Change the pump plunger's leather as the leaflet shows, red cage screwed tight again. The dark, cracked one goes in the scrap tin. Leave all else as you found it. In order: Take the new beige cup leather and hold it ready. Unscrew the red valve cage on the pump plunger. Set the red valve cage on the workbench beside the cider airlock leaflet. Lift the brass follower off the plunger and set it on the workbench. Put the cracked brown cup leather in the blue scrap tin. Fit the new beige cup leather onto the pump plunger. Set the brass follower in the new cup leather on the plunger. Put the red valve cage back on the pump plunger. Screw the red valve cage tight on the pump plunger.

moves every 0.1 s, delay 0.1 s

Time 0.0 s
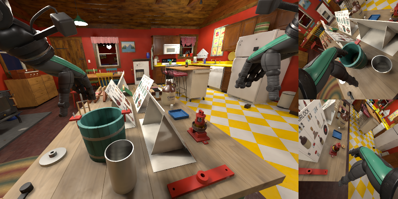C520 R573520322500600501511499599096t515488623i521606624m504606625r487607622l472604602e613522243 L448528323499600500488499401096t515512623i521394624m504394625r487393622l472396602e384524260 E506502

hold
E508505
E529517
E561536
E596557
E627575
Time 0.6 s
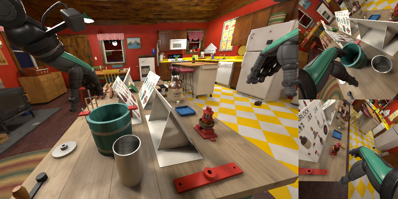C522 R581519316500600501519499598096t515488623i521606624m504606625r487607622l472604602e615520234 L457527327499600500480499402096t515512623i521394624m504394625r487393622l472396602e387523269 E511505

E649588
E660595
E659595
E647588
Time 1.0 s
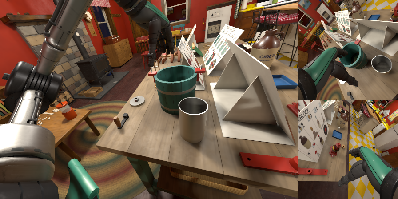C536 R617513263500600501567499575096t515488623i521606624m504606625r487607622l472604602e605515176 L516521336499600500433499426096t515512623i521394624m504394625r487393622l472396602e426517322 E543524

E624574
E592555
E556533
hold
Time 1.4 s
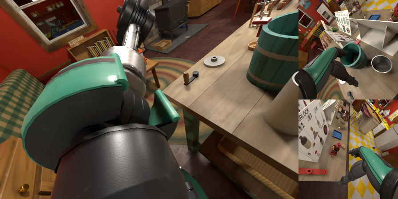C544 R620510198500600501596499527096t515488623i521606624m504606625r487607622l472604602e563511131 L573517313499600500404499473096t515512623i521394624m504394625r487393622l472396602e490513349 E574543

hold
hold
hold
hold
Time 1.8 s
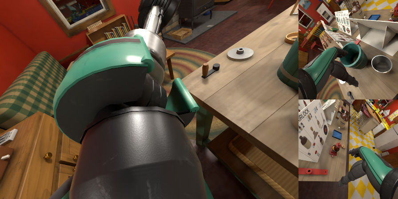C546 R617509187500600500598499518096t515488623i521606624m504606625r487607622l472604602e553511125 L582517306499600500402499483096t515512623i521394624m504394625r487393622l472396602e503513350 E580546

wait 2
B501502505
B501504514
L500500501 B502507525
B503510534
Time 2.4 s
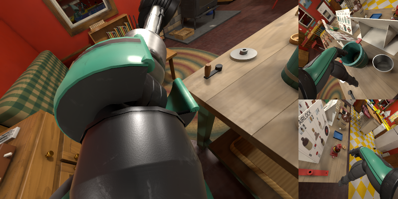C545 R616509187500600501598499518096t515488623i521606624m504606625r487607622l472604602e552511125 L582517306499600501401499483096t515512623i521394624m504394625r487393622l472396602e504513350 E580546

B504513543
B505516552
B505518561
B506520568
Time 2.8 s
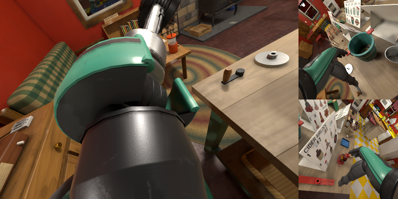C545 R616509187500600501598499518096t515488623i521606624m504606625r487607622l472604602e551511123 L582517306499600501401499483096t515512623i521394624m504394625r487393622l472396602e505513349 E580546

B506522574
B506523579
B506525583
B506526586
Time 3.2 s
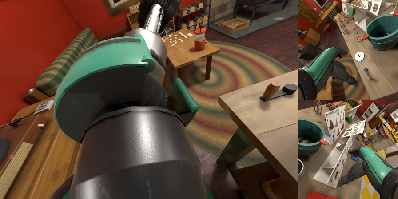C546 R617509187500600501598500518096t515488623i521606624m504606625r487607622l472604602e550511122 L582517306499600500401499483096t515512623i521394624m504394625r487393622l472396602e506513348 E580546

B507527588
B507526589
B507526589
B506526587
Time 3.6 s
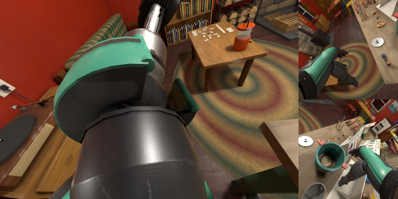C546 R617509187500600500598500518096t515488623i521606624m504606625r487607622l472604602e550511121 L582517306499600500401499483096t515512623i521394624m504394625r487393622l472396602e506513348 E580546

B506525585
B506524581
B506522576
B506521569
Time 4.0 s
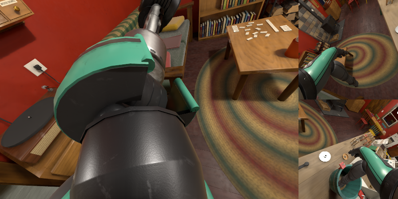C546 R617509187500600500598500518096t515488623i521606624m504606625r487607622l472604602e550511122 L582517306499600500401499483096t515512623i521394624m504394625r487393622l472396602e506513348 E580546

R499499499 B506518562
B505516555
B504514547
B503511537
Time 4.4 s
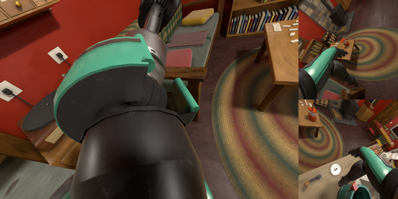C546 R616509187500600500598500518096t515488623i521606624m504606625r487607622l472604602e551510123 L582517306499600500401499483096t515512623i521394624m504394625r487393622l472396602e505513349 E580546

B503508527
B502505518
hold
hold
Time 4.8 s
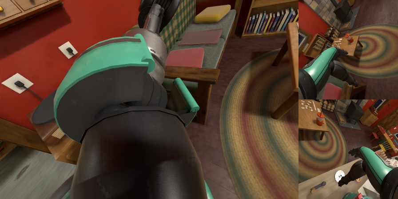C546 R616509187500600500598500518096t515488623i521606624m504606625r487607622l472604602e553511125 L582517306499600500401499483096t515512623i521394624m504394625r487393622l472396602e503513350 E580546

hold
hold
hold
hold
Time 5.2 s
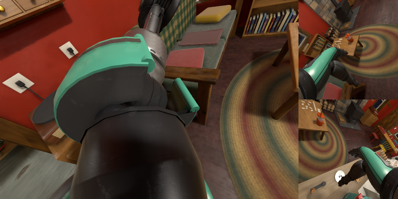C546 R616509187500600501598499518096t515488623i521606624m504606625r487607622l472604602e553511126 L582517306499600500401499483096t515512623i521394624m504394625r487393622l472396602e503513350 E580546

E494498
E476493
E448485
E415477
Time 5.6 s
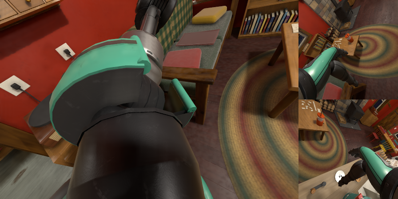C546 R618509192500600501598499522096t515488623i521606624m504606625r487607622l472604602e558511128 L578517310499600500402499479096t515512623i521394624m504394625r487393622l472396602e498513350 E577545

E384468
E358461
E340455
E329452
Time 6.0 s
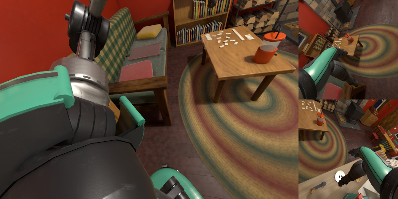C547 R622509248500600501577499564096t515488623i521606624m504606625r487607622l472604602e597510164 L533517335499600500423499437096t515512623i521394624m504394625r487393622l472396602e443513335 E551538

E327452
E334454
E351459
E375465
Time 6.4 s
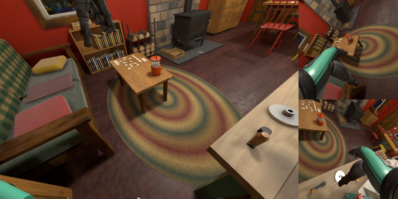C544 R581510318500600501520499598096t515488623i521606624m504606625r487607622l472604602e615512237 L457518330499600500480499402096t515512623i521394624m504394625r487393622l472396602e388514273 E511527

E405474
E440483
hold
hold
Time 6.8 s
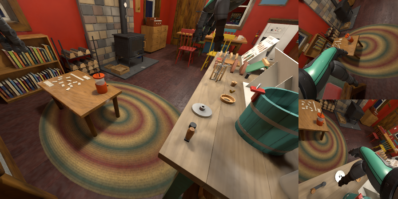C538 R542513341500600500483499599096t515488623i521606624m504606625r487607622l472604602e603514277 L422521307500600499517499401096t515512623i521394624m504394625r487393622l472396602e378517228 E489521

hold
hold
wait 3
B502502499
B506506497
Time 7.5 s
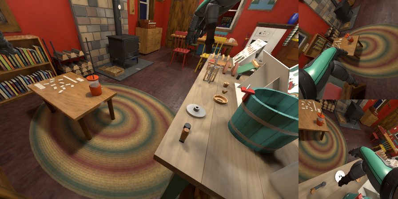C537 R539513342500600500480499598096t515488623i521606624m504606625r487607622l472604602e602515280 L420521305500600499519499402096t515512623i521394624m504394625r487393622l472396602e378517225 E487520

B512512494
B518517491
B523522488
B528527486
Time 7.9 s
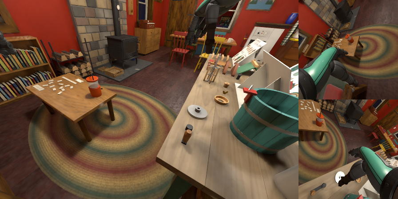C537 R539513342499600501480499598096t515488623i521606624m504606625r487607622l472604602e601515280 L420521305499600500519500402096t515512623i521394624m504394625r487393622l472396602e377517225 E487520

B532531484
B535534482
B537536480
B540538480
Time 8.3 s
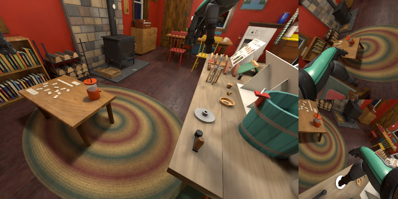C537 R539513342499600501480499598096t515488623i521606624m504606625r487607622l472604602e602515280 L420521305500600499519500402096t515512623i521394624m504394625r487393622l472396602e378517225 E487520

B541539479
B541540479
B540539479
B539537480
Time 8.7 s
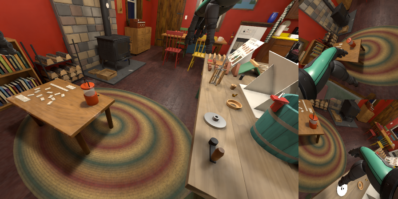C537 R539513342500600500480499598096t515488623i521606624m504606625r487607622l472604602e602514280 L420521305500600499519499402096t515512623i521394624m504394625r487393622l472396602e378517225 E487520

B537535482
B534532483
B530529485
B525525487
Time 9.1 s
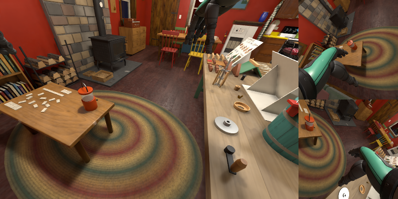C537 R539513342500600500480500598096t515488623i521606624m504606625r487607622l472604602e602514280 L420521305500600499519499402096t515512623i521394624m504394625r487393622l472396602e378517225 E487520

B520520490
B515514492
B509509495
B504504498
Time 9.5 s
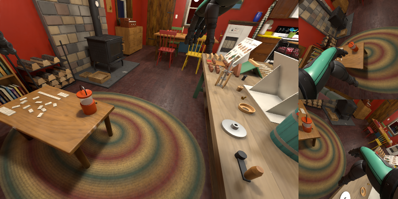C537 R539513342500600500480500598096t515488623i521606624m504606625r487607622l472604602e602514280 L420521305500600499519499402096t515512623i521394624m504394625r487393622l472396602e378517225 E487520

B503501500
B507500501
B512500502
B517500504
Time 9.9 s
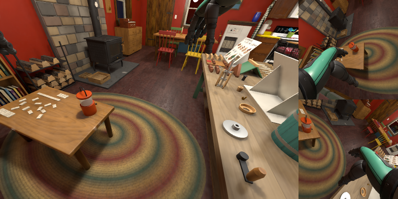C537 R539513342499600501480499598096t515488623i521606624m504606625r487607622l472604602e601515280 L420521305499600500519500402096t515512623i521394624m504394625r487393622l472396602e378517226 E487520

B522500505
B526501505
B529500505
B532500506
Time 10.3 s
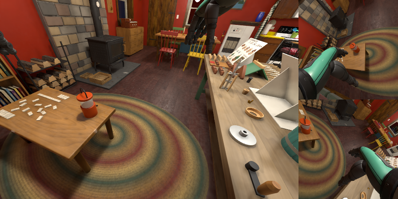C537 R539513342499600501480499598096t515488623i521606624m504606625r487607622l472604602e602515280 L420521305500600499519500402096t515512623i521394624m504394625r487393622l472396602e378517225 E487520

B536500508
B538501508
B540501508
B543502511
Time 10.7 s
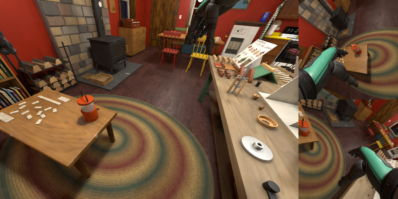C537 R539513342500600501480499598096t515488623i521606624m504606625r487607622l472604602e603515280 L421521305500600499519499402096t515512623i521394624m504394625r487393622l472396602e379517226 E487520

B543501510
B543498505
B542498503
B539500507
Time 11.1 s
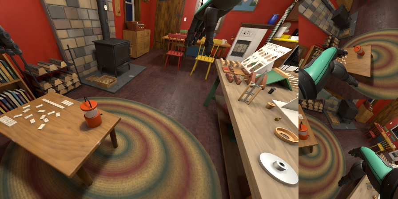C537 R540514345499600501481499598096t515488623i521606624m504606625r487607622l472604602e599517284 L421520307499600500519500402096t515512623i521394624m504394625r487393622l472396602e377518231 E487520

B536502509
B533502509
B529501507
B526500506
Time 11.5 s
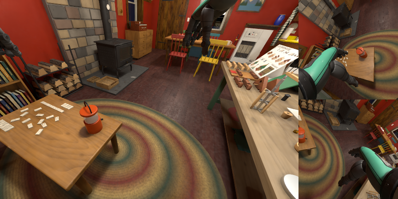C537 R538514345500600500480500598096t515488623i521606624m504606625r487607622l472604602e600516284 L419522308500600499519499402096t515512623i521394624m504394625r487393622l472396602e378518230 E487520

B523500505
B519500504
B515500503
B510500502
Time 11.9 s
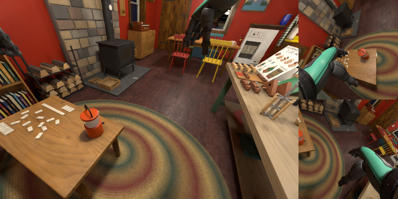C537 R538514345500600500480500598096t515488623i521606624m504606625r487607622l472604602e600516284 L420522308500600499519499402096t515512623i521394624m504394625r487393622l472396602e378518230 E487520

hold
hold
hold
hold
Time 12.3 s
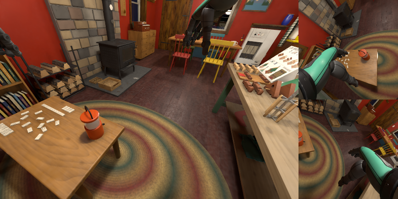C537 R538514345500600500480499598096t515488623i521606624m504606625r487607622l472604602e600516284 L420522308500600499519499402096t515512623i521394624m504394625r487393622l472396602e378518230 E487520

hold
hold
hold
Ri501500500r500487501l500497502
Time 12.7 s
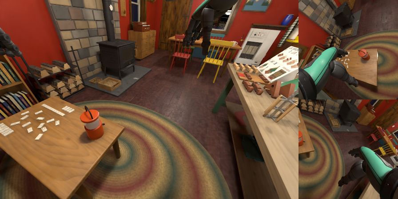C537 R538514345500600501480499598096t515488623i521606624m504606625r487607622l472604602e600516284 L420522308500600499519500402096t515512623i521394624m504394625r487393622l472396602e378518230 E487520

Ri502500500m501500500r500460494l502476507
Ri502500500m502500500r502439468l506444494
Rm502500500r503450451l507439465
Rr502475457l504462454
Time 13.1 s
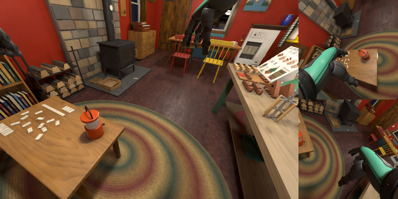C537 R538514345500600501480499598096t515488623i522605624m504606625r487578620l473589608e600516285 L420522308500600499519500402096t515512623i521394624m504394625r487393622l472396602e377519230 E487520

Rr501495478l501491465
Rl500501488
Rt500501500i501497501m500499500r500501494l501501495
R505503499500501500500i500496501
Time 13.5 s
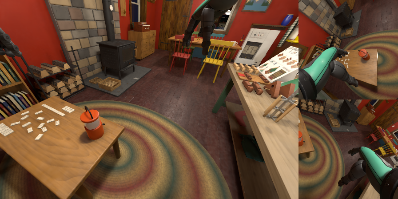C537 R538514345500600501480499598096t515488623i523606624m506606625r490540571l478538562e600516285 L420522308500600499519500402096t515512623i521394624m504394625r487393622l472396602e377519230 E487520

R512505496500502500500t500509503i500493502m500495501l501500497
R526508490500506500500t500503501i500499500m500496500l500500499
R540511485499510500500
R553515480499514500500
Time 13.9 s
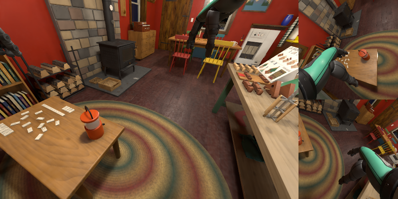C537 R543515343500600501484499599093t515493625i523600626m506602626r490540566l479539559e604518282 L420522308500600499519500402096t515512623i521394624m504394625r487393622l472396602e378518230 E487520

R559517477499518500500i500501500
R561518475499521499500
R561518474499523499500
R562518475499524499500
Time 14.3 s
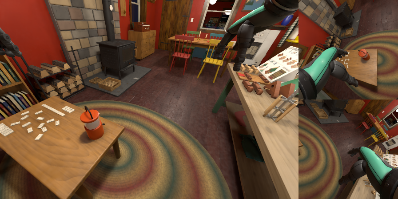C537 R565521333500600501507500600095t515492624i524602625m506602625r490540566l479539559e616524268 L420522308500600499519500402096t515512623i521394624m504394625r487393622l472396602e377519230 E487520

R562518475499526500500
R562517475499527500500
R562518475499528499500
R562518475500528499500e511517453
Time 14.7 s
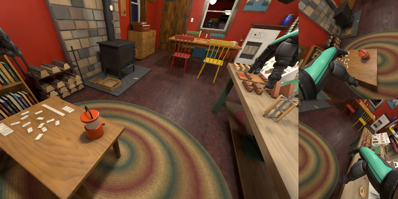C537 R590528322499600500541500591095t515492624i524602625m506602625r490540566l479539559e624531251 L420522308500600499519500402096t515512623i521394624m504394625r487393622l472396602e377519230 E487520

R562518475500529499500e507517456
R562518475500529500500e504514454
R562519476499528500500e501502452
R563518475499528499500e499492446
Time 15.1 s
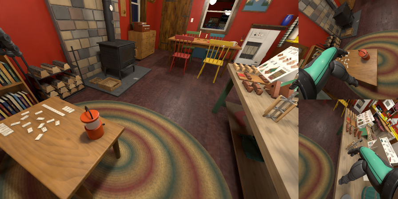C537 R615535311499600501573500568095t515492624i524602625m506602625r490540566l479539559e627537235 L420522308500600499519500402096t515512623i521394624m504394625r487393622l472396602e377519230 E487520

R562517475499527499500e495481446
R562517474500525499500e491474448
R562518475500524499500e490480457
R562518476500522499500e491489466
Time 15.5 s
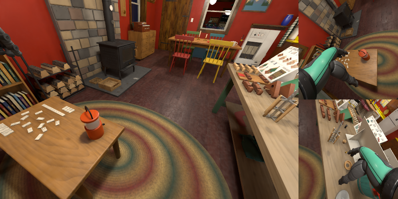C537 R639542300499600500593501537095t515492624i524602625m506602625r490540566l479539559e626530218 L420522308500600499519500402096t515512623i521394624m504394625r487393622l472396602e377519230 E487520

R561521476500520499500e493498475
R554525478500516499500e494501478
R543529482500513500500e495503482
R527534489500508500500e495504483
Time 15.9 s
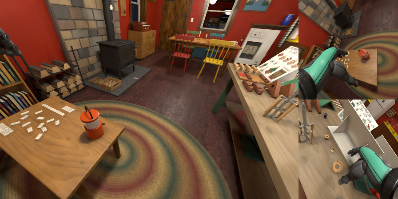C537 R663550290500600500600500510095t515492624i524602625m506602625r490540566l479539559e624527210 L420522308500600499519500402096t515512623i521394624m504394625r487393622l472396602e377518230 E487520

R511537497500504499500e496505485
R502533501e496505486
R499524502
R499515501
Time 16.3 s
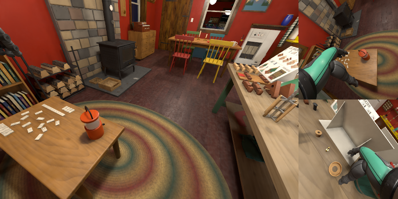C537 R670563287500600500600500502095t515492624i524602625m506602625r490540566l479539559e623528208 L420522308500600500519500402096t515512623i521394624m504394625r487393622l472396602e377519230 E487520

R499507502
hold
R500502501
hold
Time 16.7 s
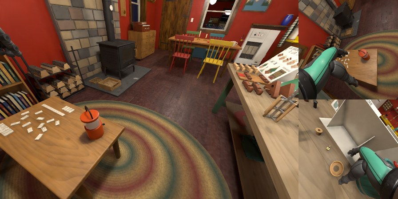C537 R670567287500600500600500502095t515492624i524602625m506602625r490540566l479539559e623529207 L420522308500600499519500402096t515512623i521394624m504394625r487393622l472396602e377519230 E487520

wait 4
R500502502
hold
hold
R500501502
hold
hold
R500507501
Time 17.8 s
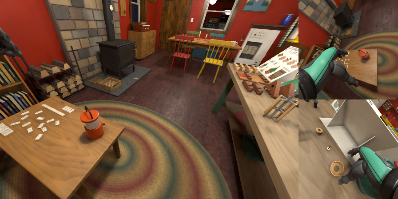C537 R670567287500600500600500502095t515492624i524602625m506602625r490540566l479539559e623529207 L420522308499600499519500402096t515512623i521394624m504394625r487393622l472396602e377519230 E487520

R501514500
R502527499
R503537499e496504488
R503543499e497506490
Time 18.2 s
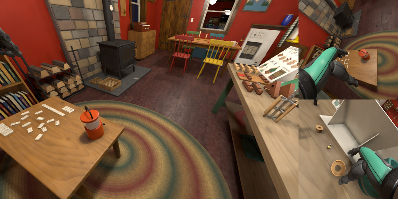C537 R671574287500600500600500502095t515492624i524602625m506602625r490540566l479539559e623529207 L420522308500600499519500402096t515512623i521394624m504394625r487393622l472396602e378519230 E487520

R503543499e497506491
R502537500e498504493
R501529500t500503500i500497500m500497500e498503493
R500520501500500500500t500509500i500492500m500492500e498502493
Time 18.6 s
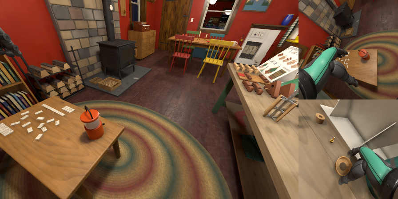C537 R671589286500600500600500502095t515492624i524602625m506602625r490540566l479539559e623531207 L420522308500600499519500402096t515512623i521394624m504394625r487393622l472396602e377519230 E487520

R500516500t500512500i500488500m500488500
R499509501t500511500i500489500m500488500
R500504501t500512500i500489500m500488500
Rt500502500i500501500m501500500
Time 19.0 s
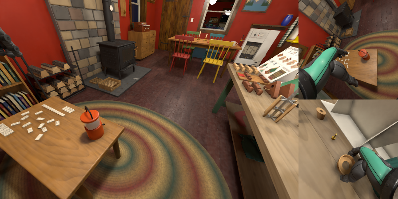C537 R671595286500600500600500502070t515504624i524589626m506589625r490540566l479539559e623532207 L419522308500600499519500402096t515512623i521394624m504394625r487393622l472396602e377519230 E487520

R500501501t500508500i500499500m500499500r500500499l500501499
Rt500515500i500497500m500496499r500500497l501500497
R500497502t501517500i499493500m500493499l501500497
R500490502t501515500i499492500m500492499r500500497l501501497
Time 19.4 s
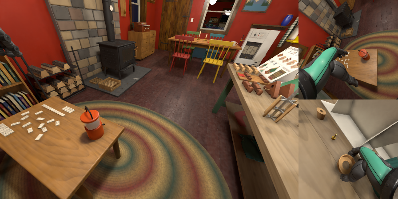C536 R671594286500600500600500502068t515507624i524590625m506590625r490540564l479539558e623532207 L419522308499600499519500402096t515512623i521394624m504394625r487393622l472396602e377519230 E487520

R500481502t501516499i499490500m500490499r500500497l501501497
R499472501e495498487
R492465504500497500500i500492500r500500497l500500498e495498486
R480462509500492500500l500500498e494497485
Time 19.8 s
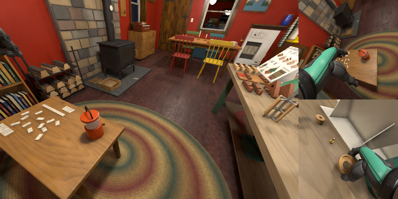C537 R671585286500600500600500502064t516508625i524587625m506588625r490540561l479540554e623530207 L420522308499600499519500402096t515512623i521394624m504394625r487393622l472396602e377518230 E487520

R465462515500488501500r500501497l500500498e495496487
R453466519499484501500e496499490
R445468523500481500500i499493500r500501498l500501499e497500492
R442471523500478500500e497501493
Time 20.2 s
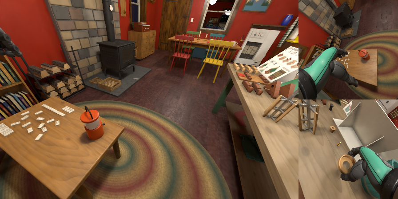C537 R657570292500600500598500520063t516509625i524587625m506588625r490541558l479540552e623530205 L420522308499600500519500402096t515512623i521394624m504394625r487393622l472396602e378519230 E487520

R442471523500477501500e499502498
R442471523499475501500r500501499l500501499e501503502
R442471524500474501500e502502507
R442472524500473501500e504505511
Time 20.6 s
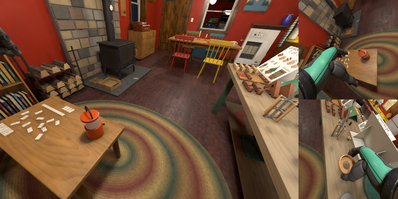C537 R634558301501600500586500550063t516509625i524587625m506588625r490542557l478541551e624530208 L420522308499600500519500402096t515512623i521394624m504394625r487393622l472396602e378519230 E487520

R442471524500472501500r499501499e505506516
R442470524500471501500e505504523
R442471523499472501500e505503528
R442471523499472501500e503502536
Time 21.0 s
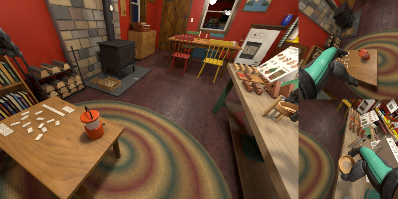C536 R611546310500600500561500579063t516509625i524587625m506588625r490542556l478542551e626531219 L420522308499600499519500402096t515512623i521394624m504394625r487393622l472396602e377519230 E487520

R442472524500473501500
R442471524500473501500
R442471523500474501500
R442471523500475501500
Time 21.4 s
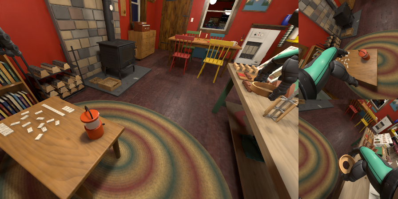C537 R588534319500600499528501596063t516509625i524587625m506588625r490542556l478542551e627531239 L420522308499600499519500402096t515512623i521394624m504394625r487393622l472396602e377518230 E487520

R442471523501478501500
R442471523500480501500e475494557
R445473522500482500500e471488550
R450476520500485500500
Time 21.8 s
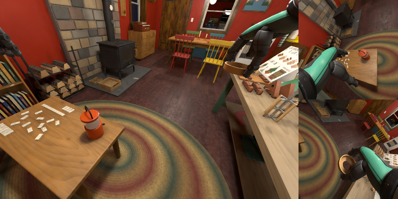C537 R565521327500600499497501600063t516509625i524587625m506588625r490542556l478542551e618530265 L420522308499600499519500402096t515512623i521394624m504394625r487393622l472396602e377518230 E487520

R461482515501490500500
R475489510500494501500
R487494507e496491503
R494498504500499501500e503490495
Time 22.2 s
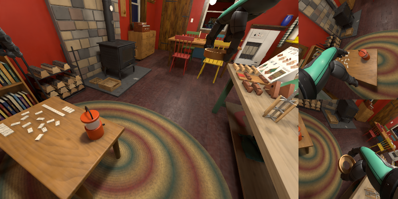C536 R551515333500600499484501599063t516509625i524587625m506588625r490542556l478542551e607527280 L420522308500600499519500402096t515512623i521394624m504394625r487393622l472396602e378519230 E487520

hold
hold
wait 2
R500501502
B494500498
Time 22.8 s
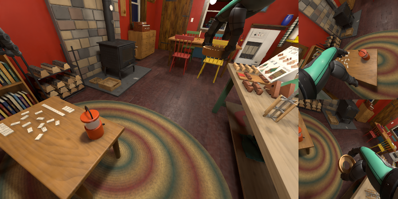C537 R550514333500600499484500599063t516509625i524587625m506588625r490542556l478542551e607524280 L420522308499600500519500402096t515512623i521394624m504394625r487393622l472396602e378518230 E487520

B483499495
B469499491
B456498488
R501499496501500500500 B446498485
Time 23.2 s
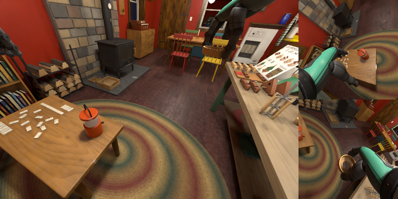C537 R551514333500600499484501599063t516509625i524587625m506588625r490542556l478542551e608524278 L420522308500600499519499402096t515512623i521394624m504394625r487393622l472396602e378518229 E487520

R500500499 B438497482
B433498480
B430498479
B430498480
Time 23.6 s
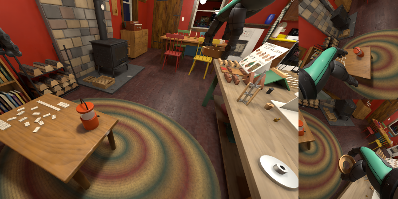C537 R550514333500600500484500599063t516509625i524587625m506588625r490542556l478542551e607524279 L420522308500600499519499402096t515512623i521394624m504394625r487393622l472396602e378518230 E487520

B433498480
R508500499 B438498482
B445497484
B453497487
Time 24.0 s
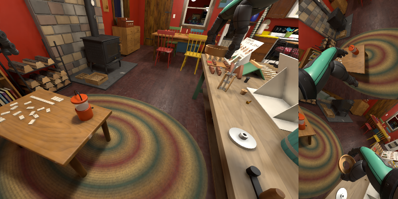C538 R551514330500600499484501599063t516509625i524587625m506588625r490542556l478542551e608522274 L421521305499600499519499402096t515512623i521394624m504394625r487393622l472396602e377517225 E487520

B464499490
B478500493
B491499496
B498496497
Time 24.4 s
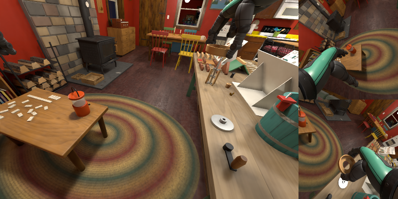C537 R551513330500600500484500599063t516509625i524587625m506588625r490542556l478542551e609523276 L420521305500600500519500402096t515512623i521394624m504394625r487393622l472396602e378517226 E487520

B499491493
B497485487
B494479481
B492472476
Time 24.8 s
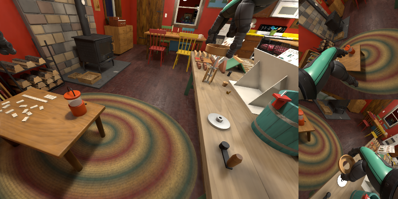C537 R551513330500600500484500599063t516509625i524587625m506588625r490542556l478542551e610522275 L420521305500600499519499402096t515512623i521394624m504394625r487393622l472396602e379517225 E487520

B491467471
B491461467
B489457462
B488452458
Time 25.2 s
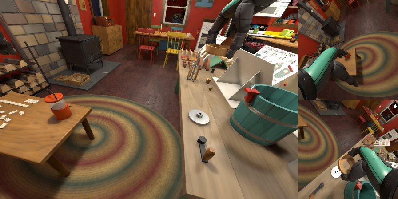C537 R551513330500600500484500599063t516509625i524587625m506588625r490542556l478542551e609522275 L420521305500600499519499402096t515512623i521394624m504394625r487393622l472396602e378517225 E487520

B486449454
B485445451
B484442449
B483440447
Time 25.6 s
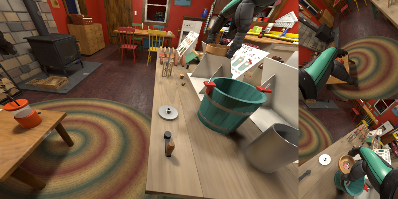C537 R551513330500600500484500599063t516509625i524587625m506588625r490542556l478542551e609522275 L420521305500600499519499402096t515512623i521394624m504394625r487393622l472396602e378517225 E487520

Rt499514499i500493500r500501500 B483438445
B482437443
B483436443
B482436443
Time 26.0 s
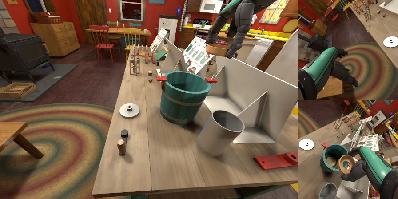C537 R551513330500600500484500599063t515509625i524587625m506588625r490543556l478542551e609522275 L420521305500600499519499402096t515512623i521394624m504394625r487393622l472396602e378517225 E487520

B483437444
B483438445
B484440447
Rt501514499m499492499 B484442449
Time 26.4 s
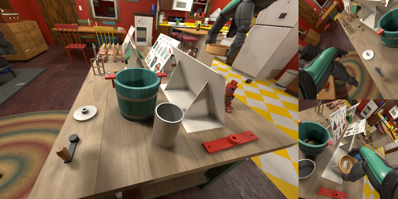C537 R551513330500600500484500599063t515509625i524587625m506588625r490543556l478542551e609522275 L420521305499600499519499402096t515512623i521394624m504394625r487393622l472396602e378517225 E487520

B485446452
B486449455
B488453459
B489458463
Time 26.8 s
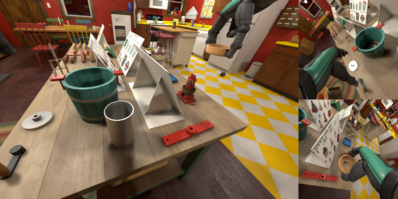C537 R551513330500600500484500599063t515509625i524587625m506588625r490543556l478542551e608522275 L420521305499600499519499402096t515512623i521394624m504394625r487393622l472396602e377517225 E487520

B491463467
B492468472
B494474477
B495480482
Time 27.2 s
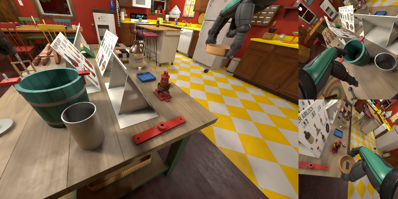C537 R551513330500600500484500599063t515509625i524587625m506588625r490543556l478542551e611522274 L420521305499600499519499402096t515512623i521394624m504394625r487393622l472396602e379517226 E487520

Rt502514499 B497486487
B498492493
B499497498
B500497502
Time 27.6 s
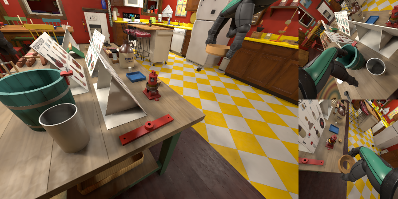C537 R551513330499600500484500599063t516509625i524587625m506587625r490543556l478542551e608522275 L420521305499600499519499402096t515512623i521394624m504394625r487393622l472396602e377517225 E487520

B501494505
B501490508
B501486511
B501482513
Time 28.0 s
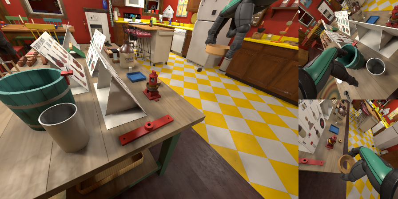C537 R551513330500600500484500599063t516509625i524587625m506587625r490543556l478542551e609522275 L420521305500600499519499402096t515512623i521394624m504394625r487393622l472396602e378517225 E487520

B501478516
B501475518
B502472521
B502469523
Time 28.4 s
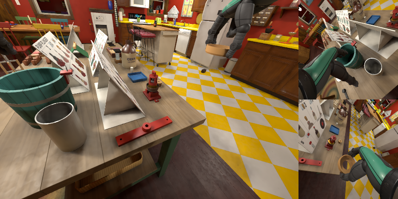C537 R551513330500600500484500599063t516509625i524587625m506587625r490543556l478542551e609522275 L420521305500600499519499402096t515512623i521394624m504394625r487393622l472396602e378517225 E487520

B503466526
B503463529
B504459531
B503456533
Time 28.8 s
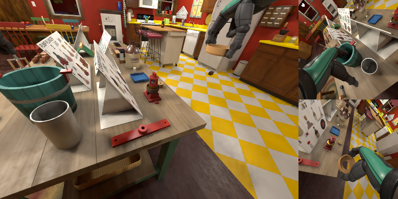C537 R551513330500600500484500599063t516509625i524587625m506587625r490543556l478542551e610522277 L420521305500600499519499402096t515512623i521394624m504394625r487393622l472396602e379517224 E487520

Rt499514499 B504453535
B504450538
B505447540
B505444542
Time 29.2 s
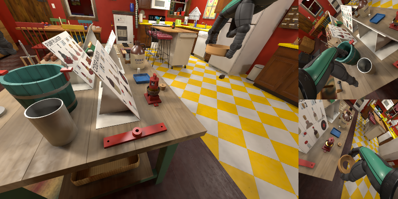C537 R551513330500600500484500599063t515509625i524587625m506587625r490543556l478542551e609522275 L420521305500600499519500402096t515512623i521394624m504394625r487393622l472396602e378517225 E487520

B505442543
B505440546
B506438547
B507435549
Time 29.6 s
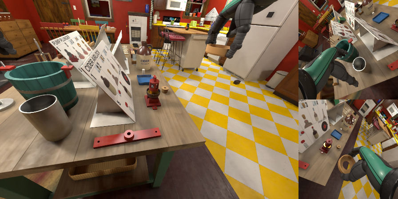C537 R551513330500600500484500599063t515509625i524587625m506587625r490543556l478542551e609522275 L420521305500600499519499402096t515512623i521394624m504394625r487393622l472396602e378517225 E487520

B507433550
B507431552
B507430553
B507428555
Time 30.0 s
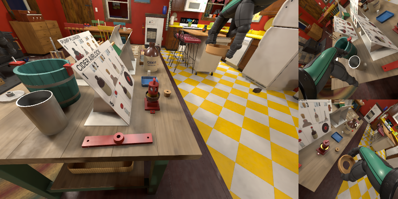C537 R551513330500600500484500599063t515509625i524587625m506587625r490543556l478542551e609522275 L420521305500600499519499402096t515512623i521394624m504394625r487393622l472396602e378517225 E487520

B507427556
B508425556
B508424557
B508423558
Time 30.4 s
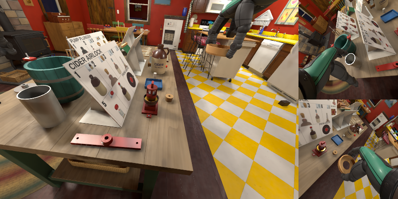C537 R551513330500600500484500599063t515509625i524587625m506587625r490543556l478542551e611522278 L420521305500600499519500402096t515512623i521394624m504394625r487393622l472396602e381517224 E487520

B508422559
B508422559
B508421559
Rt501514499i499493500m501492500 B509421560
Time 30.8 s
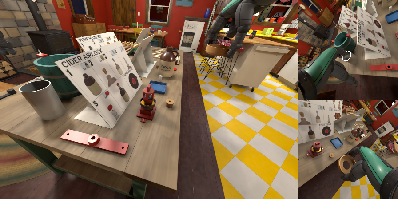C537 R551513330500600500484500599063t515509625i524587625m506587625r490543556l478542551e609522275 L420521305500600499519500402096t515512623i521394624m504394625r487393622l472396602e378517225 E487520

B509421560
B509421560
B508421559
B508421559
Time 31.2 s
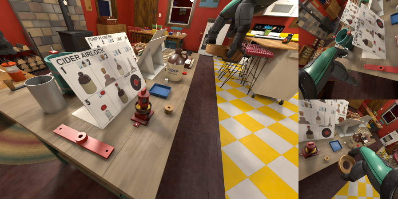C537 R551513330500600500484500599063t515509625i524587625m507588626r490543556l478542551e609522275 L420521305500600499519499402096t515512623i521394624m504394625r487393622l472396602e378517225 E487520

B508422559
B508423559
B508423558
B508424557
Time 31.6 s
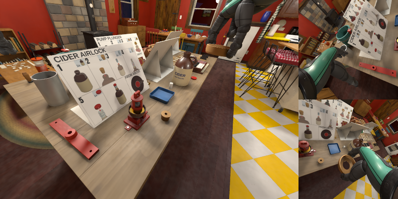C537 R551513330500600500484500599063t515509625i524587625m507588626r490543556l478542551e609522275 L420521305500600499519500402096t515512623i521394624m504394625r487393622l472396602e378517225 E487520

B508425556
B508427555
B507429554
B507430553
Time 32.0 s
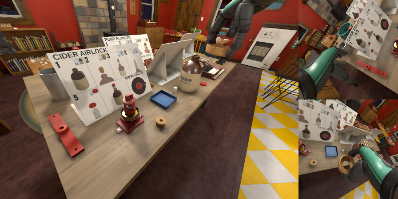C537 R551513330500600500484500599063t515509625i524587625m507587626r490543556l478542551e609522275 L420521305500600499519500402096t515512623i521394624m504394625r487393622l472396602e378517225 E487520

B507432552
B507433550
B506436549
Rt502514499m499492499 B505438547
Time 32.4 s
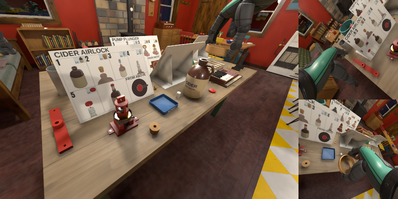C537 R551513330500600500484500599063t515509625i524587625m507587626r490543556l478542551e609522275 L420521305500600499519500402096t515512623i521394624m504394625r487393622l472396602e378517225 E487520

B505440545
B505442543
B505445542
B505448540
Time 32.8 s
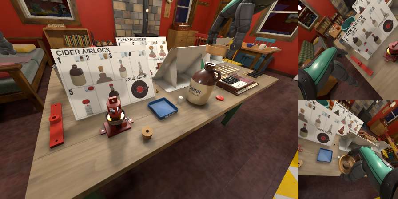C537 R551513330500600500484500599063t517509625i523587625m506587626r490543556l478542551e609522275 L420521305500600499519500402096t515512623i521394624m504394625r487393622l472396602e378517225 E487520

B505451537
B504454535
B503457532
B503459530
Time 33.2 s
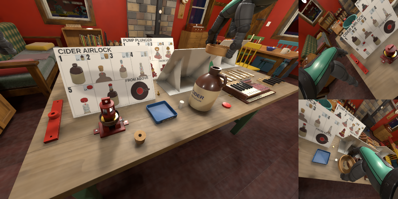C537 R551513330500600500484500599063t517509625i523587625m506587626r490543556l478542551e610522277 L420521305500600499519499402096t515512623i521394624m504394625r487393622l472396602e379517224 E487520

Rt499514499 B503462528
B503466526
B502470523
B502473520
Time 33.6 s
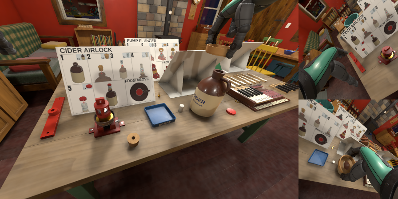C537 R551513330500600500484500599063t516509625i523587625m506587626r490543556l478542551e608522275 L420521305499600499519499402096t515512623i521394624m504394625r487393622l472396602e377517225 E487520

B501476518
B501480516
B501483513
B501487510
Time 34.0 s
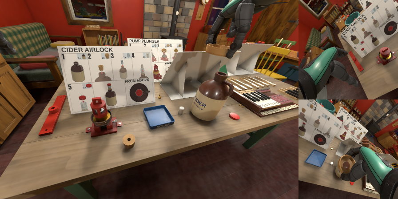C537 R551513330500600500484500599063t516509625i523587625m506587626r490543556l478542551e608522275 L420521305499600499519499402096t515512623i521394624m504394625r487393622l472396602e378517225 E487520

B501490507
B500494504
hold
hold
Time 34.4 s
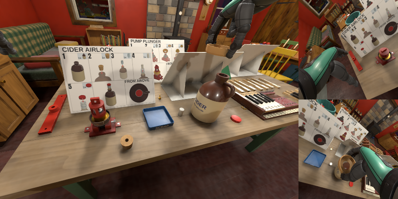C537 R551513330500600500484500599063t516509625i523587625m506587626r490543556l478542551e609522275 L420521305500600499519499402096t515512623i521394624m504394625r487393622l472396602e378517225 E487520

hold
hold
hold
hold
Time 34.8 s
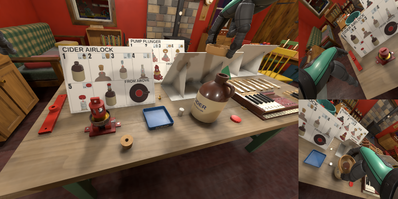C537 R551513330500600500484500599063t516509625i523587625m506587626r490543556l478542551e609522275 L420521305500600499519499402096t515512623i521394624m504394625r487393622l472396602e378517225 E487520

hold
hold
hold
Lr500503501
Li501500500m501500500r500525500l501510505
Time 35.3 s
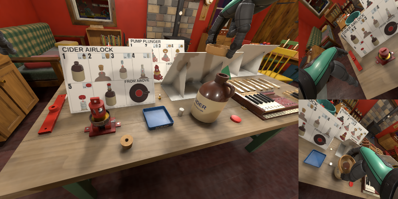C537 R551513330500600500484500599063t516509625i523587625m506587626r490543556l478542551e609522275 L420521305500600499519499402096t515512623i521394624m504394625r487393622l472396602e378517225 E487520

Li502500500m502500500r501555484l504540505
Li502500500r502559458l507562483
Lr502538446l506552457
Rt499514499m501492499 Lr501512462l503524456
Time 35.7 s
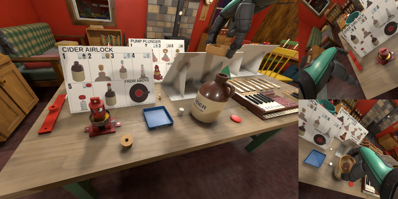C537 R551513330500600500484500599063t516509625i523587625m506587626r490543556l478542551e609522275 L420521305500600499519499402096t515512623i523395624m506394625r489455593l477450598e378517225 E487520

Ll500502475
Ll500499491
L501501500500501500500t500497501i501506501m500503500r501500499l500499496
L506504502500505500500t500491501i501512501m500509500
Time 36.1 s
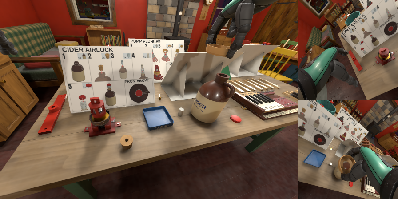C537 R551513330500600500484500599063t515509624i524587625m507587626r490543556l478542551e609522275 L420521305500600499519499402096t515512623i523395624m506394625r490460567l478461561e378517225 E487520

L513510506500513500500t500489501i500514501m500512500
L522518511500527500500t500489500i500510500m500512500
L529524514500539500500t500495500i500504500m500505500
L531526515500547499500t500495500i500502500m500505500
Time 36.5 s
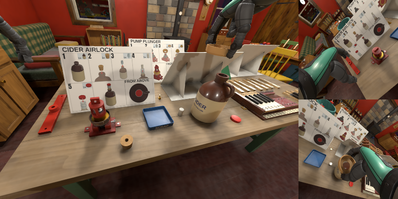C537 R551513330500600500484500599063t515509624i524587625m507587626r490543556l478542551e609522275 L426526308499600499494499400076t515500624i524410626m506407625r490460566l478461560e378519226 E487520

L530524515501550499500t500495500i500502500m500502500r500500499e503511515
L528523514501552499500t500488500i500506500m500506500r500500497l501500498
L528522514501552500500t500497500i500501500m500501500r499500500l501500500
L528524514500552500500t500502500i500499500m500501500
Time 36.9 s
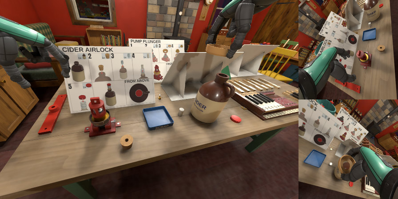C537 R551513330500600500484500599063t515509624i524587625m507587626r490543556l478542551e609522275 L438536313499600500432499427063t515491624i524414626m506412625r490460565l479461559e379523232 E487520

Rt501514499m499492499 L529524515500551499500i500497500r500500501
L531525515500548499500e529509546
L530524515501542500500t500501500e531507542
L523519511501529500500e525504530
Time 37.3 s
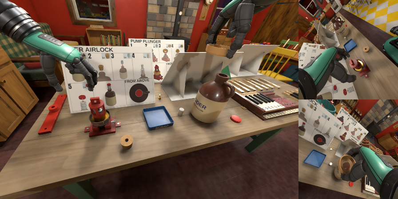C537 R551513330500600500484500599063t515509624i523587625m506587625r490543556l478542551e609522275 L450545319500600499401500486068t515495624i524412626m506412625r490460566l479461560e388528249 E487520

L515512507500517500500
L507505503500507500500
hold
L500500500501500500500
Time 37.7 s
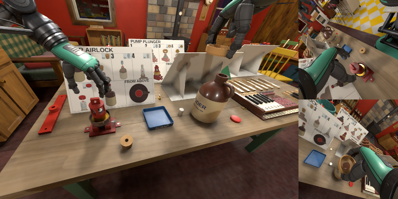C537 R551513330500600500484500599063t515509624i523587625m506587625r490543556l478542551e609522275 L456550322500600499400500508068t515495624i524412626m506412625r490460566l479461560e396530258 E487520

hold
hold
L500501500t500499500
L501506502
L502513504t500491500i500504500m500504500r500500499l500500499
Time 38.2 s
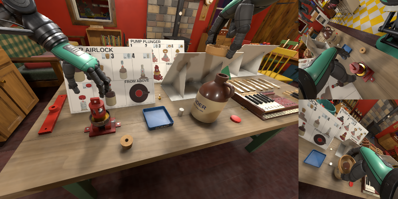C537 R551513330500600500484500599063t515509624i523587625m506587625r490543556l478542551e609522275 L456550322500600500400500508068t515495624i524412626m506412625r490460566l479461560e396530258 E487520

L503524505t500498500i500502500m500502500r499500500l500501500
L502531504t500496500m500502500
L501529502t500487499i499507500m500507499r500500499l500500499
Rt502514499 L500519501t500495500i500505500m501505500r500500501l500499500
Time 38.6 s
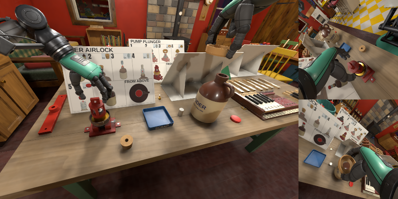C537 R551513330500600500484500599063t515509624i523587625m506587625r490543556l478542551e609522275 L457557323500600500400500508061t515491624i524414626m506414625r490460566l479461559e396534259 E487520

L501509500t500493500i500509500m501509500
Lt500492501i500511500m500511501r500500501l500500501
Lt500490500i500512500m500512500
Lt500494499i500503499m500502499r500500499l501500499
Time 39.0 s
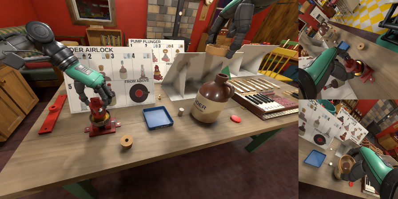C537 R551513330500600500484500599063t516509625i523587625m506587625r490543556l478542551e609522275 L457564324500600500400500508045t515483625i524422626m507423626r490460566l478461560e396536258 E487520

Lt501481495i499507498m500506497r500500497l501500497
L499500500500499500500t503469491i498513497m499511495
L500499500500497500500i498514497m499513496r500500497l501500497
L500499499500491500500t503469490i498518496m500516495r500500497e493497494
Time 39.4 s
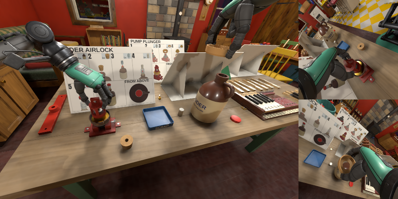C537 R551513330500600500484500599063t516509625i523587625m506587625r490543556l478542551e609522275 L457564324500600500400500508042t515480624i524423625m506424625r490460564l479461557e396536258 E487520

L500498500500482500500l501500498
Rt499514499 L500498500500472499500r500500497l500500498
L500498500500462499500t503469491l500500498
L500498499500456499500e481492475
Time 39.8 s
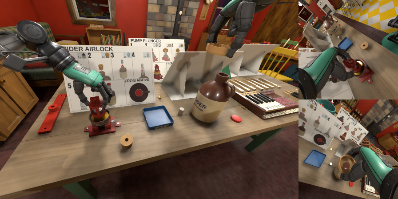C537 R551513330500600500484500599063t516509625i523587625m506587625r490543556l478542551e609522275 L457564323499600500401499486041t516480624i525424625m506424625r490460561l479461555e391535254 E487520

L501498500500454500500r500499497l500499498
L501498500500454500500
L501499500501454499500
L501499501501458499500t501483497i499508499m500508498r500500501
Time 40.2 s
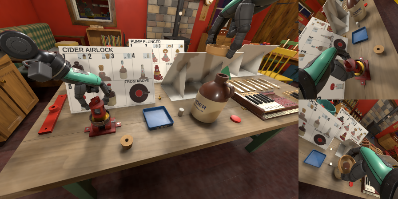C537 R551513330500600500484500599063t515509624i523587625m506587625r490543556l478542551e609522275 L457564324499600499427499431041t515481624i525424625m506425625r490460558l479460553e385532246 E487520

L501498501501464499500t501500500i500499500m500499500l500501501e501490501
L501498501500475500500t501500500i500498500
L500499501500487500500t501500500i500497500m500498500
Lt501500500i500497500m500497500
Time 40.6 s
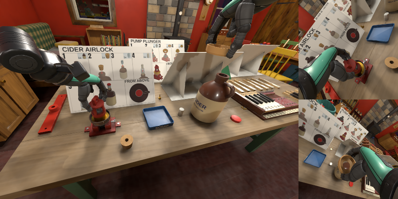C537 R551513330500600500484500599063t515509624i523587625m506587625r490543556l478542551e609522275 L457564324500600501465501406044t514484625i525424625m506424625r490460558l478460553e385529245 E487520

L500500500t502500499i500497500m500496500
L499500500t502504499i500495500m500495500r500500502l501500502
L495500501i499498500m500497500l500500503
L488501503t501503500r500499504l500500503
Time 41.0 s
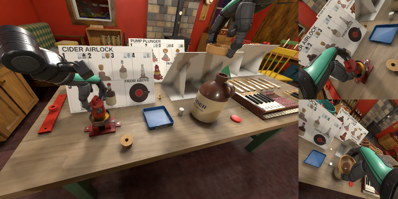C537 R551513330500600500484500599063t515509624i523587625m506587625r490543556l478542551e609522275 L457563324500600501471501404052t515487624i525419625m507420625r490460559l478461554e385528245 E487520

L481500505t500500501r500500504
L481500505r500500504l500500502
L488499503
Lt499499500r500500502l501500502
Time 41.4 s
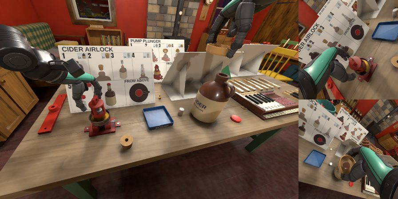C537 R551513330500600500484500599063t515509624i523587625m506587625r490543556l478542551e609522275 L451564325500600500471500404055t516489625i524419625m507419625r490460564l478461557e383529243 E487520

L499499500
hold
Ll500500501
hold
L501500501
L507500509
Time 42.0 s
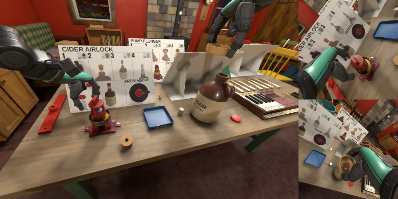C537 R551513330500600500484500599063t515509624i523587625m506587625r490543556l478542551e609522275 L450564326500600500472500404054t515488625i524419625m507419625r490460566l479461559e383529242 E487520

L514500515
L520499504e510495514
L523499489e505494506
L528498489500501500500t505497500
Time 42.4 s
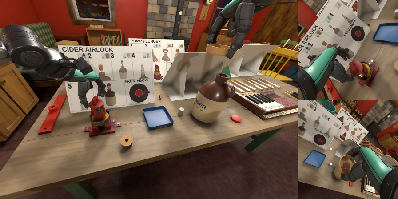C537 R551513330500600500484500599063t515509624i523587625m506587625r490543556l478542551e609522275 L455564328500600500472500404057t509491624i524419625m507419625r490460566l479461559e386529247 E487520

L531499494t508495500
L521499480t509491500
L504500462t506488500
L484500474t501495500
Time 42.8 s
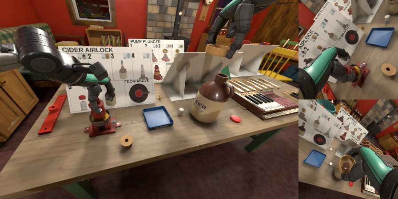C537 R551513330500600500484500599063t515509624i523587625m506587625r490543556l478542551e608522275 L463564321500600500471500404054t517488624i524419625m507419625r490460566l479461559e388528249 E487520

L471499501t498500500
L461500511499499500500t498502500e489500481
L459500507t498502500m497511499
L479500518i498507500m498510499
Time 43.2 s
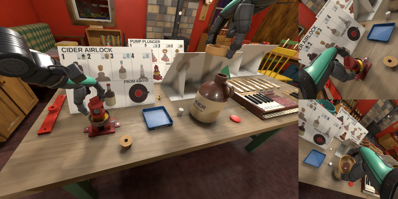C537 R551513330500600500484500599063t515509624i523587625m506587625r490543556l478542551e608522274 L453564320500600500470500404059t516487624i525410625m507414625r490460566l479461559e383529242 E487520

L506500533i498511500m499503500
L524500522m500499500
L527500499i500501500
L529499491i500499500
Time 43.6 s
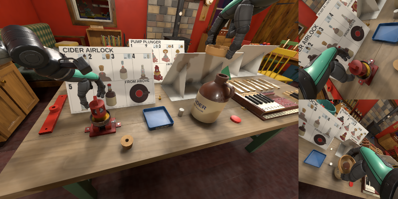C537 R551513330500600500484500599063t515509624i523587625m506587625r490543556l478542551e609522275 L455564328500600499471499404055t510491624i523420625m506420625r490460566l479461559e386529247 E487520

L531498494t508495501
L521499480t509491501e500495500
L504500463t506488501
L484500475t502495500
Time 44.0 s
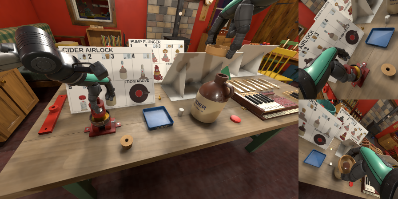C537 R551513330500600500484500599063t515509624i523587625m506587625r490543556l478542551e608522275 L464564321500600500471500404054t516488624i523419625m506419625r490460566l479461559e388527249 E487520

L471498501t499500500
L460499511t498502500m499506500
L458500504t498502500m498511499
L473500507m499510499
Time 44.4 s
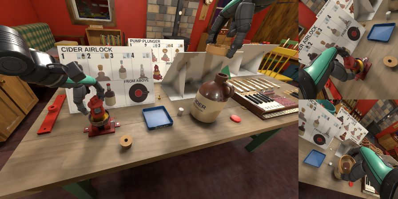C537 R551513330500600500484500599063t515509624i523587625m506587625r490543556l478542551e608522274 L453563320500600500470500404059t516487625i525410625m506415626r490460566l479461559e383528241 E487520

L493500515i499512501m500503500
L504499516i500509500m500499500
Li500502500m500497500
Li500498500m500498500
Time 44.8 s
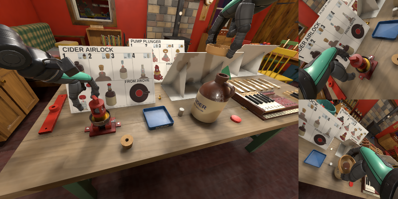C537 R551513330500600500484500599063t515509624i523587625m506587625r490543556l478542551e609522275 L450563325500600499471499404051t515487625i524422625m506420625r490460566l479461559e383529242 E487520

hold
hold
hold
L507500511e507497511
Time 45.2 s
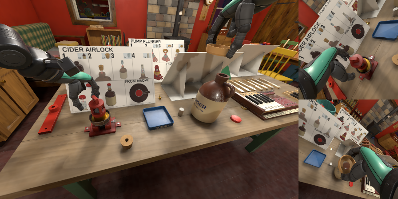C537 R551513330500600500484500599063t515509624i523587625m506587625r490543556l478542551e609522275 L450563325500600500471500404053t515487624i524419625m506419625r490460566l479461559e383529242 E487520

L514500519e512495519
L521500508
L523500490
L528499488
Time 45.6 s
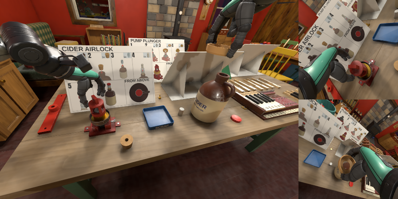C537 R551513330500600500484500599063t515509624i523587625m506587625r490543556l478542551e609522275 L455563328500600499471499404057t509491624i524419625m506419625r490460566l479461559e386528247 E487520

L531498494t508495500
L521499480t509491500
L504499463t506488500
L484499475t502495500e483499475
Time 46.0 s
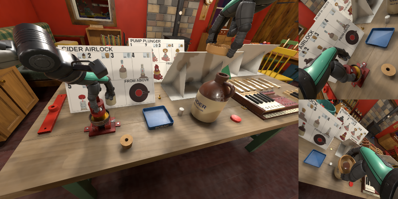C537 R551513330500600500484500599063t515509624i523587625m506587625r490543556l478542551e609522275 L464563324500600500471500404056t515490624i524419625m506419625r490460566l479461559e388527250 E487520

L471499501t498500500
L460500510t497502500
L459501506m498511499
L479500518m499510499
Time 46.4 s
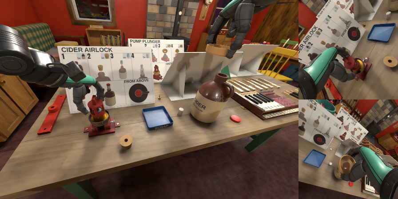C537 R551513330500600500484500599063t515509624i523587625m506587625r490543556l478542551e608522275 L453563320500600500471500404059t515487624i525410625m506415626r490460566l479461559e383528242 E487520

L506500533i499511500m500503500
L524499522m500499500
L527500499i500501500
L529499491i500499500m500498500e508493510
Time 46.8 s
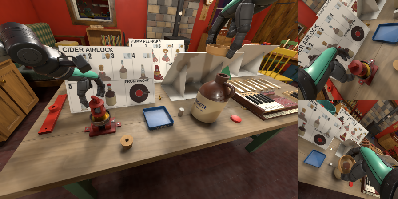C537 R551513330500600500484500599063t515509624i523587625m506587625r490543556l478542551e609522275 L454563329500600499471499404053t512489624i524420625m506420625r490460566l479461559e386529247 E487520

L531499494t508496501
L521499480t509492501i500499500
L504500463t507489501
L484500475t502495500
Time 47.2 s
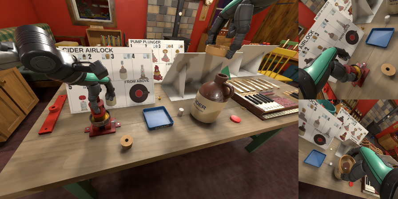C537 R551513330500600500484500599063t515509624i523587625m506587625r490543556l478542551e608522275 L464563321500600500471500404054t516489624i524419625m506419625r490460566l479461559e388527250 E487520

L471499501t498500500
L460500511m499506500
L459500507m497511499
L479500518t499501500i498507500m499510499e500498500
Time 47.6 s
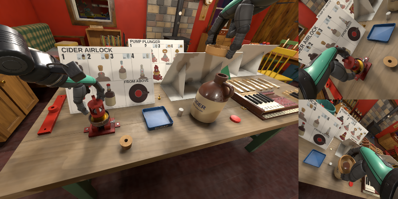C537 R551513330500600500484500599063t515509624i523587625m506587625r490543556l478542551e608522274 L453563320500600500471500404059t516487624i525410625m507415626r490460566l479461559e383528242 E487520

L506500533i498511500m500503499
L524499522m500499500
L527500499i500501500
L529499491i500499500
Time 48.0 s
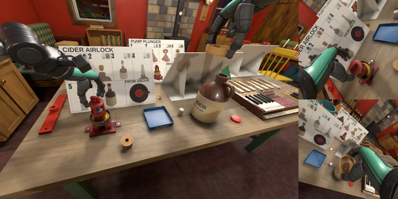C537 R551513330500600500484500599063t515509624i523587625m506587625r490543556l478542551e609522275 L454563329500600499471499404054t512489624i523420625m506420625r490460566l479461559e386528247 E487520

L530499495t507495500
L521500481t508492500
L504500463t506489500i500499500
L484500475t502495500
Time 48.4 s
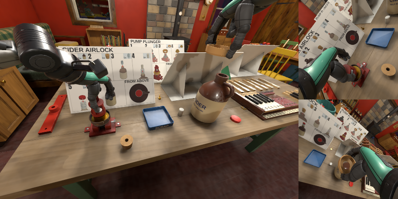C537 R551513330500600500484500599063t515509624i523587625m506587625r490543556l478542551e608522275 L464563321500600500471500404054t516488624i523419625m506419625r490460566l479461559e388527249 E487520

L471499501t499500500e489501483
L460500511t498502500e489501481
L457500505m498511499
L472500507i499507500m499510499
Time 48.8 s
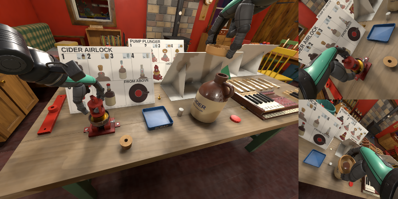C537 R551513330500600500484500599063t515509624i523587625m506587625r490543556l478542551e608522274 L453563320500600500470500404059t516487624i525410625m506415625r490460566l479461559e383528241 E487520

L493500515i499512501m500503500
L505499516i500509500m500499500
Li500502500
Li500499500m500498500
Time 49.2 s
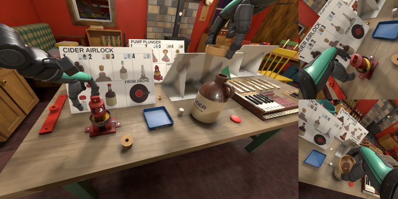C537 R551513330500600500484500599063t515509624i523587625m506587625r490543556l478542551e609523275 L450563325500600499471499404052t516488624i524421625m506420625r490460566l479461559e383529242 E487520

Li500497500
hold
hold
L507500511
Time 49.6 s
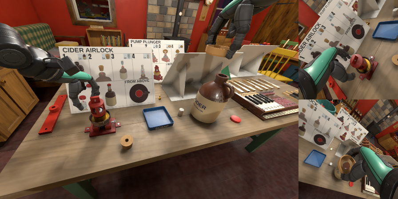C537 R551513330500600500484500599063t515509624i523587625m506587625r490543556l478542551e609523275 L450563325500600500471500404053t515488624i524419625m506419625r490460566l479461559e383529242 E487520

L514500519
L520500508
L523499490
L529499489e507494509
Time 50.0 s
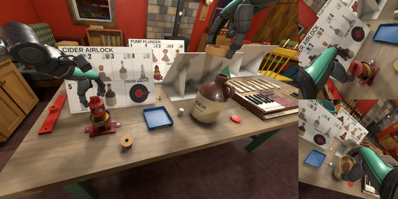C537 R551513330500600500484500599063t515509624i523587625m506587625r490543556l478542551e609522275 L455563328500600499471499404057t510491624i524419625m506419625r490460566l479461559e386528247 E487520

L532499495t508494501
L521499480t508490501
L503499462t505487501
L483499474t501495500
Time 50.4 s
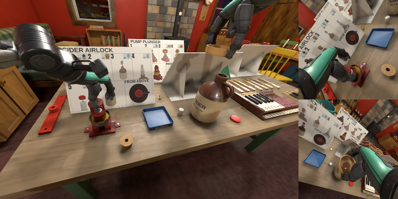C537 R551513330500600500484500599063t515509624i523587625m506587625r490543556l478542551e609523275 L464563324500600499471499404056t516490624i524419625m506419625r490460566l479461559e388527250 E487520

L471499501t499501500
L460500511t498503500
L459501506m498511499
L479500518i498507500m499510499e500499500
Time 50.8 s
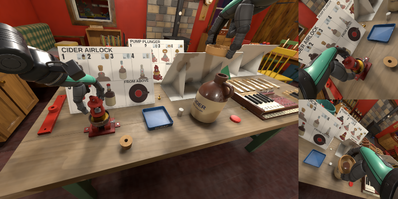C537 R551513330500600500484500599063t515509624i523587625m506587625r490543556l478542551e608522274 L453562320500600500470500404059t516487625i525410625m506415625r490460566l479461559e383528242 E487520

L506500533i498511500m500503500e516494526
L524499523m500499500e517495528
L525501497i500501500e507498511
L514500482i500499500m500498500
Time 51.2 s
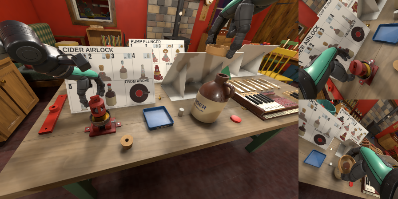C537 R551513330500600500484500599063t515509624i523587625m506587625r490543556l478542551e609522275 L455562328500600499471499404056t510491624i523420625m506420625r490460566l479461559e386527246 E487520

L505498483501502500500t508497500i501497500m500497500
L500499491500513500500t506497500
L500500497500527500500t501500500i500498500
L499500500500541500500
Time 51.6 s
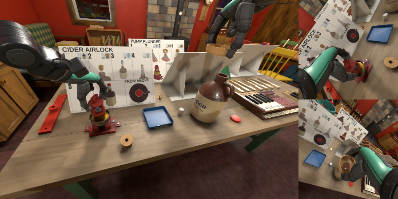C537 R551513330500600500484500599063t515509624i523587625m506587625r490543556l478542551e609522275 L457562323500600500460499408056t517488624i524418625m506417625r490460566l479461559e385528245 E487520

L499500501500550500500
L499499501500556500500
L500499501500557500500t499500500e518508526
L500499501500551499500
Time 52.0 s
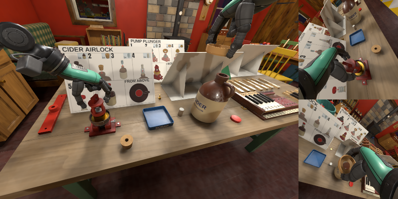C537 R551513330500600500484500599063t515509624i523587625m506587625r490543556l478542551e609522275 L457562323499600500411499454057t516489624i523417625m506417625r490460566l479461559e386532247 E487520

L501498501500541499500t499498500i500503500m500502500
L500499500500525500500t500492500i500508500m500507500
Lt500488500i500512500m500512500
Lt500489500i500512500m500512500
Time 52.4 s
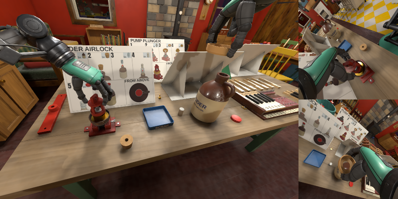C537 R551513330500600500484500599063t515509624i523587625m506587625r490543556l478542551e609522275 L457561323500600499400500501048t515485625i523422625m506421625r490460566l479461559e394534256 E487520

L500499500500500500500t500498500i500501500m501500500
L499500500t501488498i499505499m500503498r500500498l500500498
Lt502478495i499509498m500508497r500500497
Lt502474494i499512498m500511497l501500497
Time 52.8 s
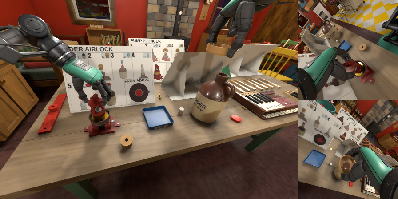C537 R551513330500600500484500599063t515509624i523587625m506587625r490543556l478542551e609522275 L457561323500600499400500502044t515482625i524423626m506424625r490460565l479461558e394534257 E487520

Lt502474493i498516497m500514496r500500497
Lr500500497l501499498
Li498516497l500500498
Lr500500497l500500498
hold
Lr500500497l500499498
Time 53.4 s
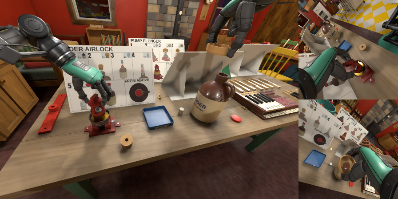C537 R551513330500600500484500599063t515509624i523587625m506587625r490543556l478542551e609522275 L457561323500600499400500501042t515481624i524424626m506424625r491460560l479460554e394534257 E487520

L500500499500495500500
L500500499500484500500
L500499499500472500500t503474494r499499499l500499498e483495480
L499499499500461500500
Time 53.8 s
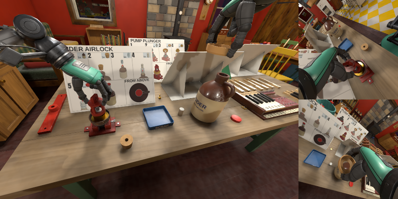C537 R551513330500600500484500599063t515509624i523587625m506587625r490543556l478542551e609522275 L457561323500600499401500488042t514481624i524424626m506425625r491460558l479459553e393534255 E487520

L500499499501454500500
L500499498501451500500t504474493m500513497r500499499
L500499498501451500500
L500499498500451499500e495485490
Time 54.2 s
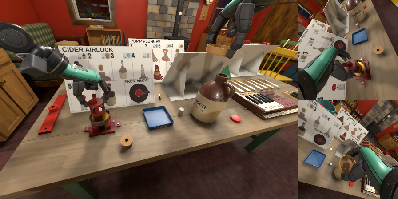C537 R551513330500600500484500599063t515509624i523587625m506587625r490543556l478542551e609522275 L457562323499600500421499439042t514481624i524424626m506425625r490459557l478459551e386531246 E487520

L500499499500451500500t505474493r500498499
L500499499500451500500
L501499499500450500500
L501499499500450500500e519486523
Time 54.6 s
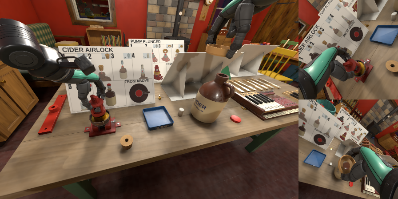C537 R551513330500600500484500599063t515509624i523587625m506587625r490543556l478542551e609522275 L457562323500600499484499401042t515481624i525424626m506425625r490457556l478459551e385526245 E487520

L501499499500450501500
L501499500500451501500
L501499500500454501500e531488529
L501499500500461501500e529485523
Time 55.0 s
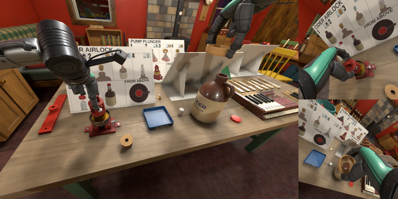C537 R551513330500600500484500599063t515509624i523587625m506587625r490543556l478542551e609522275 L457561323501600500549499413042t515481624i525424626m506425625r490457556l478459551e394521255 E487520

L500497500500472501500e522482514
L500495500500486501500e513482505
L500494500499495501500e505487500
L500493500e503488498
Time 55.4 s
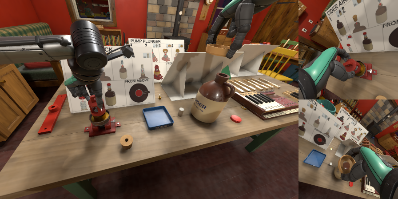C537 R551513330500600500484500599063t515509624i523587625m506587625r490543556l478542551e609522275 L457561323500600500574500433042t516482624i524424626m506425625r490457556l478459551e402515261 E487520

Le501492498
hold
hold
hold
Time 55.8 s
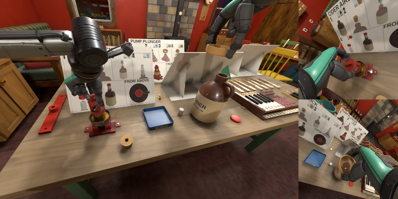C537 R551513330500600500484500599063t515509624i523587625m506587625r490543556l478542551e609522275 L457560323500600499575500433042t516482624i524424626m506425625r490457556l478459551e403512260 E487520

L500491500
L502483501500499500500
L508473506500496500500e515480502
L516469512500494500500e527469504
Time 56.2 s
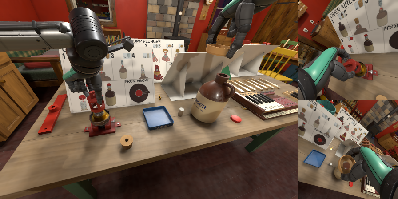C537 R551513330500600500484500599063t515509624i523587625m506587625r490543556l478542551e609522275 L457556323500600499575500434042t516482624i524424626m506425625r490457556l478459551e404511260 E487520

L522477519501492500500e536470508
L527492524501491500500e540487516
L531515529500489500500e546506525
L534531532500486500500e553518529
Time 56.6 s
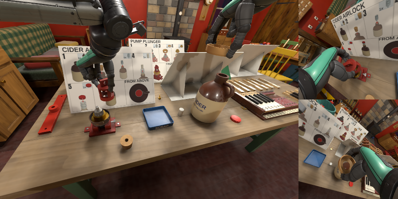C537 R551513330500600500484500599063t515509624i523587625m506587625r490543556l478542551e609522275 L466550332500600500582500443042t517482624i524424626m506425625r490457556l478459551e417502264 E487520

L534543532500484500500e555525527
L531547529501484500500t501474493e553535523
L525551522501486499500e542548520
L518549516502488499500e532550514
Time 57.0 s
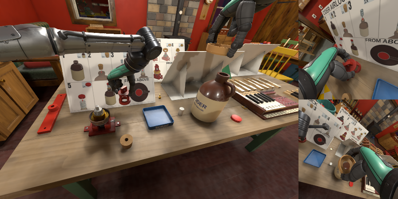C537 R551513330500600500484500599063t515509624i523587625m506587625r490543556l478542551e608522275 L480566343500600499592500462042t516482624i524424626m506425625r490457556l478459551e438511274 E487520

L509544508501492499500e517543508
L503534504501495499500t501480496i498512498m500509497
L500522501t500493499i499504499m500503499
L500513500t500501500i500499500m500499500
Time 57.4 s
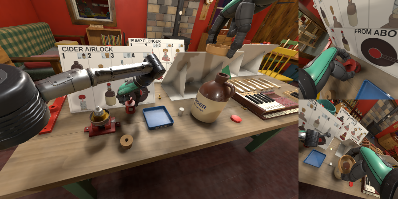C537 R551513330500600500484500599063t515509624i523587625m506587625r490543556l478542551e609522275 L483583347501600500596499471042t516482624i524424626m506425625r490457556l478459551e448528278 E487520

L500506499t500501500m500499500
L500504499t500501500i500498500m500498500
Lt500501500i500498500m500498500
Lt500505500i500494500m500494500r500501501l500501501
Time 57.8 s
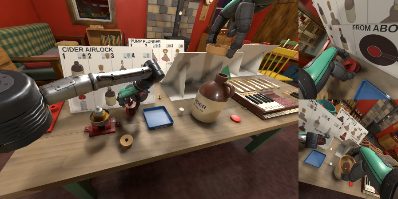C537 R551513330500600500484500599063t515509624i523587625m506587625r490543556l478542551e609522275 L484586347501600500596499471047t516484625i524422626m506423625r490457556l478459551e448530278 E487520

Lt500510500i500490500m500490500r500501502l501502503
Lt499511500i499490500m500489500r500502506l500502505
Lr500501504
Lr500503504l500500502
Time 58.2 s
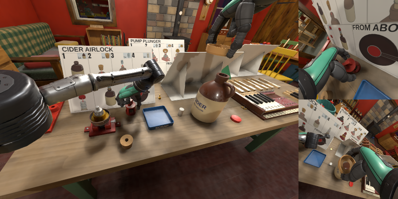C537 R551513330500600500484500599063t515509624i523587625m506587625r490543556l478542551e609522275 L483586347501600500596499471067t515494625i524411626m506412625r490459560l478461555e447530278 E487520

L500498500t500501500r500501505l501500502
L500493500
L500486500t500498500i500502500m500503500r500499503l501500504
L500478499500501500500t500496500i500504500m500505500l500500503
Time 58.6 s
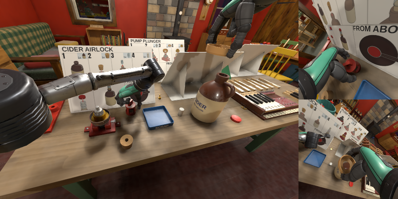C537 R551513330500600500484500599063t515509624i523587625m506587625r490543556l478542551e609522275 L484584347502600500596499471071t515496625i524410626m506411625r490460565l479461557e448530278 E487520

L499473498500503500500t500496500i500504500
L493470493500514500500t500496500i500504500
L486470488500527501500t500497500i500501500m500502500e452477492
L479474481500538501500t500489500i500505500m500506499r500500498l500500498e434477485
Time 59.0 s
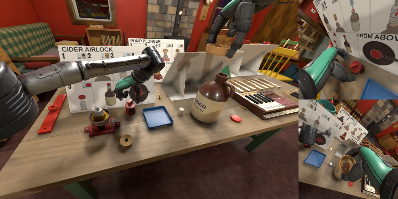C537 R551513330500600500484500599063t515509624i523587625m506587625r490543556l478542551e608522275 L482574345501600500592499460062t515492625i523415626m506415625r490460566l479461560e443525278 E487520

L476480477500544501500t500499500i500501500m500501500r499500500l501500500e429483478
L474485476500548501500m500499500r500500501e427492471
L475487477500549501500l500500501e431498465
L475489476499548500500e436504460
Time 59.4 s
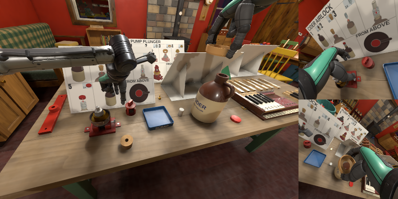C537 R551513330500600500484500599063t515509624i523587625m506587625r490543556l478542551e609522275 L474567338500600500559500419056t515489625i523417626m506418625r490460566l479461559e416518270 E487520

L475489475499547500500e442508456
L473491474500545500500e449511454
L473493475500540500500e458513456
L479498481500528500500e473511468
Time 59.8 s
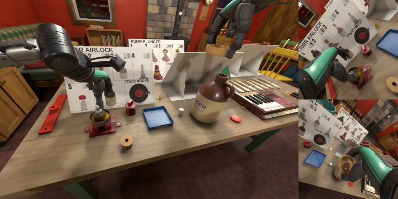C537 R551513330500600500484500599063t515509624i523587625m506587625r490543556l478542551e609522275 L462562327499600501491500400059t515490625i524416626m506417625r490460566l479461560e393520254 E487520

L487500489499515499500
L495503495499507499500
L498502499
L500502500
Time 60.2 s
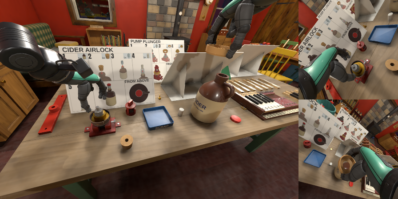C537 R551513330500600500484500599063t515509624i523587625m506587625r490543556l478542551e609522275 L457563323500600500470500405059t515490625i523416626m506416625r490460566l479461560e385524244 E487520

hold
hold
hold
L500506499
L500513498
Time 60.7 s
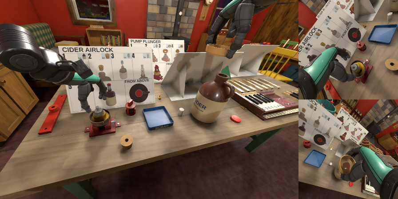C537 R551513330500600500484500599063t515509624i523587625m506587625r490543556l478542551e609522275 L457563323500600500470500405059t515490625i523416626m506416625r490460566l479461560e385524244 E487520

L499524498
L499529499t500497500i500502500m500503500
L500527499t500491500i500508500m500508500
L500519499t500488500i500512500m500512500
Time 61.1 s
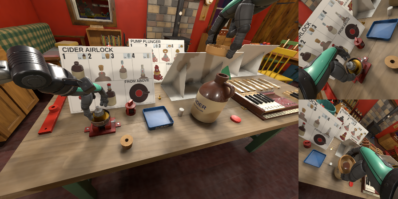C537 R551513330500600500484500599063t515509624i523587625m506587625r490543556l478542551e609522275 L457573323500600500470500404056t515489625i523417626m506418625r490460566l479461560e384527244 E487520

L500509499500500501500t500489500i500512500m500512500
Lt500497500i500501500m501500500
Lt500497499i500501499m500500499r500500499l500500499
Lt501488497i499505498m500504498r500500497l501500497
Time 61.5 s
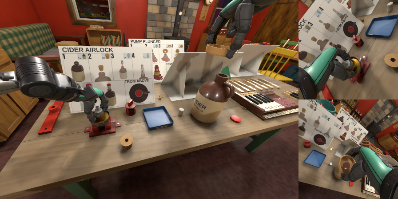C537 R551513330500600500484500599063t515509624i523587625m506587625r490543556l478542551e609522275 L457576323499600500470500404040t515481625i524425626m506426625r490460566l479461560e384529244 E487520

Lt502481495i499510498m499509497
L500496500t502483496r500500497
L500489500t502481496i499513498m500511497r500500497l501500497
L500479500e501490500
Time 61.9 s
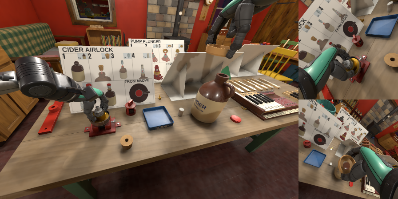C537 R551513330500600500484500599063t515509624i523587625m506587625r490543556l478542551e609522275 L457576322499600500470499404037t515479624i524426625m506427624r491460563l479461557e384529244 E487520

L500471500r500500497e501488500
L499465498r499500497l500500498e501487499
L496462495e499487495
L489466491500499500500t502479495m500509498r500499497l500499498e495487488
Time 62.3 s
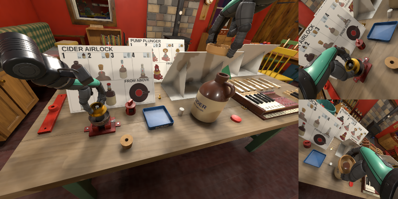C537 R551513330500600500484500599063t515509624i523587625m506587625r490543556l478542551e609522275 L457564322499600500470500404037t515480624i524427625m506428624r490460559l479461554e384525243 E487520

L481475485
L473493480499498500500
L467512477500497500500r499499499l500499499
L464532474500496500500
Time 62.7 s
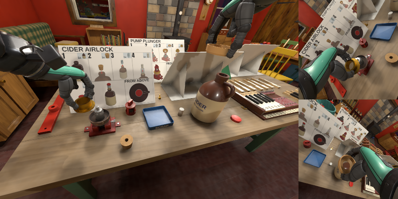C537 R551513330500600500484500599063t515509624i523587625m506587625r490543556l478542551e609522275 L450556317499600500472500404037t515479624i524427625m506428625r491459557l479460552e381522236 E487520

L464544474500496500500
L466549475499497500500r500499499l500499499
L470551478499497500500
L477546483
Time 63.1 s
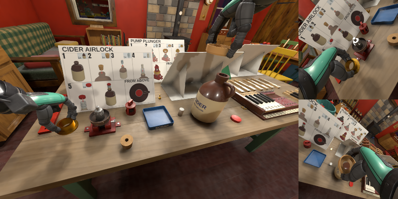C537 R551513330500600500484500599063t515509624i523587625m506587625r490543556l478542551e609522275 L434575306500600500477500403037t515480624i524427625m506428625r490458556l478458551e374530219 E487520

L486538489500498500500
L493528495t501489498i499506499m500505499
L498518499t501500500i500501500m500501500
L499510500t500501500i500499500m500499500
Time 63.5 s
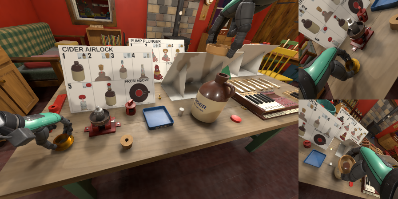C537 R551513330500600500484500599063t515509624i523587625m506587625r490543556l478542551e609522275 L429589303500600500479500402038t515480624i524427625m506427625r490458556l478458551e373535210 E487520

L500504500t500501500i500498500m500498500
L500502499t500501500i500497500m500497500
Lt500502500i500497500m500497500
Lt500508500i500493500m500492500r500500503l500502503
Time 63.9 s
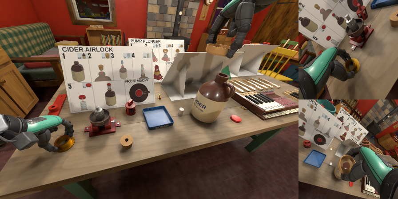C537 R551513330500600500484500599063t515509624i523587625m506587625r490543556l478542551e609522275 L429591303500600500479500402042t516482624i524424626m506425625r490458556l478458551e373535210 E487520

Lt500509500i500492500m500491500r500501503
Lr500502507l501502506
Lt500503500
Lr500500504
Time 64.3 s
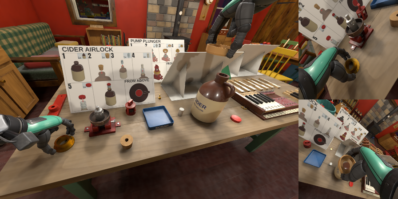C537 R551513330500600500484500599063t515509624i523587625m506587625r490543556l478542551e609522275 L429591303500600500479500402059t515491624i524416626m507416625r490460561l479461555e373535210 E487520

L500496500r500500502l500500502
L500489500r500500502l500500502
L502478501t500505500i499495500m500495500r500500502
L506467504500501500500t500510500i499489500m500489500l500500501e501490508
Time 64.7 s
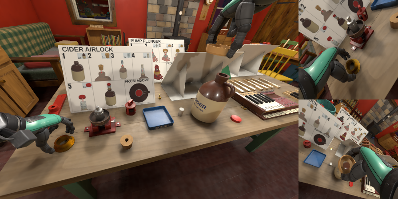C537 R551513330500600500484500599063t515509624i523587625m506587625r490543556l478542551e609522275 L429589303500600500479500402061t515491624i524416626m507415625r490460565l479461559e373535210 E487520

L514456510500503500500t500515500i500486500m500484500r500500501
L523449517500504500500t500513500i500488500m500487500
L533451523500504500500i500493500
L541459529500504500500
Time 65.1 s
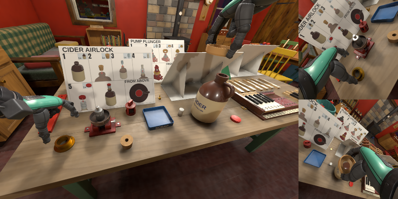C537 R551513330500600500484500599063t515509624i523587625m506587625r490543556l478542551e609522275 L435572308500600500476500403093t515508624i524399626m507399626r490460566l478461559e374531217 E487520

L544472531500504500500e519484554
L543486530500503500500e521485548
L534496524500502500500
L523501516
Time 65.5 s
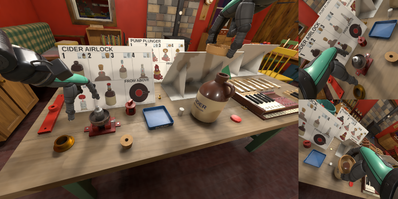C537 R551513330500600500484500599063t515509624i523587625m506587625r490543556l478542551e609522275 L450562318500600499472499404095t515508624i524398626m507398625r490460566l478461559e381524237 E487520

L512503508501501500500
hold
L501500501
hold
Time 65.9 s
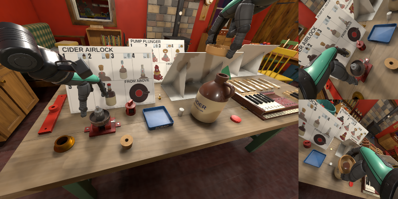C537 R551513330500600500484500599063t515509624i523587625m506587625r490543556l478542551e609522275 L457563322499600500470499405095t515508624i524398626m507398625r490460566l478461559e385524244 E487520

hold
L501508501
L501518501
L501531501
L500537501t500497500m500502500
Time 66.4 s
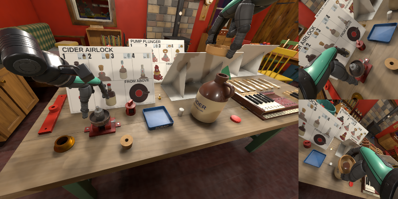C537 R551513330500600500484500599063t515509624i523587625m506587625r490543556l478542551e609522275 L457566323500600500470500405095t515508624i524398626m507398625r490460566l478461559e385525244 E487520

L500534500t500491500i500506500m500508500
L500524499t500488500i500509500m500512500
L500511499t500488500i500509499m500512500
L500504500t500488500i500509499m500512500
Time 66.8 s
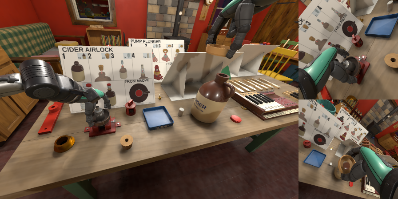C537 R551513330500600500484500599063t515509624i523587625m506587625r490543556l478542551e609522275 L457579323500600500470500405080t515500624i523405626m507405625r490460566l478461559e385530244 E487520

Lt499499500i500510500m500507500e500497500
Lt500496500i500500501m500501499
Lt500488500i500500501m500502499r500500498l501500499
Lt501480499i500502500m500504499r500500497l501500497
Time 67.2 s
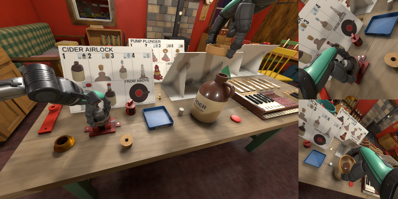C537 R551513330500600500484500599063t515509624i523587625m506587625r490543556l478542551e609522275 L457580323500600500470500405070t515497624i524412626m507412626r490460566l478461559e384530244 E487520

L500496499i499507500m500508500
L500489500m500509500r500500497l501500497
L500481501i499508500r500500497
L500474500500500499500l500500498
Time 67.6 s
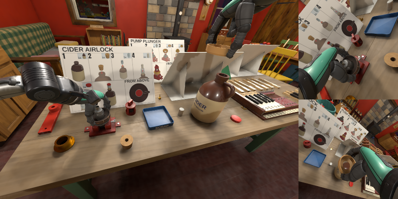C537 R551513330500600500484500599063t515509624i523587625m506587625r490543556l478542551e609522275 L457578323500600500470500405068t515493624i524410626m507410625r490460563l479461556e384529244 E487520

L501468500t501483499r500500497l500500498
L502465499500501500500
L507467498500502500500r500499497l500499498e504485503
L514471496500503500500
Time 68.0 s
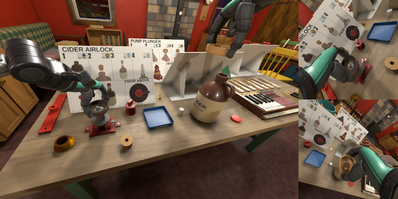C537 R551513330500600500484500599063t515509624i523587625m506587625r490543556l478542551e609522275 L458567323500600500470500405068t516494624i524410626m507410626r490460559l479461554e385526244 E487520

L526483494500505500500
L538498492500506500500m500509499r499499499l500499499
L548514495500508500500
L554522503500509500500e527502532
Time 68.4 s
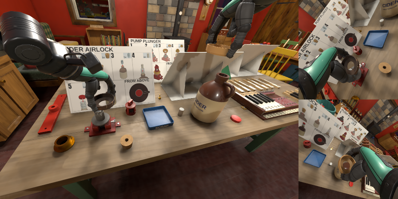C537 R551513330500600500484500599063t515509624i523587625m506587625r490543556l478542551e609522275 L467559321500600500464500407068t516494624i524410626m506410626r490459557l479459552e389522249 E487520

L557526512500511500500r500499499l500499499e534504536
L556527520500511500500e539507536
L555527525500511500500e543512535
L554526527501510499500e546513532
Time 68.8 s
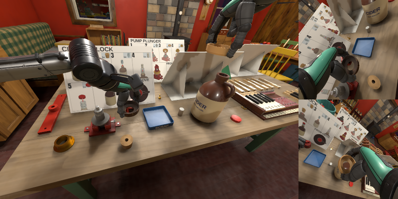C537 R551513330500600500484500599063t515509624i523587625m506587625r490543556l478542551e609522275 L489569324500600499451499413068t516494624i524410626m506410625r490458556l478458551e401523262 E487520

L550525526501509499500e545514527
L543522524501507499500
L533517519501505500500
L522511512501503500500
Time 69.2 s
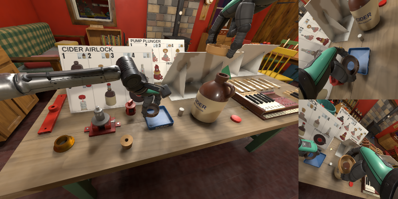C537 R551513330500600500484500599063t515509624i523587625m506587625r490543556l478542551e609522275 L509579334500600499441499419068t516494624i524410626m506410625r490458556l478458551e419528273 E487520

L511506507
L504502504
hold
L500499501
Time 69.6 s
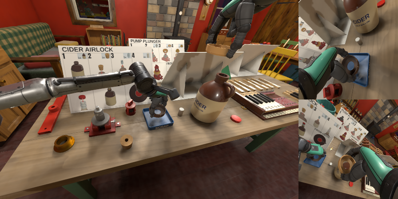C537 R551513330500600500484500599063t515509624i523587625m506587625r490543556l478542551e609522275 L515582337500600499439499421068t516494624i524410626m506410625r490458556l478458551e426531276 E487520

L500500500
hold
hold
L500506497
L501513495
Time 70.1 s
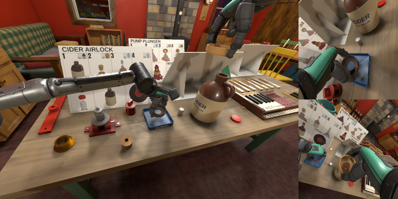C537 R551513330500600500484500599063t515509624i523587625m506587625r490543556l478542551e609522275 L515582338500600500439500421068t516494624i524410626m506410625r490458556l478458551e426531276 E487520

L501520496
L500521498t500487500i499505500m500507499
L500519499t500496500i500502500m500502500e500506500
L500514499t500501500i500499500m500499500
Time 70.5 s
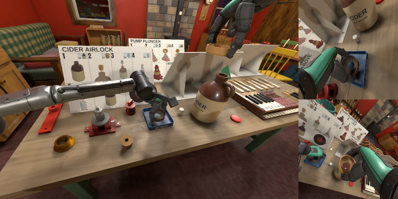C537 R551513330500600500484500599063t515509624i523587625m506587625r490543556l478542551e609522275 L516589337500600500439500421069t516494624i524410626m506410625r490458556l478458551e426534276 E487520

L500507500t500501500i500499500m500499500
L500504500t500501500i500498500m500498500
Lt500502500i500497500m500498500
Lt500507500i500494500m500494500r500501501l500501501
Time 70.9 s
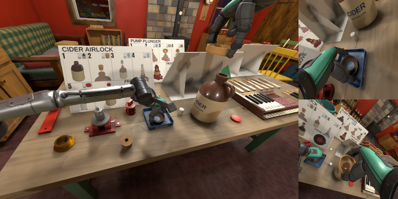C537 R551513330500600500484500599063t515509624i523587625m506587625r490543556l478542551e609522275 L516593337500600500439500421072t515496624i524409625m506409625r490458556l478458551e426535276 E487520

Li500496500m500492500r500503503
Lt500504500i500499500m500492500r500501506l501502505
Lm500494500r500501505l501501503
L500497500l501501506
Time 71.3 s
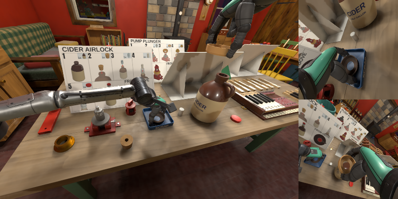C537 R551513330500600500484500599063t515509624i523587625m506587625r490543556l478542551e609522275 L516593337500600500439500421084t515503624i524404626m506402625r490460559l478459553e426535276 E487520

L500490500r500500502
R497501499 L499479499t500493500i500505500m500506500r500500504l500501504
R491504498500499500500 L497469497t500488500i500510500m500512500
R479509497500498500500 L488464491t500493500i500510500m500512500
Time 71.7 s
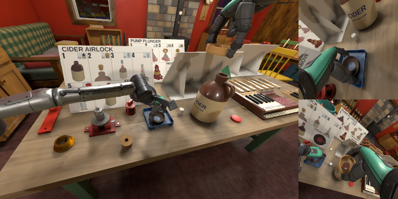C537 R551513330500600500484500599063t515509624i523587625m506587625r490543556l478542551e609522275 L515590336500600500439500421083t515501624i524406626m506400625r490460564l479461559e426534275 E487520

R465516496500496500500 L475464481t499495500i500504500m500511500e471480488
R452522495500494500500 L461469471t499497500i500503500m500505500e457482480
R444526494501492500500 L451475464t500498500i500501500m500501500e448486472
R441528493500490500500 L447481461t500493500i500504500m500501500r500500499l501500499e445492465
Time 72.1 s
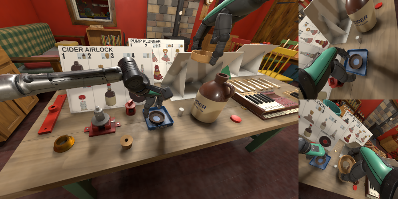C537 R539519329500600500479500598063t515509624i523587625m506587625r490543556l478542551e605523279 L507576330500600500439500421062t515492624i524415626m506415625r490460566l478461560e415527271 E487520

R440529493500489500500 L446482460499499500500t500498500i500501500r500499500l501500500
R441528493500489501500 L445483460t500501500r500500501
R441528493500489501500 L444485461t500502500i500499500m500501500r500500501
R441528493500488501500 L441487465e458500444
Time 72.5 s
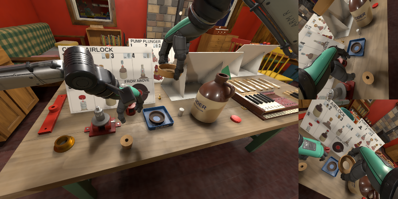C537 R515530327500600500466500594063t515509624i523587625m506587625r490543556l478542551e595526288 L485569315501600501440501420057t515489624i524417626m506415625r490460566l479461559e394525256 E487520

R440528494500488500500 L438490471499499500500
R441528494500488500500 L435495476
R441528493501489501500 L433499481
R441529493501489501500 L431501485499500501500
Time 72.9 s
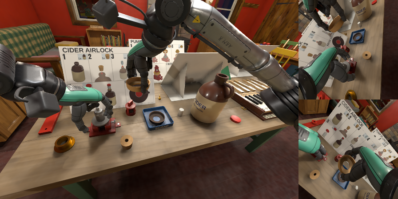C537 R491542325501600500451501587063t515509624i523587625m506587625r490543556l478542551e580529296 L461565304501600501441501420059t515490624i524416626m506416625r490460566l479461560e379527233 E487520

R441529494500490501500 L431501486
R445526495500492501500 L435501487
R451523495500494501500 L442501488500499500500
R463517496501495501500 L455500491
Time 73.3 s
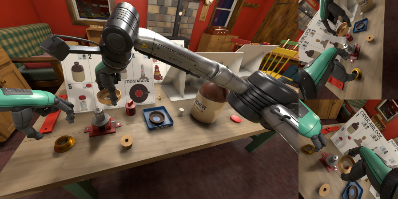C537 R470552323500600499440501580063t515509624i523587625m506587625r490543556l478542551e564532300 L437565299500600500441500419059t515490624i524416626m506416625r490460566l479461560e373531210 E487520

R476511498 L470500494
R488506500 L484500496
R495503500500500500500 L494500498
R499501500500500500500
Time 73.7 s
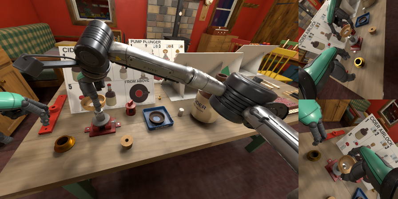C537 R456559322500600500436500577063t515509624i523587625m506587625r490543556l478542551e555534300 L421566295501600500441501419059t515490624i524416626m506416625r490460566l479461560e373533200 E487520

R500499500
hold
L500499500
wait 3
R501499499
R501498499
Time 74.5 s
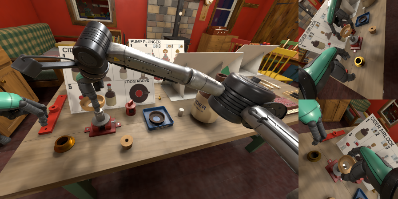C537 R456559322500600500436500577063t515509624i523587625m506587625r490543556l478542551e554534300 L420565295500600500441500419059t515490624i524416626m506416625r490460566l479461560e373533200 E487520

hold
hold
hold
R501505501
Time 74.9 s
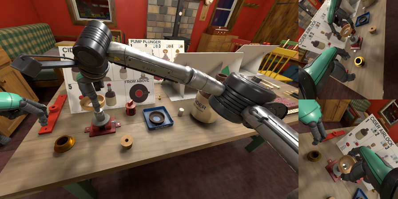C537 R456559322500600500436500577063t515509624i523587625m506587625r490543556l478542551e554534300 L420565295500600500441500419059t515490624i524416626m506416625r490460566l479461560e373533200 E487520

R503511503
R504520505
R503524505501500500500
R502526503
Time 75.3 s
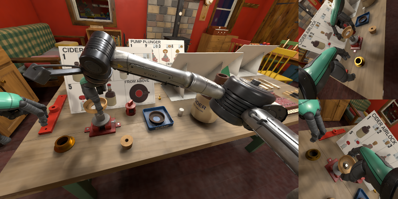C537 R457564323500600500436500577063t515509624i523587625m506587625r490543556l478542551e556536300 L420566295500600500441500419059t515490624i524416626m506416625r490460566l479461560e373532200 E487520

R501524501
R500524500
R500523499t499511499i500495500m501494498
R500519499t500504500i500498500m500498500
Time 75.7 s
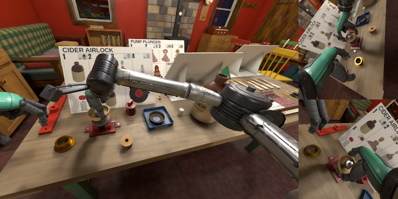C537 R457573324500600501436499576064t515508624i523587625m506587625r490543556l478542551e557540300 L420565295500600500441500419059t515490624i524416626m506416625r490460566l479461560e373533200 E487520

R500513500t500501500i500501500m500500501
R500507499t501500500m500501500
R501503500t501500500i500501500m500501500
Rt500499500i500502500m500501500
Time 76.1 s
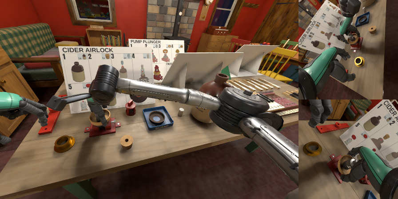C537 R457579324500600501436499577069t515505624i524589625m506590625r490543556l478542551e558543300 L420565295500600500441500419059t515490624i524416626m506416625r490460566l479461560e373533200 E487520

R500500500t500495500i500505500m500505500r500499501l500499501
Rt500489500i500510500m500510500r500500503
Rt500491500i500507500m500508500r500499504l501498505
Rt500495500i500503500m500503500r500499503l501499503
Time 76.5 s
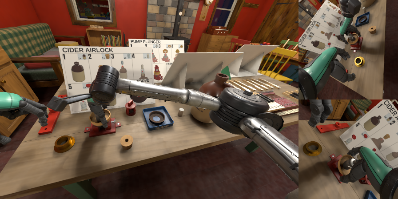C537 R457579324500600501436499577085t515497624i524598625m506597626r490543558l478541552e558543300 L420566295500600500441500419059t515490624i524416626m506416625r490460566l479461560e373532200 E487520

R500496500r500498506l501499503 L502503501500498500500
R500490500t500501500l500499505 L504508503500495500500
R500482500r500499504 L507517507499487500500
R500474500r500500502l500500503 L512527511499475500500
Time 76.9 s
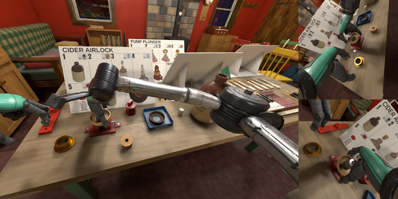C537 R457578324500600501436499577088t515495624i524598625m506598626r490541563l479539556e558542300 L421567296500600500444500417059t515490624i524416626m506416625r490460566l479461560e373533200 E487520

R500470500t500494500i500504500m500505500 L515534514500467500500
R501469500r500500501 L517535514501466500500
R507471499i500504500 L514529512501472500500e500502524
R517473497t500498500 L510520509501482500500
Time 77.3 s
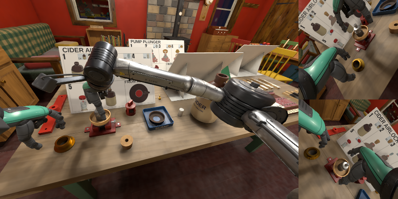C537 R457565324500600501436499577096t515491623i524603625m506603626r490541566l478539559e557537300 L427581301501600499484499401059t515490624i524416626m506416625r490460566l479461560e373534206 E487520

R533479495 L505510505501491501500
R548484493499501500500 L503505502
R559491491 L502502500500499501500
R564495490
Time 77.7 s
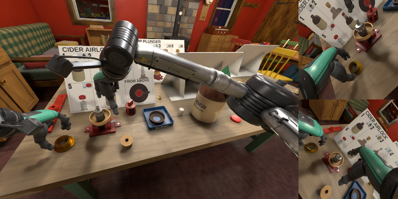C537 R472557321500600501436499577096t515490624i524602626m506603626r490540566l478539559e567534299 L429585303500600500496500400059t515490624i524416626m506416625r490460566l479461560e373534212 E487520

R566497490499501500500
R566497490
R566498490499501499500
R566498490500501499500
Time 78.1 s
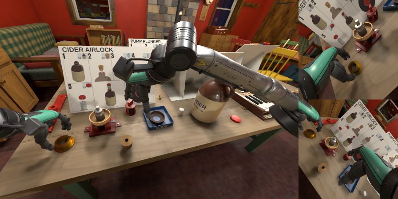C537 R497556317499600501437499578096t515490624i524602626m506603626r490540566l478539559e591536291 L429585303500600500496500400059t515490624i524416626m506416625r490460566l479461560e373534212 E487520

R566498490
R565497490499501499500
R561498490499501499500
R554498491
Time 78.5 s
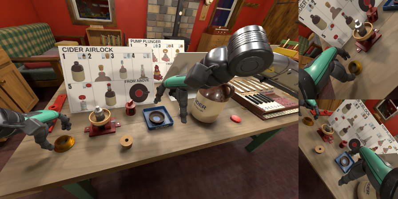C537 R523555313500600501438499579096t515490624i524602626m506603626r490540566l478539559e613535272 L429585303500600500496500400059t515490624i524416626m506416625r490460566l479461560e373534212 E487520

R542499493499501500500
R528499496
R515499498
R506499499
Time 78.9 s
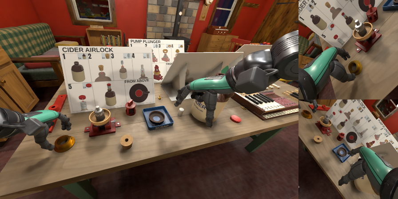C537 R538555310500600500439499579096t515490624i524602626m506603626r490540566l478539559e624532252 L429585303500600500496500400059t515490624i524416626m506416625r490460566l479461560e373534212 E487520

R502499500
hold
hold
L500506499
L500513499t500497500i500502500m500503500
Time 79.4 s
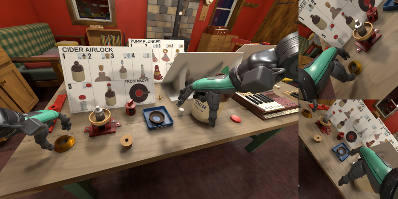C537 R539555310500600500439500579096t515490624i524602626m506603626r490540566l478539559e624532250 L429585303500600500496500400059t515490624i524416626m506416625r490460566l479461560e373534212 E487520

L500517499t500491500i500508500m500508500
L500515500t500488500i500512500m500512500
L500509499t500489500i500512500m500512500
Lt500501500i500501500m500501500
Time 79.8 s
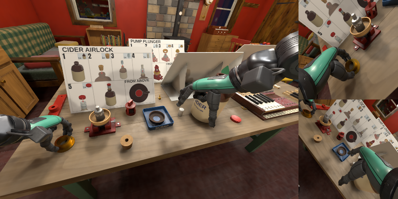C537 R539555310500600500439500579096t515490624i524602626m506603626r490540566l478539559e624532250 L429591303500600500496500400044t515483624i524424626m506423625r490460566l479461560e373536212 E487520

Lt500494499i499502499m500501499r500500498l500500499
Lt501484497i499506498m500505498r500500497l500500497
Lt502479495i499509498m500508497r500500497
L500496500i499509498r500500497l501500497
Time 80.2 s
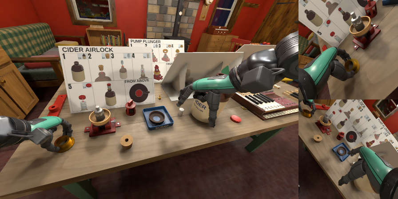C537 R539555310500600500439500579096t515490624i524602626m506603626r490540566l478539559e624532250 L429591302500600500496500400038t515480624i524426625m506426625r490460564l479461558e373536212 E487520

L501489500t502480495i499512498m500511497r500500497l501499497
L505476503500502500500r500500497
L511461508500504500500r500500497l500500498
L520450515500507500500r500500497l500500498
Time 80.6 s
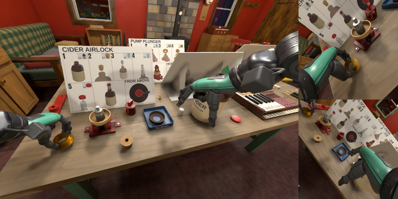C537 R539555310500600500439500579096t515490624i524602626m506603626r490540566l478539559e624532250 L430586303500600500495500400037t515479624i524427625m507427625r490460560l479460554e373535212 E487520

L527445521501510500500e507484535
L533447524500512500500e510481541
L537450527500512500500r500499498l500499499e515479546
L539461527500510499500
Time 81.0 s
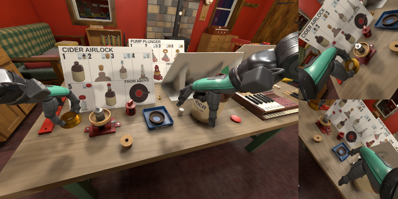C537 R539555310500600500439500579096t515490624i524602626m506603626r490540566l478539559e624532250 L441565311500600500481499402037t515479624i524427625m507427625r491460558l479460553e376530225 E487520

L539476528501508499500
L532490523500506500500r499499499l500499499
L522499516
L512502508501501500500
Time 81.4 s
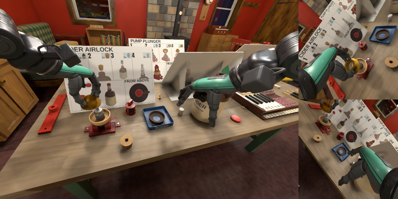C537 R539554310500600500439500579096t515490624i524602626m506603626r490540566l478539559e624532250 L455557321500600499471499404037t515479624i524427625m507427625r490459556l478459551e384524242 E487520

L505502504t501479495r500498499
hold
hold
hold
L500507500
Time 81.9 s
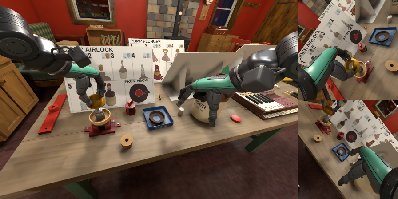C537 R539554310500600500439500579096t515490624i524602626m506603626r490540566l478539559e624532250 L457558323500600500471500404037t515479624i524427625m507427625r490457556l478458551e386524245 E487520

L500515501
L500524501e498508499
L500527501e498506498
L500529500
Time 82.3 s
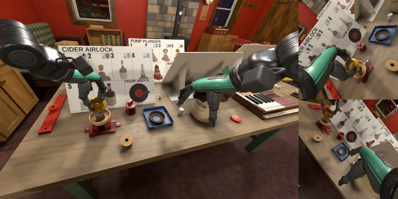C537 R539554310500600500439500579096t515490624i524602626m506603626r490540566l478539559e624532250 L457563323500600500471500404037t515479624i524427625m507427625r490457556l478458551e385526245 E487520

L500527500t502484497i499509498m499508498
L500525500t501494499i500502499m500502499
L501518501t500499500i500498500m500499500
R500500500 L501509500t500499500i500497500m501497500
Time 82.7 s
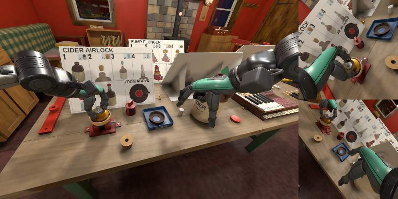C537 R539555310500600500439500579096t515490624i524602626m506603626r490540566l478539559e624532250 L457574324500600500471500404038t515481624i524428625m506428625r490457556l478458551e385530245 E487520

L501504500t500500499i500497500m500497500
L500501500t500500499i500497500m500496500
Lt500504500i500494501m500493501r500501501l500501501
Lt500505500i500492500m500491501r500501502l501502503
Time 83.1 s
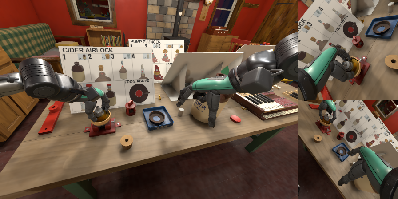C537 R539555310500600500439500579096t515490624i524602626m506603626r490540566l478539559e624532250 L458577324500600500471500404042t515483624i524426625m506426624r490457556l478458551e385531245 E487520

Li500491500m500490501r500501505l501502505
Lt501506500i500491500m500490501r500501504l500501503
Lt501507501i500491501m500491502r500501507l500500502
Lt501507501i501491501m500492502r500501505l500500502
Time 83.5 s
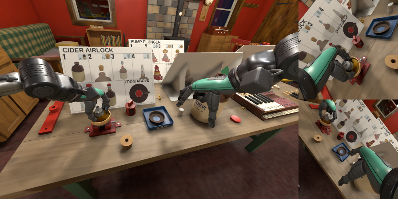C537 R539555310500600500439500579096t515490624i524602626m506603626r490540566l478539559e624532250 L458576324500600501471501404046t515484624i523423625m506421624r490459560l479461555e384531245 E487520

L500502501t501508501m500492502r500501504
L500496501499500500500i501490501m500491502r500500502
L500487501t501510500i501489500m500490501l500500502
L500478501t501516500i501485499m499487500
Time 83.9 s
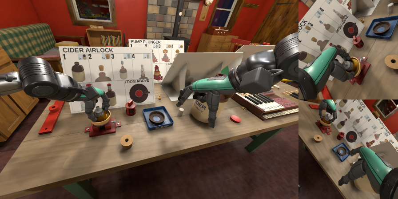C537 R539555310500600500439500579096t515490624i524602626m506603626r490540566l478539559e624532250 L458576324500600501470501404050t515485624i523420626m507418625r490460565l478461557e385531245 E487520

L501470500500501500500t500507500i500495499m500497499
L505469500500503500500t499502500i499500500m500501500l501500501
L512475502500505500500e507487508
L527488507500510500500t499498500i500502500m500502500
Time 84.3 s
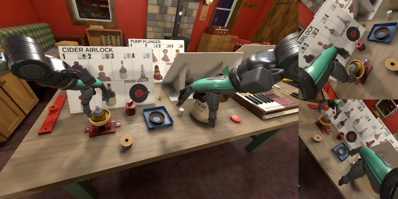C537 R539555310500600500439500579096t515490624i524602626m506603626r490540566l478539559e624532250 L458566324500600500469500405073t516497625i524409625m506409625r490460566l478461559e385528246 E487520

L540501513500516500500
L547513524500522500500t500499500
L545519536500525500500
L536521544500524500500
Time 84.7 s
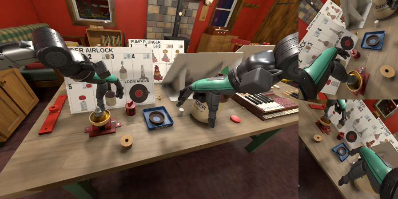C537 R539555310500600500439500579096t515490624i524602626m506603626r490540566l478539559e624532250 L472565329500600500451500413069t515496625i524411625m506411626r490460566l479461559e393527255 E487520

L525518544501520500500
L514513534501513499500
L507508522501507499500e517504511
L502503511
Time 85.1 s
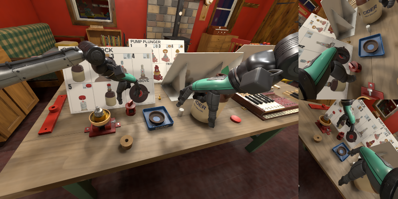C537 R539555310500600500439500579096t515490624i524602626m506603626r490540566l478539559e624532250 L484572345500600499429499430069t515495624i524411625m506411626r490460566l479461559e408532268 E487520

L500501504
hold
L500500500
hold
hold
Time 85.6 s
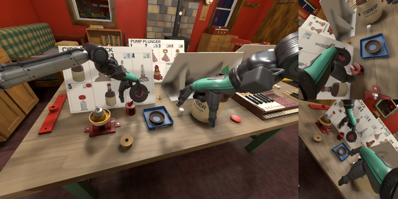C537 R539555310500600500439500579096t515490624i524602626m506603626r490540566l478539559e624532250 L484573348501600500427500432069t515495624i524411625m506411626r490460566l479461559e410532269 E487520

L499506500
L497513500
L497522500
L498527500t500498500i500504500m500503500
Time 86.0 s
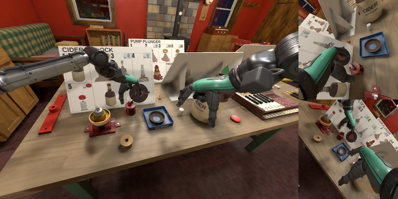C537 R539555310500600500439500579096t515490624i524602626m506603626r490540566l478539559e624532250 L484576348501600500427500431069t515495624i524411625m506411626r490460566l479461559e410533269 E487520

L499525499t500492500i500509500m500508500
L499518499t500489500i500513500m500512500
L500508500t500489500i500513500m500512500
Lt500490500i500512500m500512500
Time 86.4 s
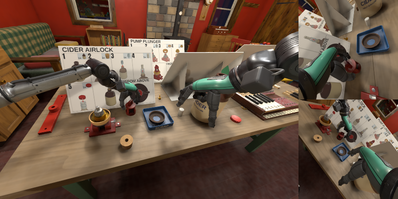C537 R539555310500600500439500579096t515490624i524602626m506603626r490540566l478539559e624532250 L483585348501600500427500432050t515487625i524422625m506421626r490460566l479461559e409538268 E487520

L500500500500500501500t500490500i500499500m500506500
Lt500497499i499501500m500501499
Lt501488498i499504499m500504498r500500497l500500498
L500496500500499500500t501481496i499511498m500509497
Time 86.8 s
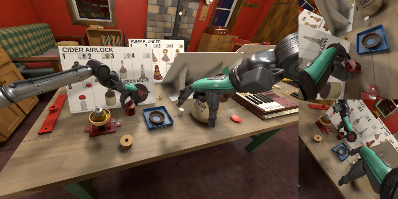C537 R539555310500600500439500579096t515490624i524602626m506603626r490540566l478539559e624532250 L483585348500600500427500432045t515484625i524424625m506425626r490460566l479461559e410538269 E487520

L500488500500497500500t501480496m500510497r500500497l501500497
L497474497500487500500t501478496i499513498m500512497r500500497
L492460491500471500500r500500497l501500498e488469492
L487452486500457500500r500500497l500500498
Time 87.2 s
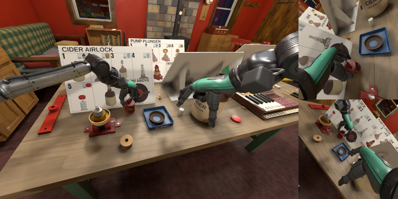C537 R539555310500600500439500579096t515490624i524602626m506603626r490540566l478539559e624532250 L482579347500600500436499424042t515483624i524426625m506426625r490460562l479461556e409536268 E487520

L485454483501450500500t502477495i498511498r500500497l500500498
L483460482500447500500
L482465482500446500500r500499497l500499498e509469499
L479469479500445500500e513471501
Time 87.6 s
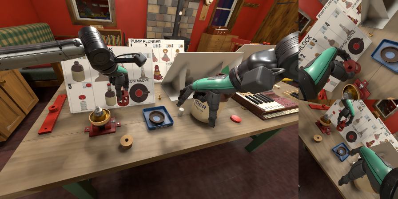C537 R539555310500600500439500579096t515490624i524602626m506603626r490540566l478539559e624532250 L476562341500600500498500400042t515483624i524426625m506426625r491460559l479461554e406522265 E487520

L476473476500445500500e514474501
L472479472499447500500r499499499l500499499e511482501
Re500500500 L469483469499450500500e508476496
L471491471498460500500e504474491
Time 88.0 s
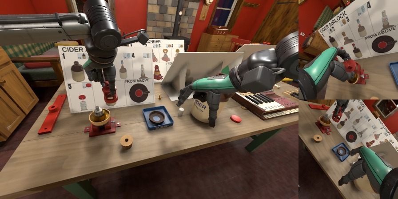C537 R539555310500600500439500579096t515490624i524602626m506603626r490540566l478539559e624532250 L467553333501600501559501419042t515483624i524426626m506426626r490459557l479459552e410512265 E487520

L479493479499474501500r500499499l500499499e502474489
L488498487498487501500e502482492
L495499493498494500500e502487494
L498500497499498500500e501494497
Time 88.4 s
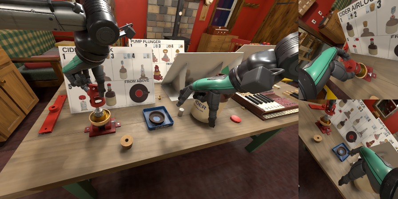C537 R539555310500600500439500579096t515490624i524602626m506603626r490540566l478539559e624532250 L458551324500600501586500450042t515483624i524426626m506426626r490458556l478458551e410503261 E487520

Le501497499
hold
hold
hold
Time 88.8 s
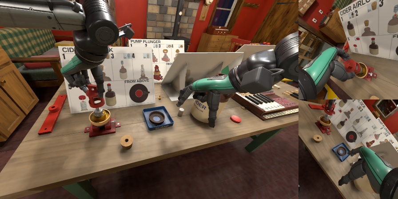C537 R539555310500600500439500579096t515490624i524602626m506603626r490540566l478539559e624532250 L458551324500600500587500451042t515483624i524426626m506426626r490458556l478458551e411502260 E487520

L498506500e500497498
L497513499e500494496
L497520499e499498498
L498520499e498504501
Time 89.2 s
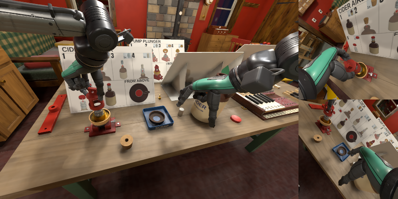C537 R539555310500600500439500579096t515490624i524602626m506603626r490540566l478539559e624532250 L457555323500600500587500450042t515483624i524426626m506426626r490458556l478458551e411500259 E487520

L499519499e498507503
L499515499e499506503
L500507500
hold
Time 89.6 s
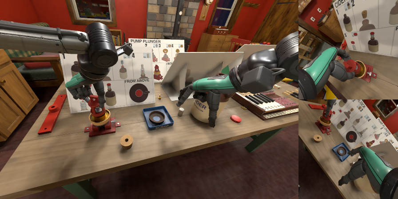C537 R539555310500600500439500579096t515490624i524602626m506603626r490540566l478539559e624532250 L457562323500600500587500450042t515484624i524427625m506426625r490458556l478458551e410502260 E487520

hold
hold
hold
L500502500500511500500
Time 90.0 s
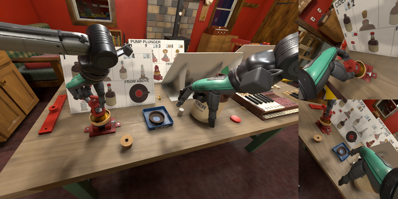C537 R539555310500600500439500579096t515490624i524602626m506603626r490540566l478539559e624532250 L457562324500600501587500450042t515484624i524427625m506426625r490458556l478458551e410503261 E487520

L500502500500523500500
L500502500500535500500e473504481
L500502501500542500500
L501502501500547500500
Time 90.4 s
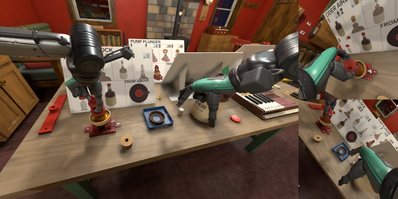C537 R539555310500600500439500579096t515490624i524602626m506603626r490540566l478539559e624532250 L457562323500600501566500425042t515484624i523427625m506426625r490458556l478458551e404503257 E487520

L501501501500548500500e467516474
L501501500500548500500
L502501500500547500500e476517478
L502501500500541500500
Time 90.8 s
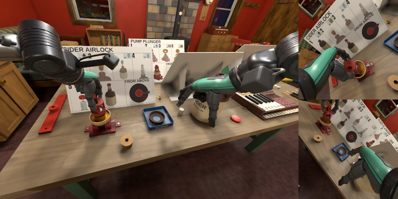C537 R539555310500600500439500579096t515490624i524602626m506603626r490540566l478539559e624532250 L457562324500600500507500400042t515484624i523427625m506426625r490458556l478458551e392509247 E487520

L501501500501532499500
L501498500501519499500
L501495500
L501495500500502500500
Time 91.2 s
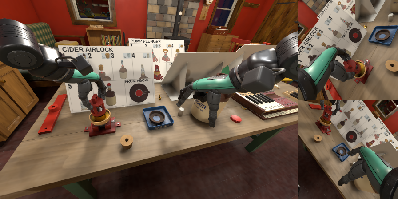C537 R539554310500600500439500579096t515490624i524602626m506603626r490540566l478539559e624532250 L457561323501600500470500405042t515484624i523427625m506426625r490458556l478458551e386514242 E487520

hold
hold
L501498500t501483497i500508498m499508498
L500500500t500494499i500503499m500503499
Lt500501500i500499500m500499500
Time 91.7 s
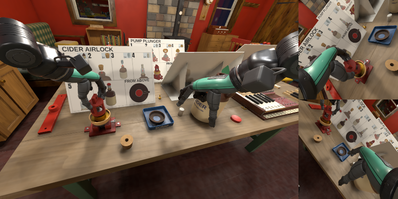C537 R539554310500600500439500579096t515490624i524602626m506603626r490540566l478539559e624532250 L457561323501600500470500405042t515484624i524427625m506426626r490458556l478458551e386514242 E487520

hold
L500500499i500499500m500499500
Lt500501500i500498500m500498500e501496499
L496501500t500504500i500495500m500494500
L492501501t500505500i500494500m500494500r500502503l500501501
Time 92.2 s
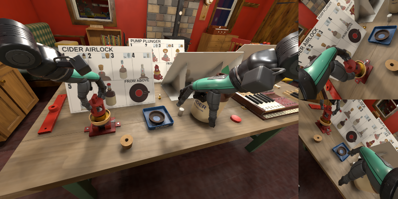C537 R539554310500600500439500579096t515490624i524602626m506603626r490540566l478539559e624532250 L457561323501600500470501405047t515487625i524424625m506424626r490458556l478458551e386514242 E487520

L484501504t500502500r500502506l501502505
L479500503t500499500r500501505l500502504
L480500493r500500503l501502506
L488500482500500501500r500500502
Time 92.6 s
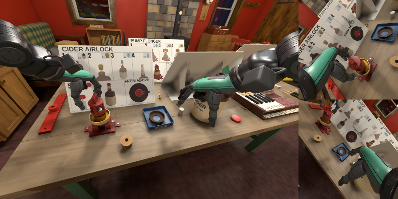C537 R539554310500600500439500579096t515490624i524602626m506603626r490540566l478539559e624532250 L451562324501600500470500405055t515489625i524419625m506418626r490459561l478460555e384515239 E487520

L510500485r500500502l501500504
L530499494i500502500r500500502l500500502
L541500489i501506500r500500502e513489518
L539500483i502511500r500500502e511489513
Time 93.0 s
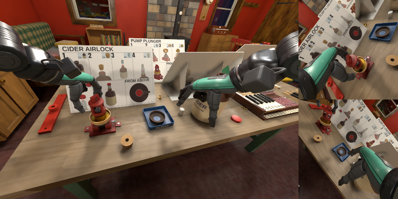C537 R539554310500600500439500579096t515490624i524602626m506603626r490540566l478539559e625532250 L455561320500600500470500404059t515488625i523412625m506416626r490459564l479461559e384515238 E487520

L527500504i500509500m501506499r500500502e515490519
L513500532i500502500m501510499
L493500532i500498500
L478502512m500501500
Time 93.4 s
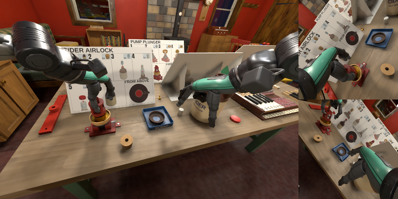C537 R539555310500600500439500579096t515490624i524602626m506603626r490540566l478539559e624532251 L464562326500600500470500405053t515489625i524421625m506419625r490459566l479461559e390512246 E487520

L470500508t497497500m500499500
L471500513t492494500
L472501496t492490500
L477502471t495487499m500499500e479507466
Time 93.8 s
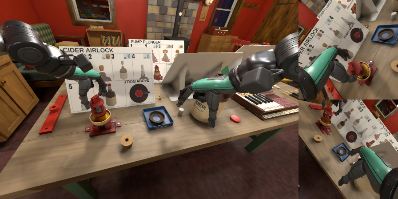C537 R539555310500600500439500579096t515490624i524602626m506603626r490540566l478539559e624532251 L454562329500600500470500405060t515494625i524419625m506419625r490459566l479461559e388515245 E487520

L499500470500500500500t499494499e488501479
L525498485t501500500e506491506
L540500488t502503501
L540499483i501510500
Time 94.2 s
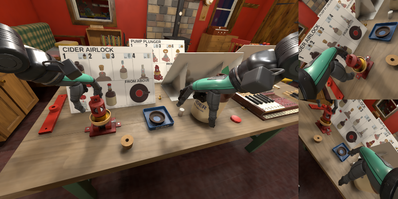C537 R539555310500600500439500579096t515490624i524602626m506603626r490540566l478539559e625532250 L455562321500600500471500404057t513485624i523411625m506416626r490459566l479461559e384515238 E487520

L527500504i500509500m501506499
L512499532i500503500m500510499
L493501532i500499500
L479501513m500501500e496503495
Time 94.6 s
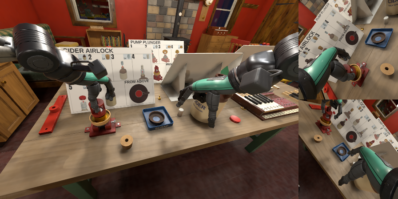C537 R539555310500600500439500579096t515490624i524602626m506603626r490540566l478539559e624532251 L464563326500600500470500405053t515489625i524421625m506419625r490459566l479461559e389513247 E487520

L471500509m500499500e491502488
L471500513t493494499e493504492
L471500496t492490499e487507482
L476500471t494486499e479509467
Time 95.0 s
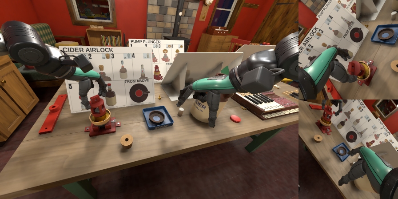C537 R539555310500600500439500579096t515490624i524602626m506603626r490540566l478539559e624532251 L454562329500600500470500405060t516495624i524419625m506419625r490459566l479461559e388514245 E487520

L499500470t499494499e488503480
L525498486t501500500e505494506
L541500488t502503501
L540500483t502503501i502510500
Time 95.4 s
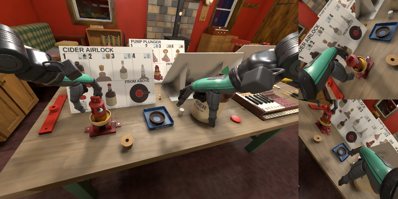C537 R539555310500600500439500579096t515490624i524602626m506603626r490540566l478539559e625532250 L455562321500600500471500404056t514485624i523411625m506416625r490459566l479461559e384515238 E487520

L528500504i501509500
L512500532i500502500m501509500
L493501532i500499500e509501514
L478501513m500501500e494503493
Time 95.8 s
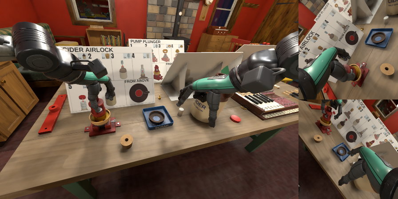C537 R539554310500600500439500579096t515490624i524602626m506603626r490540566l478539559e624532251 L464562326500600500470500405053t515488624i524421625m507419625r490459566l479461559e390513247 E487520

L471499508m500499500e490504488
L471500515t492494500
L476501507t492490500
L482501491t494487499
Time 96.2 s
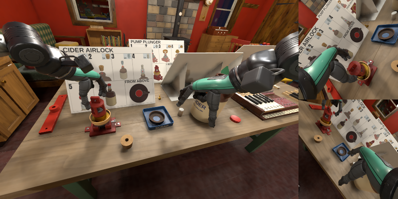C537 R539555310500600500439500579096t515490624i524602626m506603626r490540566l478539559e624532251 L454563330500600500470500405061t515495624i524419625m507419625r490459566l479461559e388514245 E487520

L490499485t499493499
Lt501500500
Lt502503501
L500501500
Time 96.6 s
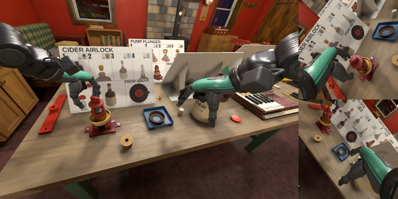C537 R539555310500600500439500579096t515490624i524602626m506603626r490540566l478539559e624532250 L450562326500600500470500405051t513485624i524419625m507419625r490459566l479461559e384516240 E487520

hold
L497500494
L494500483
L502500481
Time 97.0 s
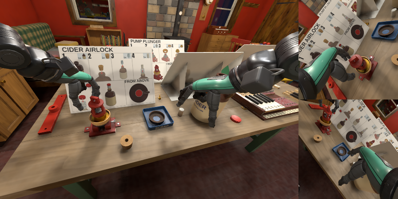C537 R539555310500600500439500579096t515490624i524602626m506603626r490540566l478539559e624532250 L449563324500600500470500405054t514488625i524419625m507419625r490459566l479461559e384516239 E487520

L521500491e506493507
L537500493
L543500483i502508501
L534500490i501509501
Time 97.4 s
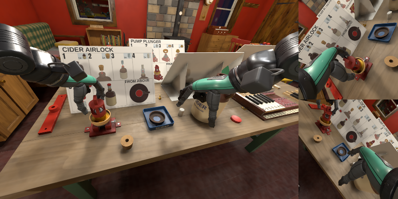C537 R539555310500600500439500579096t515490624i524602626m506603626r490540566l478539559e624532250 L457563320500600500471500404059t514488625i524414625m506413626r490459566l479461559e385514239 E487520

L520500521m500509499
L502500536i500500499m500508499e515499522
L484501522m500502500e502501503
L474500508i500498500m500500501
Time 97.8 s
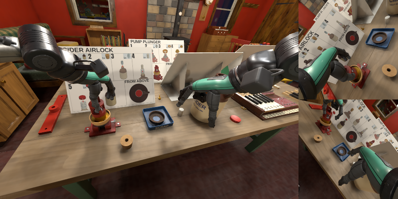C537 R539555310500600500439500579096t515490624i524602626m506603626r490540566l478539559e624532250 L464563325500600500470499405053t515488625i524421626m506419625r490459566l479461559e390513248 E487520

L470499513t494495499m500498500
L471500506t492492499
L471501481t493487500
L487501468t497489500
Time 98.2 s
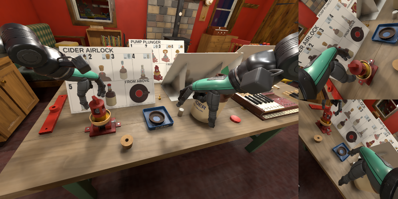C537 R539555310500600500439500579096t515490624i524602626m506603626r490540566l478539559e624532250 L453563328500600500470500405056t514490624i524419626m507419625r490459566l479461559e387515244 E487520

L513499479t501498500e499496495
L534498489t502502500e510489513
L542499483i502507499e512489515
L534500491i501509499m500503500e511493515
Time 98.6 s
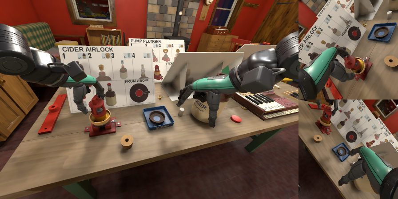C537 R539554310500600500439500579096t515490624i524602626m506603626r490540566l478539559e624531250 L457563319500600500471500404058t514486624i524413626m506413625r490459566l479461559e385514239 E487520

L521499520i500505500m501509500e519494526
L503500535i500500501m500508499e516498523
L485501522m500502500
L473501508m500499500
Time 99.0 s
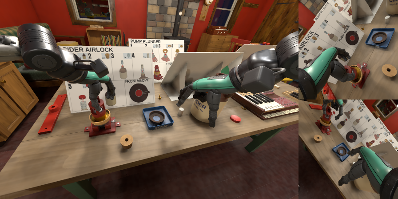C537 R539555310500600500439500579096t515490624i524602626m506603626r490540566l478539559e624532250 L463563326500600499470499405055t517490624i524420626m506420625r490459566l479461559e390512247 E487520

L470500513
L471500506t492493500
L471501481t493487500
L487501468t497489500
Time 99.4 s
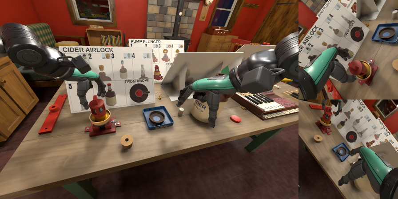C537 R539555310500600500439500579096t515490624i524602626m506603626r490540566l478539559e624532250 L453563328500600500470500405057t514491624i524419626m506419625r490459566l479461559e387515244 E487520

L513499479t501498500e498496494
L534499489t502502500e511488514
L543499482i501507499
L534499491i501510499
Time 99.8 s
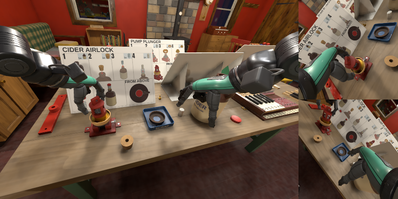C537 R539555310500600500439500579096t515490624i524602626m506603626r490540566l478539559e624532250 L457564320500600500471500404058t514487624i524413626m506414626r490459566l479461559e385515239 E487520

L521499520m500509499
L502500536i500500501m500507499
L485501522i500498501m500501500
L474501508e491504488
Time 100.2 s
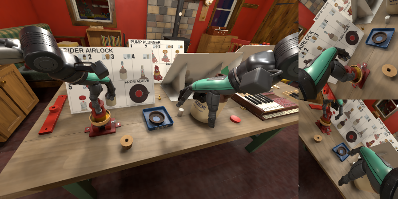C537 R539555310500600500439500579096t515490624i524602626m506603626r490540566l478539559e624532250 L463564326500600499470499405055t517490624i524420625m506420625r490459566l479461559e390514248 E487520

L470500512e492503490
L471500506t492492500
L471501481t492487500
L487501468t497489500
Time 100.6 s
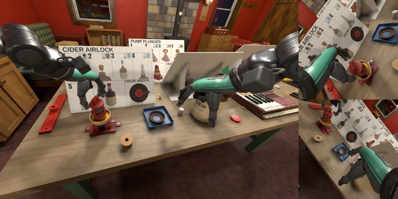C537 R539555310500600500439500579096t515490624i524602626m506603626r490540566l478539559e624532250 L453563328500600500470500405056t514490624i524419626m506419625r490459566l479461559e387515244 E487520

L513499478t501498500
L534498489t502502500e510491514
L543499483t502503500i501507499e512488515
L534500484i501509499e509489510
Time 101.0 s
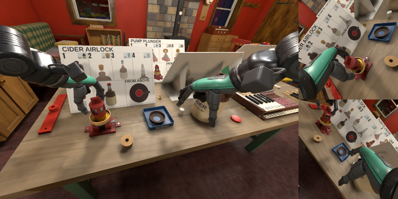C537 R539555310500600500439500579096t515490624i524602626m506603626r490540566l478539559e624532250 L457563320500600500471500404058t514486624i524414626m506413626r490459566l479461559e384515239 E487520

L520500500m501509499e510495514
L501499516i500500501m500509499e506499510
L482501519i500499501m500503500
L476501512t500495500i500505500m500504500
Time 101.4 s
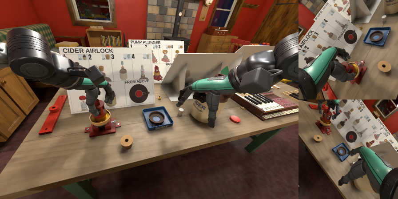C537 R539555310500600500439500579096t515490624i524602626m506603626r490540566l478539559e624532250 L463564321500600500470500405052t515488624i524419625m506420625r490459566l479461559e388513245 E487520

L484499505t500489500i500512500m500508500
Lt500488500i500512500m500512500
Lt500500499i499500500m500501500
Lt500492499i499503499m500503499r500500499l500500499
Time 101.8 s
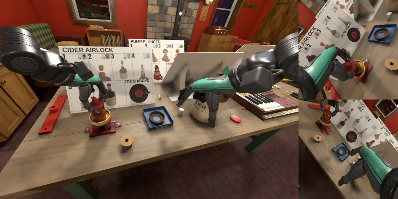C537 R539555310500600500439500579096t515490624i524602626m506603626r490540566l478539559e624532250 L457564323500600500470500405043t515484625i525425626m506425626r490459566l479461559e386515242 E487520

Lt501482497i498507498m500506497r500500497l501500497
Lt502476495i499511497m500510496
Li499511498r500500497l501499497
Lt502477495i499513498m500512497r500500497l501499497
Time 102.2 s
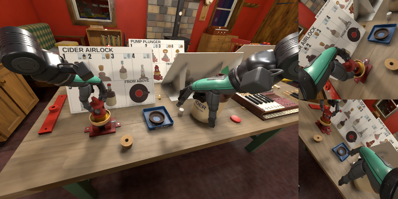C537 R539555310500600500439500579096t515490624i524602626m506603626r490540566l478539559e624532250 L457564323500600500470500405042t515482624i524425625m506424625r490460563l479461557e386515242 E487520

Li498513498
Lt501477495r500500497l500500498
hold
Lr500499497l500500498
L500499500500501500500
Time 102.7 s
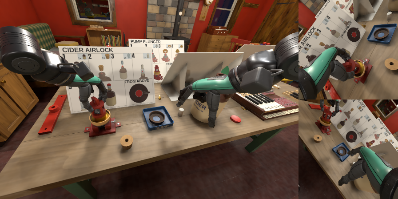C537 R539555310500600500439500579096t515490624i524602626m506603626r490540566l478539559e624532250 L457564323500600500470500405042t515482624i524425625m506425625r490460559l479460554e386515242 E487520

L500499500500508500500
L500499500500517500500r499499498l500499499
L500500500500526500500
L500500500500532500500
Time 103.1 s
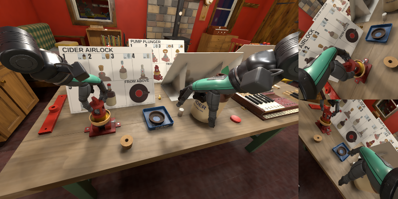C537 R539555310500600500439500579096t515490624i524602626m506603626r490540566l478539559e624532250 L457564323500600500464500407042t515482624i524426625m506425625r490459558l479460552e385516242 E487520

L500499500500535500500r500499499l500499499e500511505
L500499499501535500500
L500500499501531500500t497476494
L500500499501525500500t495482496i500510498m500508498
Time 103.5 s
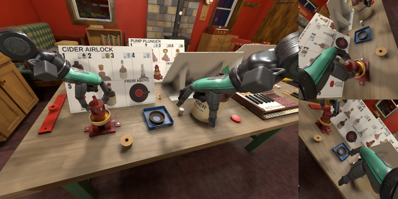C537 R539555310500600500439500579096t515490624i524602626m506603626r490540566l478539559e624532250 L457563323500600499424499434042t520482625i523425626m506426625r490457556l478458551e385520243 E487520

L500500500500515500500t496494499i500503499m500502499
Lt497501500i500499500m501499500
Lt496502500i500498500m501498500
Lt496503500i499498500m501497500
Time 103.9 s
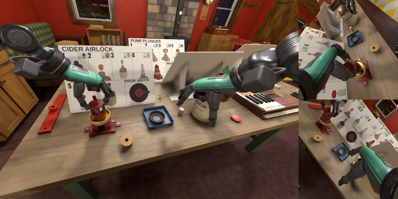C537 R539554310500600500439500579096t515490624i524602626m506603626r490540566l478539559e624532250 L457563323500600500412500453042t524483624i524425625m505425625r490457556l478458551e387523246 E487520

Lt497502500i499497500m500497500
Lt498505500i500494500m500494500r500501502l500501501
Lt497510500i501490500m500490500l500501504
Lt496510500i501489500m500489500r500502506l500501503
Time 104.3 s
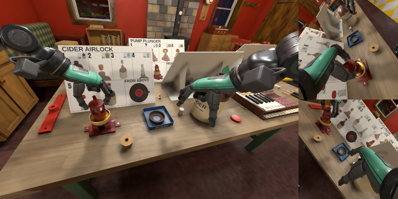C537 R539554310500600500439500579096t515490624i524602626m506603626r490540566l478539559e624532250 L457564323500600500412500453050t520486624i523421625m506421625r490458556l478459551e387523246 E487520

Lm500493500r500501504l501501505
Ll500500503
L500498500t499501500r500500502l500500503
L500492499t499500500r500500502
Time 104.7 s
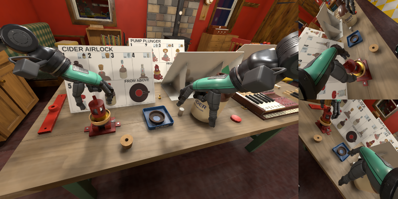C537 R539554310500600500439500579096t515490624i524602626m506603626r490540566l478539559e624532250 L457563323500600500411500453070t516496624i524411625m506411625r490459561l478460556e387523246 E487520

L500485499t499503500i500497500m500497500r500500502l500500502
L500478499t499508500i500492500m500491500r500500502e502488499
L499473497t500513499i500488500m500486500r500500502l501500501
L494469489t500513499m500486500r500500502
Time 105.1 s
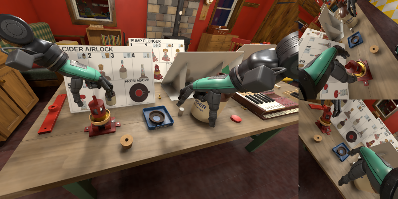C537 R539554310500600500439500579096t515490624i524602626m506603626r490540566l478539559e624532250 L457559323500600500411500454077t515500624i524407626m506407625r490459564l478460558e387521246 E487520

L489470477i500493499l501501501
L482472463i500496499
L477475452
L474477447
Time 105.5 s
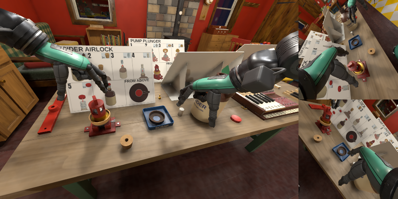C537 R539554310500600500439500579096t515490624i524602626m506603626r490540566l478539559e624532250 L453547315500600500412500453096t515512623i524396625m506394625r490460566l479461559e383518239 E487520

L475480448e483505454
L478483453e487505458
L482486461
L487490473
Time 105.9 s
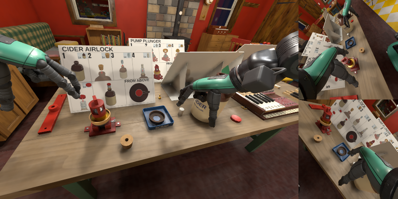C537 R539554310500600500439500579096t515490624i524602626m506603626r490540566l478539559e624532250 L444539295500600501412500453096t515512623i524394624m506393625r490460566l479461560e376520222 E487520

L492494484
L496497493
hold
hold
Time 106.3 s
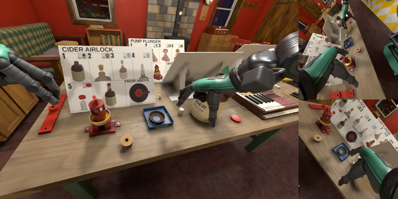C537 R539555310500600500439500579096t515490624i524602626m506603626r490540566l478539559e624532250 L440536287500600500412500453096t515512623i524394624m506393625r490460566l479461560e375522215 E487520

hold
hold
hold
hold
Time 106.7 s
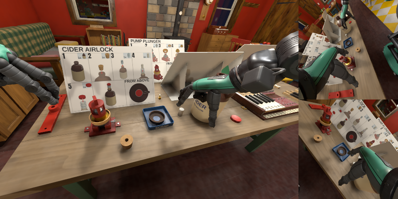C537 R539555310500600500439500579096t515490624i524602626m506603626r490540566l478539559e624532250 L439536287500600500412500453096t515512623i524394624m506393625r490460566l479461560e375522215 E487520

hold
hold
hold
hold
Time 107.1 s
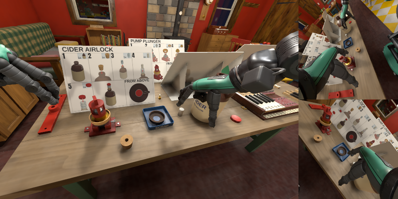C537 R539555310500600500439500579096t515490624i524602626m506603626r490540566l478539559e624532250 L439536287500600500412500453096t515512623i524394624m506393625r490460566l479461560e375522215 E487520

done
